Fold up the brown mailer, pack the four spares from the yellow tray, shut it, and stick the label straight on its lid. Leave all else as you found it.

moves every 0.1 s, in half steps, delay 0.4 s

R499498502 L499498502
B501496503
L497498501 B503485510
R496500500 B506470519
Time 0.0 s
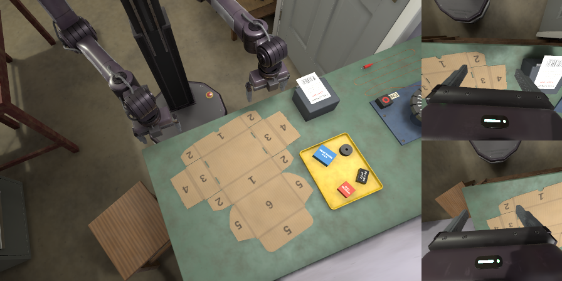C567 R439706343500600500595500530110e381657412 L528710378500600500595500530110e481657456

B510457527
B512449532
B512447533
B512449532
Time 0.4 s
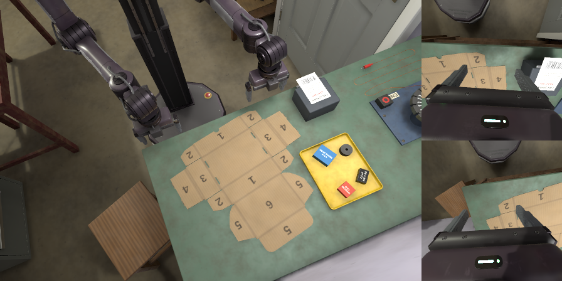C567 R439706342499600500595501532110e379657410 L527710379499600500595501532110e478657455

B510457528
B507468522
B504483512
hold
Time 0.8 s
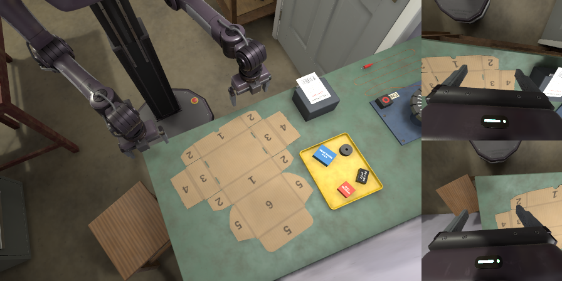C567 R428707331500600500591500541110e365657395 L512709376500600500591500541110e460657449

hold
hold
hold
hold
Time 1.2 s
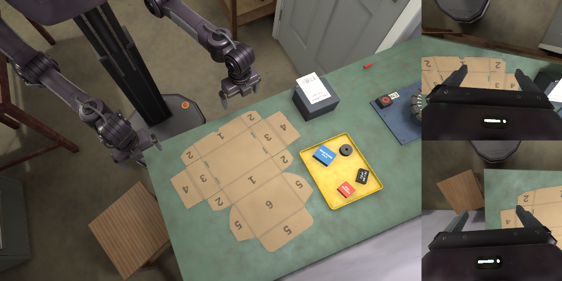C567 R424707325500600500589500546110e356657383 L506710375500600500589500546110e447657443

hold
hold
hold
hold
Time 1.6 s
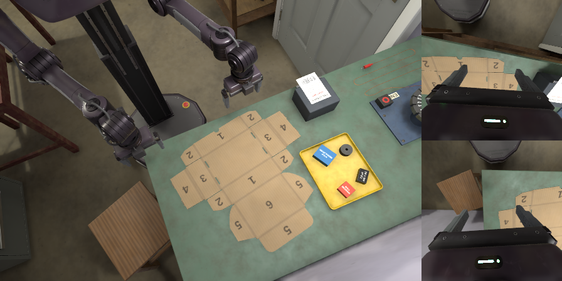C567 R426706326500600500589500546110e356657384 L508710376500600500589500546110e447657444

hold
L498496499498502499500
L501492489497510496500
L502484479497520492500
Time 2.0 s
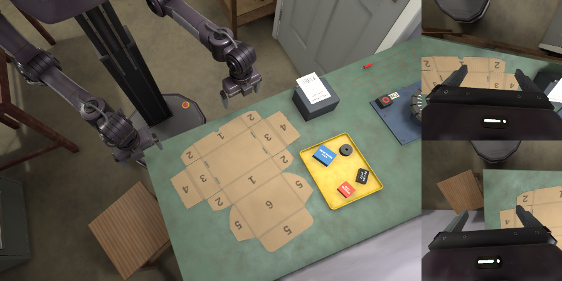C567 R425706325500600500589500546110e356657384 L507710375500600500589500546110e447657444

L503476466495530487500
L505468453493542483500
L501460443492552480500
L495452433492562476500
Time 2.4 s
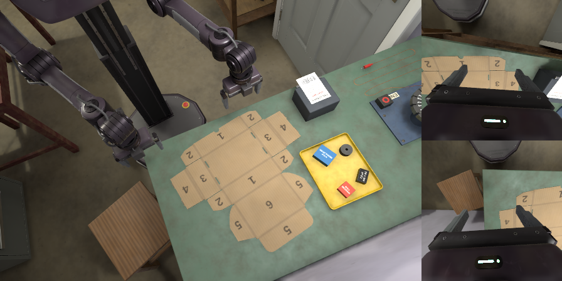C567 R425706326500600500589500546110e356657384 L507709374502600499591499541110e447657444

L483448425490572471500
L470444421492584467500
L453442419493592463500
L434444421497600461500
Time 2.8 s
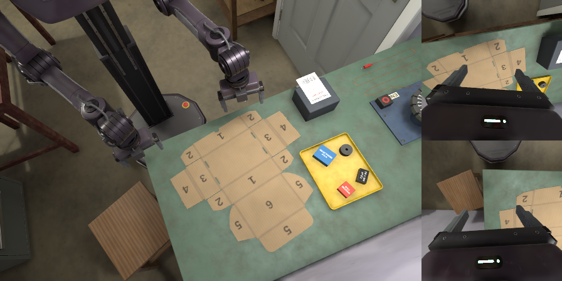C567 R425706325500600500589500546110e356657384 L508701362514599491599487508110e452657444

L415450429498608459500e548488506
L392458443501614458500e547486510
L374466458502618454500e555482507
L369468471501616452500e565478499
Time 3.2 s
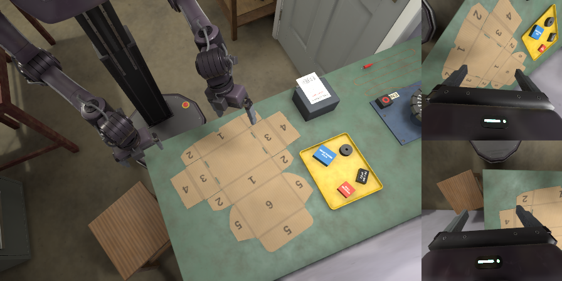C567 R425706325500600500589500546110e356657384 L500689345527592472577462449110e462656446

L378462480497610452500e574470485
L405452485493594454500e582460469
L436448489493576456500e584450461
L460454496493564459500e579442461
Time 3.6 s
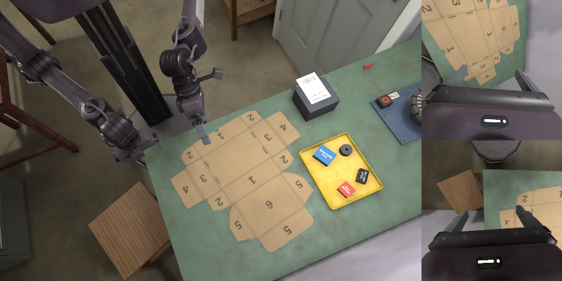C567 R425706325500600500589500546110e356657384 L476681333523584450496450414110e474652447

L471466506496558462500e573438465
L473478514499554466500e565434467
L469484518501554471500e557434470
L463488522502556474500e547436472
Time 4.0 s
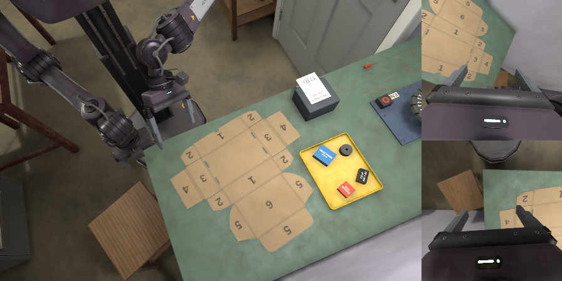C567 R425706325500600500589500546110e356657384 L458671330513575435428462442110e493643442

L462490524503558475500e539438470
L464490527504558473500e532440471
L471492532507558472500e527442473
L478496536509556473500e523444476
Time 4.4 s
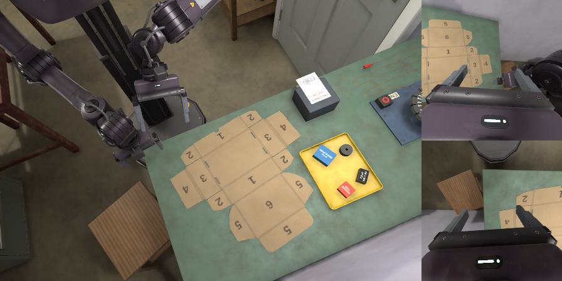C567 R425706325500600500589500546110e356657384 L452667333502573431404483479110e508629435

L487500540509550473500e521446479
L497502543511546474500e520448483
L505502545511542477500e517446488
L509504545511538478500e513452495
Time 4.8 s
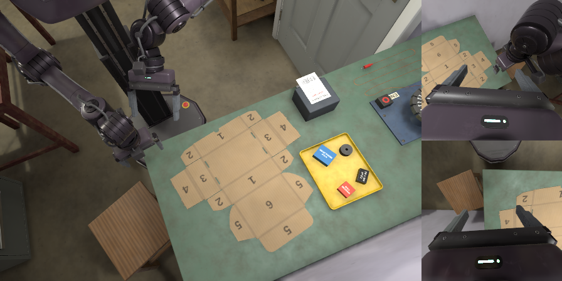C567 R425706325500600500589500546110e356657384 L445665340488577437403504522110e515616430

L513504542510534480500e510456498
L515504538511530483500e508460497
L516504535511524483500e507466495
L515502532509520487500e503472499
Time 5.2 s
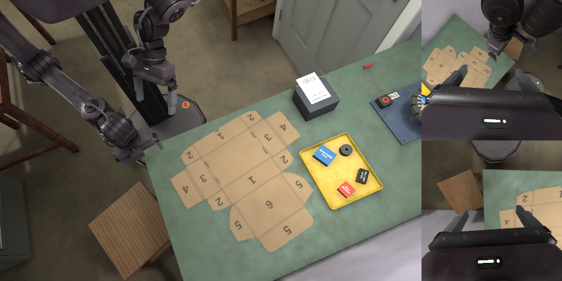C567 R425706325500600500589500546110e356657384 L445666349484584448418518554110e520604426

L513500529510516489500e504480500
L511500523509512491500e504484497
L507500517505510494500e501484498
L504500511503506495500
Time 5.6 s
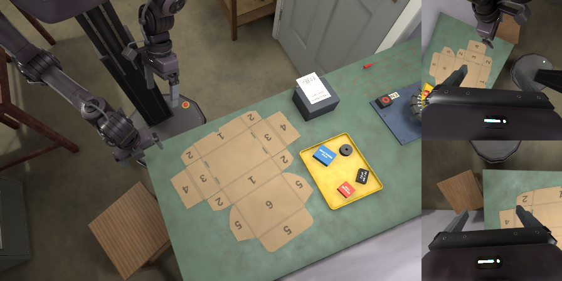C567 R425706326500600500589500546110e356657384 L449667357485589457434523572110e522595426

L500498504
hold
L497498501500500500500
hold
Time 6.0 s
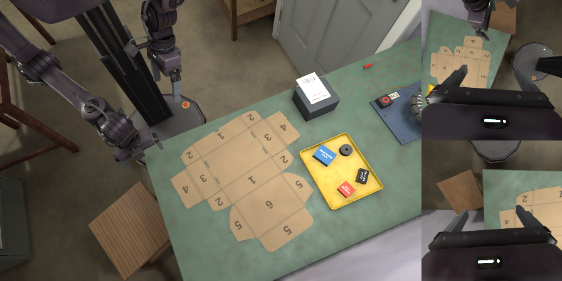C567 R425706326500600500589500546110e356657384 L452667361486592463443523579110e522591427

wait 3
L495498502
hold
hold
R503496499496482500500 L496498503500500500468
R507494499488462501500
R514490498481442502500 L497500501
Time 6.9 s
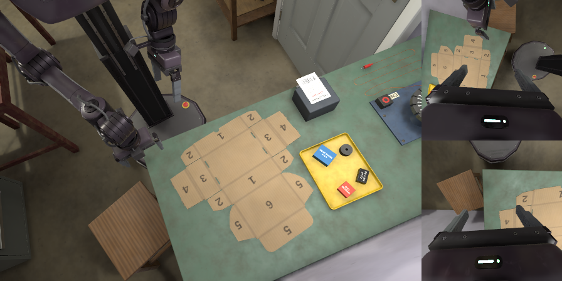C567 R425706325500600500589500546110e356657384 L452667362487592464443523579110e522591426

R520486496477424502500
R520486496477418502500
R520486496477418502500 L497500501
R521486497477418502500 L497502501
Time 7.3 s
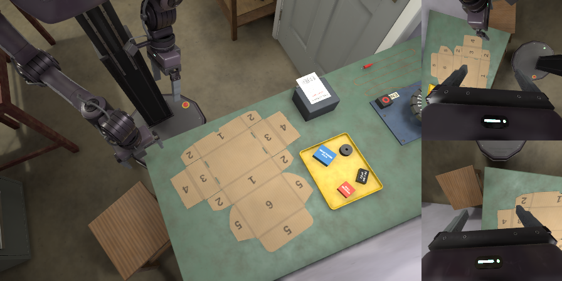C567 R426706325500600496582503558110e354657382 L452667362487592464443523579110e522591426

R521486497475418501500
R524486496475418501500 L497502501
R527482495477418502500
R533480496476418504500 L496502503
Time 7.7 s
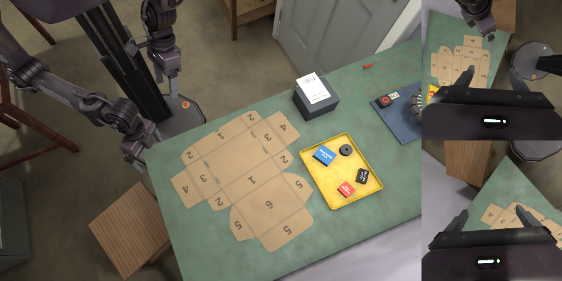C567 R431703324505598479535518592110e348656376 L452667362487592464443523579078e522591426

R540476495474418503460 L496504503500502500500
R547472494474418503460
R554470495476418504460 L499502502
R560468496474418503500 L499504502
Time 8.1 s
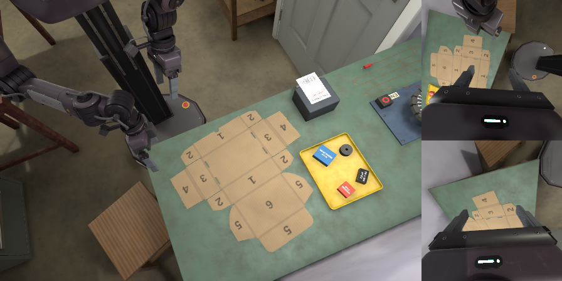C567 R437700323520593469474535590110e342654368 L452668362487592464443523579078e522591427

R562466497474418503500 L497504501
R561466494474418503460 L497502501
R561464494474418503460 L497502501
R560466496470420503460 L496502503
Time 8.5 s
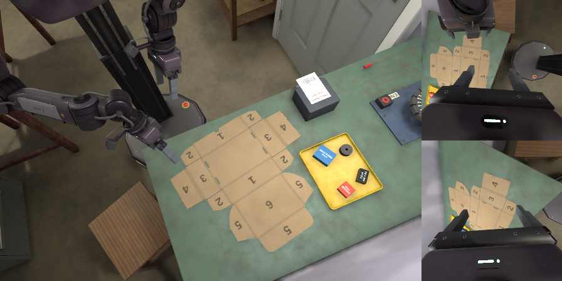C567 R448694322537588469427548549109e342649355 L452669362486592464444523580078e522591427

R559468498468422502469 L496502503
R556468499465422498500
R554468500463422498500 L497500501
R551472501462424497500e543460472 L497500501
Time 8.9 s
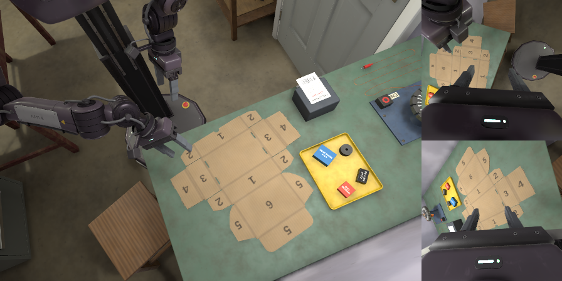C567 R462687320551584480414549486051e349641342 L452670362486592464444523579078e522592427

R550472502460424496500e545460477 L497502501
R550474502458424495500
R551472501457424492500
R551472501457424492500
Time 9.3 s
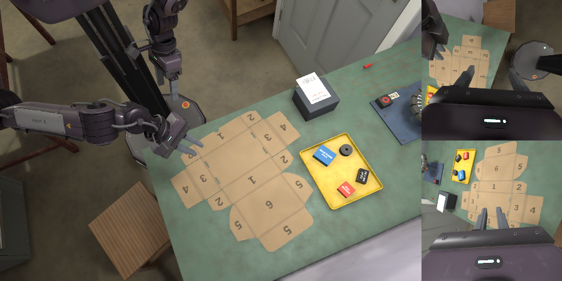C567 R475681320559580492440537429020e358631333 L452670362486592464444523579078e522592427

R548474501459428493500
R537478502467440495500
R524484501477458497500
R511490501487478498500
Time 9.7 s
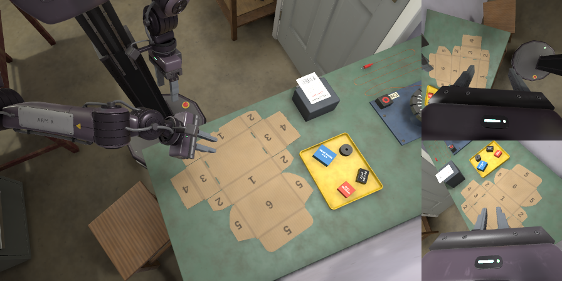C567 R487676320564577503492511401020e368621328 L452671362486592464444523579078e522592427

hold
hold
hold
R497498501500500500500
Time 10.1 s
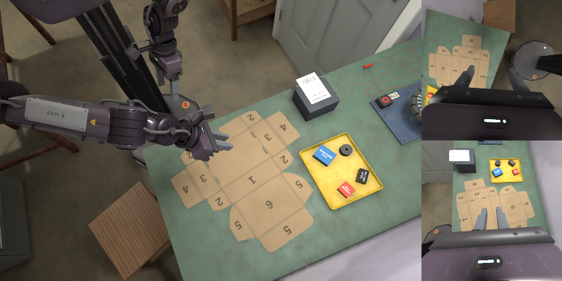C567 R496671320563577513537485408020e379610326 L452671362486592464444523579078e522592427

hold
R496500503 L499502502
R495508502e505512503 L497510501e500508496
R496520500e505524503 L495520502e499520493
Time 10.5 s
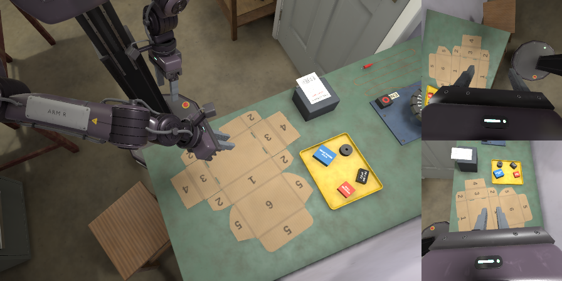C567 R496671320562577513539484410020e380609326 L452671362486592464444523580078e522592427

R497530501e505532503 L495530502e500532496
R497538501e505540503 L497540501e499542497
R497548501e505546504 L499548502e500548500
R496556503e506548505 L499556502e498552499
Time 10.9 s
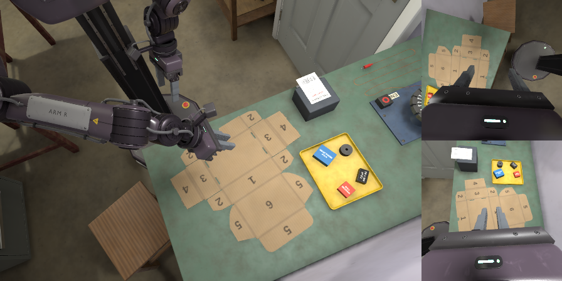C567 R497672320562577513540484410020e380610327 L452672362486592464444523579078e522593427

R496552503e506546505 L497552501e498550499
R496542500e505542503 L496544500e499546497
R496538500e505540503 L496540500e499542497
R495536502e505538503 L497536501e499540497
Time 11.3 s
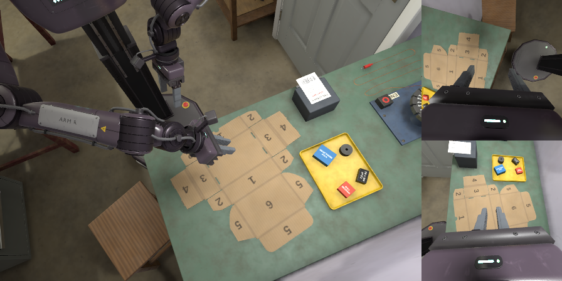C567 R497681320562577513539484410020e380619327 L452681362486592464444523580078e522602427

R496538503e505538503 L497538501e499540497
R497540501e505540503 L497540501e499542497
R497540501e505542503 L499540502e499544497
R497538501e505540503 L497540501e501544498
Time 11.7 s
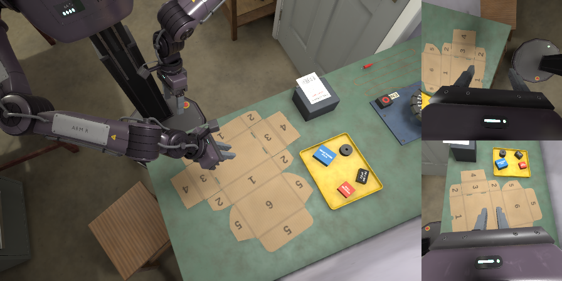C567 R497692320562577513540484410020e380629327 L452692362486592464444523579078e522612427

R496540503e505540503 L497542501e499544497
R496540503e505540503 L497540501e499542497
R497540501e505542503 L496540503e499542497
R496540500e505542503 L496540503e499544497
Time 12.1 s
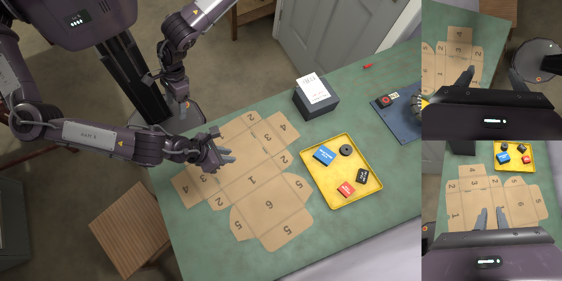C567 R497701320562577513539484410020e380639327 L452701362487592464444523579078e522621427

R496540503e504540502 L497540501e499544497
R497536501e504540500 L497538501e499542497
R497528501e504538500 L497530501e499538497
R496518500e504526500 L497520501e499526497
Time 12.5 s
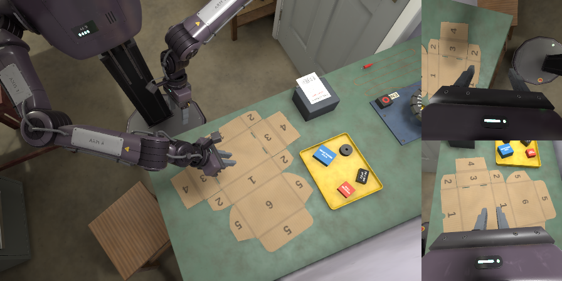C567 R497710320562577513539484410020e380648327 L452710362486592464444523579078e522631427

R497508501 Le498512499
R497500501
hold
hold
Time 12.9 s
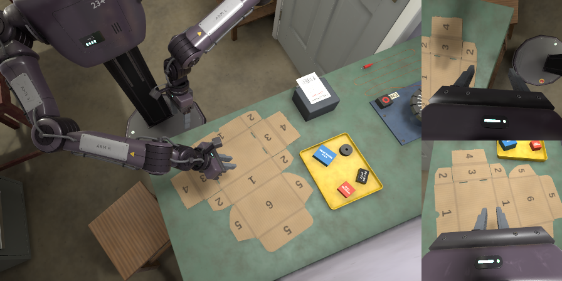C567 R497719320562577513539484410020e380657327 L452719362486592464444523579078e522640427

hold
R511518501501500498500
R525538499 L496502500
R537556498502500496500 L496502500501500498500
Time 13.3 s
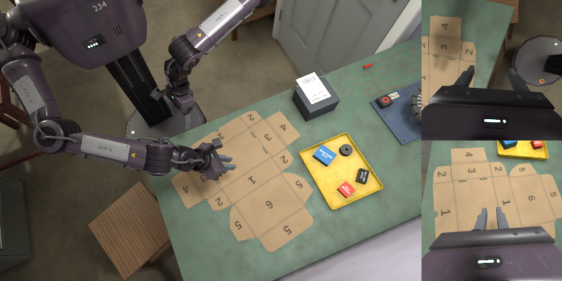C567 R497720320562577513539484410020e380658327 L452720362486592464444523579078e522641427

R540562495502500496500 L496504500499500497500
R526552497502500496500 L492504498
R509536500 L490506497497498496500
R497524501 L487506496
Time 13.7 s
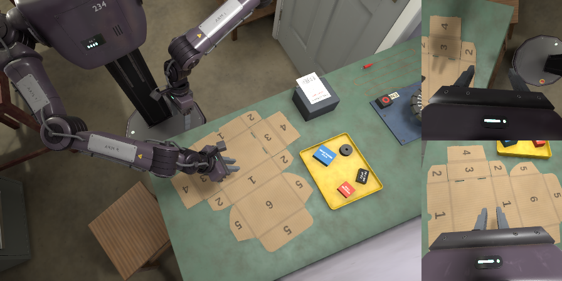C567 R501725319563576514539484410020e384659329 L451720362487592464444523579078e522641427

R492514503 L484508497497498496500
R480514504501500503500 L487510496497498496500
R466514506502498505500 L487512494496498494500
R447516508504496506500e454512471 L487512491496498494500
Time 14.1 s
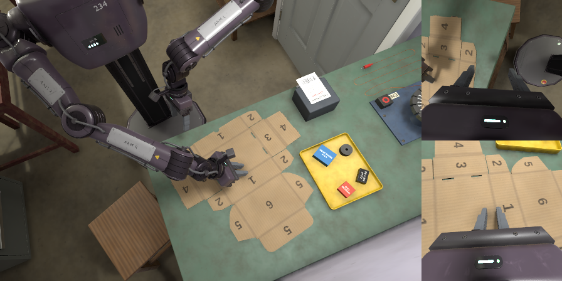C567 R506736318565575515539484409020e395660338 L450721361489592462444525579078e522642424

R432516511504496506500e440512464 L481512493496500494500
R423516511504496506500e436516466 L480512495496498494500
R422516513505494509500 L483512494496498494500
R425518512505494509500 L486512493495498496500
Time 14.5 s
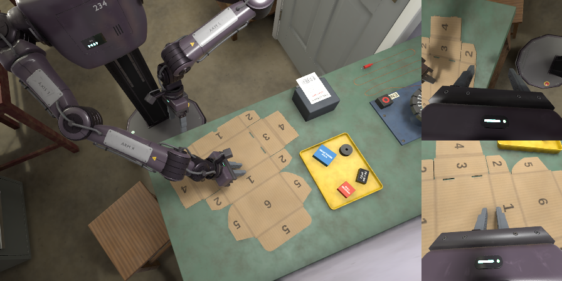C567 R504736319565574517540485410020e393661336 L448724360492591460444529577078e520644419

R429518512505494509500 L487512494495498496500
R427518513505494509500 L487510496495498496500
R424518514505494509500 L487508496498498495500
R424518514505494509500 L488508497
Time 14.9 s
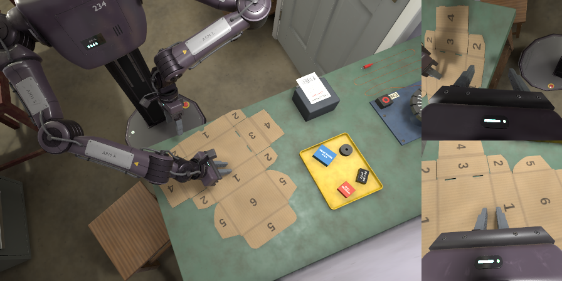C567 R491736321563574521543489411020e379664329 L444727358497591458444534576078e517647412

R425518512505492509500 L488506497497500496500
R425518512505492509500 L492504498
R427518513505494509500 L495502497
R436518513503496508500 L496502498499498497500
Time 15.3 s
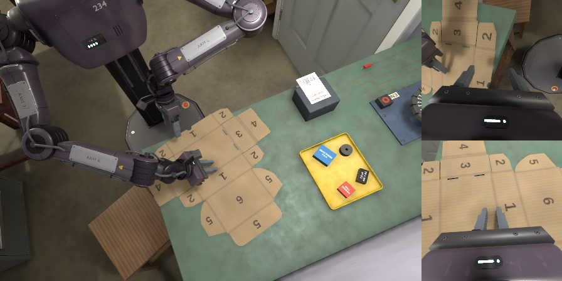C567 R478736323561575527547494412020e367665325 L442729357500590456444537574078e513650407

R451518509501496507500 L496502500
R468518506
R479518506
hold
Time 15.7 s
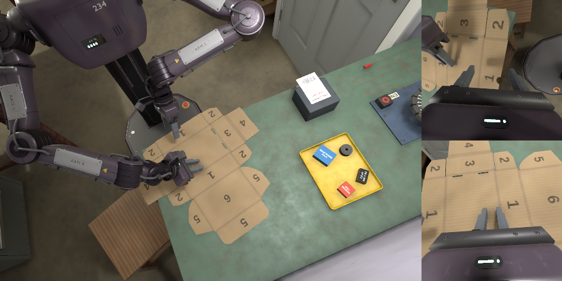C567 R466736325558575532550498413020e356665323 L441730357502589454444539574078e512651405

hold
L494516499500498500500
L492532498500496500500
L497534492500496500500
L505522485498498499500
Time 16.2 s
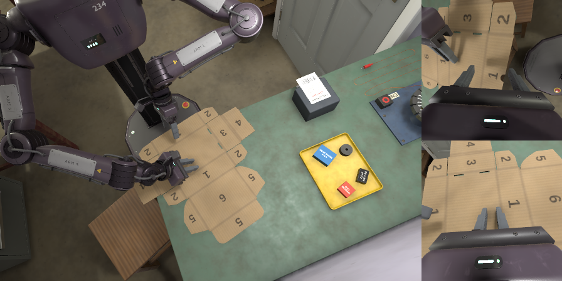C567 R462736326558575533551498414020e352665323 L441731357503589454444539573078e511652404

L510502485496498498500
L509484487496498498500
L507468486496500498500
L511456483496500498477
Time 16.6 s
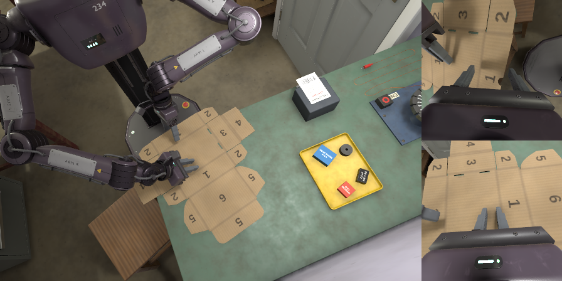C567 R462736326557575533551499414020e352665322 L440736356504589454443539572078e510655404

R487518505 L518450482498498504500
L525452481497500510460
L537466478496500513460
L549478477492500516460
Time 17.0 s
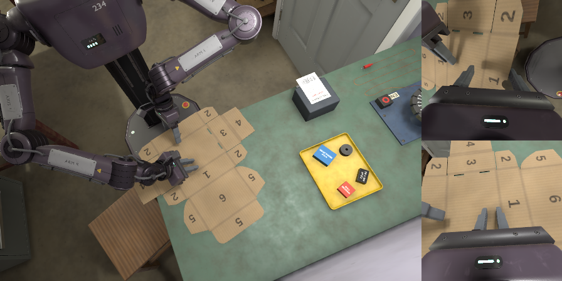C567 R462736326557575533551498414020e352665322 L441734353504588453443541571079e510654404

L553490475495500515468
L552498472498502513500
L544510468501504512500
L536518471501502512500
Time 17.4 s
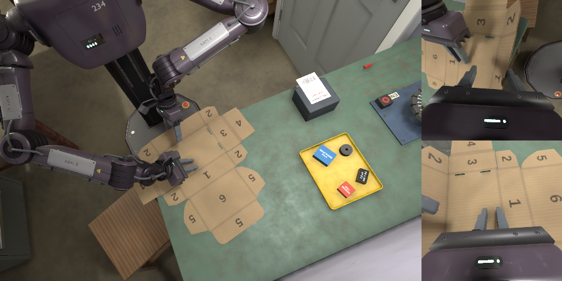C567 R462736326557575533551499414020e352665322 L446725350498588452441538571060e516648411

L524518478500502509500
L515514487502502505500
L499506502507504504500
L485500513511504505500
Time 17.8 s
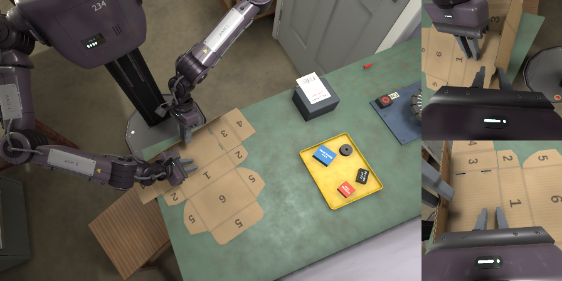C567 R462736326557575533551499414020e352665322 L456725345488587452438532572029e521645424

L467498526516508508500
L451500536521512512500e495494473
L451512532521512512500
L458524522519510511472
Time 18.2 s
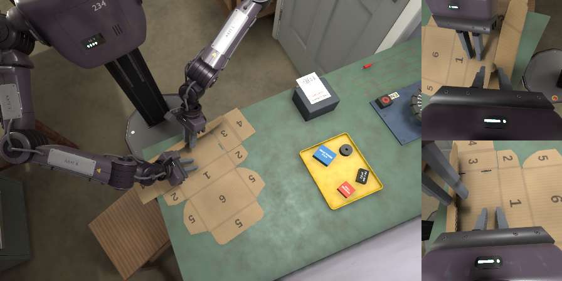C567 R462736326557575533551498414020e352665322 L458728342481587454438526574028e521645426

L473528509515508510500
L489524499510506507500
L498514499
L500504500502500501500
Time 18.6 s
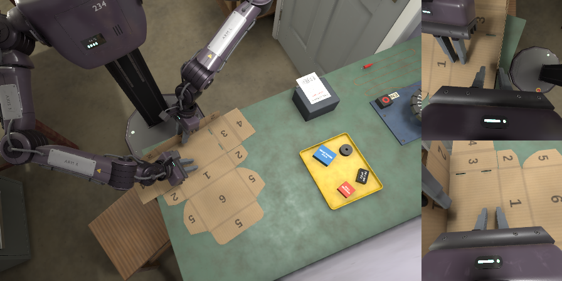C567 R462736326557575533551499414020e352665322 L450728348471590468442510581029e520645421

L500500500
hold
hold
hold
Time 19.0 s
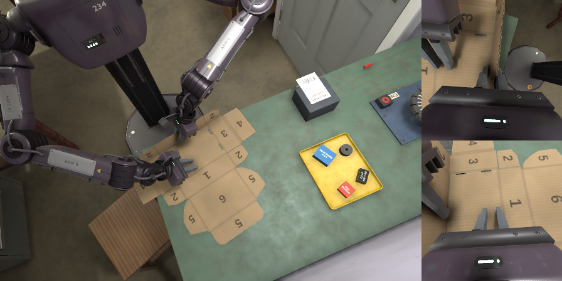C567 R462736326557575533551499414020e352665322 L446733350465591477446500584010e519647417

hold
R478498505501498503536
R462476506503496499500
R444446506506496492500
R429430509509496487500
R412438512511498483500
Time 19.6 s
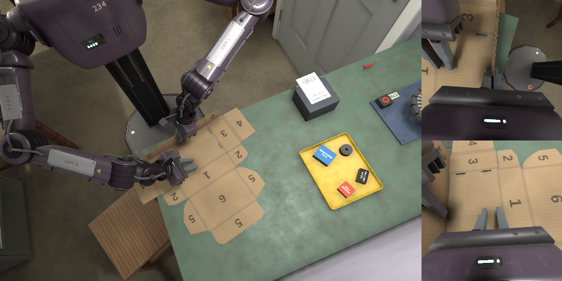C567 R462736326557575533551499414020e352665322 L447734349465591477446500584003e519647417

R403450517511498481500
R402460523511498481500
R405468531511500481500
R408480546513500482500
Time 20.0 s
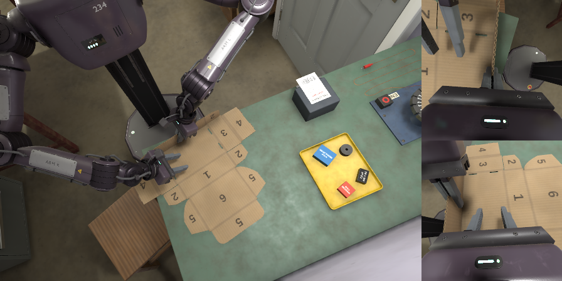C567 R451727327560571538553500415049e338663322 L447733349465591477446500584003e519647417

R413494560513498482500
R424512560514498480500
R440530551514500480500
R465558525511500481500
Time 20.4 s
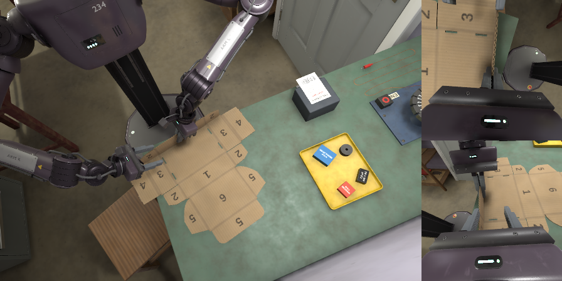C567 R430718331569558543554499416056e313658329 L446733349465591477446500584003e519647418

R491576496511500483500
R518554473507500490500
R537518460502500496500
R549500464
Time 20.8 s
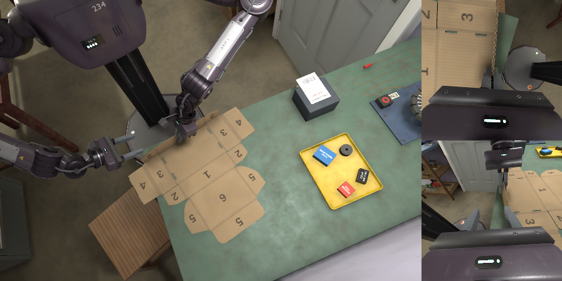C567 R413720343576543549554500416056e298654340 L446733349465591477446500584003e519647417

R553498479
R554498500
R552498517500500500460
R545498522500500500460
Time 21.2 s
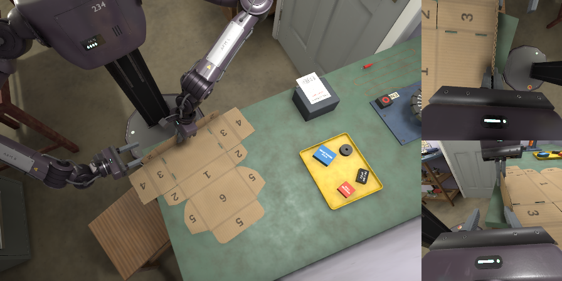C567 R415731338579534551554500416056e304662338 L447734349465591477446500584003e519647417

R532498520500500500460
R521498517
R514500513500500500460
R507500508500500500468
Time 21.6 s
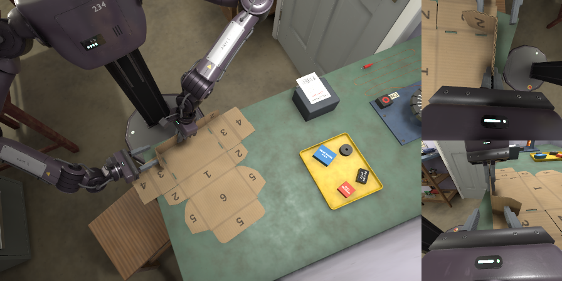C567 R427731337579534551554500416056e312667335 L447733349465591477446500584003e519647418

hold
hold
hold
hold
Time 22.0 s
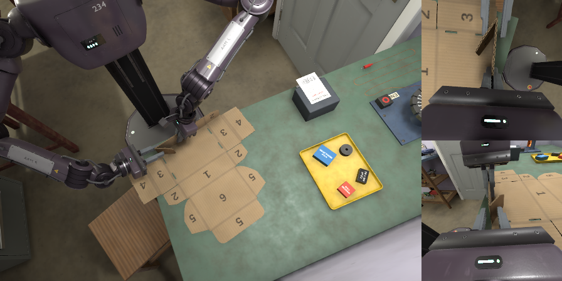C567 R432730340579534551554500416018e315669334 L446734349465591477446500584003e519647417

R498500504500498500525
hold
hold
hold
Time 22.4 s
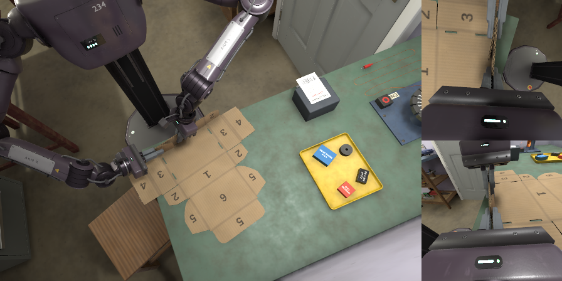C567 R433730340580534550553500415005e315669334 L446734349465591477445500584003e519647417

hold
hold
hold
hold
R492496498
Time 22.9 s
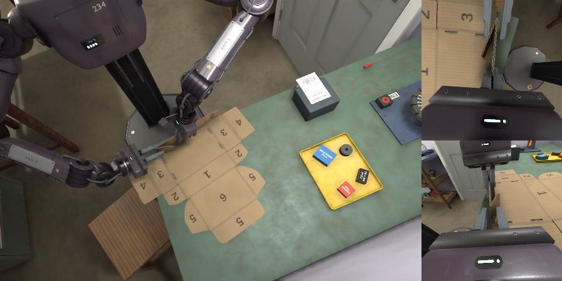C567 R432731340579534550554500416027e315669334 L447733349465591477446500584003e519647417

R482490491497500501500
R472480480
R463472466498500504500
R468466447497502505470
R484464423496506507500
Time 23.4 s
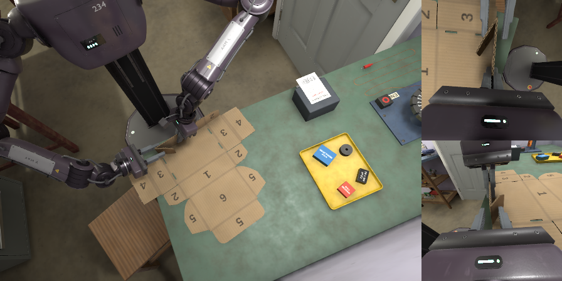C567 R432730340579534551554500416030e315669334 L447734349465591477446500584003e519647417

R500464409496508509500
R508468402494508508500
R518478400494510508500
R528490402495510511500
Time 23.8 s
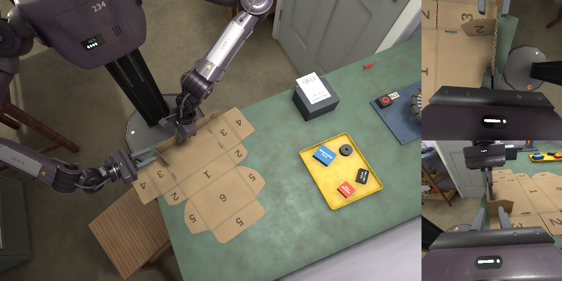C567 R425725332579537549553500415030e310663334 L446734349465591477446500584003e519647417

R536502404495510511500 L501494503497500505500
R540510404495512511500 L505482504492500512500
R543526417495510511500 L506472505489500519500
R548544439493508510500 L505468507488500521500
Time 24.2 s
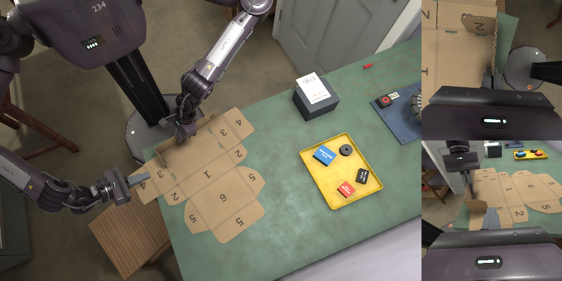C567 R427719310579544543547500412000e316659328 L446734349465591477446500584003e519647417

R553558464494504508500 L504476506489500517500
R556564490496500505500
R561550512498494504500
R563526531499490502500 L497500501497500505500
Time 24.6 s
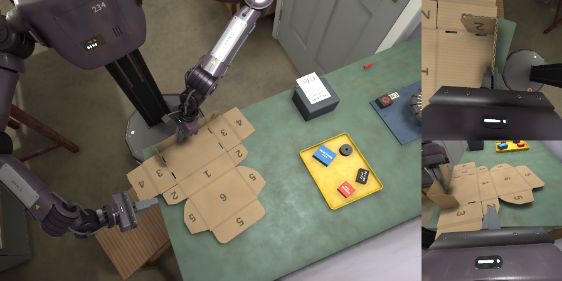C567 R435722289578551535541501409000e333657321 L447730349459587473446500584003e521646424

R558498537499488497500
R544482537504490491500
R527464536510496480500 L497508501501500498500
R507448537514500471500 L494520499507500490500
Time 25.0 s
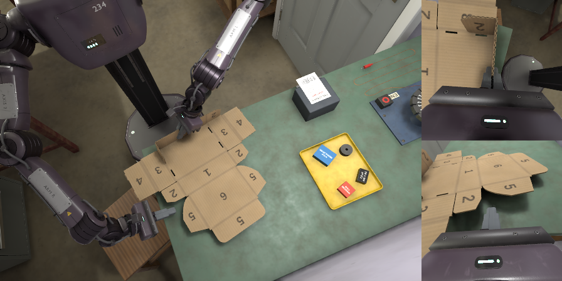C567 R447734285576555535541501409000e355660320 L448727350454584470446500584003e522646429

R485442544516500472500 L490528497512502486500
R475442559513498478500 L490528493512500484500
R467454571507492486500 L493522496512500486500
R459468578504488493500
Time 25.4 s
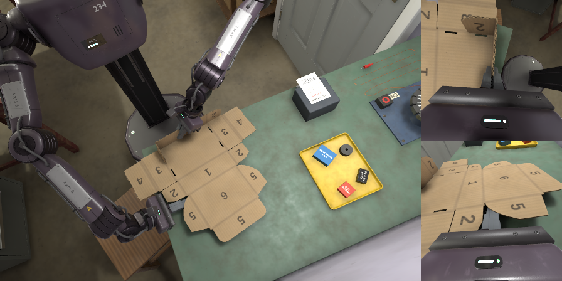C567 R458731293577548542547500412000e362660321 L448728350454584470446500584003e522646428

R463484575502488496500 L496506503506506496500
R469500567501490498500 L498506504
R477514560
R480526541
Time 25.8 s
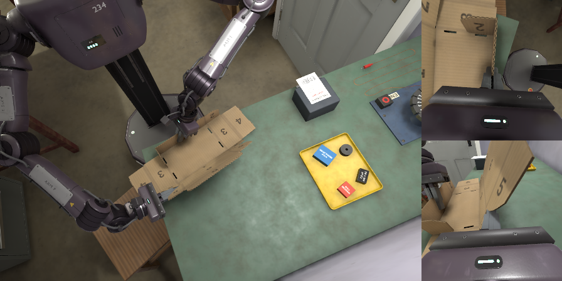C567 R453721302583533546549500413000e344665322 L447733349464590474444502583003e520648420

R484526532
R489524526
R494518522
R497514516504498502500
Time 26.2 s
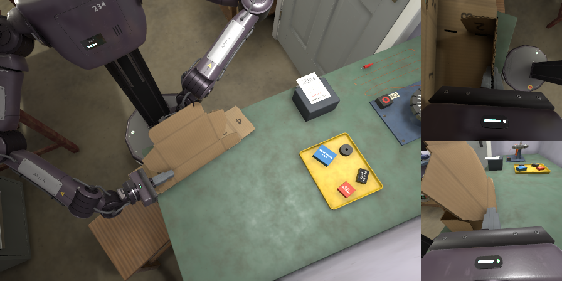C567 R446721315580532550553499415000e333667325 L446733350465591477447500584003e519647418

hold
hold
R506496501
R514486489
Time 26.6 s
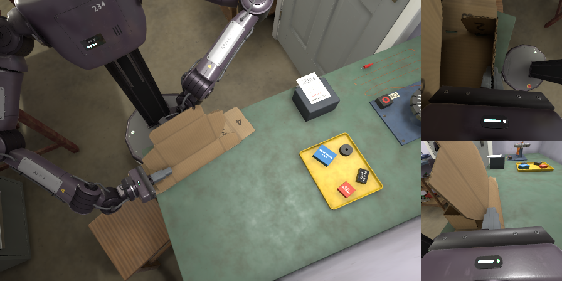C567 R444724318581531550553498415000e331668327 L446733350464591478447499585003e519647418

R525486472504498506500
R532496458508498511500
R531510455513498515500
R523520462518500518500
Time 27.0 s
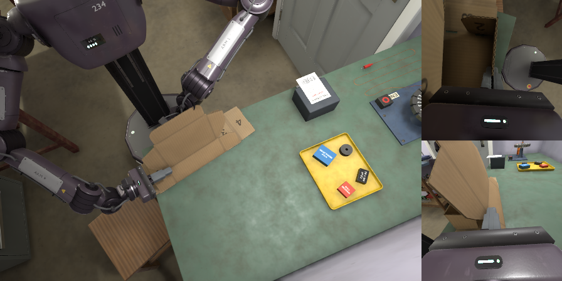C567 R444724317581531551553499415000e331668326 L446733350464591478447499585003e519647418

R510524476523500520500
R500532487529500523500
R493538488530502521500
R485540486526502519540
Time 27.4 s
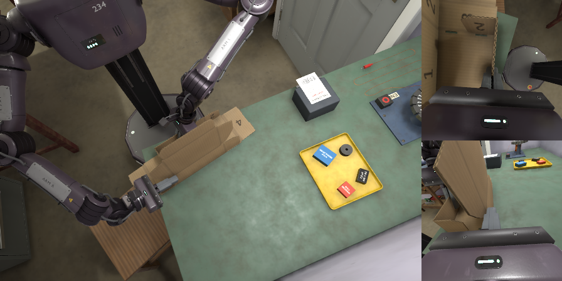C567 R450723309578532554554508416000e345664322 L447733349465591477446500584003e519647418

R476518481518500513540
R467502481512500508540
R468500489506500505540
R475498497505500504540
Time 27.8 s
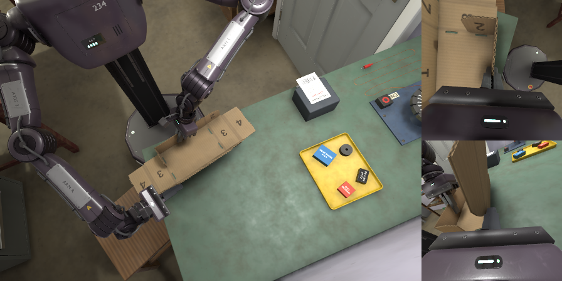C567 R452727304573532561551534421000e365660322 L447733349465591477447501585003e519647418

R488494505504500502540
R500496513500500500531
R510494520e507500504
R514492525
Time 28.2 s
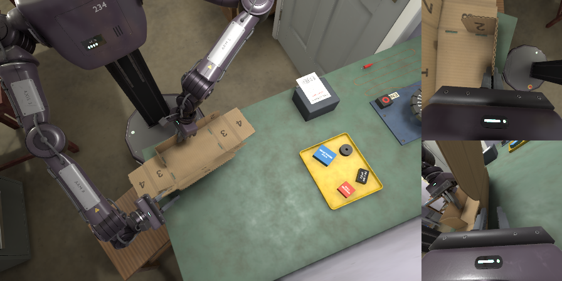C567 R446730300571531564548546425030e371661324 L446733350464591478447500585003e519647418

R520494528
R523494527
R523494525497500496500
R519498525492500494464
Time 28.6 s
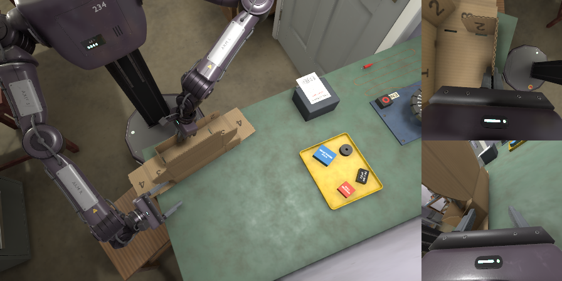C567 R446730301571531564547546425075e370661324 L447733349465591477447501585003e519647418

R510500525485500490500
R503498521477500484500e439514492
R496496518469500481500
R492498516468502480500
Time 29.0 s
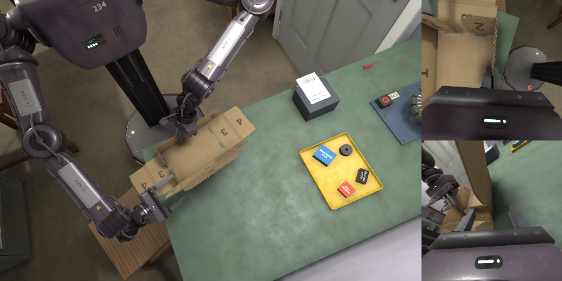C567 R451729305571531564548545425076e370661324 L447733349465591477445501584003e519647418

R492500516469502481500
R494502517473500482460
R497502510480500486460
R500504504488500492500
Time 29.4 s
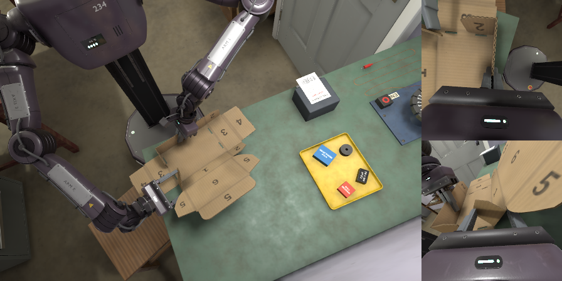C567 R453729310574533559552527419062e357664322 L447733349465591477446501584003e519647418

R499502502493500496500
hold
R500500500500502500500
hold
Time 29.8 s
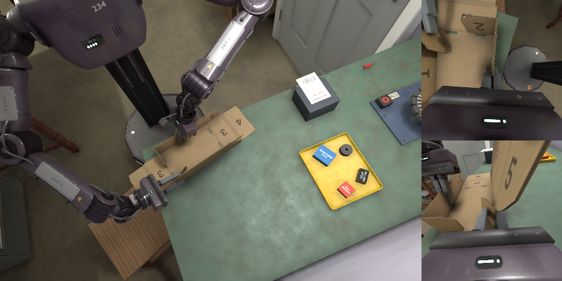C567 R452729312579534551554503416012e345668324 L447733350465591477446500584003e519647418

hold
L497500501502498501539
hold
L497500501500500500500
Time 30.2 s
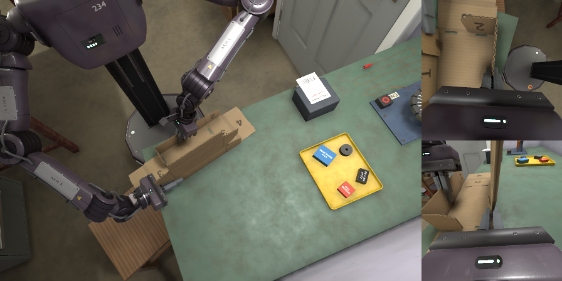C567 R452730312579534552555500416005e345667324 L447733349465591477446500584003e519647418

hold
hold
hold
hold
hold
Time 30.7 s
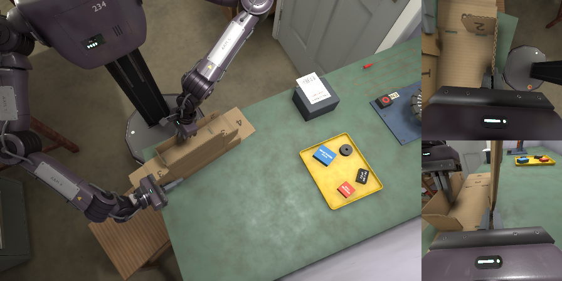C567 R452730312578534552555500416005e345667324 L447733349465591477446500584003e519647418

hold
hold
hold
hold
hold
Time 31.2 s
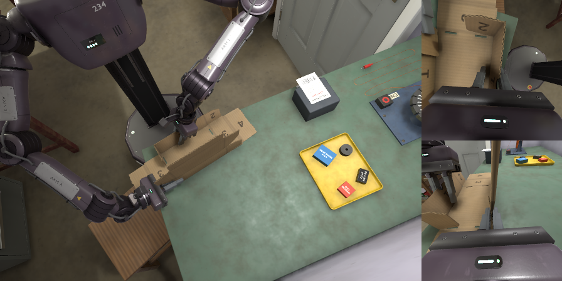C567 R452730312579534551554500416005e345668324 L446734349464591477446500584034e519647418

hold
L505486504
L509466509498500504500
L518442513496500507500
L529424519493500510500
L548428515488498514514
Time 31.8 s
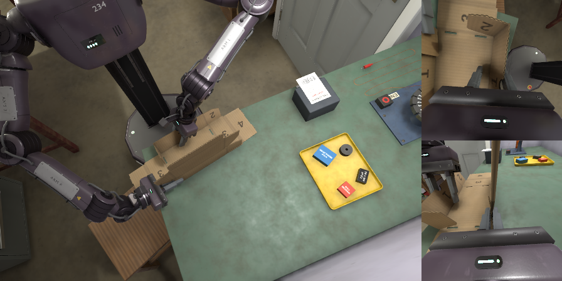C567 R452730312579534551554500416005e344668324 L447733349465591478446500584042e519647418

L572458508487496522500
L591486505485494526500
L602504506483494525500
L604514511481494524500
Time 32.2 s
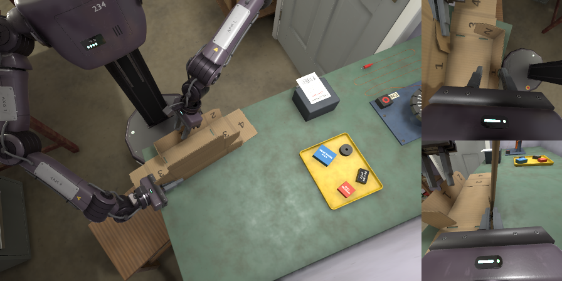C567 R452730312579534551554500416005e344668324 L452720352459587474446500584042e522642427

L602518514482494522500
L603518517483494521500
L601518516485494522500
L595520506486494520500
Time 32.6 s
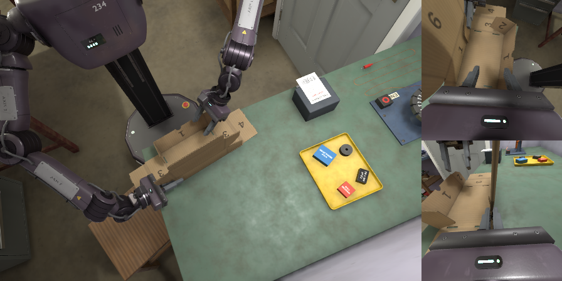C567 R452730312579534551554500416005e344668324 L472718353446575462443500582056e524640448

L585520486488492516500
L574518458488488514500e503522453
L562518432490486511500
L549518417491486509500
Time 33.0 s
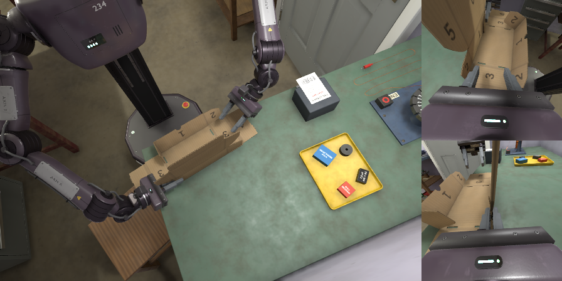C567 R452730312579534551554500416005e344668324 L495722356436559451439500579056e522640457

L534518412490486511500
L502514428488490512500
L460512454485500513500
L439506488488508510500
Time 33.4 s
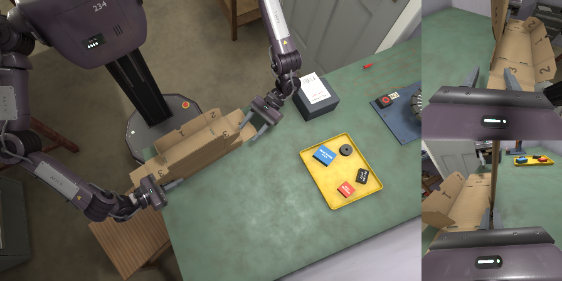C567 R452730312579534551554500416005e344668324 L512726346435548441432500574056e523645448

L442500523496512505500
L448496537499516502500
L445498531500520500500
L443498512500518500500
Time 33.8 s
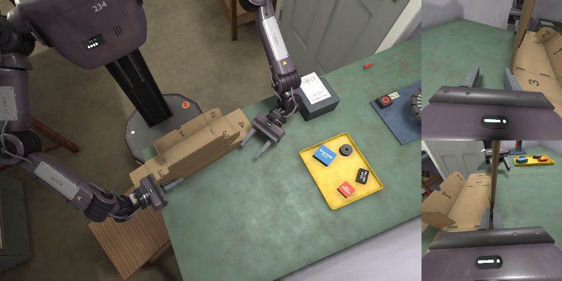C567 R452730312579534551554500416005e344668324 L509730333433536435431500572056e520655436

L445500495500516500500
L449500486500516500460
L460498482500514500460
L469498485500510500460
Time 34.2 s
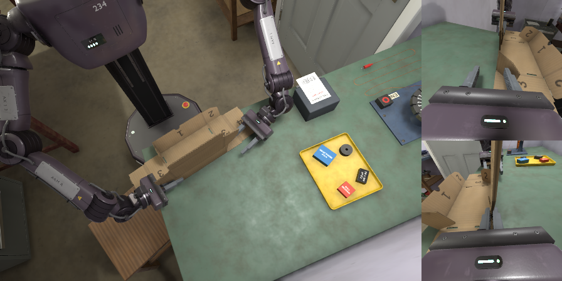C567 R452730312579534552555500416005e345668324 L498730339425535444440500580056e521654438

L481498489500508500500
L489498495500504500460
L495496497500502500465
hold
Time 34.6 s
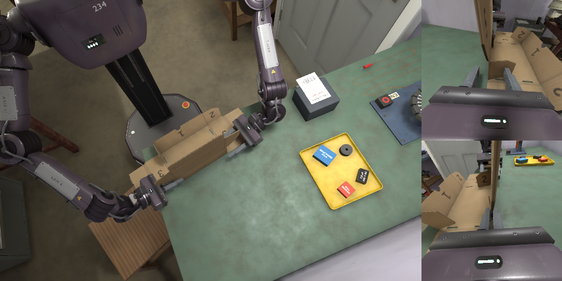C567 R452730312579534551554500416005e345668324 L489730335419534452449500586056e520654432

hold
hold
hold
hold
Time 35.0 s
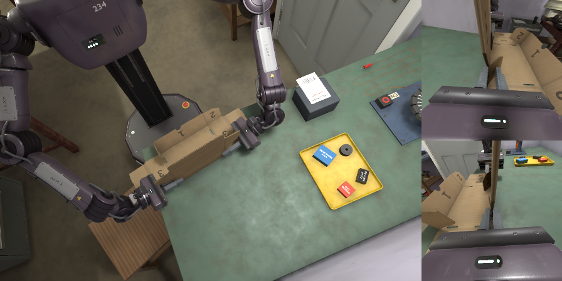C567 R452730312579534551554500416005e344668324 L487730334418534455452500588016e520654428

hold
hold
R497498501500500500500
hold
hold
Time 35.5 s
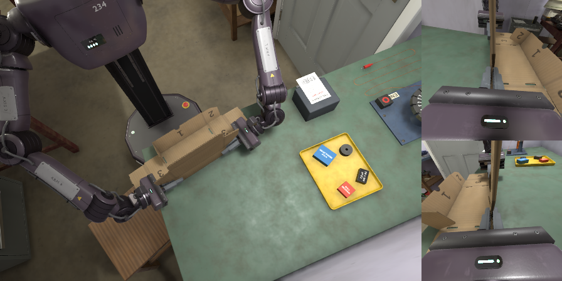C567 R452730312579534552555500416005e345668324 L487730334418534455452500588005e520654428

hold
R499498502500502500525
hold
hold
hold
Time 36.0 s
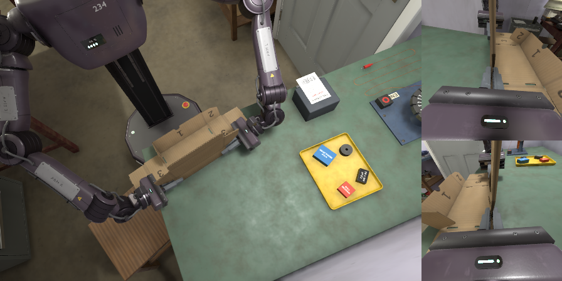C567 R452730312578534552555500417005e345667324 L487730334418534455452500588004e520654428

hold
hold
hold
hold
R497498501
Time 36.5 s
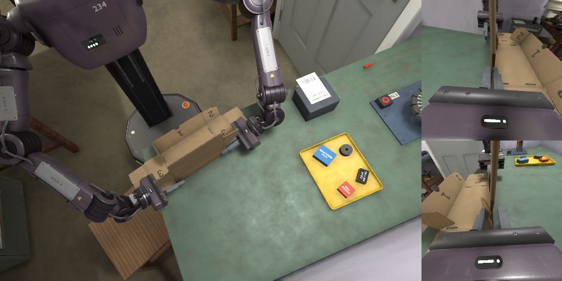C567 R452730312579534552555501416030e345668324 L487730334418534455452500588004e520654428

R489496495498502499500
R478492489
R462486481499504502500
R451480478501506503512
R452478490503520513500
R459478507505536527500e403512535
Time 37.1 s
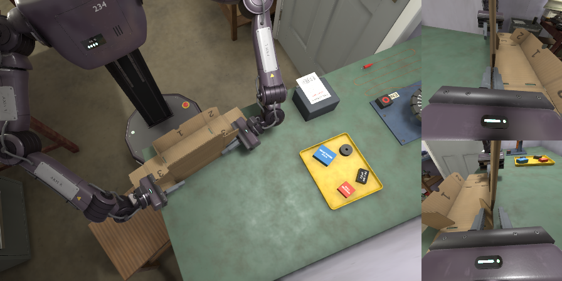C567 R451729312579534551554500416030e344668324 L487730334418534455452500588004e520654428

R463474517507550537500e399514546
R463470522506562543500e409500544
R469470527504568542500 L499500502
R477474533503572535500
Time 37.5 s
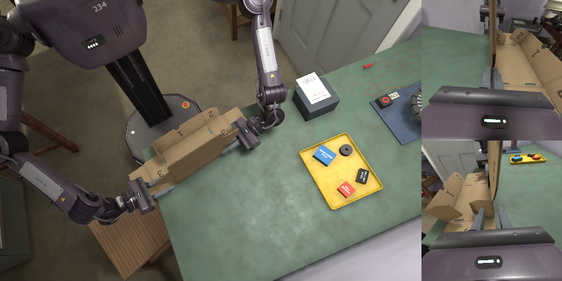C567 R442726308581538545547503412030e332666325 L487730334417534455452499588004e520654428

R486482538499574524500
R496488540491574513500
R501492538488566507500
R502494532490552502500
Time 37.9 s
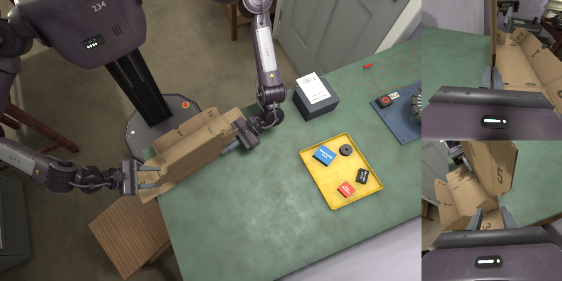C567 R434720312578561511502515401042e312666335 L487730334418534455452500588004e520654428

R502496523491538500500e530522499
R504496520491534500500e534506481
R504496520491532500500e546494465
R503504521493530501500e564476447
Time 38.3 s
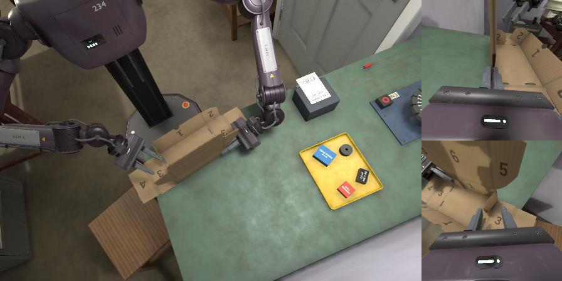C567 R433717320565569469449508414042e310670339 L487730334418534455452499588004e519654428

R502516519493528501500e584460434
R502528514493526501500e597454438
R502534510493522501500e587464458
R502536505e554486482
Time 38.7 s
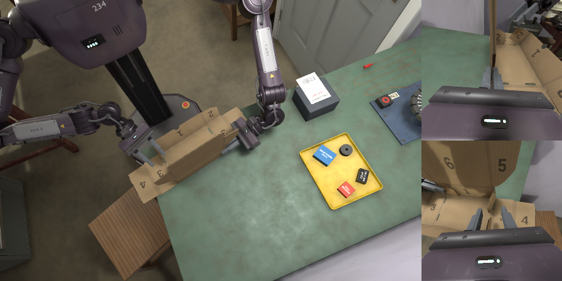C567 R434716325553567448428504431042e317672336 L487730334417534455452500588004e519654428

R499534502e521502497
R497520501
hold
R496500503
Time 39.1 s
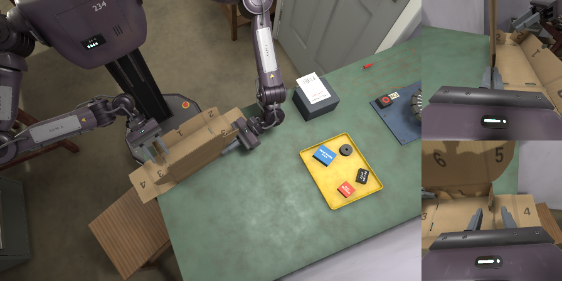C567 R436721328541564435416500446042e336662322 L487730334417534455452499588004e519654428

hold
R497504501
R499512497
R501520494
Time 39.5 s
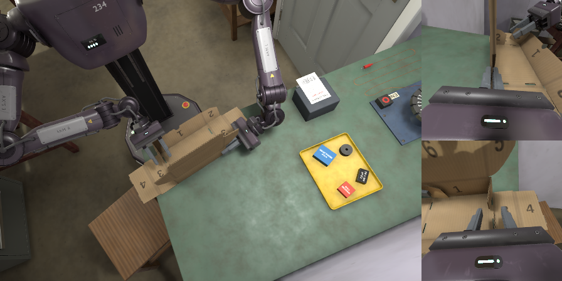C567 R436726328541564435415500447042e340662321 L487730334418534455452500588004e520654428

R505524489
R507520486
R509506482
R510494480
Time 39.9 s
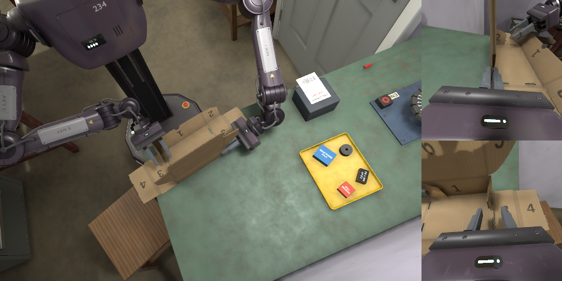C567 R436728327541564435415500447042e340662322 L487730334418534455452500588004e520654428

R511494478
R509494478500502500478
R506496483
R501496489
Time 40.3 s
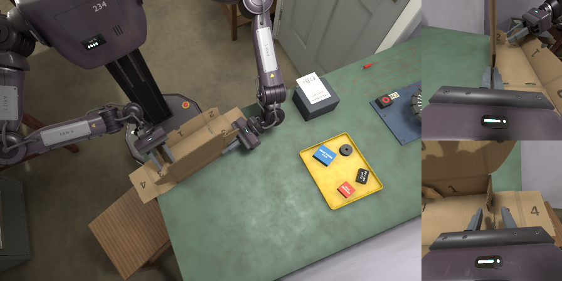C567 R438731324541564435416500447042e340664323 L487730334418534455452500588004e520654428

hold
R498498499
R498500499499500497479
hold
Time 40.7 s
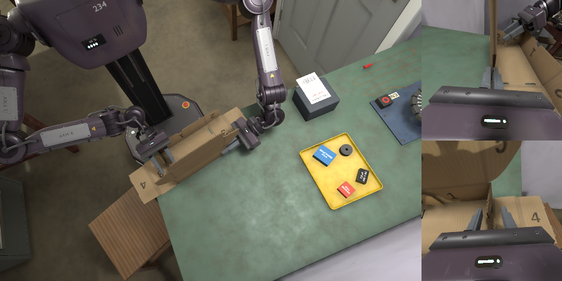C567 R441730320540565435415500447042e337668325 L487730334418534455452500588004e520654428

R497500501
hold
hold
hold
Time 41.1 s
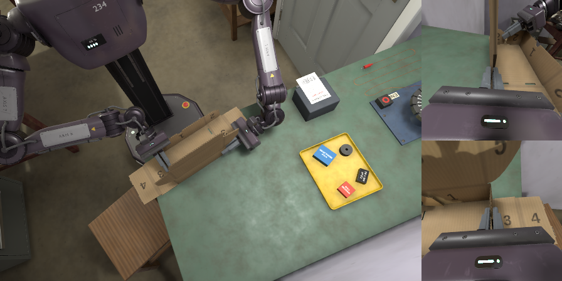C567 R441729320541564435415500447004e337668325 L487730334418534455452500587004e520654428

hold
hold
L495498502500500500526
hold
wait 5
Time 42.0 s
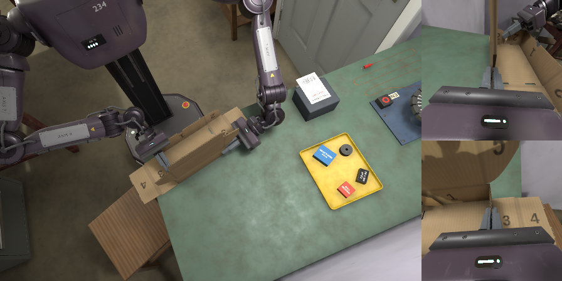C567 R440729320541564435415500447002e337667325 L487730334418534455451500587004e520654428

L498498499
hold
hold
L503496504
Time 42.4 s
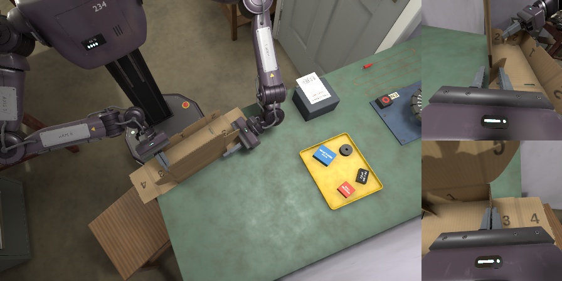C567 R440729320541564435415500447002e337668325 L487730334418534455452499588030e520654428

L513494511
L524492519501498498500
L536488531501496498500
L536488549500496500526
L526492570500496500500
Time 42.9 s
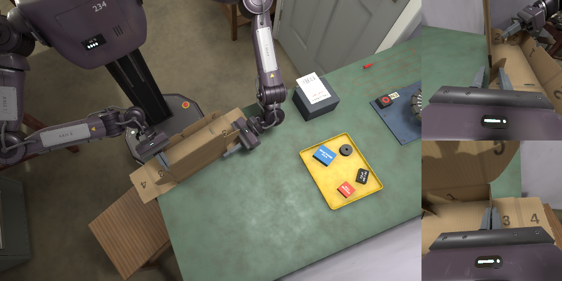C567 R441729320540564435415500447002e338668325 L487730334418534455452500588030e520654428

L512496588500496500500
L503498599
L494502604500498500500
L484502601500498500500
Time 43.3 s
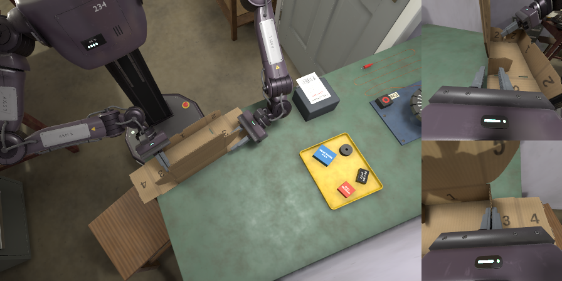C567 R441729320541564435415500447002e338668325 L494728341419535453450499586030e521651434

L472502598500498500500
L457502592
L443504584
L434506566
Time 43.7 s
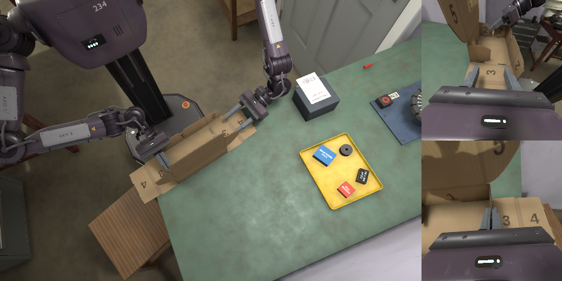C567 R441729320541564435415500447002e337668325 L496728362420535451447500585056e522646451

L436506535
L446506487
L467506453
L493502441
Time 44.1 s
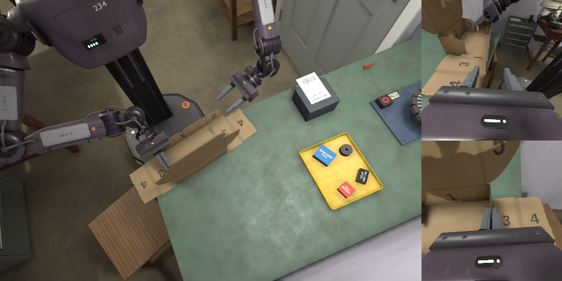C567 R441729320541564435415500447002e337668325 L488729382421535450446500584056e520640466

L509498442
L502498445
L484498446
L471498455
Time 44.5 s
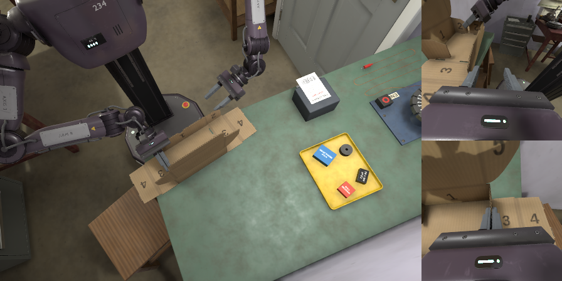C567 R440729320541564435415500447002e337668325 L477730382421535450447500585056e520641466

L464498464500500500460
L465498476500500500460
L470498483498500499460
L478498489
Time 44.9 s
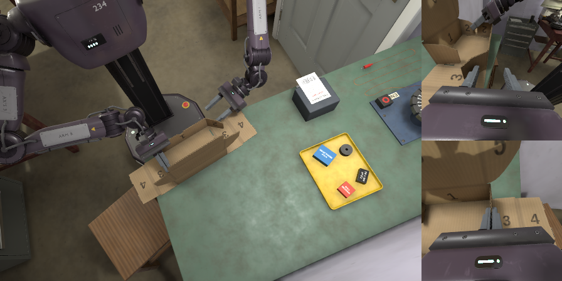C567 R440729319540564435415500448002e337668325 L477731370421535450447499585056e521645458

L487498494500500500500
L492500498500500500460
L495500502500500500466
hold
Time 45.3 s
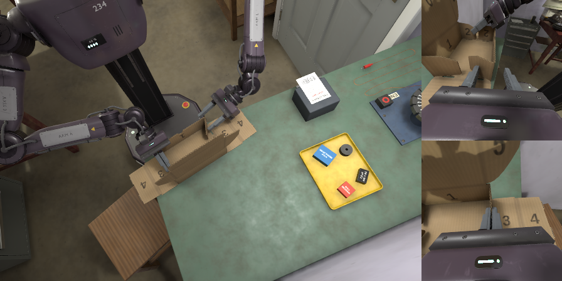C567 R440729320541564435415500447002e337668325 L470731363421535450447500585056e521648455

hold
hold
hold
hold
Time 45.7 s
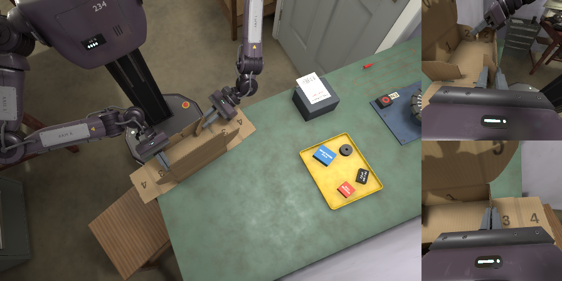C567 R441729320541564435415500447002e337668325 L469731363421535450447500585012e521648454

hold
L497498501502502501525
hold
hold
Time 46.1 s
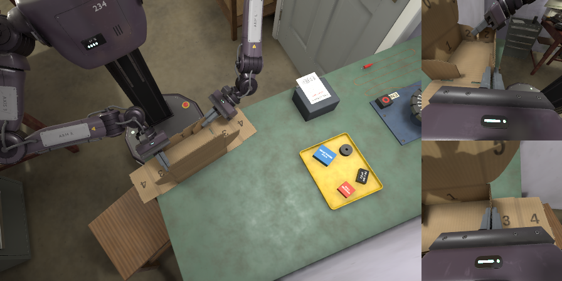C567 R440729320540564435415500447002e338668325 L469731363421535449446501584005e521648455

hold
hold
hold
L497500501
hold
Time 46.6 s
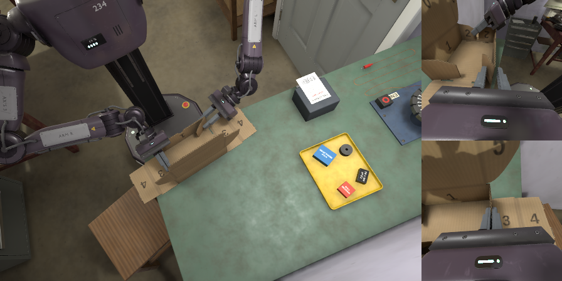C567 R441729320541564435415500447002e337668325 L469730363421535449446500584030e521648455

L503498504
L513492511500502500500
L525486517
L541480525502500501500
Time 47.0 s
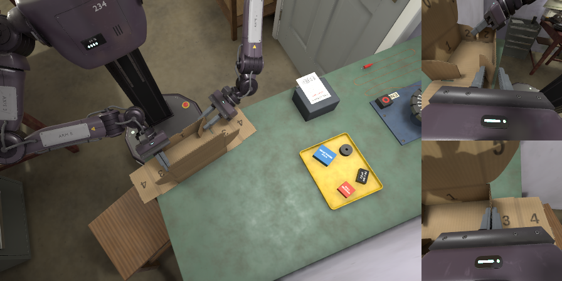C567 R441730320541564435415500447002e337668325 L469731363421535450446500584030e521648454

L557478526512496503470
L573480516535484510500
L582486505554474517500
L589488499565466523500
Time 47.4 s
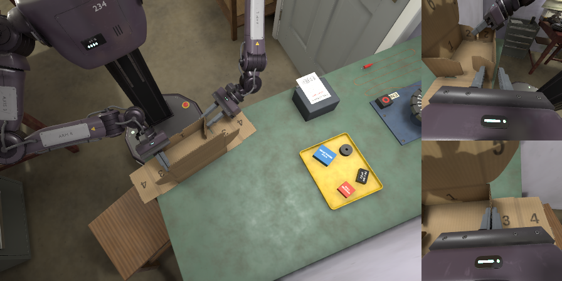C567 R441729320541564435415500447002e337668325 L473729365420534450447500585030e521647456

L593492497570464525500
R496498498503500495500 L594494495573464525500
R496498498504500491500 L591500491573462525500e509502451
R495498497505500489500 L588514485570458525500e510506434
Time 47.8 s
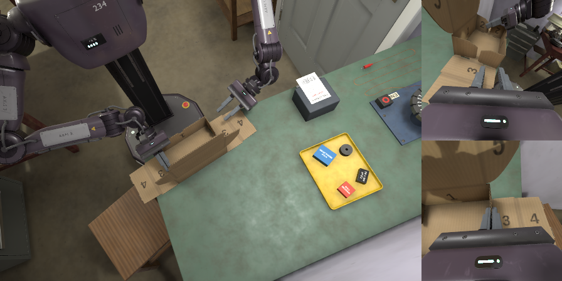C567 R441729320541564435415500447002e337668325 L490725368424542450437470572029e521642460

R494496499504500491500 L578530478566456524500
R496498500503500495500 L557548475565454523500
L524550474556460518500
L480534472533476510500
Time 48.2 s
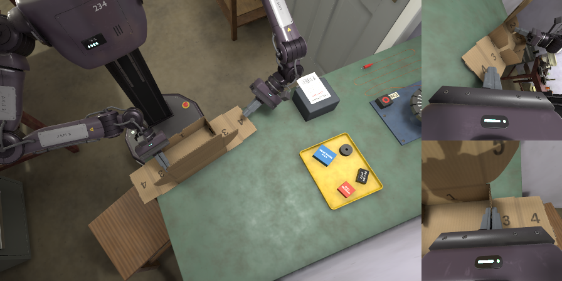C567 R440729319543564436415505447002e336667325 L512725366428553455433430523000e522641455

L454506471513490502500
L451474474501492494500
R498498504500500500500 L460452478498490486500
R500498504498500504500 L469446482498488477500
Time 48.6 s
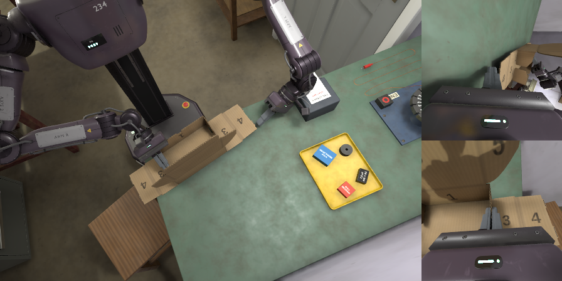C567 R440729319545564438415508447002e334667325 L521735361432561459446421470000e523646440

R504498506495500506500 L470446483500486469500
R505500504494500508500 L472450484501484467500
R503500504495500506500 L474454485500486464520
R499500502498500504500 L474460485500488464500
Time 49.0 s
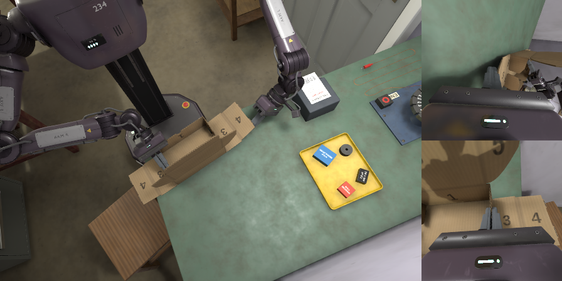C567 R440729319544564437415507448002e334667325 L513729355440566455444425465000e523646446

L474466485500488464500
L475472488501490462500
L475474488501492462536
L477478489501492462500
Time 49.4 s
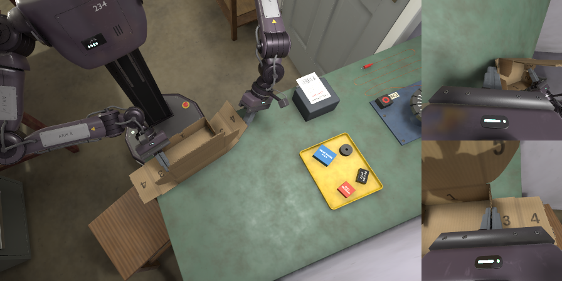C567 R441729320541564435415501447002e338667324 L508718352464579450431442457000e522640457

L478482489502494463517
L478484489503496462500
L481486489502496463500
L486490493502498472500
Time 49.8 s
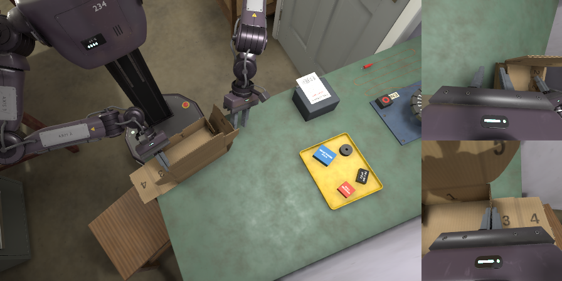C567 R441729320541564435415501447002e337667325 L503713349492586449421463451040e522638457

L488492497502500483500
L494496499502500492500
L497498501
hold
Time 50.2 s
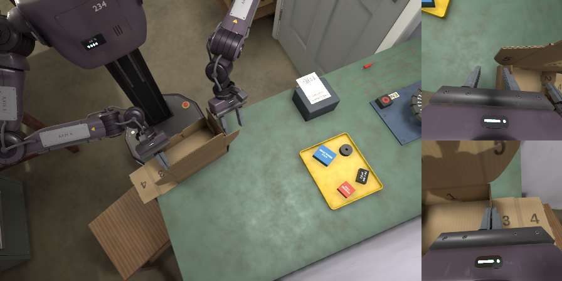C567 R440729320541564435415500447002e337667325 L499710346517585451416487448050e524640447

hold
hold
hold
hold
R496500503
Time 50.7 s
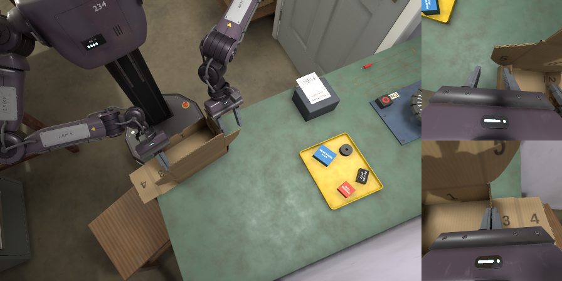C567 R441729320541564435415500447002e338668325 L498709346522585452415492448050e524641442

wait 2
L485500495504500491500
L471504486509500487500e494506421
L461516479507500490500
L460530476503500495500
L465540481
L471548486
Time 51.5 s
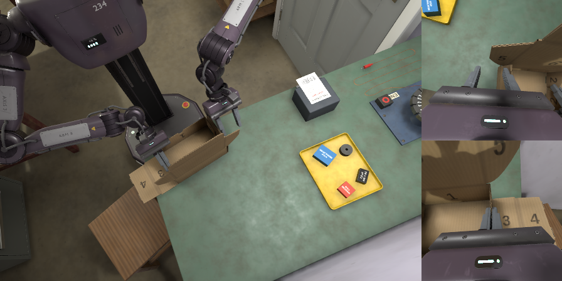C567 R440729320540564435415500447002e338667325 L496709345525585453415496448050e524642439

L479550492
L487548496501500498496
L490542497
L494540499502500501484
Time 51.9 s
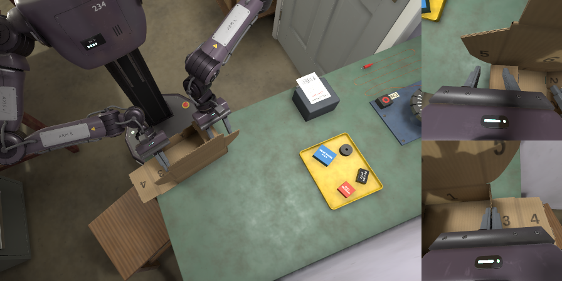C567 R440729320540564435415500447002e338667325 L489716340528585455415500448051e521645425

L498540504
L503532504500500500493
L505524504
L504518506500500500488
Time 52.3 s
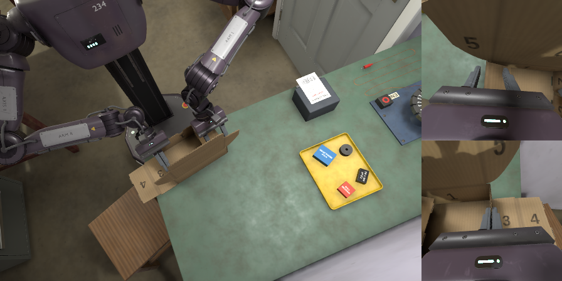C567 R440729320540564435415500447002e338667324 L486725339528584455415500447044e520650422

L506508505
L507502508501500498490
L511500510503500499490
L511498510504500497490
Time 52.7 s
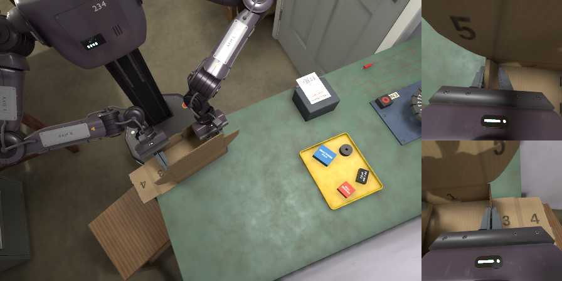C567 R440729320541564435415500447002e338667324 L487731339528585455415500447026e519652423

L510500507503500495491
L506500505503500495492
hold
R497500501500500500520 L502502501503500499495
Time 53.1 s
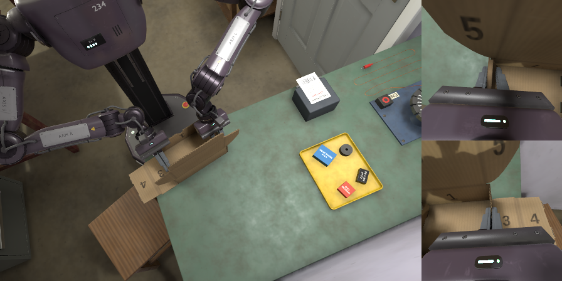C567 R440729320541564435415500447002e338667324 L488731340526585454415498448017e520651426

L500502500502500501495
hold
hold
hold
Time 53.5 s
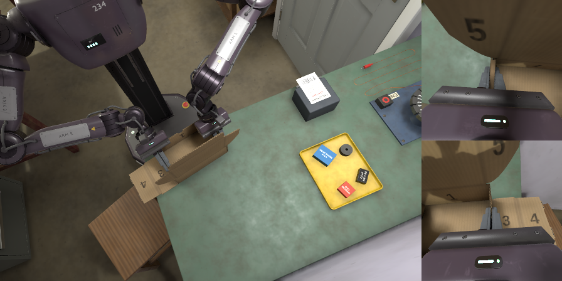C567 R440729320541564435415500447002e338667324 L489731341528585455415500447009e520651427

hold
R500498500
L499506502501500498500
L501510503502500496500
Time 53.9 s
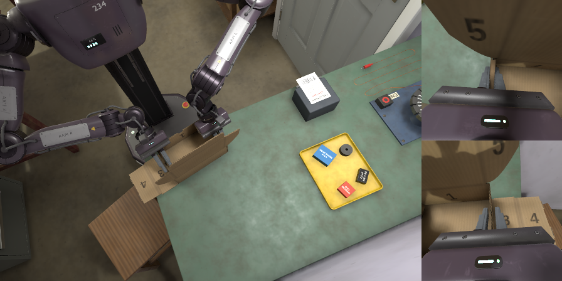C567 R440730320540564435415500447022e338667325 L489731341528585455415500447009e520651426

L501516503504502497500
L501524503504502495500
L501532503
L501540503504500495509
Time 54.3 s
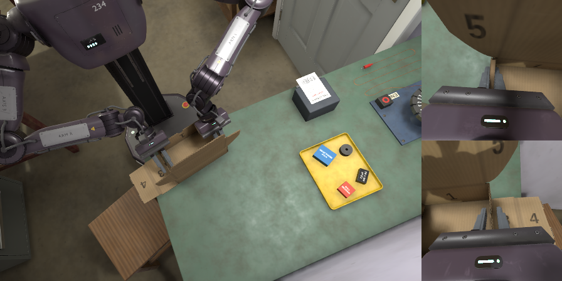C567 R440729320541564435415500447022e338667325 L489731341529585455415501447009e520651426

L501548503
L501554503506500496500
L504544500
L504536500
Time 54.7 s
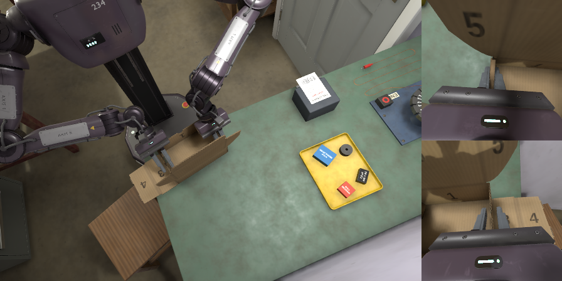C567 R440729320541564435415500447022e338667325 L489731341530584455415502448009e520651425

L505540498
L505540498496498489500
hold
L506538496495498488510
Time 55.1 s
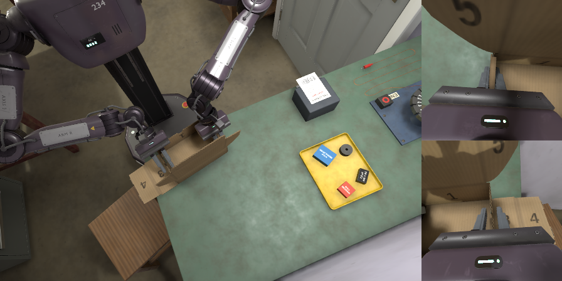C567 R440729320541564435415500447022e338668325 L489735341528586458415503448010e519653424

L506538496494498490503
L506536496
L507526495491498491500e498502499
L505514494488498492500
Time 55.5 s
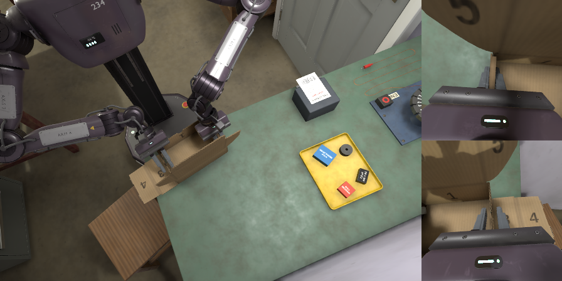C567 R440729320541564435415500447022e338668325 L489736341528587460414503448010e519653423

L504502493487500496500
L505492494486500497487
L504492493
L502494496
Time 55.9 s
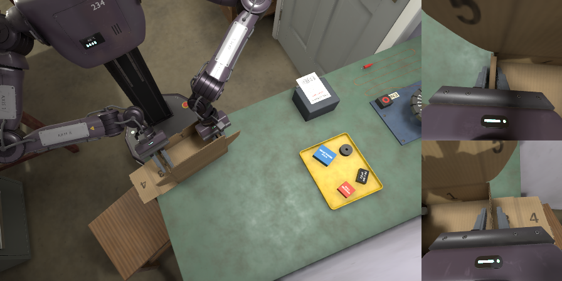C567 R440729320541564435415500447022e338668325 L489736342527588461415503448016e519653423

hold
hold
hold
hold
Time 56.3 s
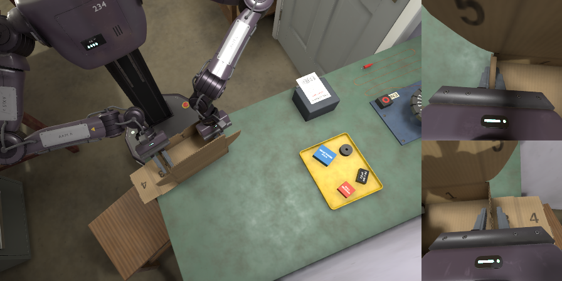C567 R440729320541564435415500447022e337668325 L489735341526587458415500448009e520652425

R496480509509500500504
R492460516517500497478
R483462507518498495500
R481474493518496495500
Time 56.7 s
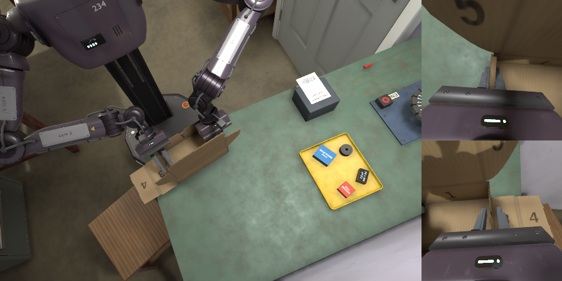C567 R440729320541564435415500447022e338667325 L489735341527586457415500448009e520652426

R478482485518498495500
R478482485518498495500e486568591
R478484482521498494500e511564586 L500500500
R467494473525496494500e528554574 L500500500494500499500
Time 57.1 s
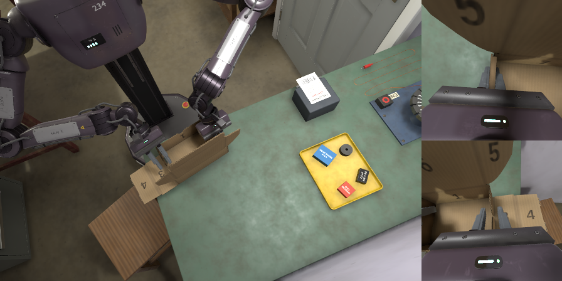C567 R438722322543570443416508446026e328677334 L489735341527586456415500448009e520652426

R459502462528494494500e529532541 L500500500493498501500
R458506459528494494500e512502493 L500500500494500504500
R457508456532492494500e488472452 L498500499494500504500
R447514445543488490500e470448434 L500500500491500505500
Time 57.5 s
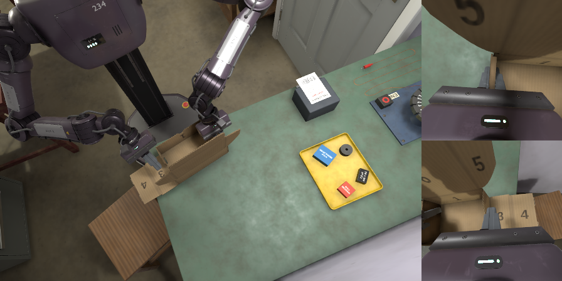C567 R434719318547577456418520447000e324692354 L489735341527586456415500448009e520652426

R440518437552484485500e462434428 L500498500490500506500
R445522444551482483500e475436432
R459526453546480483500e500444437
R466530461542480483500e524450438
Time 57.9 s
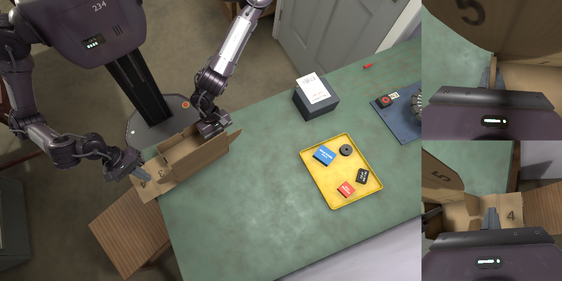C567 R424721308554582478423537449000e325693355 L489735341524586455415496448009e520651428

R480532472537482485500e544460442
R496538489531484486500e562468446
R506540501528484489500e578460445
R520524510517490493500e555466460
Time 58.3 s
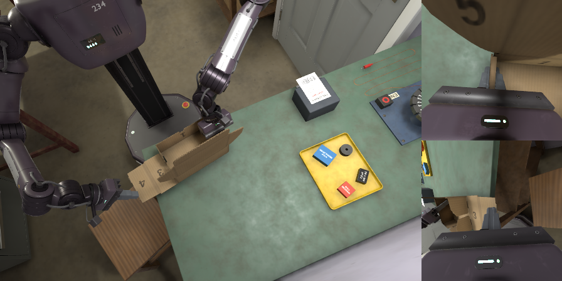C567 R414727296564575516435564458000e320680341 L489735341522586453415493448009e521650431

R538504519e518486486
R541480529495504502500e476496504
R534452526488510505500e449488508
R528444520480514508500e446486509 L498500499497500496500
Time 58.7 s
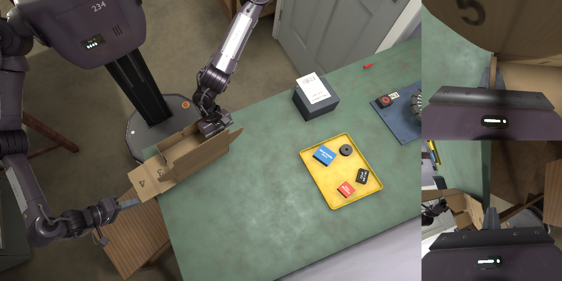C567 R413735294567562541447578467000e332672329 L489735341522585453415493448009e521650431

R528450520474514512500 L495500496499500493500
R527454518471516515500 L495500496500500491500
R525456517470516516520 L497502496500500491500
R525460517470514516500 L497500496499500493500
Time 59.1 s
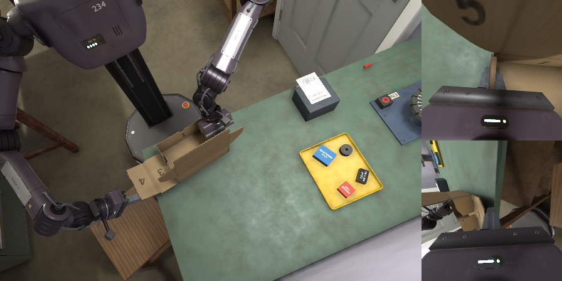C567 R421729298567566534444575465000e327669328 L490735341522586453415493448009e521650431

R524466514468514515500
R522472513468512515500
R523476516467510517521
R522480515467508517500
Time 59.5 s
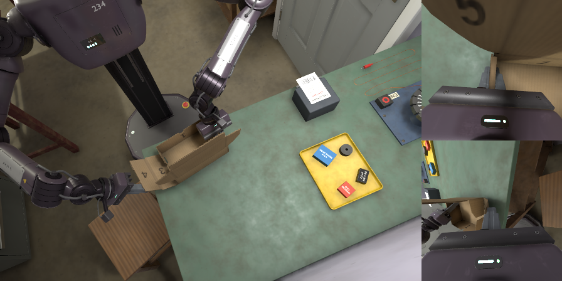C567 R426719302561578512432560457000e319666330 L489735341527586457415500448009e520651427

R520484514467508517516
R519484511468506520500e558486473
R519484511468504520500e566466466
R513486509474502516500e558468473
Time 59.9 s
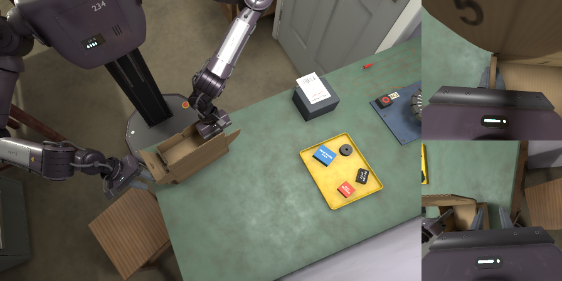C567 R431713304551585487422539451040e323665328 L489735341527586457415501448009e520652426

R508490506481502511500e546478483
R505496504488502505500e529490492
R501498503
hold
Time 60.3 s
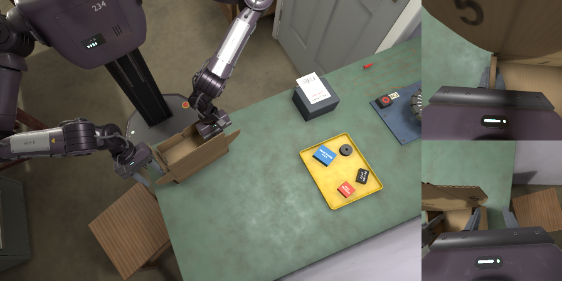C567 R435710307538585465416516448050e334661322 L489735341527586457415501448009e520652426

hold
R511500510496500509500e539480488
R524502519493500514500e573448478
R534514521492500512500e571446482
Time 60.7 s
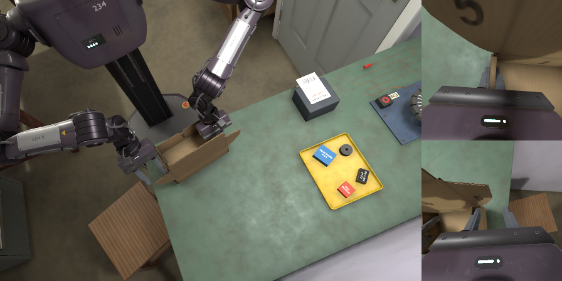C567 R436709307534584458415509448050e341658320 L489735341527586457415501448009e520652426

R533530523e555460492
R529540523e543480499
R523546520e535492502
R517550515e524508505
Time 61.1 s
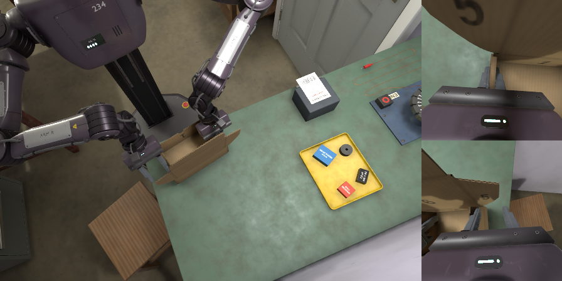C567 R440710309529585455415502448050e348653318 L489735341527586457415501448009e520652426

R510548512502498501497e513516506
R505544509
R500540504500500500484
R496536503500500500500
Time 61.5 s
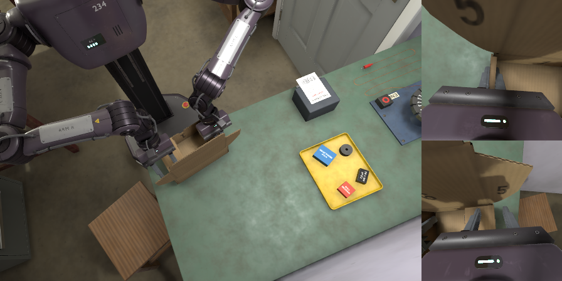C567 R446718313528584454415500448050e358647317 L489735341527586457415501448009e520652426

R494532499500500500496
R492526498
R492520498502500501488 L499498497
R491506496
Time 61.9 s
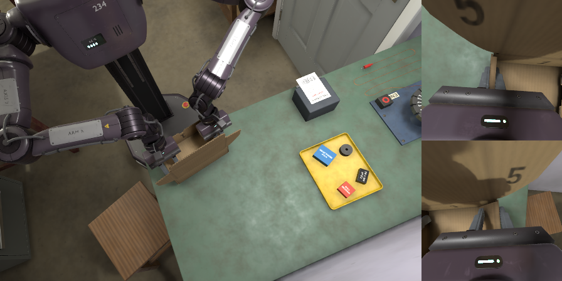C567 R448727315528584454415500448034e360651318 L489735341527586457415501448009e520652426

R489502495500500500490
R486498493499500502490
R486498493498500504490
R489500495498500504491
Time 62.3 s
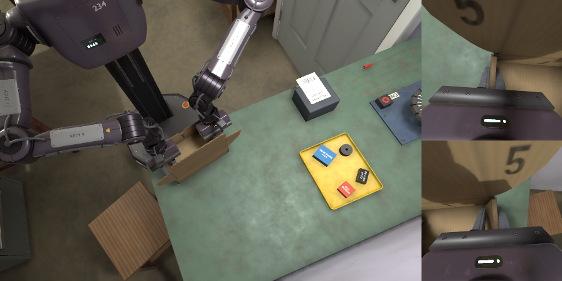C567 R447731314528585455415501448024e359653318 L489735341527587458415501448009e520652426

R493502496498500504493
R495502497
R496502498498500504495
R496502498499500502495
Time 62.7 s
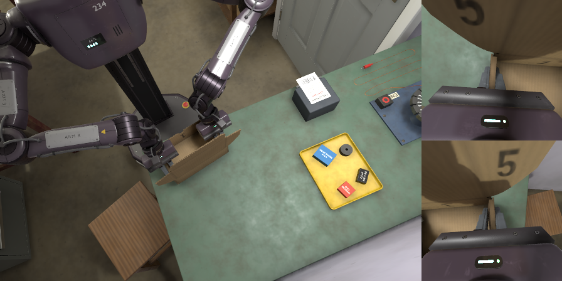C567 R445731313529585455415502447013e356652318 L489735341527586457415501448009e520652426

R496502498499500502497
R496504498
R496508498499500502500
R496516498498500504500
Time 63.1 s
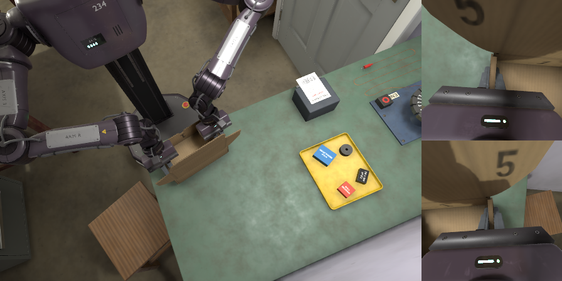C567 R445731313528585455415500447009e357652318 L489735341526587458415501448009e520652425

R495524497497500505500
R495530497496500505500
R494534499496502505509
R492540498
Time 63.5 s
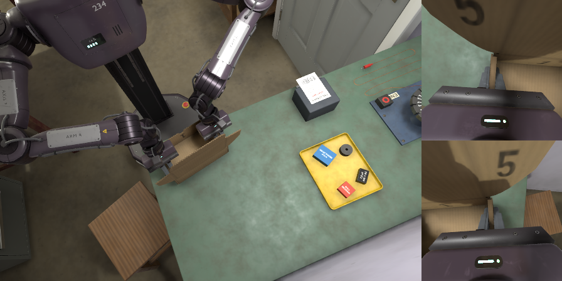C567 R445731313527585455415499447009e357652318 L489735341526587458415501448009e520652425

R495532497
R495534497496502505500
R495536497
R495540496
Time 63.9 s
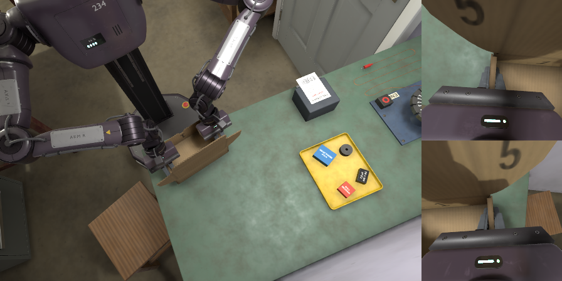C567 R445734313526585454415497447011e359653318 L489736341526587459415501447009e520652425

R495540496
hold
R496538494487502498510
R496538494487502498503
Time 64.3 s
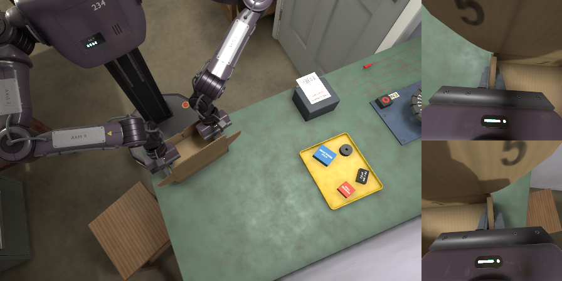C567 R445736313525587457415497447011e359654319 L489736342526587459415501447009e519652425

R496536494
R496526494488502497500
R498512495488502492500
R501500494490500488500
R501492494490500488487
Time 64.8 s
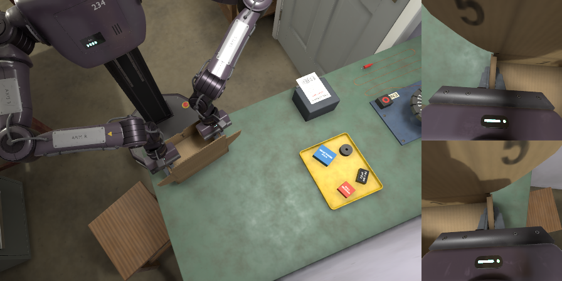C567 R445736314524587458415497447010e360654319 L489736342526587459415501447009e519652425

R500494496491500491500
hold
hold
R499500497
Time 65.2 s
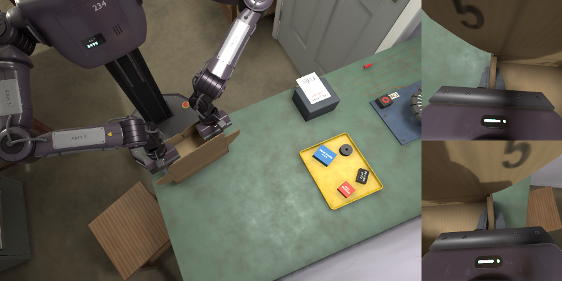C567 R444736314525587458415498447013e359654318 L489735341527586457415501448009e520652425

hold
hold
R499496497 L498500504
R499492497 L498496504
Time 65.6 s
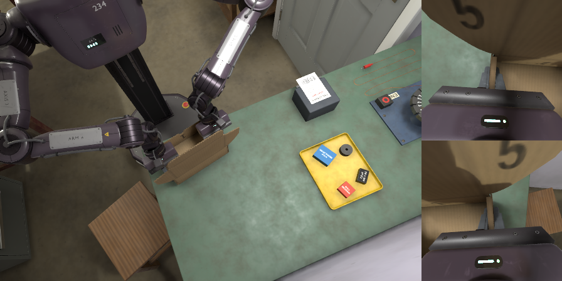C567 R445735313527586457415500447009e357653318 L489734340528585455415501448009e520652426

R498490499 L498494504
R497490501 L498492504502500501500
R497492501
hold
hold
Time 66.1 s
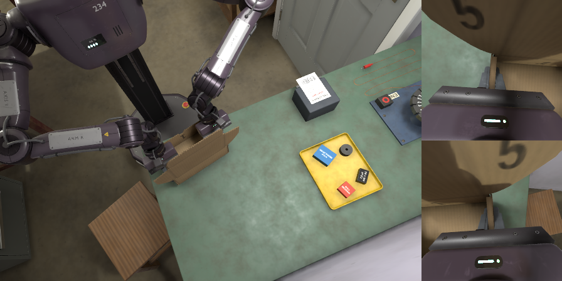C567 R445734313527585456415500447009e357653318 L490734340529584454415500447009e520652426

hold
B500502498
B502510492
R497498501 L498500504 B505521484
B507531476
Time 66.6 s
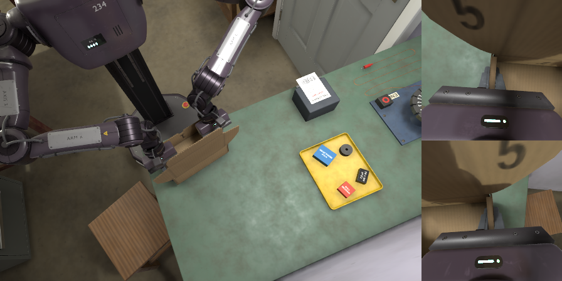C567 R445733313528585456415500447009e357653318 L489733340528584454415500447009e520651427

B509540469
B511548463
B512554459
B513556456
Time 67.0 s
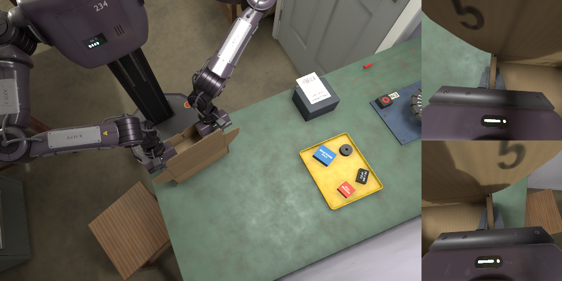C567 R445733313527585455414500449009e358653320 L490732339528584454414501449009e524651424

B514558455
B514557455
B513554457
B512550460
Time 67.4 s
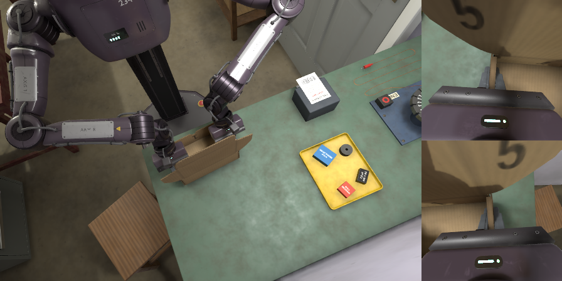C567 R453733312521585452409500459009e367653329 L501733334522584451409500459009e543651415

B510544466
B508536472
B506526479
B504516487
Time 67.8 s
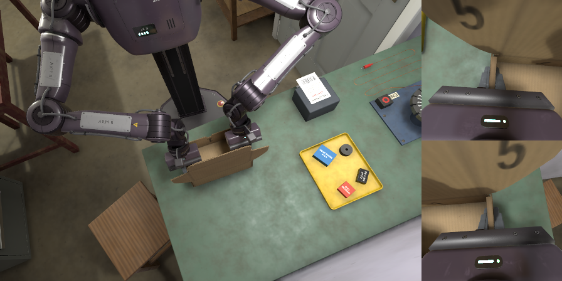C567 R462733310514585450404500472009e378653339 L512733325515584449404500472009e564651400

hold
hold
hold
hold
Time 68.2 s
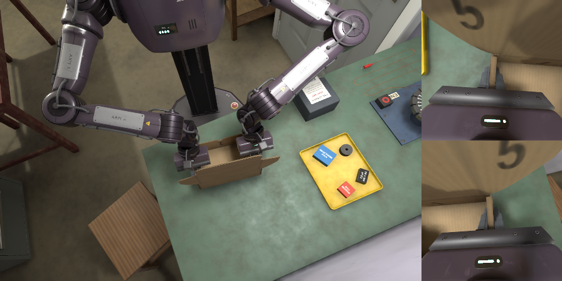C567 R467733309510585449402499480009e386653344 L519733319510584447402500481009e577651388

hold
hold
hold
hold
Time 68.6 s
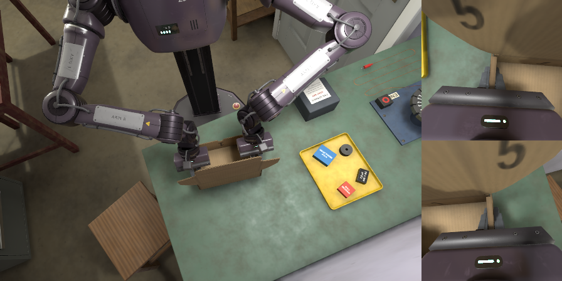C567 R466733308510585449402500481009e386653345 L518733318510584447402500481009e578651387

hold
R497502501500500500500 L497502501500500500500
R499506502 L499506502
R498508504 L499508502
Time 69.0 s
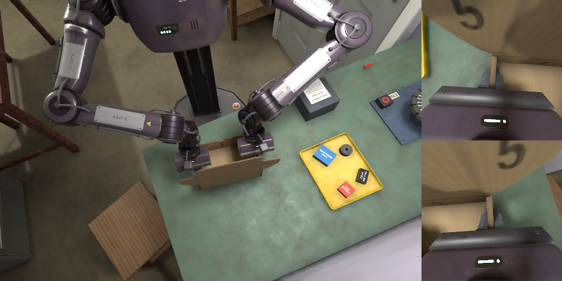C567 R467733308510585449402500481009e387653345 L519733318510584447402500481009e578651387

R499508502500500500517 L499506502500500500517
R499504502 L499506502498500499500
hold
hold
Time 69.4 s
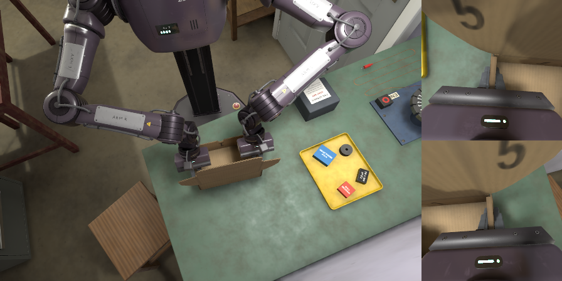C567 R467734308510585449402500481009e387653345 L519734318510585447402500481009e578652387

hold
hold
R500498504 L498498504
R497482512496500498500 L498484513498500499500
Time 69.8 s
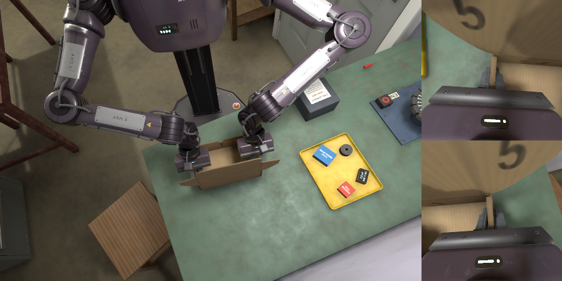C567 R467735308510586450402500481023e387653345 L519734318510585449402500481009e578652387

R493460523 L497464523
R490434535502502496500 L495434533501500503500
R486418538506504492516e480458495 L502420541504498506538
R475424528519514480500e460436500 L526434537506492505500
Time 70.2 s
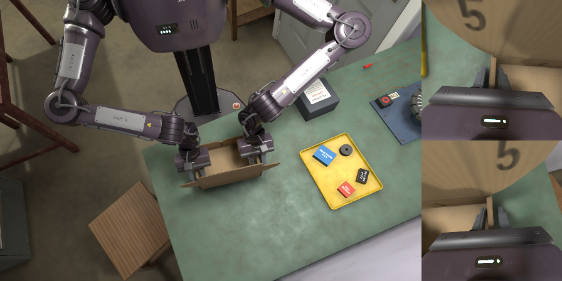C567 R467735308510586449402500481026e387653345 L519734318510585448402500481026e578652387

R466442519531526468500e431452517 L553456528510484503500
R460456509542536460500 L578474518513476502500
R457464501548542452500 L590488511513474502500
R456468499548544448500 L595496498509474500500
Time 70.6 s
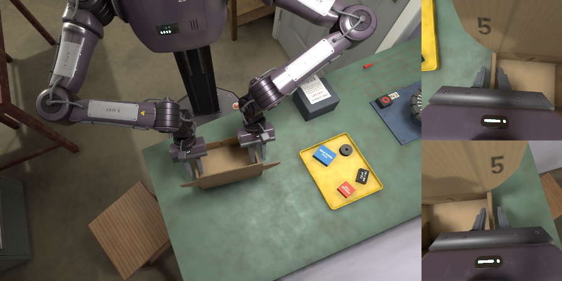C567 R465722315512586450402503482026e383648344 L519723325508586449402498481026e581648390

R458468499549544450500 L594498486507478499500
R463466493552544454500 L589500468505482498500
R469466485554542458500 L586504453503484499500
R477466473558540464500 L583506445500486500500
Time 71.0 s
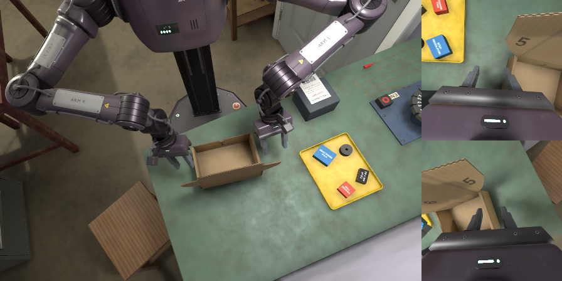C567 R457712317528592471406533512042e365643352 L535716329513590458406498466063e586642398

R485464466563538466500 L584504443500486500500
R494462462568534471500 L584504443500486500500e492496476
R500462455570532474500 L582504442498486499500
R501460452570532474500e552500454 L580502441498488499500
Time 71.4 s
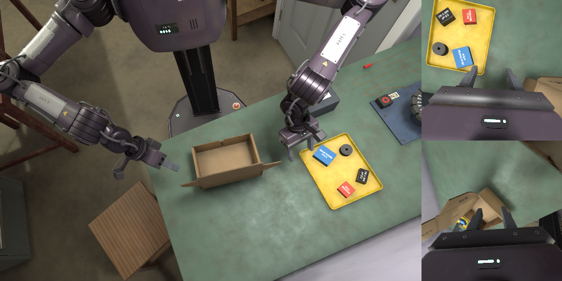C567 R449705315554584492433548557042e351644364 L555717322519591464412500452064e588640403

R502462454569530474500e550488458 L577502447498488499500
R500470464554524480500e542486465 L563502458498490499500
R499478475537516487500e534486476 L543500472498492499500
R498486490520508492500 L520498487
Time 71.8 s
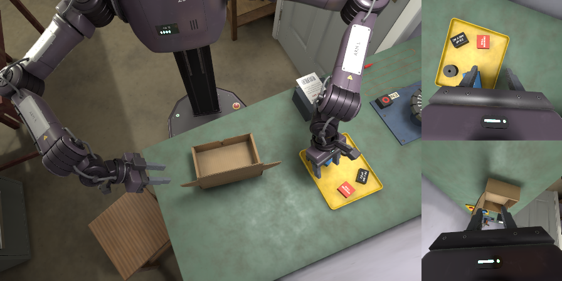C567 R447697306572568514462521590042e356646359 L573718309523592467418500443064e587640399

hold
hold
hold
L499498502
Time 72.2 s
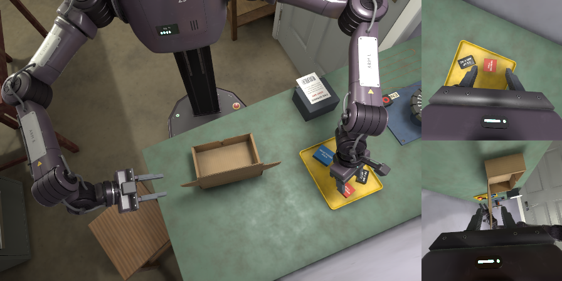C567 R447691297584548524480486597042e364643353 L587719299525591468422500437064e584641393

hold
L499498502
R502498505
hold
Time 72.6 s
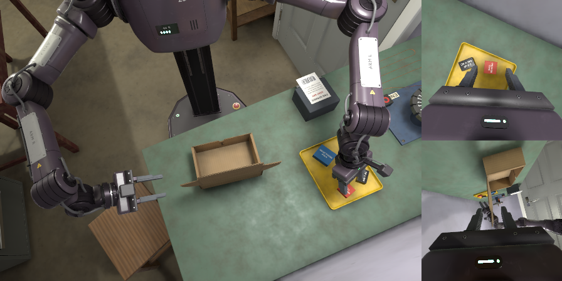C567 R447690296585546524481483597042e364643352 L588719298526591468423500437064e584641393

hold
L499498502
hold
L500512500
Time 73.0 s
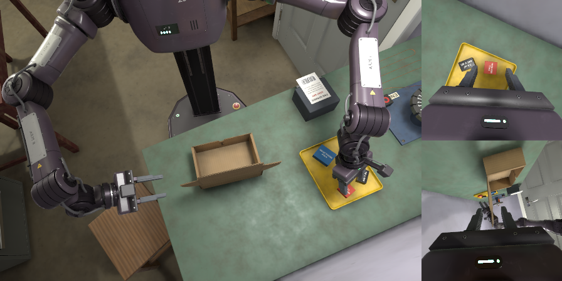C567 R447690296585546524481483597042e364643353 L588719298526591468423500437064e584641393

L503536499
L504556500
L505562498
L505552498501500498500
L501534498
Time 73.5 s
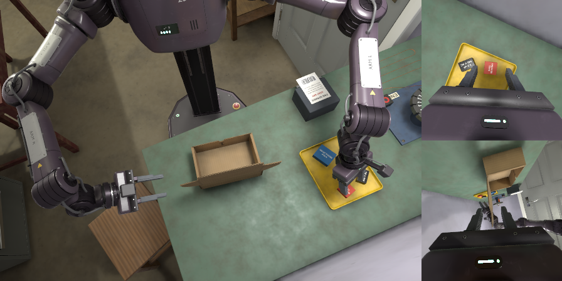C567 R448690296585546524481483597042e364643353 L588720298526591468423500437064e584641392

L500518500500500500497
hold
hold
hold
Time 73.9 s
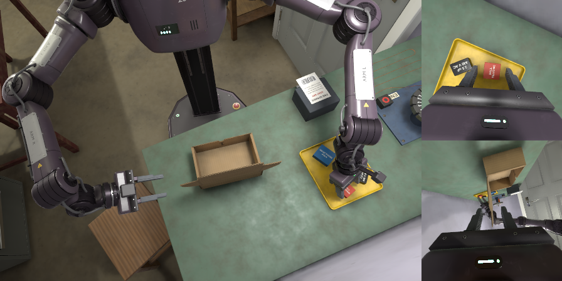C567 R448690296585546524481483597042e364643353 L590733297526591469423500437064e582646390

L499498502500500500497
hold
L496498503500500500497
hold
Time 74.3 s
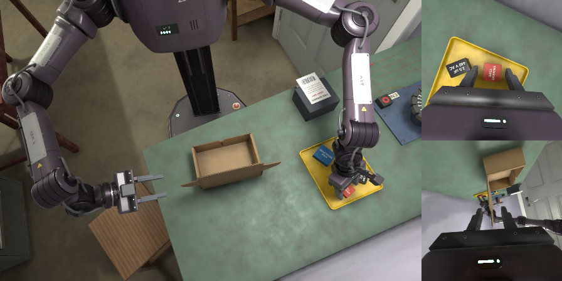C567 R448690296585546524481484597042e364643353 L590736297526591469423501437061e581647389

L499496502498500499497
hold
L499498502500500500497
hold
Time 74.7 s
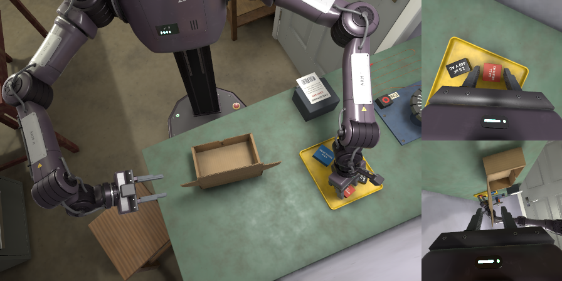C567 R448690296585546524481483597042e364643353 L590736297526592469423501437055e581647389

L499498502500502500497
L498498504
L498498504500500500497
hold
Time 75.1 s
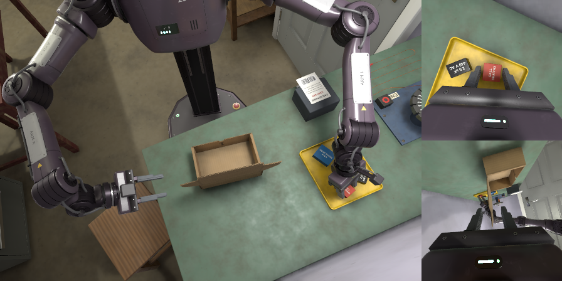C567 R448690296585546524481483597042e364643353 L590736297526591469423500437049e581647390

L497498501500500500497
hold
L499498502500500500497
hold
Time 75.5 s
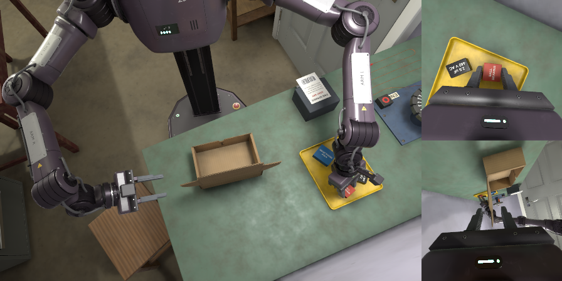C567 R448690296585546524481483597042e364643353 L590736297526591469422500437043e581647390

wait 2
L498480504
L495460506
L485442513
L475436523500502500500
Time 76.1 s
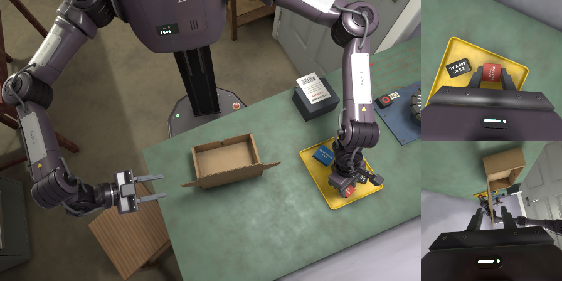C567 R448690296585546524481483597042e364643353 L590736297526591469422500437040e581647389

L452448539500506500500
L432468551500510500500
L422480560500512500500
L415486563500514500500
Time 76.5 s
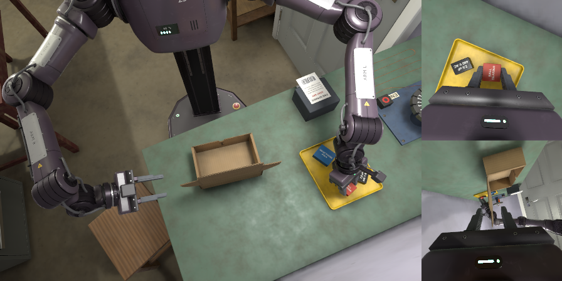C567 R448690296585546524481483597042e364643353 L588729298526591469422500437040e583644391

L414488562500514500500
L415488563500512500500
L414486562502512501500
L414486558502512501500
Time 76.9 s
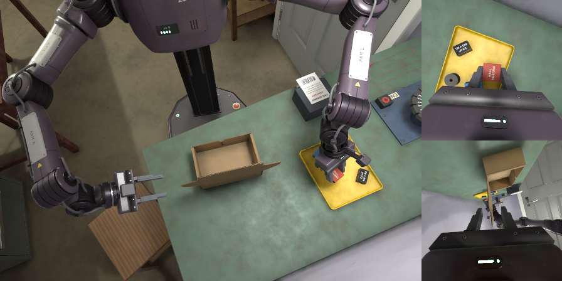C567 R448690297585546524481483597042e364643353 L575720308524591467418500443040e587641399

L412490548500514500500e493498479
L407492535500514500500e486502460
L403492517502514501500e474494434
R499500502 L399496502502514501500e462480414
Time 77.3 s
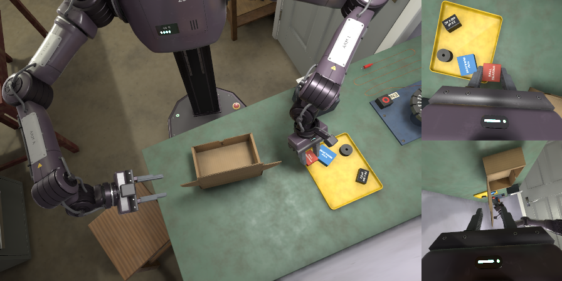C567 R448690296585546524481483597042e364643352 L557718322520591465413500451040e588641404

L398496490500514500500e450472406
L396496485500514500500e438462403
L397496483500514500500e428456407
L397496483500514500500e417450410
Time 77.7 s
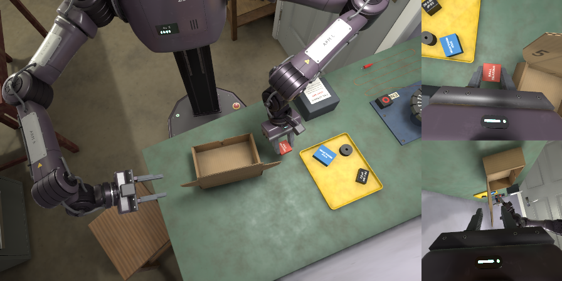C567 R448690297585546524481484597042e364643352 L537716329516591463408500461040e585640396

L397498483500514500500e409446422
L402500481500512500500e404452433
L416518472499508502500e417480451
L432538462499506502500
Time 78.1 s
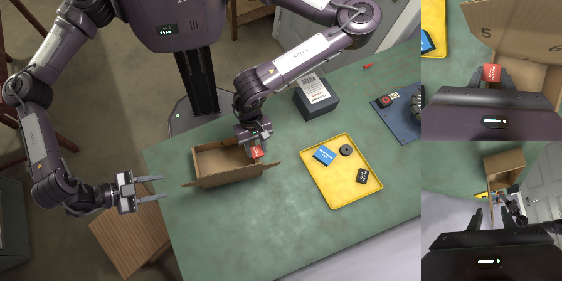C567 R447690296585546524481483597042e364643352 L514716326512591461404500471040e573632375

L454556462
L473566469e467556481
L490562484
L501552498
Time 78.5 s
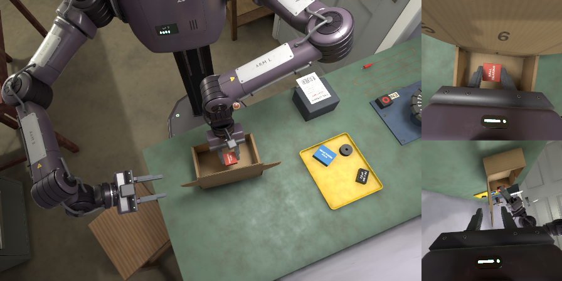C567 R447690296585546524481484597042e364644352 L493717321509591460402501479040e553623360

L503534504
L501518503
hold
L503502504
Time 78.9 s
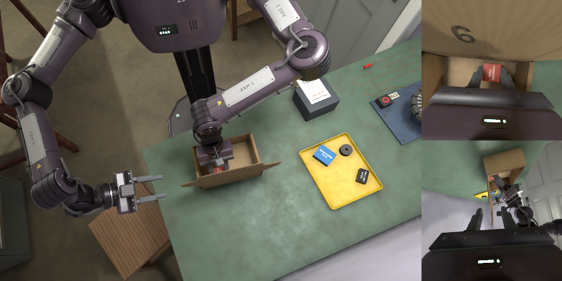C567 R447690296585546524481483597042e364643352 L486731313509591460402501480040e544632356

hold
hold
hold
hold
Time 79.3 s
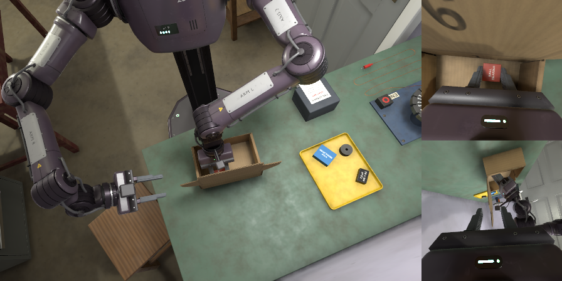C567 R447690296585546524481483597042e364643353 L486736314508591460402500480040e543636356

L505500504
hold
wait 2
L504500502500500500514
hold
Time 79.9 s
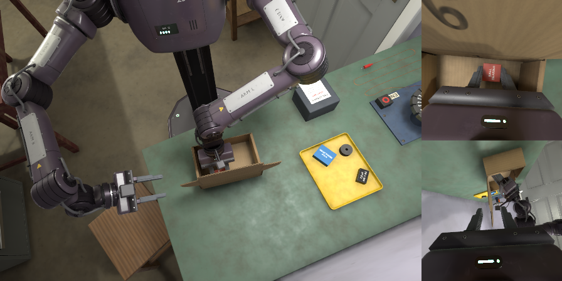C567 R447690296585546524481483597042e364643352 L486736314508591460402500480040e544636356

hold
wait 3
L500482504
L501454507
L509432518
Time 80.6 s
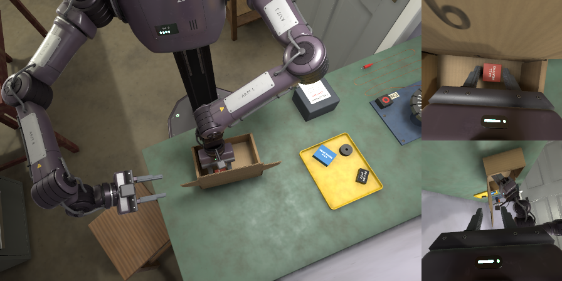C567 R447690296585546524481483597042e364643352 L486736314508591460402500480054e544636356

L523422536
L543432544500494500505
L563452540500484500500e543454526
L583472532500474500500e541454529
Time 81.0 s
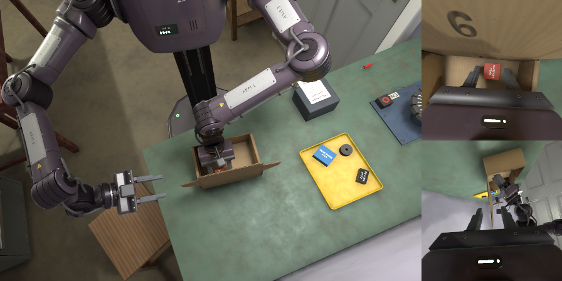C567 R447690296585546524481483597042e364643352 L486730315508591460402500480054e545633356

L595488524500468500500e548472535
L600498523503464499500
L603498522503462499500
L604498520500462500500
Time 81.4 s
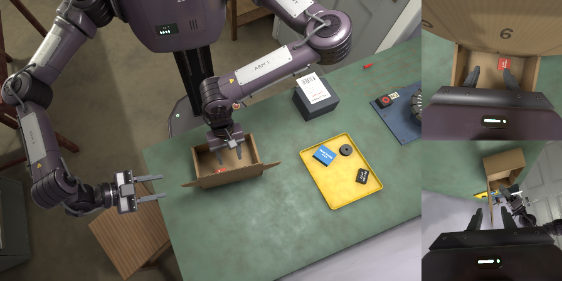C567 R447690296585546524481484597042e364643352 L497717323511591460404500472054e554624361

L603498522498462499500
L603498522500464500500
L601498516500464500500e541500549
L603500513501462498500e533502543
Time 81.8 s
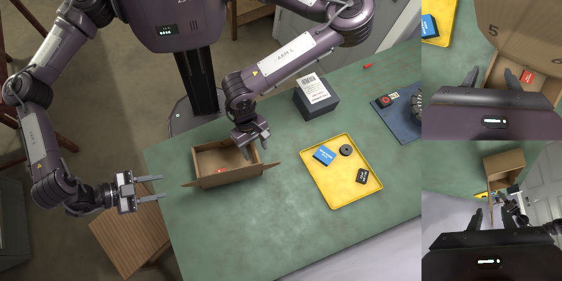C567 R447690296585546524481483597042e364644352 L519716327521592466415500447059e566621370

L602502510501462498500e529506541
L601504507500460500500e525508539
L602504506498460499500e518504531
L603504504499462497500e515506528
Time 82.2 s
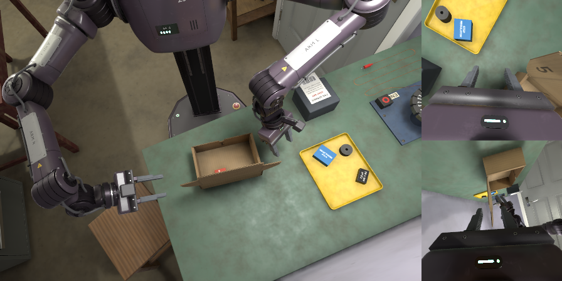C567 R447690296585546524481484597042e364643352 L542716331530592473433500426059e577621382

L602504501500462500500e511510519
L602506501500460500500e507510512
L601506503500460500500e504508506
L588504503501466498500e500506500
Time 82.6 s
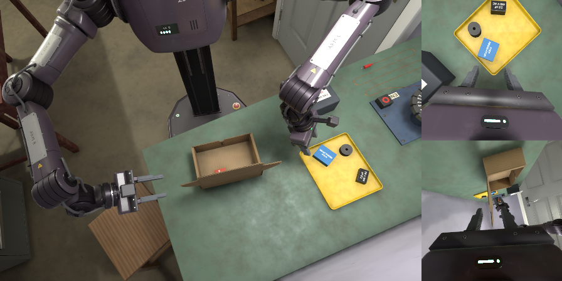C567 R448690296585546524481483597042e364643352 L564717332537591483458500409059e584623392

L566500501499474497500e496500494
L539498502498484499500e497502492
Le497502492
L501498503
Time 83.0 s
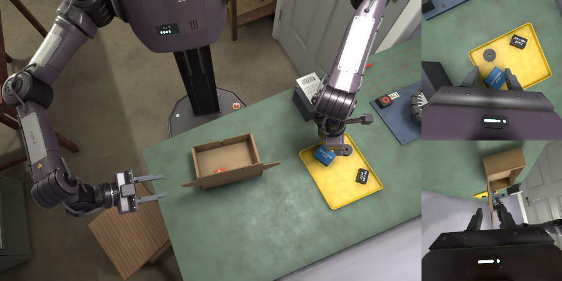C567 R448690296585546524481483597042e364643352 L587719332540592495487500401059e586624396

hold
hold
hold
hold
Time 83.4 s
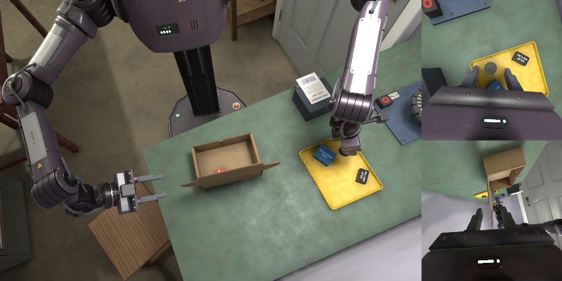C567 R448690296585546524481484597042e364643352 L595719332540591499497500400059e586625397

R498498504 L495498502
hold
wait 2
L498524504
L500552504
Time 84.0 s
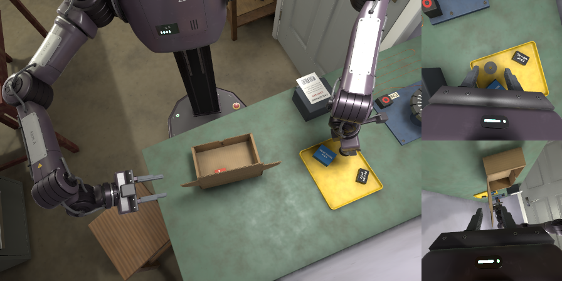C567 R448690296585546524481483597042e364643352 L594719332541591499497500400059e586625396

L505562504
L505558503
L503544504500500500500
L501528503500500500497
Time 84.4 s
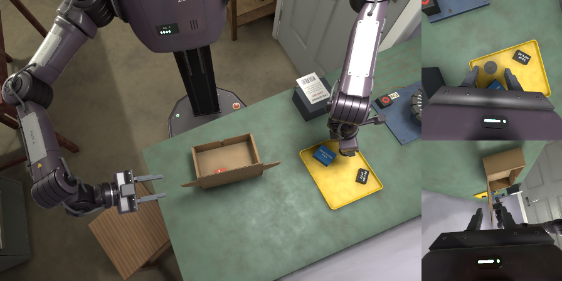C567 R447690296585546524481484597042e364643352 L594723332541591499497500400059e586625396

hold
L499500502
hold
L498498504500500500497
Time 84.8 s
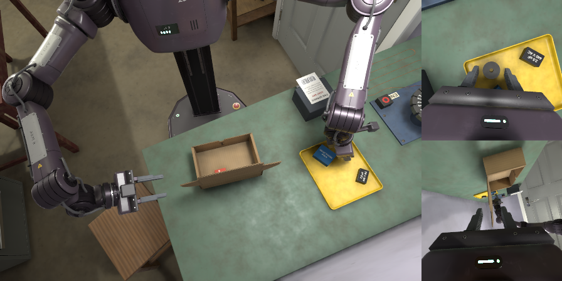C567 R448690296585546524481483597042e364643352 L595735332541591499497500400059e585630393

hold
L499498502500500500497
hold
L499498502500500500497
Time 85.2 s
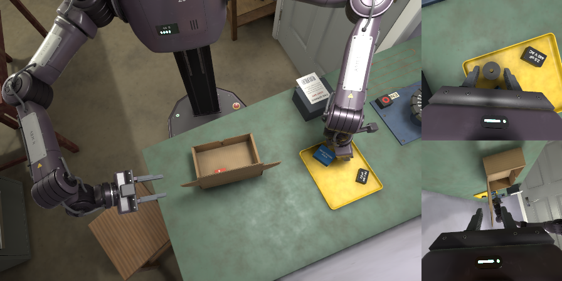C567 R447690296585546524481483597042e364643352 L595736332541591499497500400053e584631392

hold
L499498502498500499497
hold
L498498504500500500497
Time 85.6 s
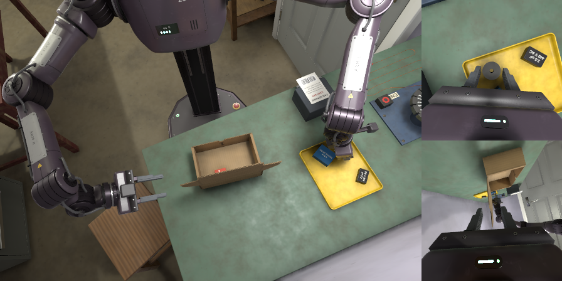C567 R447690296585546524481483597042e364643352 L595736332541591499497500400047e584631392

hold
L499498502500500500497
hold
L499498502500500500497
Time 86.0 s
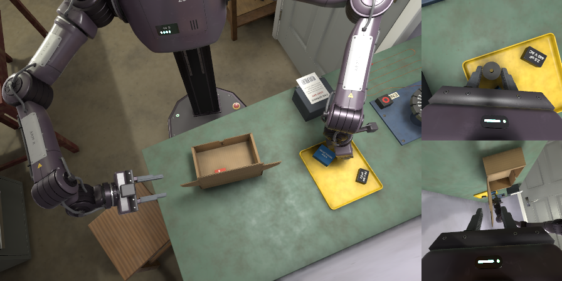C567 R447690296585546524481483597042e364643352 L595736332541591498497500400041e584631392

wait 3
L496480503
L492460503
L481442502500504500500
L466436501500510500500e502476505
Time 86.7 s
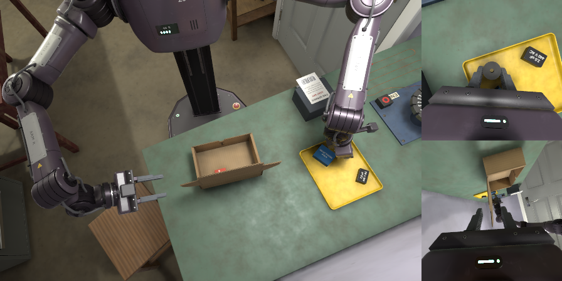C567 R447690296585546524481483597042e364643352 L595736332541591499497500400039e584631392

L439448501500520500500e497476496
L414468502501530498500
L400480500501538498500
L395484500500540500500
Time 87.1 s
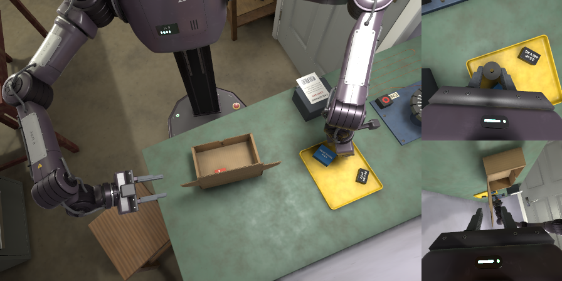C567 R448690296585546524481483597042e364643352 L593729332540591498495500400039e586628395

L394484502500540500500
L394486502500540500500e481488466
L394486499499542502500e474484458
L393486496500544500500
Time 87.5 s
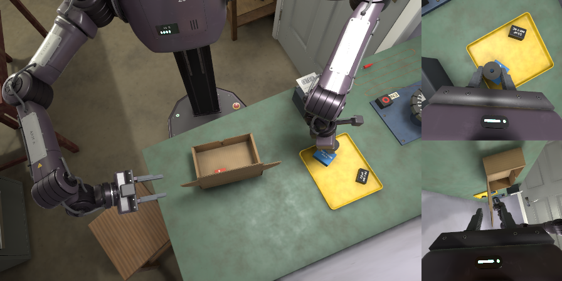C567 R447690296585546524481483597042e364643352 L576720332540591490474500403039e585625394

L394490493502546501500
L395492491502548501500
L397494487500552500500
L396496485499554502500
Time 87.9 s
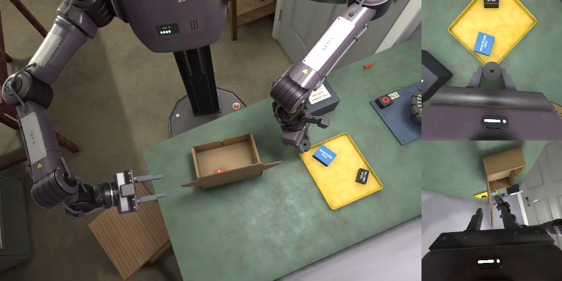C567 R447690296585546524481483597042e364643352 L553717332535591478446500416039e581622388

L396498485499554502500e463492462
L399500479499552502500
L412516470500540500500
L429536463500526500500
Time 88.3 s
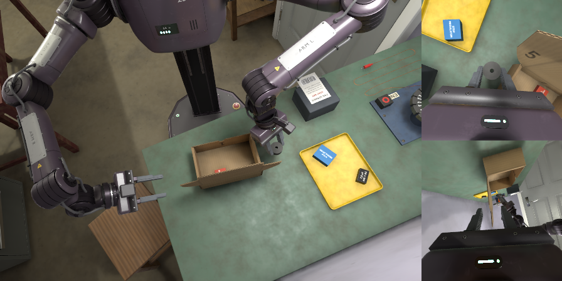C567 R447690296585546524481483597042e364643352 L530716329525591467419501442039e574621378

L451556463
L471566468499504502500
L488564483
L499552497
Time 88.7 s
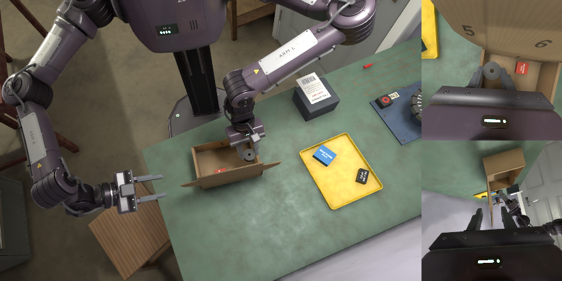C567 R447690296585546524481484597042e364643352 L509717324511591461403501475039e565621369

L503534504
L503518504
L502508501
hold
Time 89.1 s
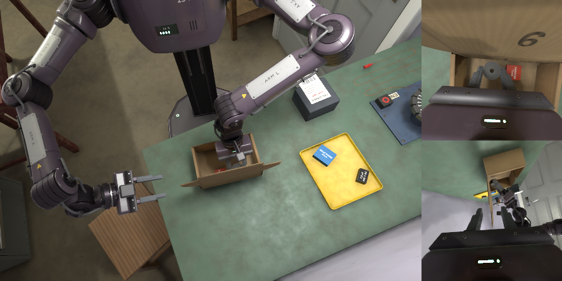C567 R447690296585546524481483597042e364643353 L500731317508591460402501481039e557629363

hold
hold
hold
L503498504500498500514
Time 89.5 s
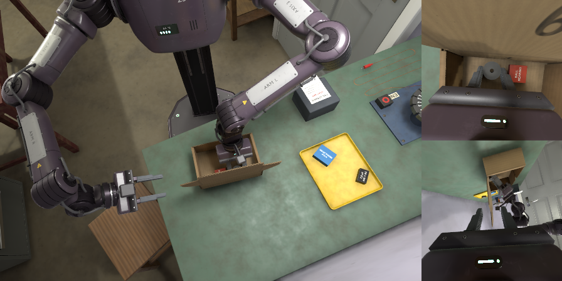C567 R447690296585546524481484597042e364643353 L501736317508591460402500481039e556632362

hold
L501498503500500500500
hold
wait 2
L501484503e499488497
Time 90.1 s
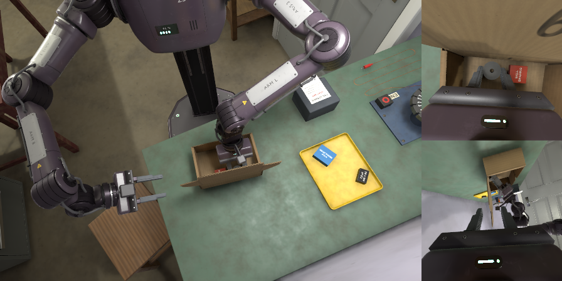C567 R447690296585546524481483597042e364643352 L501736317508591460402500480045e556632362

L502458505e502470501
L509434518e518462513
L523422536
L542430541502504501500
L562452537504510500500
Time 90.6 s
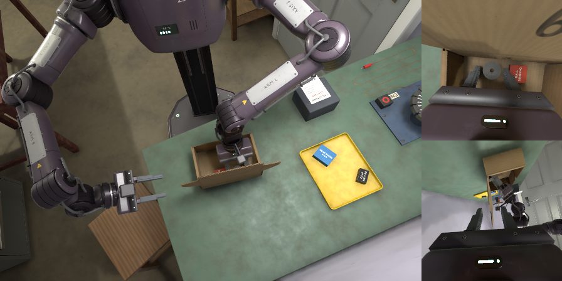C567 R447690296585546524481483597042e364643353 L501735317508591460402500480053e556631362

L581474531509516500500
L595488524511522501500
L599496520511524501500e571500600
L601498521511524501500
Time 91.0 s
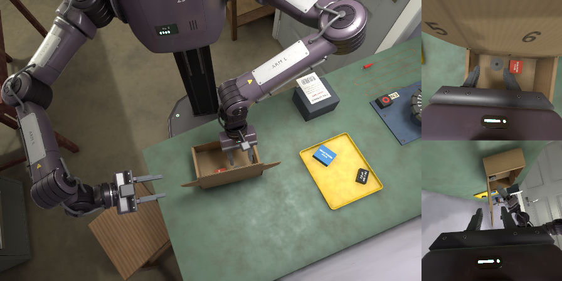C567 R447690296585546524481484597042e364643353 L506720323507591460402500482053e565622368

L600498514509524500500
L598500504507524499500
L597502494505520498500
L597502483504518500500
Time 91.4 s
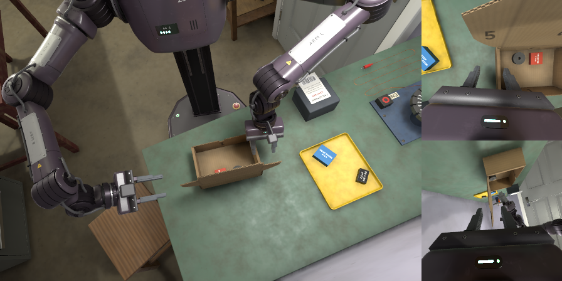C567 R447690296585546524481483597042e364643352 L525716328502594466400500496053e582621389

L596502473503516499500
L594502468501516498500
L593504465498516499500
L594504464498514499500
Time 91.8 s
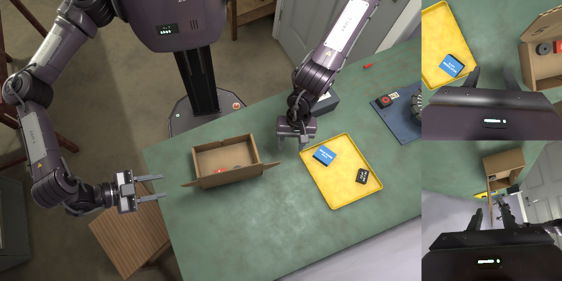C567 R447690297585546524481484597042e364643352 L547716329496596472401500513053e590624406

L595504466501514498500
L593502465501514498500
L594502464498514499500
L593504465498516499500e479512443
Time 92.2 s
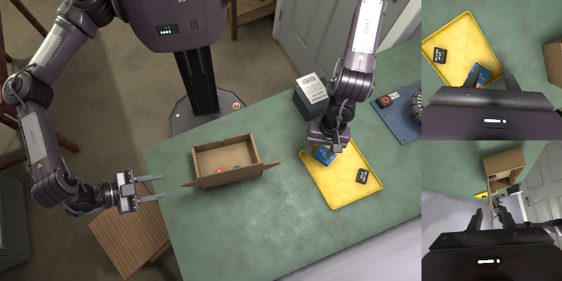C567 R447690296585546524481483597042e364643352 L568717322493596474403500526053e590626409

L581502471498514499500
L560500478500508500500
L537498487501504498500
L513498495499502497500
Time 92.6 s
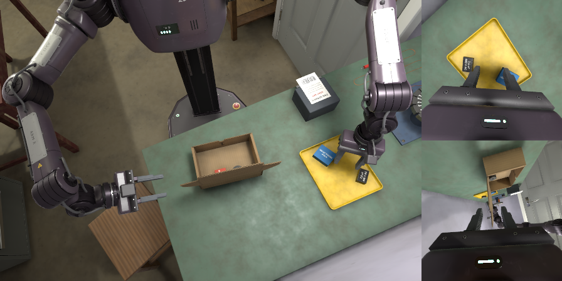C567 R448690296585546524481483597042e364643352 L589719314490596475407500536053e588626402

hold
L498496504
hold
hold
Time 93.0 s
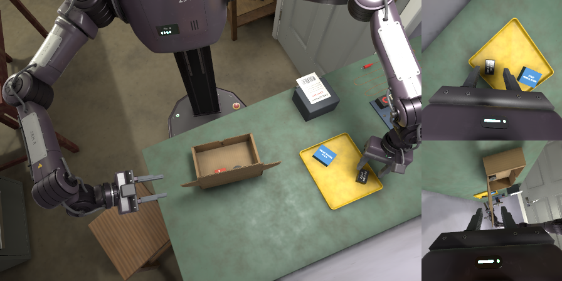C567 R448690296585546524481483597042e364644353 L603720308488596476410499543053e584627392

L496524498500498500497
L496552498
L495562496500498500500
L495558496
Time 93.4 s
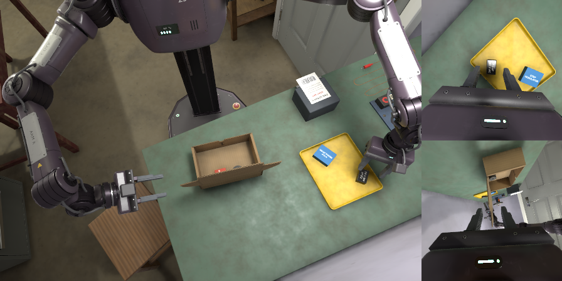C567 R448690296585546524481484597042e364644353 L604719308488596475410500543053e584627392

L496544498
L497526501498498499497
L496510503
L498502504500500500497
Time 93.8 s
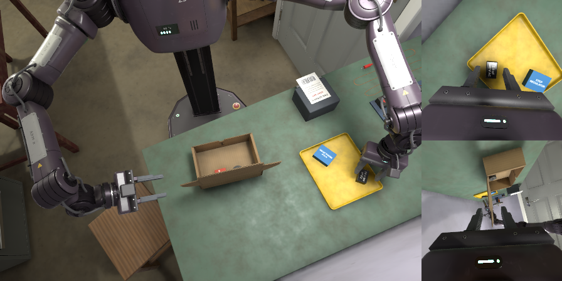C567 R448690296585546524481483597042e364644353 L604729307488596475409500542050e583632389

hold
L497496501500500500497
hold
L496496503500500500497
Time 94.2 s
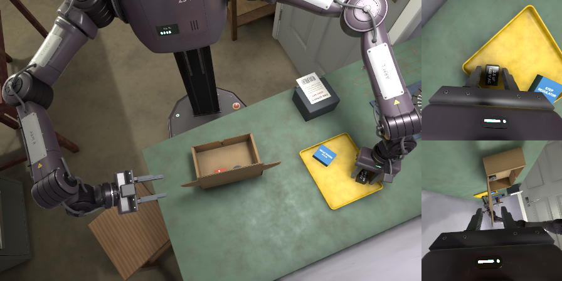C567 R448690296585546524481483597042e364644353 L603736306489596475409500541047e582636387

hold
L498498504500500500497
hold
L496498503500500500497
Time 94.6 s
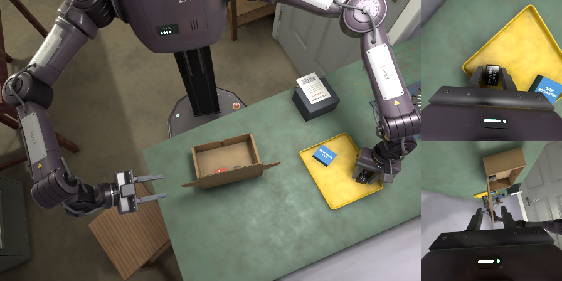C567 R448690296585546524481483597042e364644353 L603736306488596475409500541041e581636387

hold
L497496501498500499497
L499496502
L498496504500500500497
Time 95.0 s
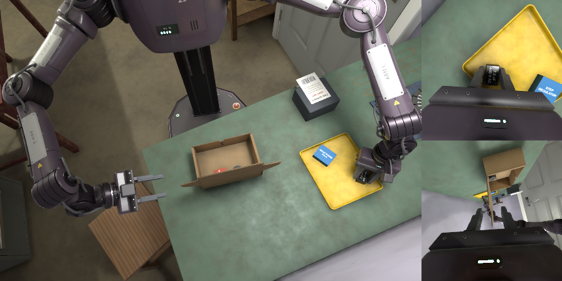C567 R448690296585546524481483597042e364644353 L603736306488596475409499541035e581636387

hold
hold
hold
hold
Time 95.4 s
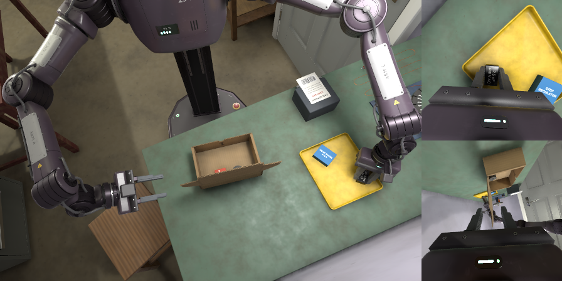C567 R448690296585546524481483597042e364644353 L603736306488596475409500541030e581636387

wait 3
L499478506
L497456510
L488440514500498500500
L472436520500496500500
L444450528500492500500
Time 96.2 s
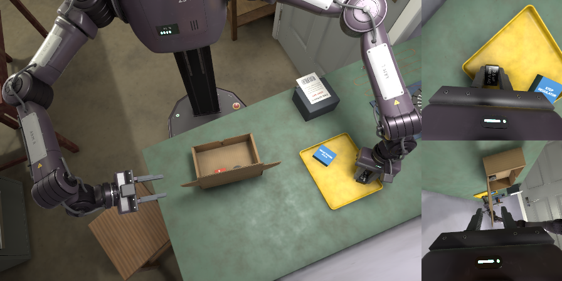C567 R448690296585546524481483597042e364644353 L603736306488596475409500542030e581636387

L418470535501488498500
L402482541501486498500
L397484541500484500500
L395486542499484502500e506496528
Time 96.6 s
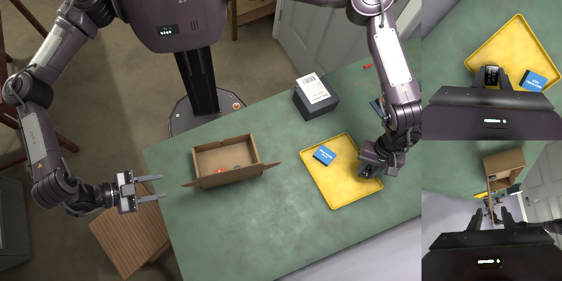C567 R448690296585546524481483597042e364644353 L601725309489596475408500540030e585630394

L396486540499486502500
L396486540502486501500
L397488543502486501500
L397488538500486500500
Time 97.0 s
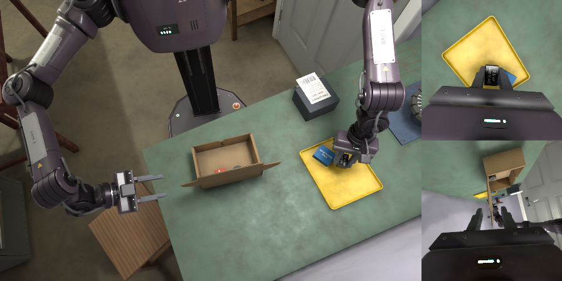C567 R448690296585546524481483597042e364644352 L581720317492596474405501530030e590629406

L395490533500484500500
L394490521500484500500e481484439
L394492512502482501500
L394494499501482503500
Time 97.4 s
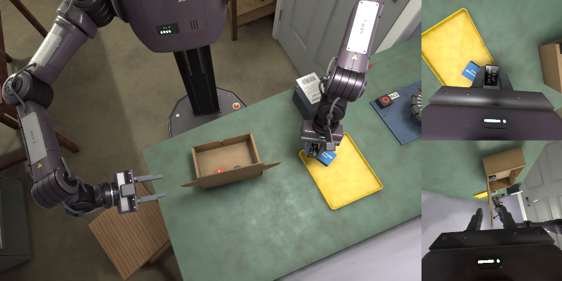C567 R447690296585546524481483597042e364643352 L559717325495596473402500519030e591628410

L390498493499482502500
L389496490500482500500
L391496491500480500500
L391496491500480500500
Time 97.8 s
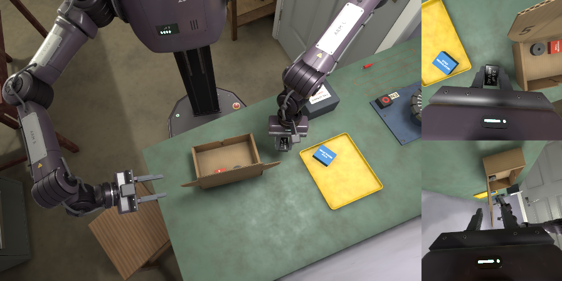C567 R447690296585546524481483597042e364644352 L536716330499596472400501507030e587626399

L393498492500482500500e401492411
L399512488500484500500e393482423
L412532488499488502500e403500439
L434554490499494502500e424530456
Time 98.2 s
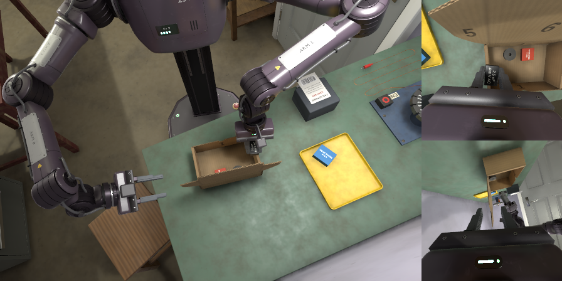C567 R447690296585546524481483597042e364644352 L512715328502596472400500493030e573625377

L457570492e445542471
L479570497e469546485
L496556500e491544496
L503536504e500532500
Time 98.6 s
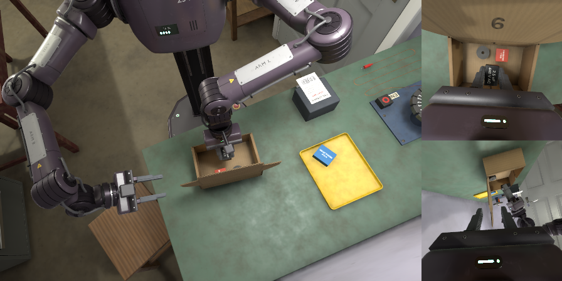C567 R447690296585546524481483597042e364643353 L490719325506596473402500481030e552623360

L503520504e500516500
Le500508500
hold
hold
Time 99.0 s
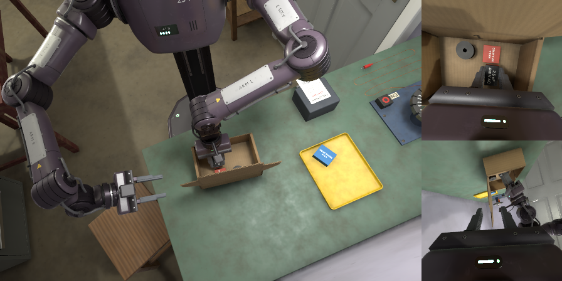C567 R447690296585546524481483597042e364644353 L483733324506596473402500480030e544633356

hold
hold
hold
L504500502
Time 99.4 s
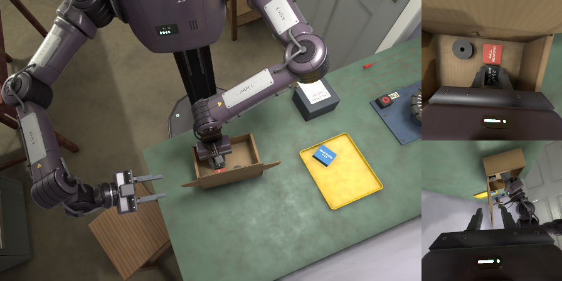C567 R447690296585546524481483597042e364644353 L483736324505596473402500480030e544635356

hold
L504500502
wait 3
L501498503500500500514
hold
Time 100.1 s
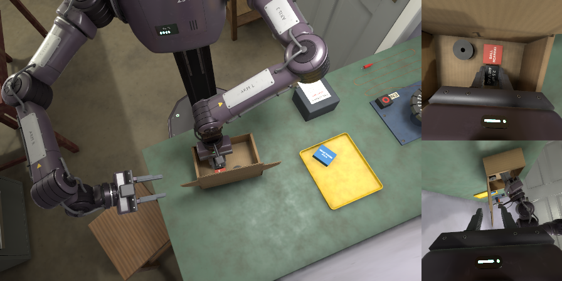C567 R447690296585546524481483597042e364643353 L484736324505596473402500480030e544635356

hold
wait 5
L503484504
L504456506
L515430510
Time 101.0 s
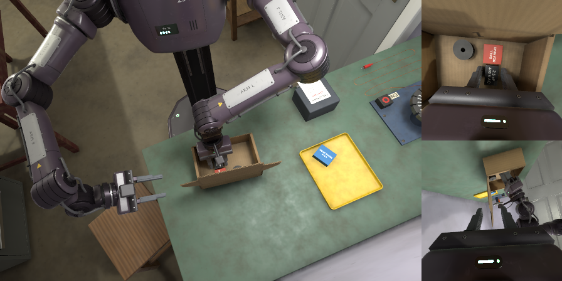C567 R447690296585546524481483597042e364643353 L484736324505596473402500480044e544635356

L532416516500498500500
L556426518500496500533
L579454516500490500500e561456539
L596478514500486500500e562458546
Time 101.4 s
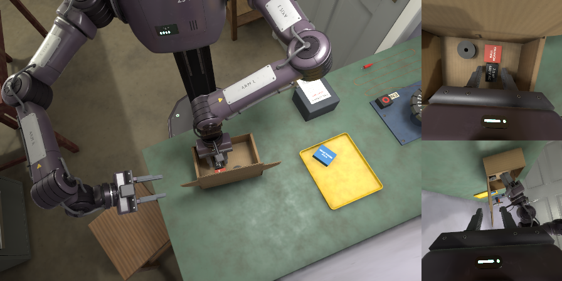C567 R447690296585546524481483597042e364643353 L484730324505596473402500481044e545632357

L603492513500484500500e571478555
L607498513500484500500
L607498513501482498500
L608498511501482498500
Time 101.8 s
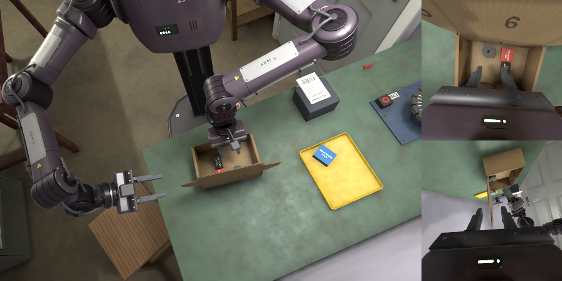C567 R447690296585546524481483597042e364644353 L498717327506596473403500475046e557623363

L607498510500482500500
L607500510500482500500
L607502508500480500500
L607504504500478500500
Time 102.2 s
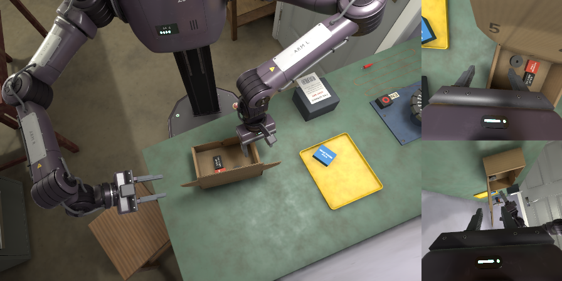C567 R447690296585546524481483597042e364643352 L521716330510596474407500463077e573620377

L606506498501474498500
L606508494501472498500
L604510493500472500500
L592508494498476499500
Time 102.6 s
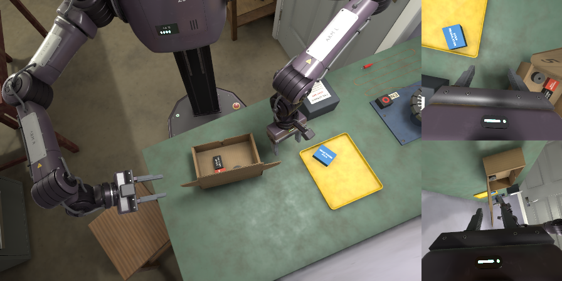C567 R447690296585546524481483597042e364643352 L545717331513596476413499450077e585623394

L572506495499480497500
L543502499501488498500
L515500501500496500500
L502498501498498499500e497492492
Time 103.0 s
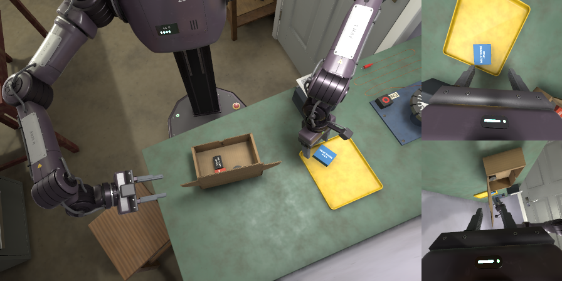C567 R447690296585546524481483597042e364643352 L568719329518596480426500433077e589626404

hold
hold
hold
hold
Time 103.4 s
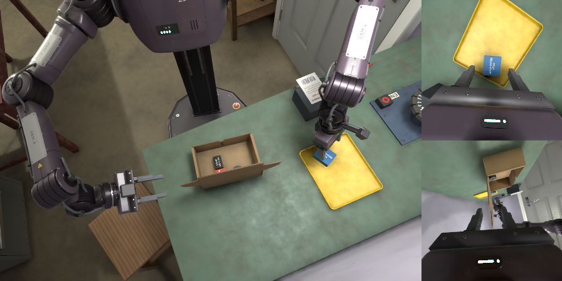C567 R448690296585546524481483597042e364643352 L576720329519596481431500428077e590627406

L496498503
L495498502
hold
hold
hold
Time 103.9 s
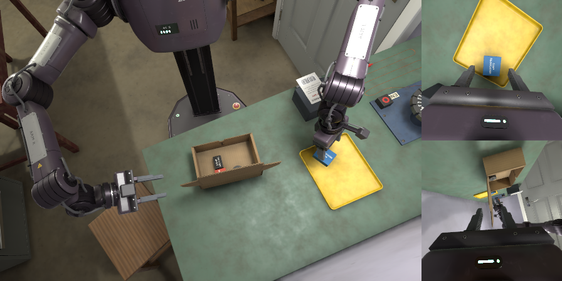C567 R447690296585546524481483597042e364643352 L576720329520596481431500428077e590626406

L500526500
L499552497
L499562497
L502556496
L503542499
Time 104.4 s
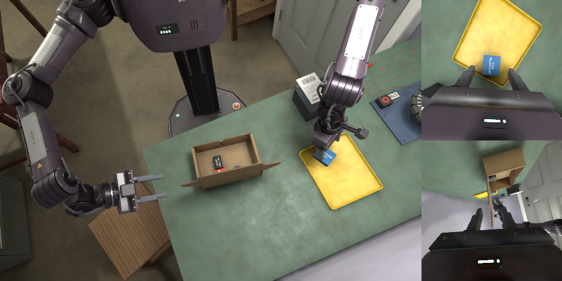C567 R447690296585546524481483597042e364643352 L576720329520596481431500428077e589626405

L502526501500498500497
L499512502
hold
hold
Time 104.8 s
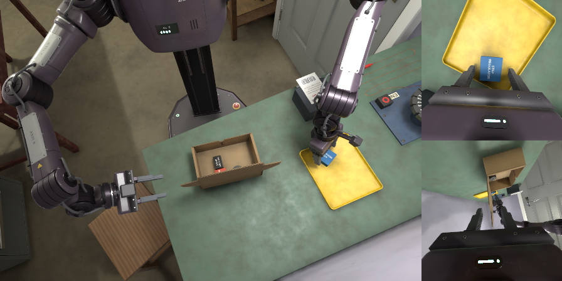C567 R447690296585546524481483597042e364643352 L576732328520596481431500428077e588629401

L499498502500500500497
hold
L499498502500500500497
hold
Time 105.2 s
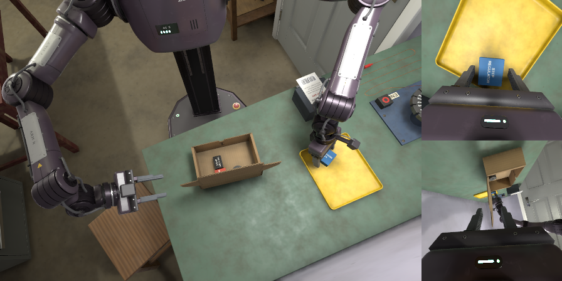C567 R447690296585546524481484597042e364643352 L576736327520596482432500427073e588631399

L499496502500500500497
hold
L499498502498500499497
hold
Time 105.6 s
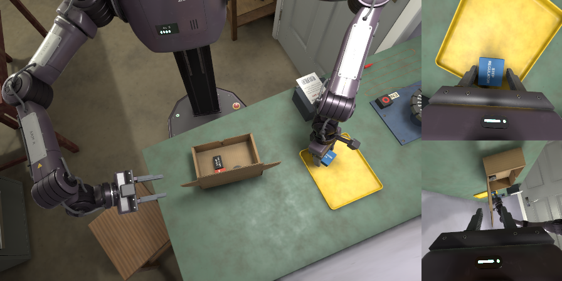C567 R447690296585546524481483597042e364643352 L576736327520596482432500427067e588631399

L499498502500500500497
L499498502
L499498502500500500497
hold
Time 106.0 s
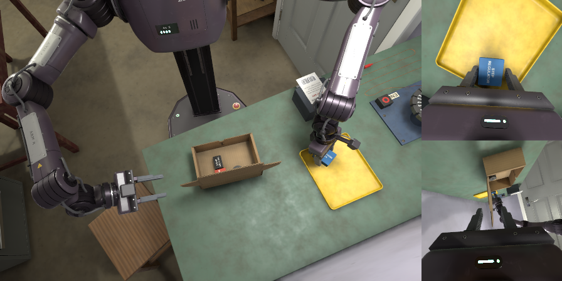C567 R447690296585546524481483597042e364643352 L576736327520596481432500427061e588631400

L499498502500500500497
hold
L499498502500500500497
hold
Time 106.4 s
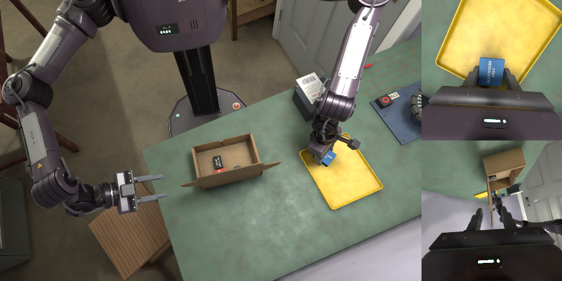C567 R447690296585546524481483597042e364643352 L576736327520596481432500427055e588631400

L499498502500500500497
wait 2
L498480504
L493458505
L480440508500504500500
L464432509500510500500
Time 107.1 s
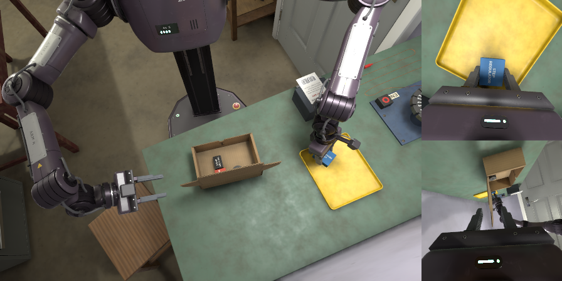C567 R447690296585546524481483597042e364643352 L576736327520596482432500427051e588631399

L437444511500516500500e497480496
L412462510500524500500e492480480
L399472511500528500500
L395476511500528500500
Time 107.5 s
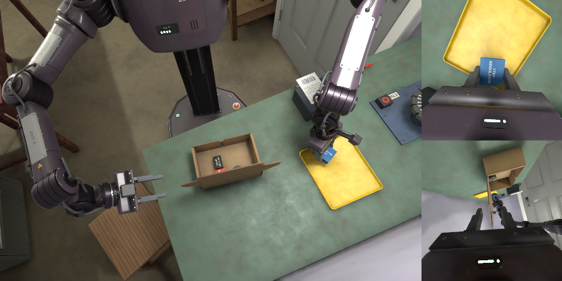C567 R448690296585546524481483597042e364643352 L574727328520596481430500429051e589629402

L392480512500528500500
L391486509500528500500
L392490507500528500500e462482432
L390492506500528500500
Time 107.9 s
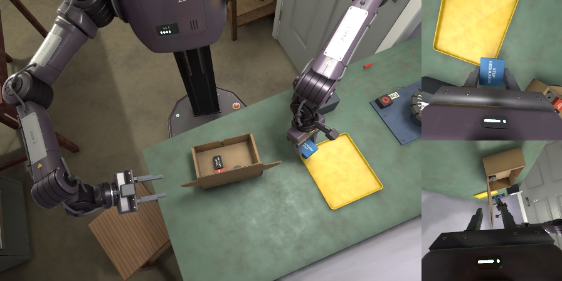C567 R447690296585546524481483597042e364643352 L555718330516596477418500442051e588625401

L391494504500526500500
L393498505502526501500
L400512500499522502500
L412532497499516502500
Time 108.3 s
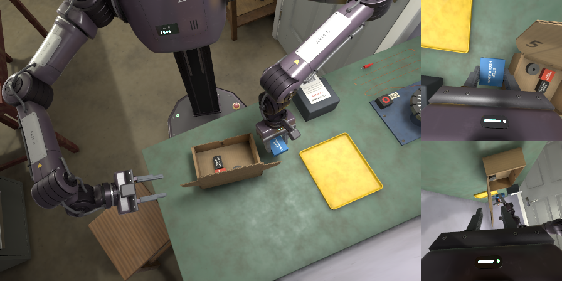C567 R447690296585546524481483597042e364643352 L531716332511596474408500461051e582622389

L434554494
L456570494500502500500e451538458
L479568497e467534473
L496556500
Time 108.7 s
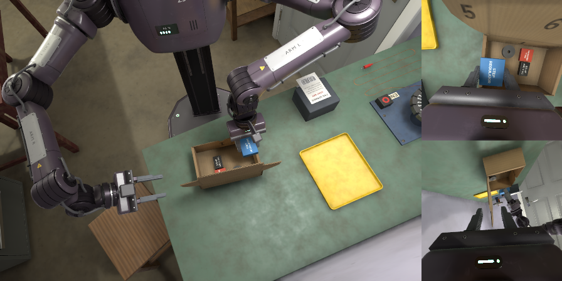C567 R447690296585546524481483597042e364643352 L508718332506596473402500478051e570622373

L503536504
L505520504
hold
L502500501
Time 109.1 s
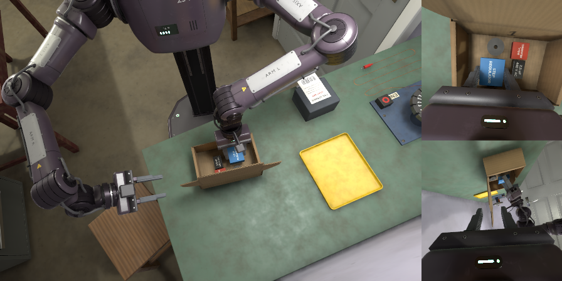C567 R447690296585546524481483597042e364643352 L499732330506596473402501480051e559629364

hold
hold
hold
hold
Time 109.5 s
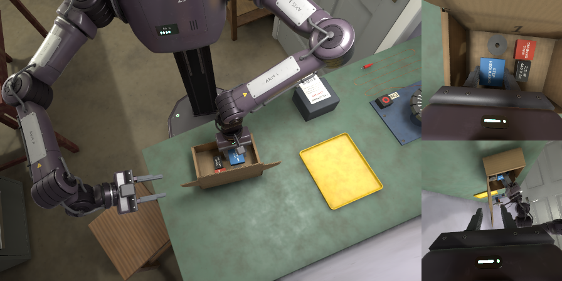C567 R447690296585546524481483597042e364644353 L500736331506596473402500480051e559632364

hold
L504498502
hold
hold
hold
L499498502500500500514
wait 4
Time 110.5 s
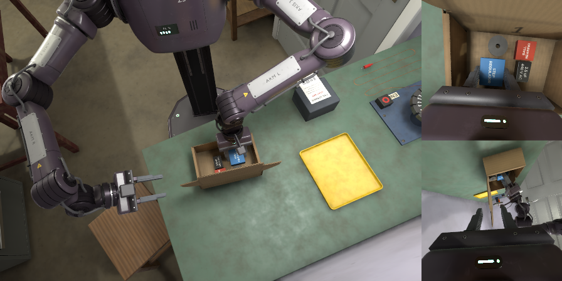C567 R447690296585546524481483597042e364644353 L500736330506596473402500480051e559632364

L501500503
L503484504
L502454505
L510426512499500502500
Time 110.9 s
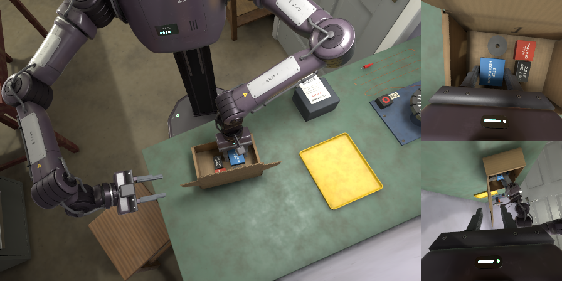C567 R447690296585546524481483597042e364644353 L500736330506596473402500480065e559632364

L531414518500498504500
L551420518504486515477
L565438514506468534500e597484606
L574456508509454549500
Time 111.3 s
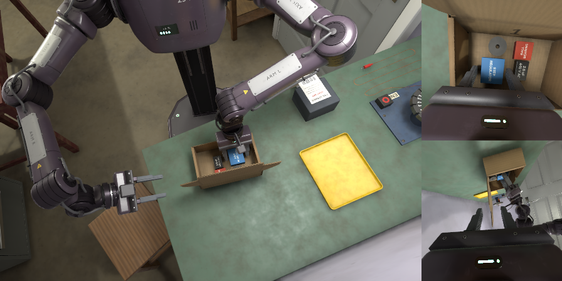C567 R447690296585546524481483597042e364644353 L500732331505596473402500480065e560630364

L578464505509446558500
R515500505 L576466499513442560500
R537504507 L570466494518442558500
R560510509498500499500 L563464486525444557500
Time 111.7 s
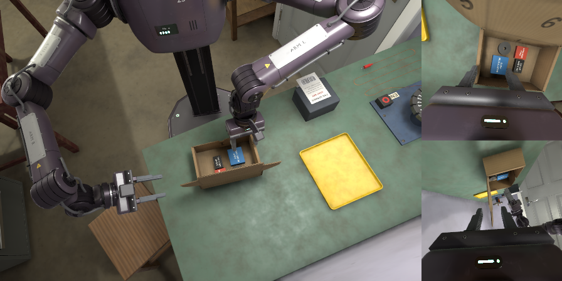C567 R447690296585546524481483597042e364643353 L510715334496597475406488469065e576623380

R579518512 L554464477534450557500
R586522515497500501500 L541462467544456555500
R579528516 L533460460551460554500
R562528515498502499500 L526458457553462555500
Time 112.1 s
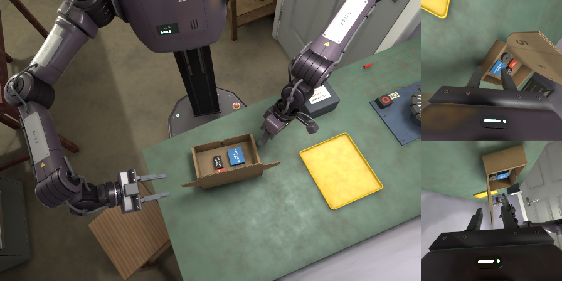C567 R451690297585546525481484597042e365645352 L526707333464590476440458432042e591629411

R545522513 L523458458556464554500e482498433
R526512511498500499460 L521462452550468549500e476500430
R510502507500500500460 L519474443541472543500
R501498503501500498460 L508496433528480529514
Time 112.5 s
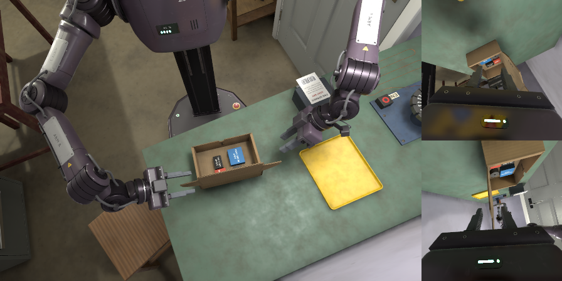C567 R469695300585547524481485597042e372651350 L536699326436575485486469406042e591630411

L496520422514492513500
R495500502500500500500 L470534430
R495500502500500500472 L441538453
L435528492498498499500
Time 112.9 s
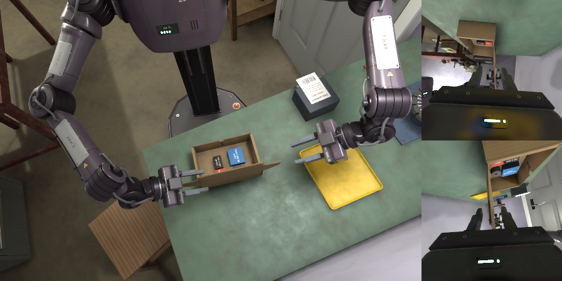C567 R476699301585547523481485597042e375654349 L542692315414551490516508402042e587630398

R499496506 L454508535
L469494554
L465488549
L451488532
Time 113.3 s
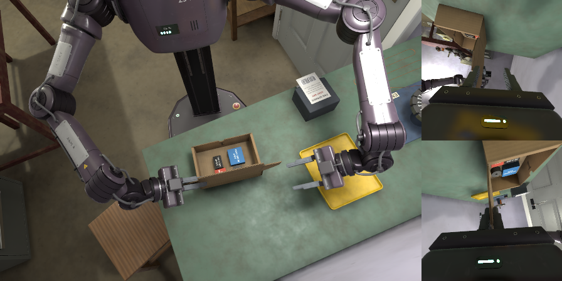C567 R476699301585546524481485597003e375654349 L536699300412546491518515403056e578636382

L440490513
L439492501500500500460
L448492497500500500460
L459496498498500499460
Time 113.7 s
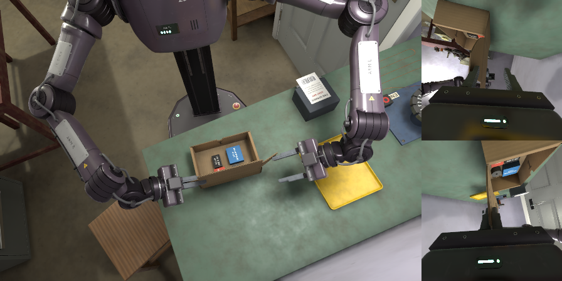C567 R476699302585546525480485597003e375654349 L528699308412546489519515403056e584639392

L471498499
L483498498500500500460
L492498498500500500467
hold
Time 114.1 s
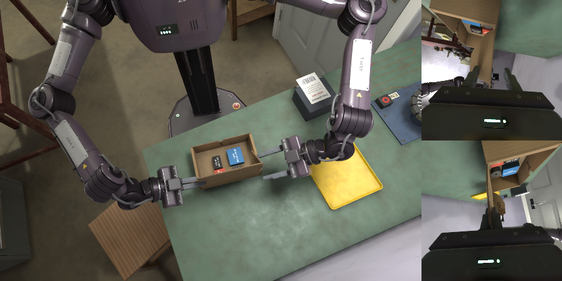C567 R476699301585546524481485597003e375654349 L517698309412546490519515403056e584641393

hold
hold
hold
hold
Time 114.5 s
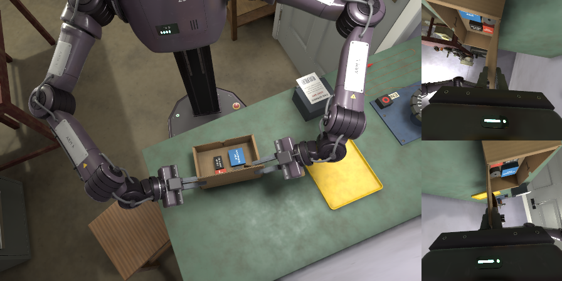C567 R476699301586546523482485597003e375654349 L513698308412547490519515403016e583642392

hold
hold
R498498504500500500528
hold
hold
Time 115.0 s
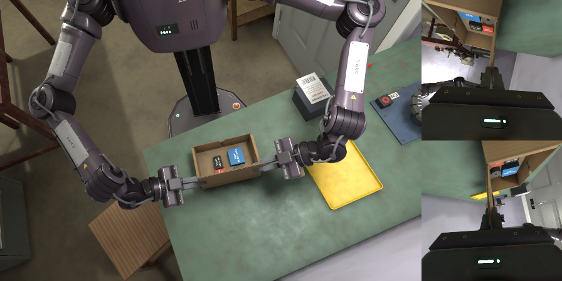C567 R476699301585546524481485597003e375654349 L513698309412546491518515403006e583642392

hold
R499498502
hold
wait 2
R487496500
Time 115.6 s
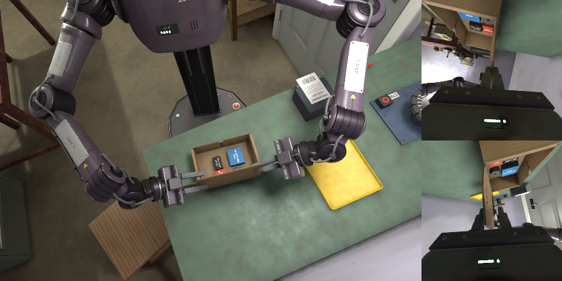C567 R476699301585546524481485597031e375654349 L513698308412547490519515403005e583642392

R466494497
R440490491
R415484487 L496498503
R408482479
R417488468
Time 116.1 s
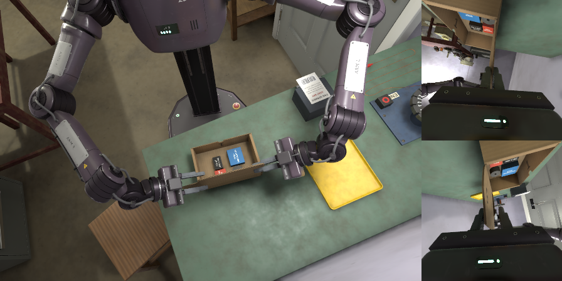C567 R476699301585546524481485597031e375654349 L513698308412546490519515403005e583642392

R451500454500500500512
R496516440
R531524451
R553526488
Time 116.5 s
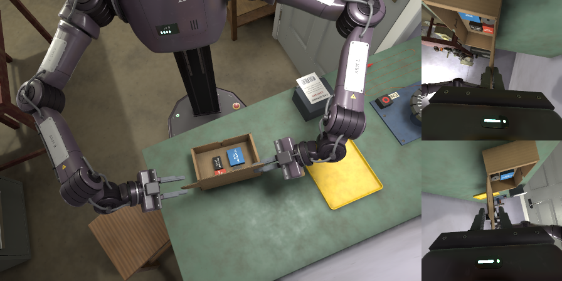C567 R459696297585546523481485597031e369649351 L513698308412547490519515403005e583642392

R546522529
R517506555
R500492563e437528534
R508490562
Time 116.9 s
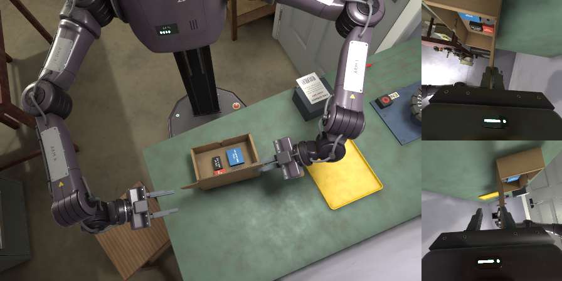C567 R456699286586546524481485597043e382643344 L512698308412546490518515403005e583642392

R525492554
R539492544
R543494535
R540496527
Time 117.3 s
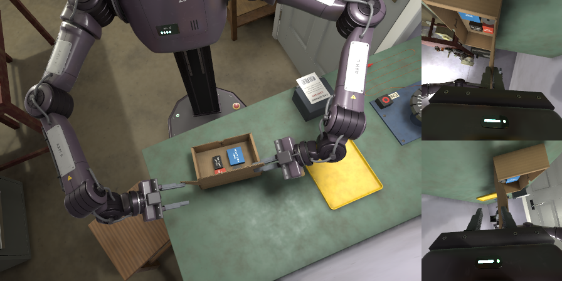C567 R461701294585547523482485597042e374650349 L513698309412546491517515403005e583642392

R528498520496500498500 L499498502496496498500
R512500517488500497500 L495498511489500499500
R501502521480500495500 L491496518479502497500
R496502527471500495500 L489498526471504495500
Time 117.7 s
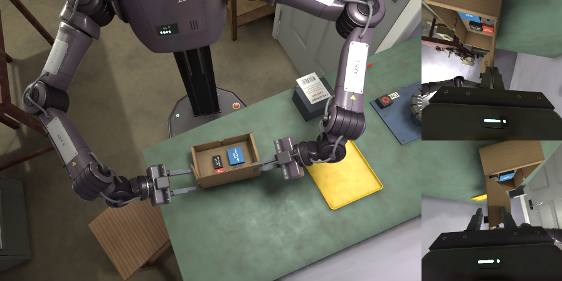C567 R468700303585547523482485597042e369655352 L513698309412546492517515403005e583642391

R494504530465500494500 L491498531468506493500
R494506530466500492500 L491500531466506492500
R493510528466500492500 L492504530465506494500
R494512526465500494500 L494506530465506494500
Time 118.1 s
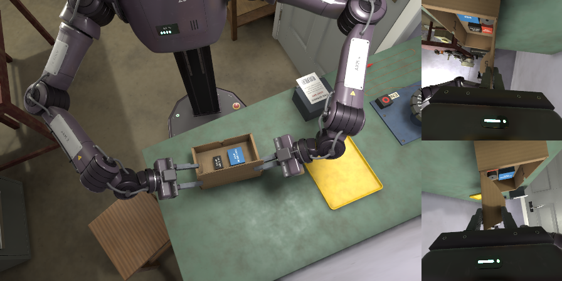C567 R472700307586547520481494598043e367657355 L512698310413547488517506402005e585642395

R495512524465500494500 L494508530466502492500
R495512524466500492500 L494510530466502492500
R495514524466500492500 L492512530466502492500
R494516522466500492500 L492514530466502492500
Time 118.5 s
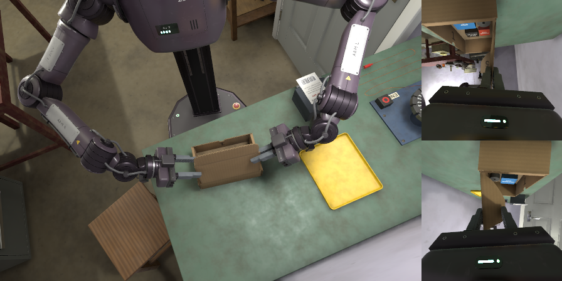C567 R471702313588546508481520596043e358660364 L511698316414547479513480403005e589642405

R495518520465500494500 L493516528466500492500
R497518521465502494500 L494518526466500492500
R497516519470502494500 L494516522470502494500
R497514512476500495500 L496514518476502495500
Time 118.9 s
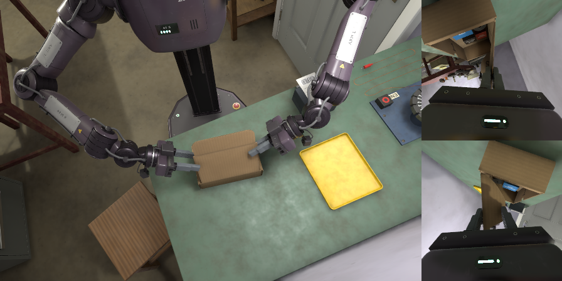C567 R470705318591542496483545587043e351661372 L510700322417544467510455411005e591640415

R497508505485500495500 L497508512484500497500
R498504504495500497500
hold
hold
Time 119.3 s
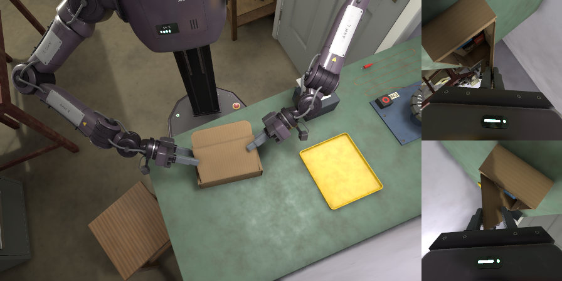C567 R469709322592536486486567573043e348663378 L509704328419539457508433426005e592639421

hold
R484492501
R467482499496500503460
R465464503480496519460
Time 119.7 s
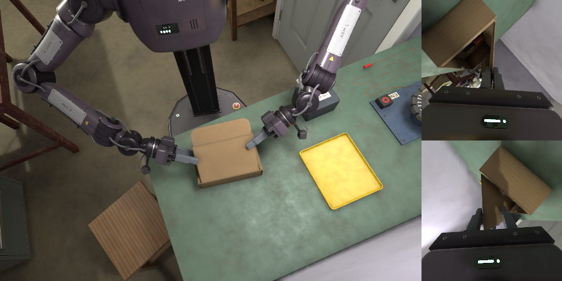C567 R469710323593533484487572568043e347663380 L509705329419537454507428430005e592639423

R473444509464492538460
R481434515450488551500e483440489 L499500502
R495434520445486558470
R521444526443486561500
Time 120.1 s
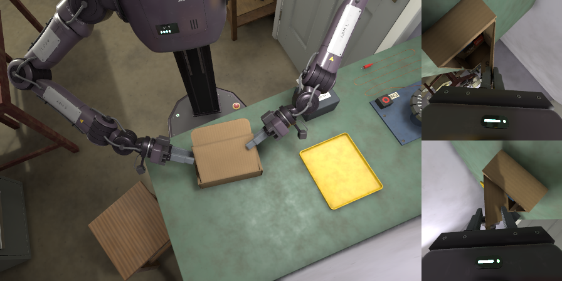C567 R465708323592535483484573566043e345661381 L509705329419537454507429430005e592639423

R544458528443488561500
R558470526449490553500e599496379
R567480526456490545500e626468370
R567486526460490541500e651438378
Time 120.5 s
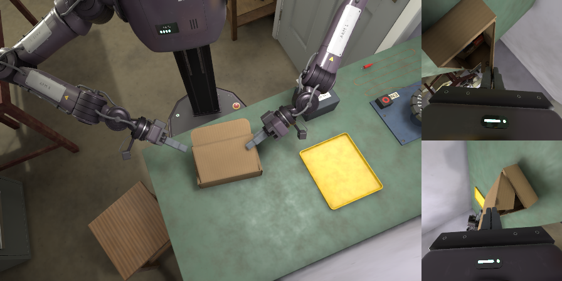C567 R462694326575560472449579534000e342650379 L509705329419537454507428430005e592639422

R562488524466492537500e666414399
R558490522469494532500e671404433
R556490523470494530500e674390463
R564490525476496526500e675370497
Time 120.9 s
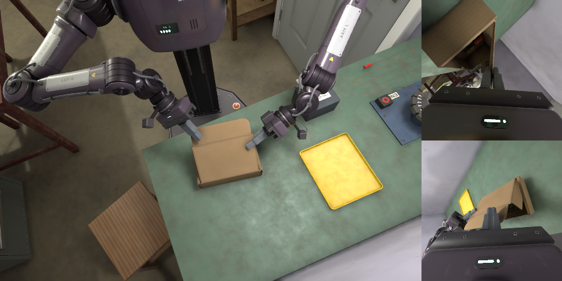C567 R475688332553571453420560501000e361647356 L509705329419537454507428430005e592639422

R582498527485498517500e669384527
R583508534491498509500e642420543
R558520542e605448545
R524534541e577464542
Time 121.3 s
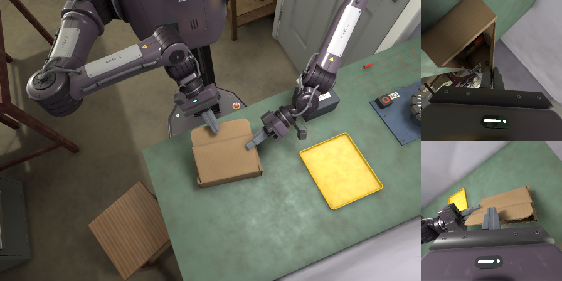C567 R489686336539569438409538485000e398626339 L509705329419537454507428430005e592639422

R505550536e559480534
R497560523e544506519
R498566504e521534497
R503558481e498546481
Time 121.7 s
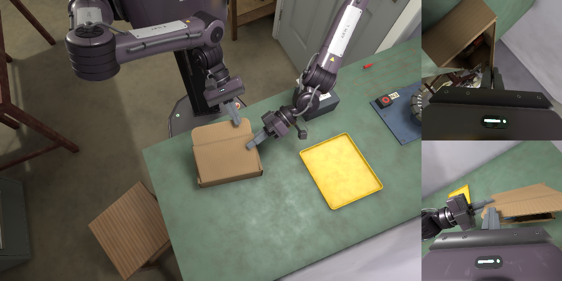C567 R504689342534567434406530482000e429606347 L509705329419537454506428431005e592639422

R507538463e480536477
R505526467e472536475 L493498505494500499500
R501528489e484546479 L491510518479502497500
R497532505 L489520528467502495500
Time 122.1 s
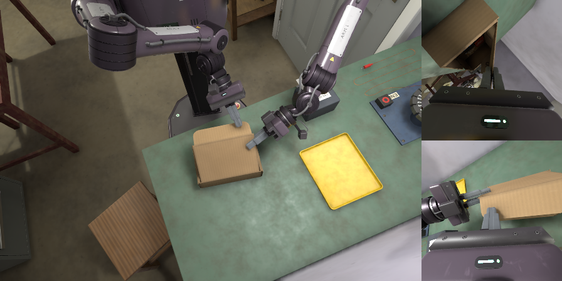C567 R504701344535567434407531482000e439606352 L509706329419538454506428431005e592639422

R496534513e507536495 L490526529465502494500
R496532513e504544493 L492526525468504493500
R495528511e497542492 L494526522470504494500
R493526510e503536495 L493526519472502493500
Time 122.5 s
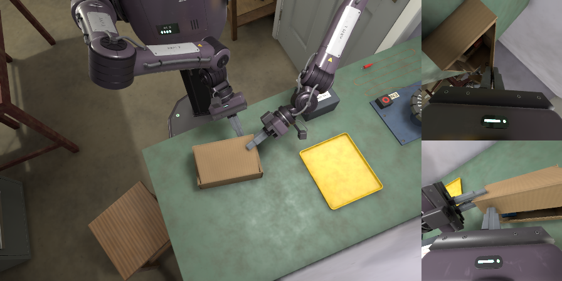C567 R505708340535567435407531482000e436614347 L509707329421534450505421439005e592640423

R495524511e507528499 L494524517474502494500e496516485
R497518512 L495520515480502495500
L497510512490502497500
hold
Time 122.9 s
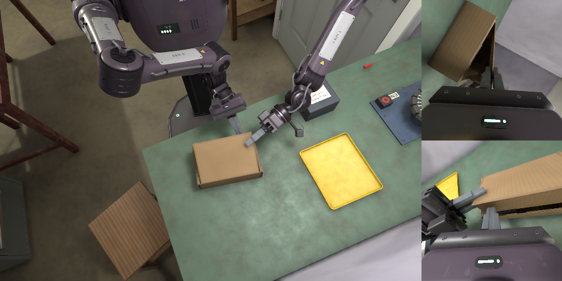C567 R504715343535567435407531482000e437622347 L508712333422524442501408460005e592643423

hold
R493488510
R488474516
R480460504
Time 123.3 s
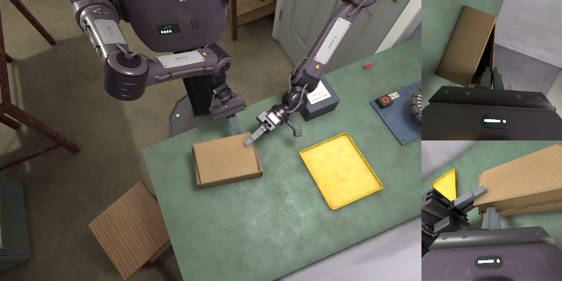C567 R504718345535567435407531482000e439625347 L508715334423519440499404471005e591645421

R472454480
R466468465
R465490463 L496502503498502499517
R469506467
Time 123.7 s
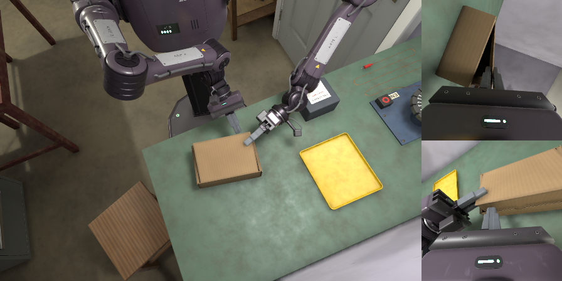C567 R503715346535567435407531482000e439625347 L508715334422519440499404471005e591645421

R473512473 L498500504
R480512481 L502496505
L502492505
hold
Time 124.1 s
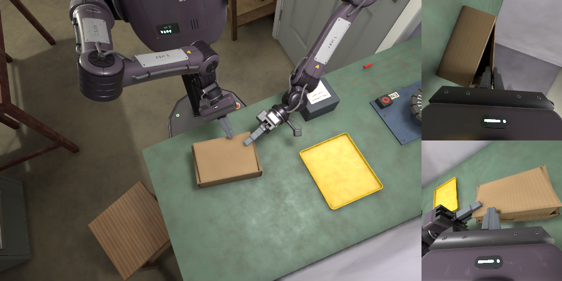C567 R496709339536567435407532482000e428619343 L507715334422519440499404472006e591645421

L501494503
L505494507
L517492515
L533488527
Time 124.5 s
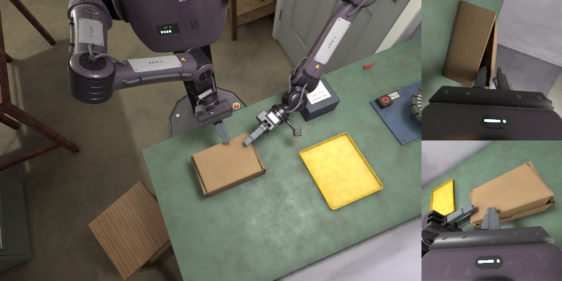C567 R494711336535567435407531482000e423618342 L508715335422519441498404471023e591645421

L544478537
L547458541
L544438537
R496508505 L531436527500500500500
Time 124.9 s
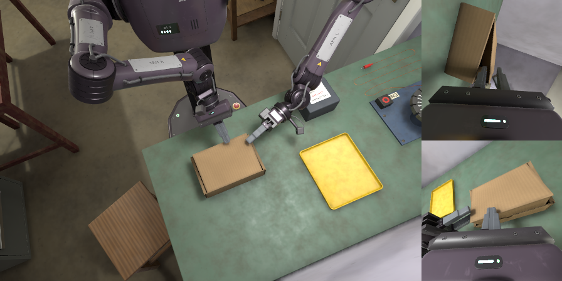C567 R494711336535567435407531482000e423618342 L511714337422519441498404472022e591644422

R495518506 L516450517
R492528507 L505472509
R490532506
R491530505
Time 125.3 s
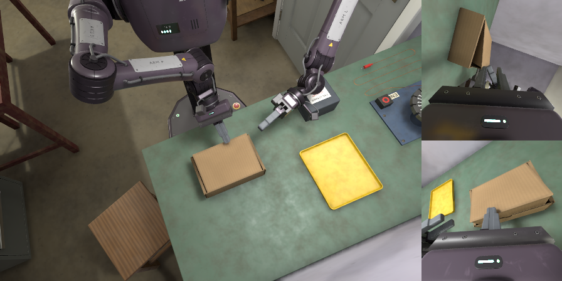C567 R494711336535567435407531482000e423619342 L521704345422519440498404472022e592633434

R496526505
R498518504
R498512504
R497512505e511502501
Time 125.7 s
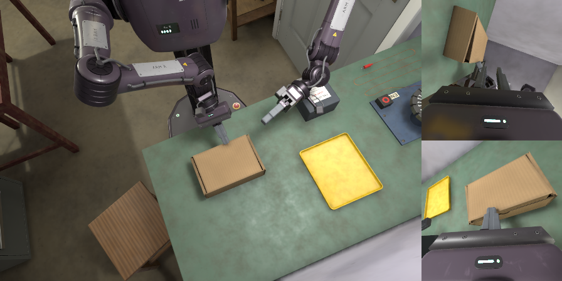C567 R492718337535567435407531482000e424622342 L523699346422519441498404472022e591628440

R496510503 L500500500
R489492499511498501500
R478472496520498496500
R463452489532502489500
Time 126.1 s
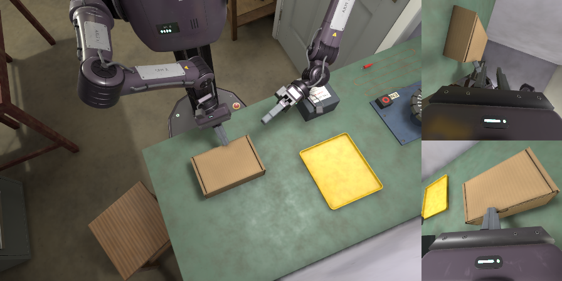C567 R492720338535566434407531482000e425624342 L522699346422519441498404472022e591628439

R449446486545508482516
R442460478553520475500e336468515
R437480469559532471500e349496526
R434490466561540470500
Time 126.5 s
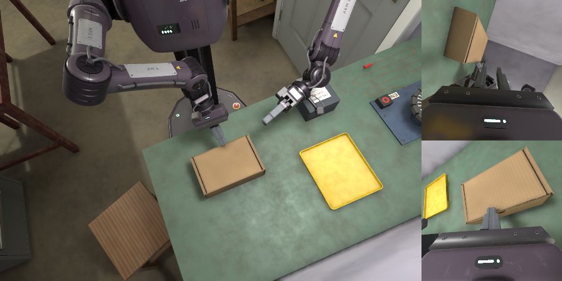C567 R489717337537572441407535485000e419619341 L523699346422519441499404472022e591628440

R434492466563542471500
R436494466562542473500
R440494468562542475500
R452496474562544479500
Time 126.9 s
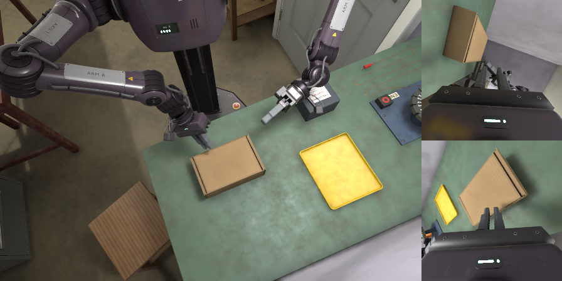C567 R476710331544583466416552519015e386611344 L522699346422519441498404472022e591628439

R466496479561546485500e476520513
R479498483561548490500e497516501
R490498488561546494500
R495500493548536497500
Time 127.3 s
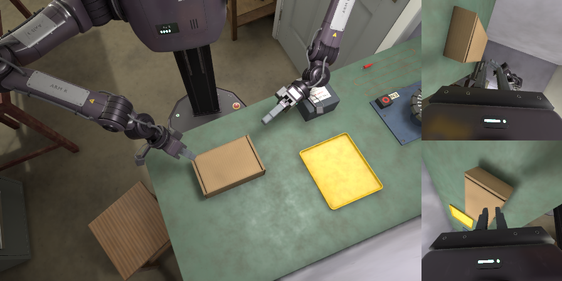C567 R463709323554584490441545567016e363618354 L523699346422519441498404472022e591628439

R497498496532526498500
R497498501518512500500
hold
R499500502500500500500
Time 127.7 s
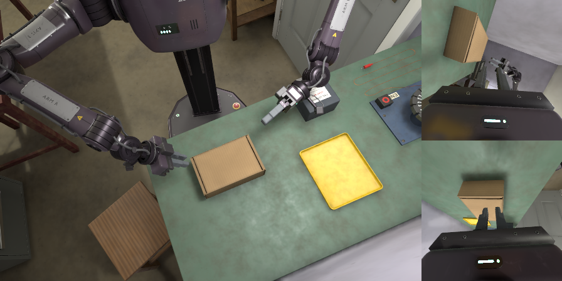C567 R459708320559580508473510596016e360622355 L523699346422519441498404472022e591628440

hold
hold
hold
R497498501 L497498501
L496498500
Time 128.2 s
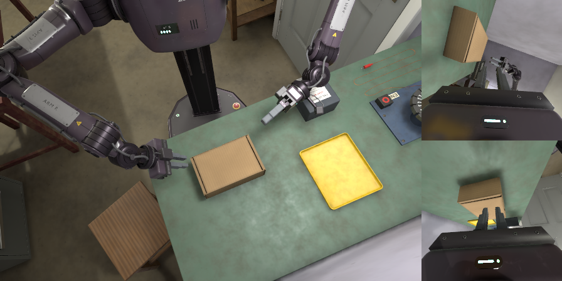C567 R459708319560579512481499598016e361624354 L523699346422519441498404472022e591628440

R497498501
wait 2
B499500501
B493499510
B481497526
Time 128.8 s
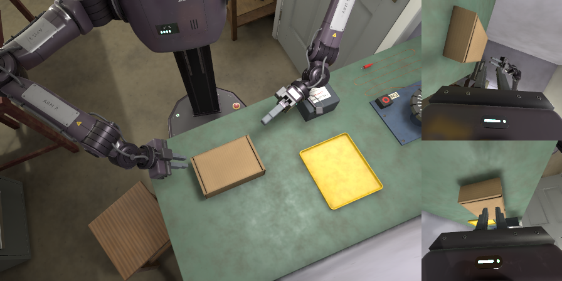C567 R459708319560579512481500598016e360624354 L522699346422519441498404472022e591628439

B469494544
B460492556
B456491562
B456491561
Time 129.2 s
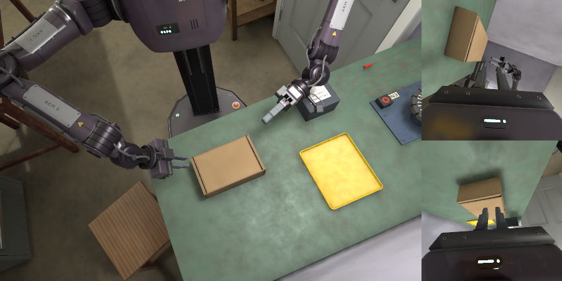C567 R461709320560579514479499598016e361624354 L524699348423519439499404471022e591628442

B462492554
B472494540
B485497523
hold
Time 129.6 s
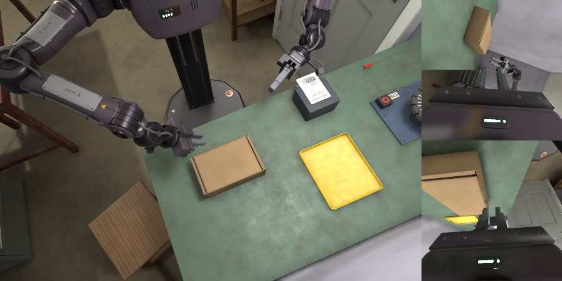C567 R475708341557579523462500593016e370624356 L532699379435519427504404472022e583627479

hold
hold
hold
hold
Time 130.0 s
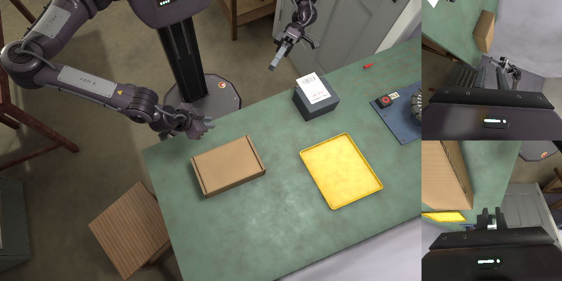C567 R481708353554579529453500588016e377624357 L534699397443519420507404473022e573628506

hold
hold
L498500499
hold
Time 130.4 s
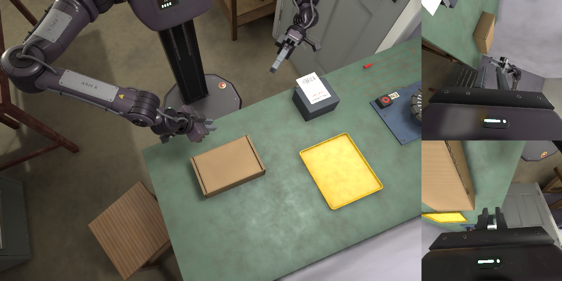C567 R482709351554579529453499588016e377624357 L535699395442519420507404472022e573628505

hold
R490498488 L507500486501484494508
R481498471500502500500 L520504468503466486500
R471498446500506500500 L535508448504448478500
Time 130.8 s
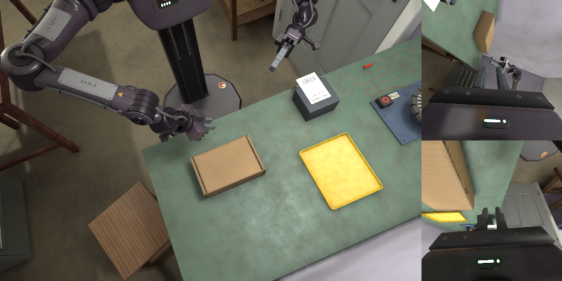C567 R482708352554579529453500588016e377624357 L534699396442519420507404472022e573628506

R462500428500506500500 L543508439506434474500
R457500419500506500500 L545510462505428476500
R457498419498508499500 L543512499504428482500
R459498420498508499500 L540516542501432489500
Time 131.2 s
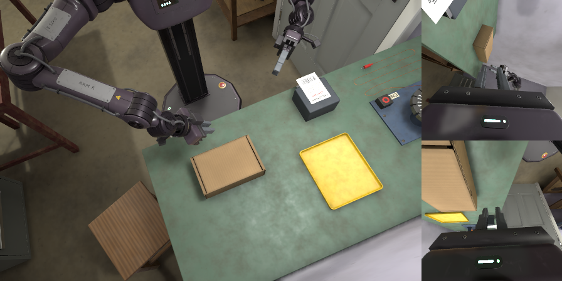C567 R480708347554579529454499589016e377624357 L538700391459523412505404472023e573628506

R461498425500506500500 L535518570499438493500
R473498451500504500500e518492495 L523514562499454497500
R486500475e511494496 L513508537500474500500
R492500485 L509504522498484499500
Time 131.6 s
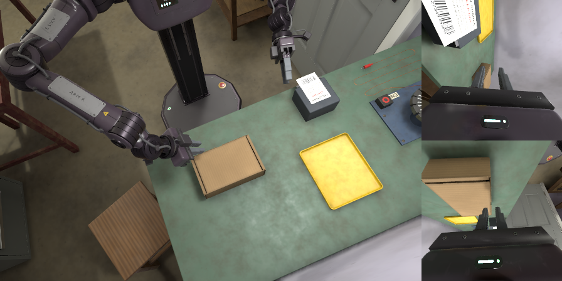C567 R471708329556579525459500591016e375624358 L548702385511529405505404471030e576635500

R491500487500502500500 L506504521498488499500
R491498487 L504502520498488499500e495526496
R491498487500502500500 L502502519500488500500e488532507
R491500487 L504502520500486500500e486534515
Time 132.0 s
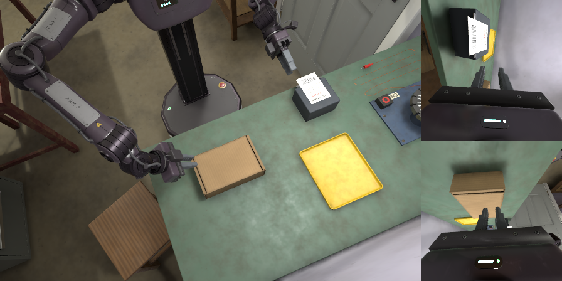C567 R466708319557579524461500592016e377623357 L553705396538529412512404473030e577646493

R491500487500502500500 L504502520498488499500e480536522
R491498487 L503502517498488499500e475536532
R491498487 L506504521498486499500e469538545
R489498481498502499500 L510504529498482499500e455544556
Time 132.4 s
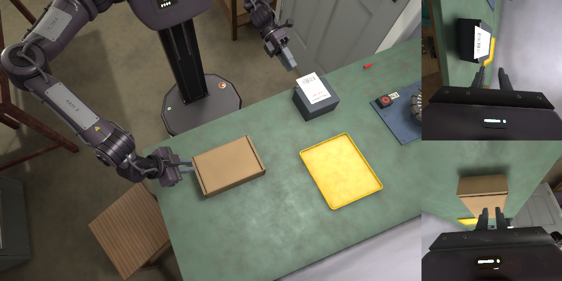C567 R464708316557579523463500593016e377623357 L553706400546529416514404475030e575651493

R487498476 L513506537498476499500e437556565
R488498479500502500500 L514504536501480498500e440542553
L507502521501490498500
R498500499
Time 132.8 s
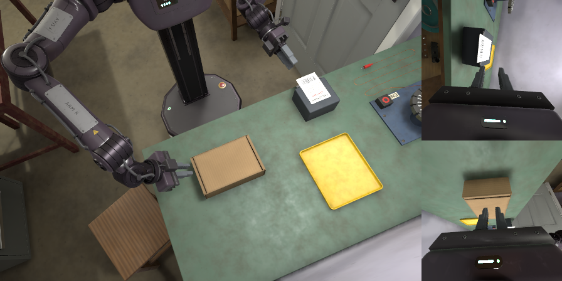C567 R462708312557579523463500593016e379623356 L555707404555528421516404477030e570659500

hold
hold
hold
hold
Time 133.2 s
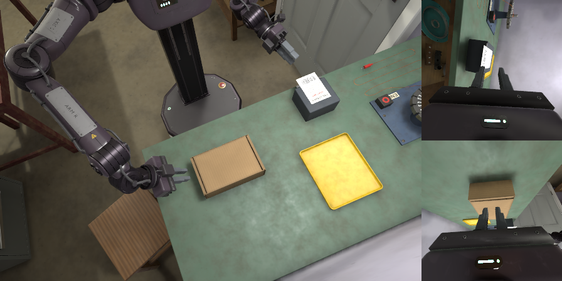C567 R460708308558579522464500593016e380624356 L557708410563528428518404479030e560666511

R498496504
hold
hold
hold
L504508497495500496496e486514506
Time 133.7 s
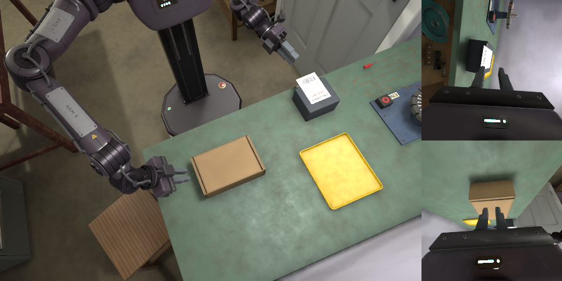C567 R461708308558579522465500593016e380624356 L557708410563527428518404479030e560667511

L509520491489500490500e469528514
L516532486482500487500e453544515
L520540481478500482500e439556510
L522540477480500481500e442556500
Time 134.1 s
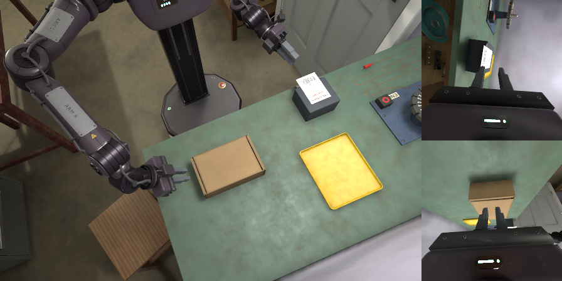C567 R460708308558579522465500594016e380624356 L557708409563527427517404480030e560667511

L524532474485500486500e452546494
L527518473490500493500e467534490
L527508473495500496500e486520487
L521502479
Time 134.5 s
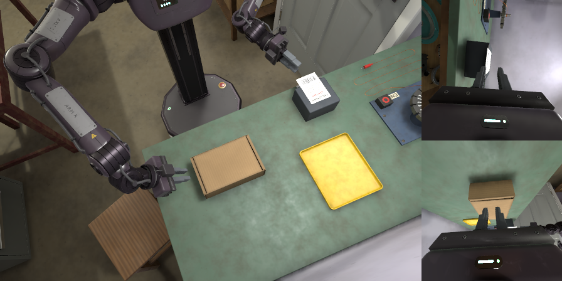C567 R460708308558579522465500594016e380624356 L561716405566509425506400493026e550676514

L513500486
L505498494
hold
hold
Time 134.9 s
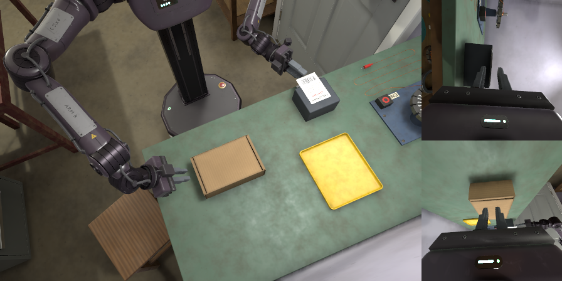C567 R460708308558579522465500594016e380624356 L567720399566500425500400500026e543683512

L499500502498500499474
hold
hold
hold
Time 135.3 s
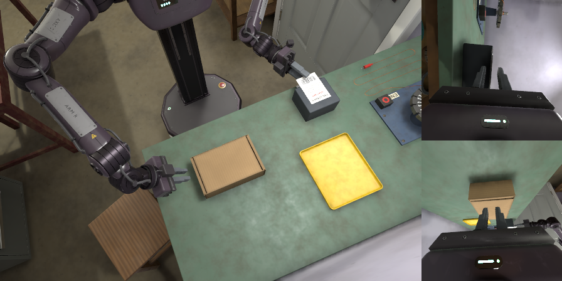C567 R460708308558579522465500594016e380624356 L568719398566500425500400499026e543684511

hold
hold
hold
hold
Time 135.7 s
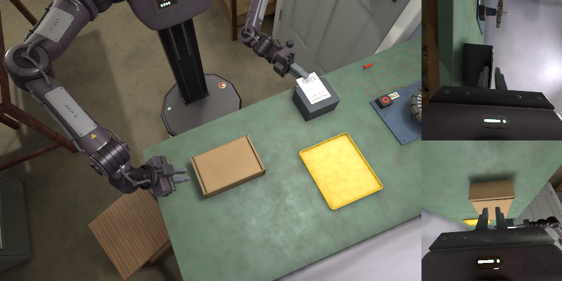C567 R460708308558579522465500594016e380624356 L568720398566500425500400500007e543684511

hold
hold
L500498504
L497496510
L493492519
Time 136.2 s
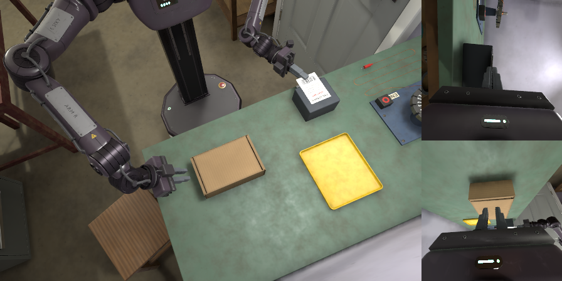C567 R460708308558579522465500594016e380624356 L568720398566500425500400500000e543684511

L487482531500500500500
L484470541
L482456545e499466538
L482448545e487464549
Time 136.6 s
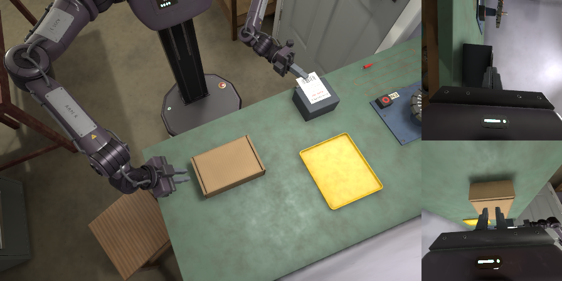C567 R460708308558579522465500594016e380624356 L568719398566500425500400500000e543684511

L486454538e483468543
L489466526e494476526
L496482513e500488509
Le499500502
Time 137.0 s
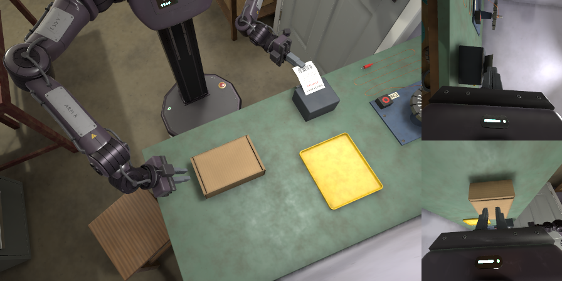C567 R461708308558579522465500594016e380624356 L564712407566500425500400500000e544677517

hold
L499498502
L496498498500502500500
L486498482500512500500
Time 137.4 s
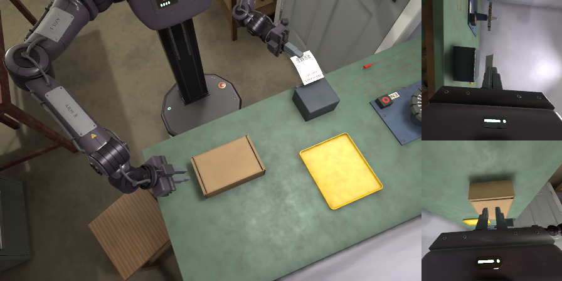C567 R460708308558579522465500594016e380624356 L563706412566500425500400500000e542672524

L474498463500524500500
L460496436500538500500
L448494416500550500500
L442494409500556500500
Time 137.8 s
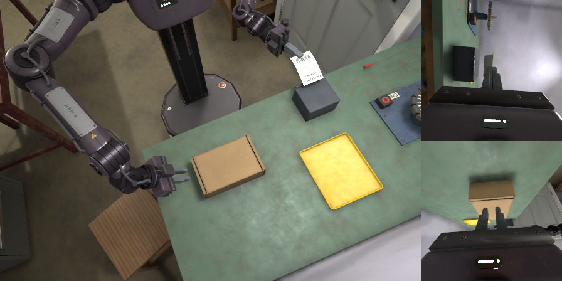C567 R460708308558579522465500594016e380624356 L562706411565500424500400500000e542672524

L440494408500556500500
L439494410500556500500
L439494410500556500500
L442496409502554501500
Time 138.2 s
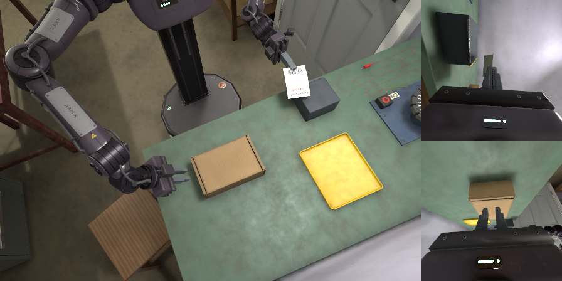C567 R460708308558579522465500594016e380624356 L553705395539500408500400500000e551668519

L442496409502552501500
L439498410500552500500
L440500408500550500500
L440502408500548500500
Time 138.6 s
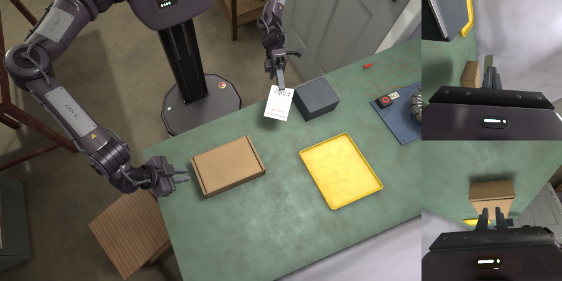C567 R461708308558579522465500594016e380624356 L540704375498499400500400501000e561667509

R501498503 L440500408500546500500
R512500508 L440500408501546498500
R527504513 L439500410501546498500
R546508520 L439504419502540501500
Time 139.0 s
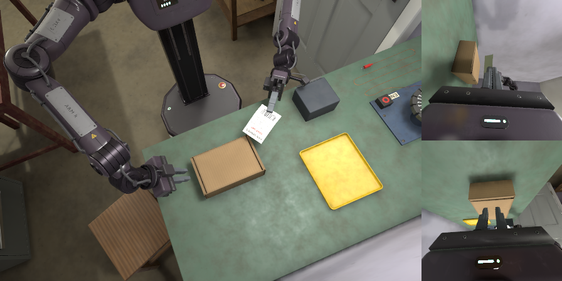C567 R461708308558579522465500594016e380624356 L527704355462499408500400501000e563675493

R563512526 L440508431502532501500
R570514530 L443518452501520498500
R568512529 L447526472
R550516525 L461532488503502495500
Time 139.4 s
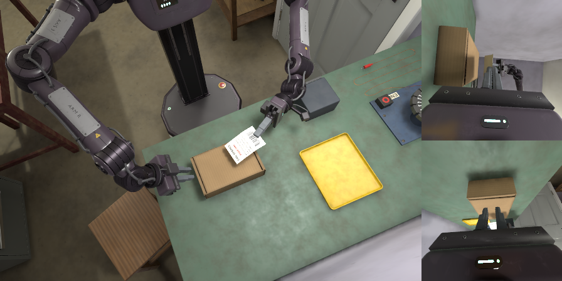C567 R465709310558579522465500594016e381624356 L515705334433499426500400501000e562682466

R531518515 L479534497506500492500
R514522507 L494532499510500489500
R505524503 L502526501512500486500
R501524503 L503518504512500486500
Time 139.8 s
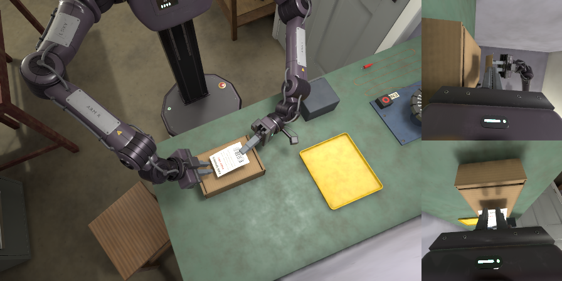C567 R479713315558579522464500593016e387627354 L503710325424500435500400500000e556681446

R499520502 L502512505510500489510
R498516504 L500506504505500494500
R498512504
hold
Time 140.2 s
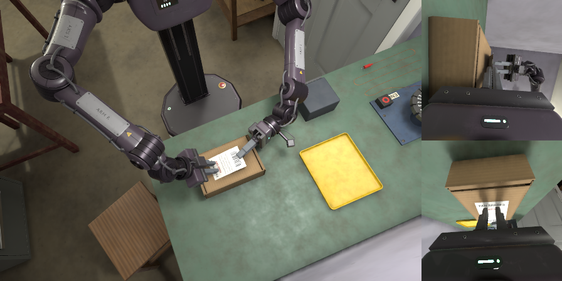C567 R482718316558579522464500593016e391631353 L502717324425512435491401492000e556681443

L502500501
hold
hold
hold
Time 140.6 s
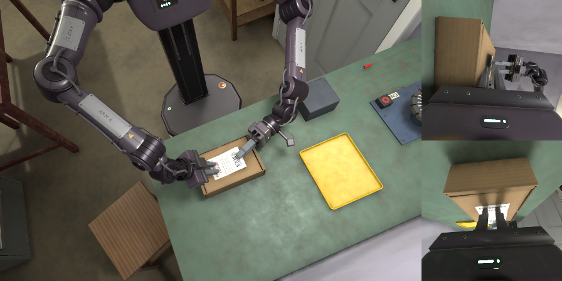C567 R482720316558578522465500593016e392633353 L501718324425517436487401489010e557679443

hold
L502498501
L504496502
L509492509
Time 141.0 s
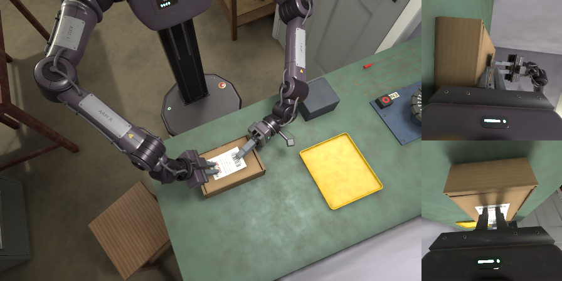C567 R482720316558578522465500593016e392633353 L501718324425517436487401489010e557679443

R498506504 L514490516501500498490
L519488516505502494500
L517486511511506487500
L511488501515510478500
L504492493519512474500
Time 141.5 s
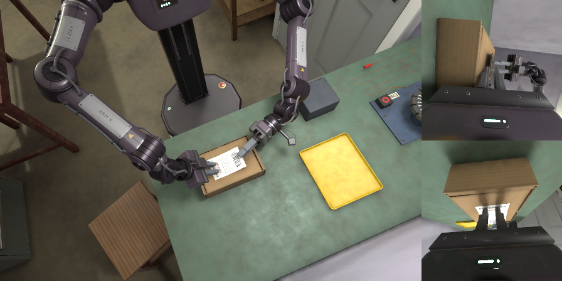C567 R482720316558578522464500593016e392633353 L503717325425517436487402489010e557679444

L497498492521512470500
L490504493521512470500
L483508494520514472500
L483512494519512474500
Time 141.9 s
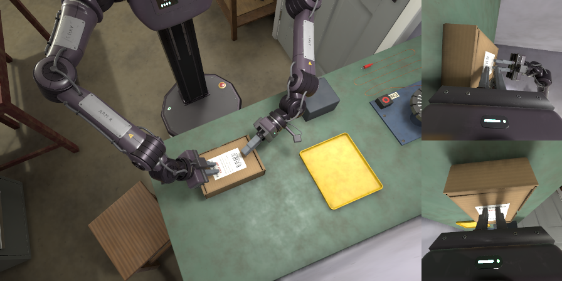C567 R482720316558578522465501594016e392633353 L506715326425532442474405481010e561674443

L490516497513506482500
L496520500506502492500
L498518504501502498500
L499512502
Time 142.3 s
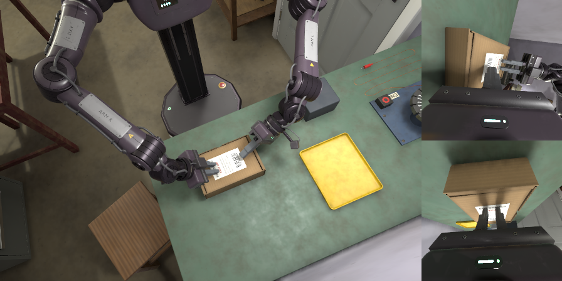C567 R482720316558578522465500594016e392633353 L504717324430556456453417471000e561664431

R505506504 L499510502
R512506508
R523506511e525500494
R531506515
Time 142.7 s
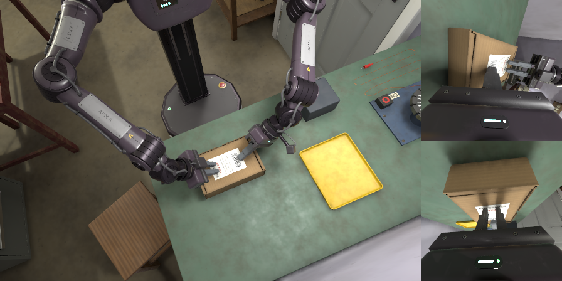C567 R482720316558578522465501594016e392633353 L503720324432561460447421469000e558661426

R536506518
R536506518
R537506520
R535506519
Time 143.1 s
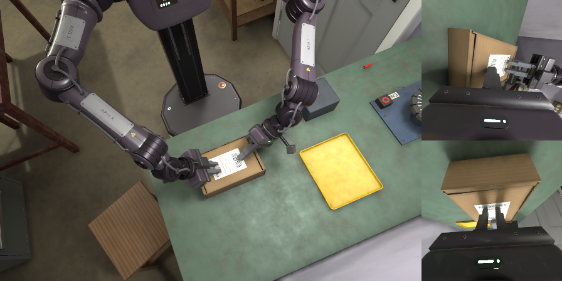C567 R485720317558579521465501594016e393632353 L503720324432561459447421469000e558661426

R529506514
R517504511 L494506504
R503492504 L497496505
R489478499500500500540 L503484508
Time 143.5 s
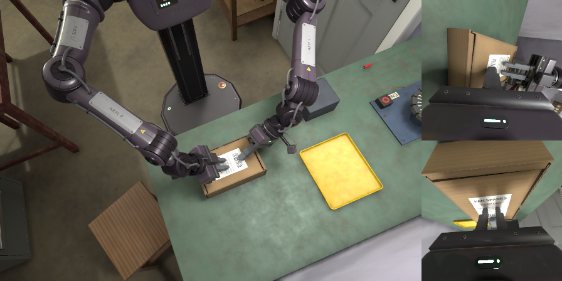C567 R492720320558579521465501594016e397633352 L503720324432561459447421469000e558661426

R463460493500500500540 L515462514
R438448494500500500540 L529446528500500500540
R415448496500500500540 L545446544500500500540
R403452497500500500540e428468516 L559452558500500500540
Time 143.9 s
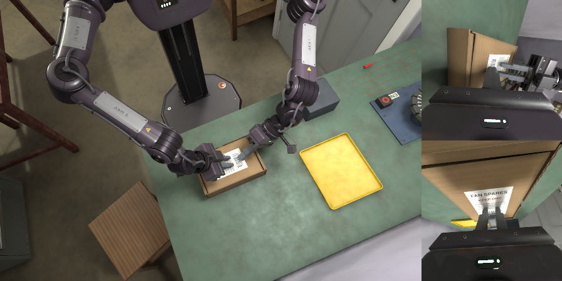C567 R494720321558579522465500594016e399633352 L504720324432561460447421469000e558661426

R397458496500500500537e431468522 L565456563500500500540
R402460496 L564458560500500500540
R421466497 L550466547499502502540
R443476499 L533478532500502500540
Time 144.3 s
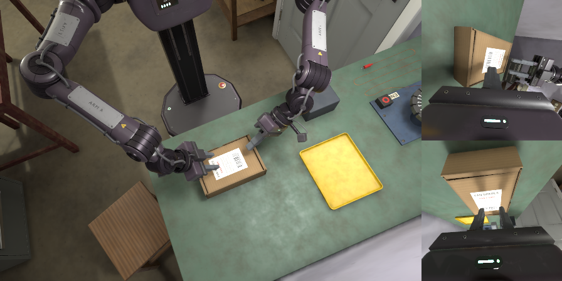C567 R480709319558579521465500594040e387627354 L512709331432562459447421468000e565658433

R470488498 L516490517500500500529
hold
L501500503
hold
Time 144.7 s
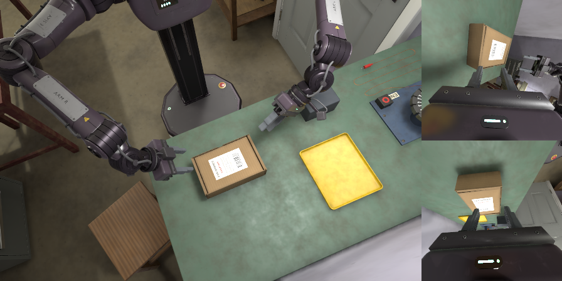C567 R461701319558579521465501594056e372621359 L524701342432561459447421469048e573653445

hold
hold
hold
hold
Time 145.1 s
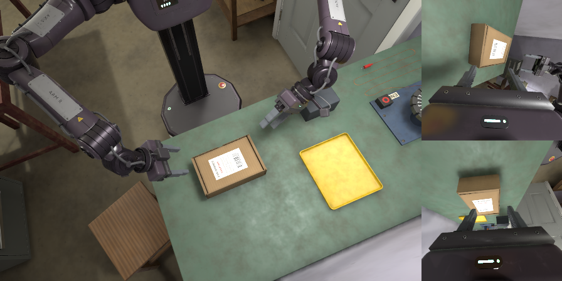C567 R458701318558579522465500594070e370621361 L525701343432561459447421469070e574653448

hold
hold
R501500503
hold
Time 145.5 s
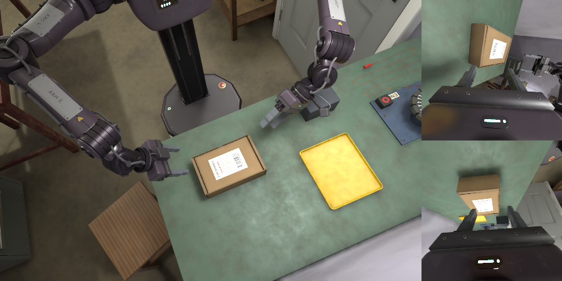C567 R458701318558579521465500594070e370621361 L525701343432561459447421469070e574653448

hold
R499498502
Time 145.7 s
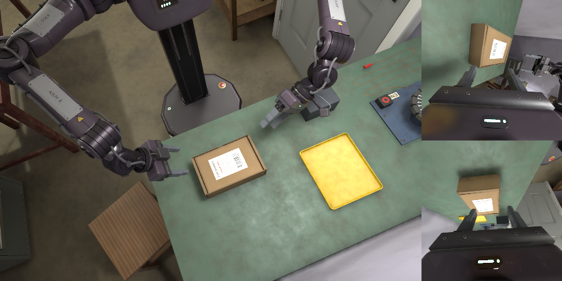C567 R458701318558579521465500594070e370621361 L525701343432561459447421469070e574653448

hold
hold
hold
hold
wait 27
done
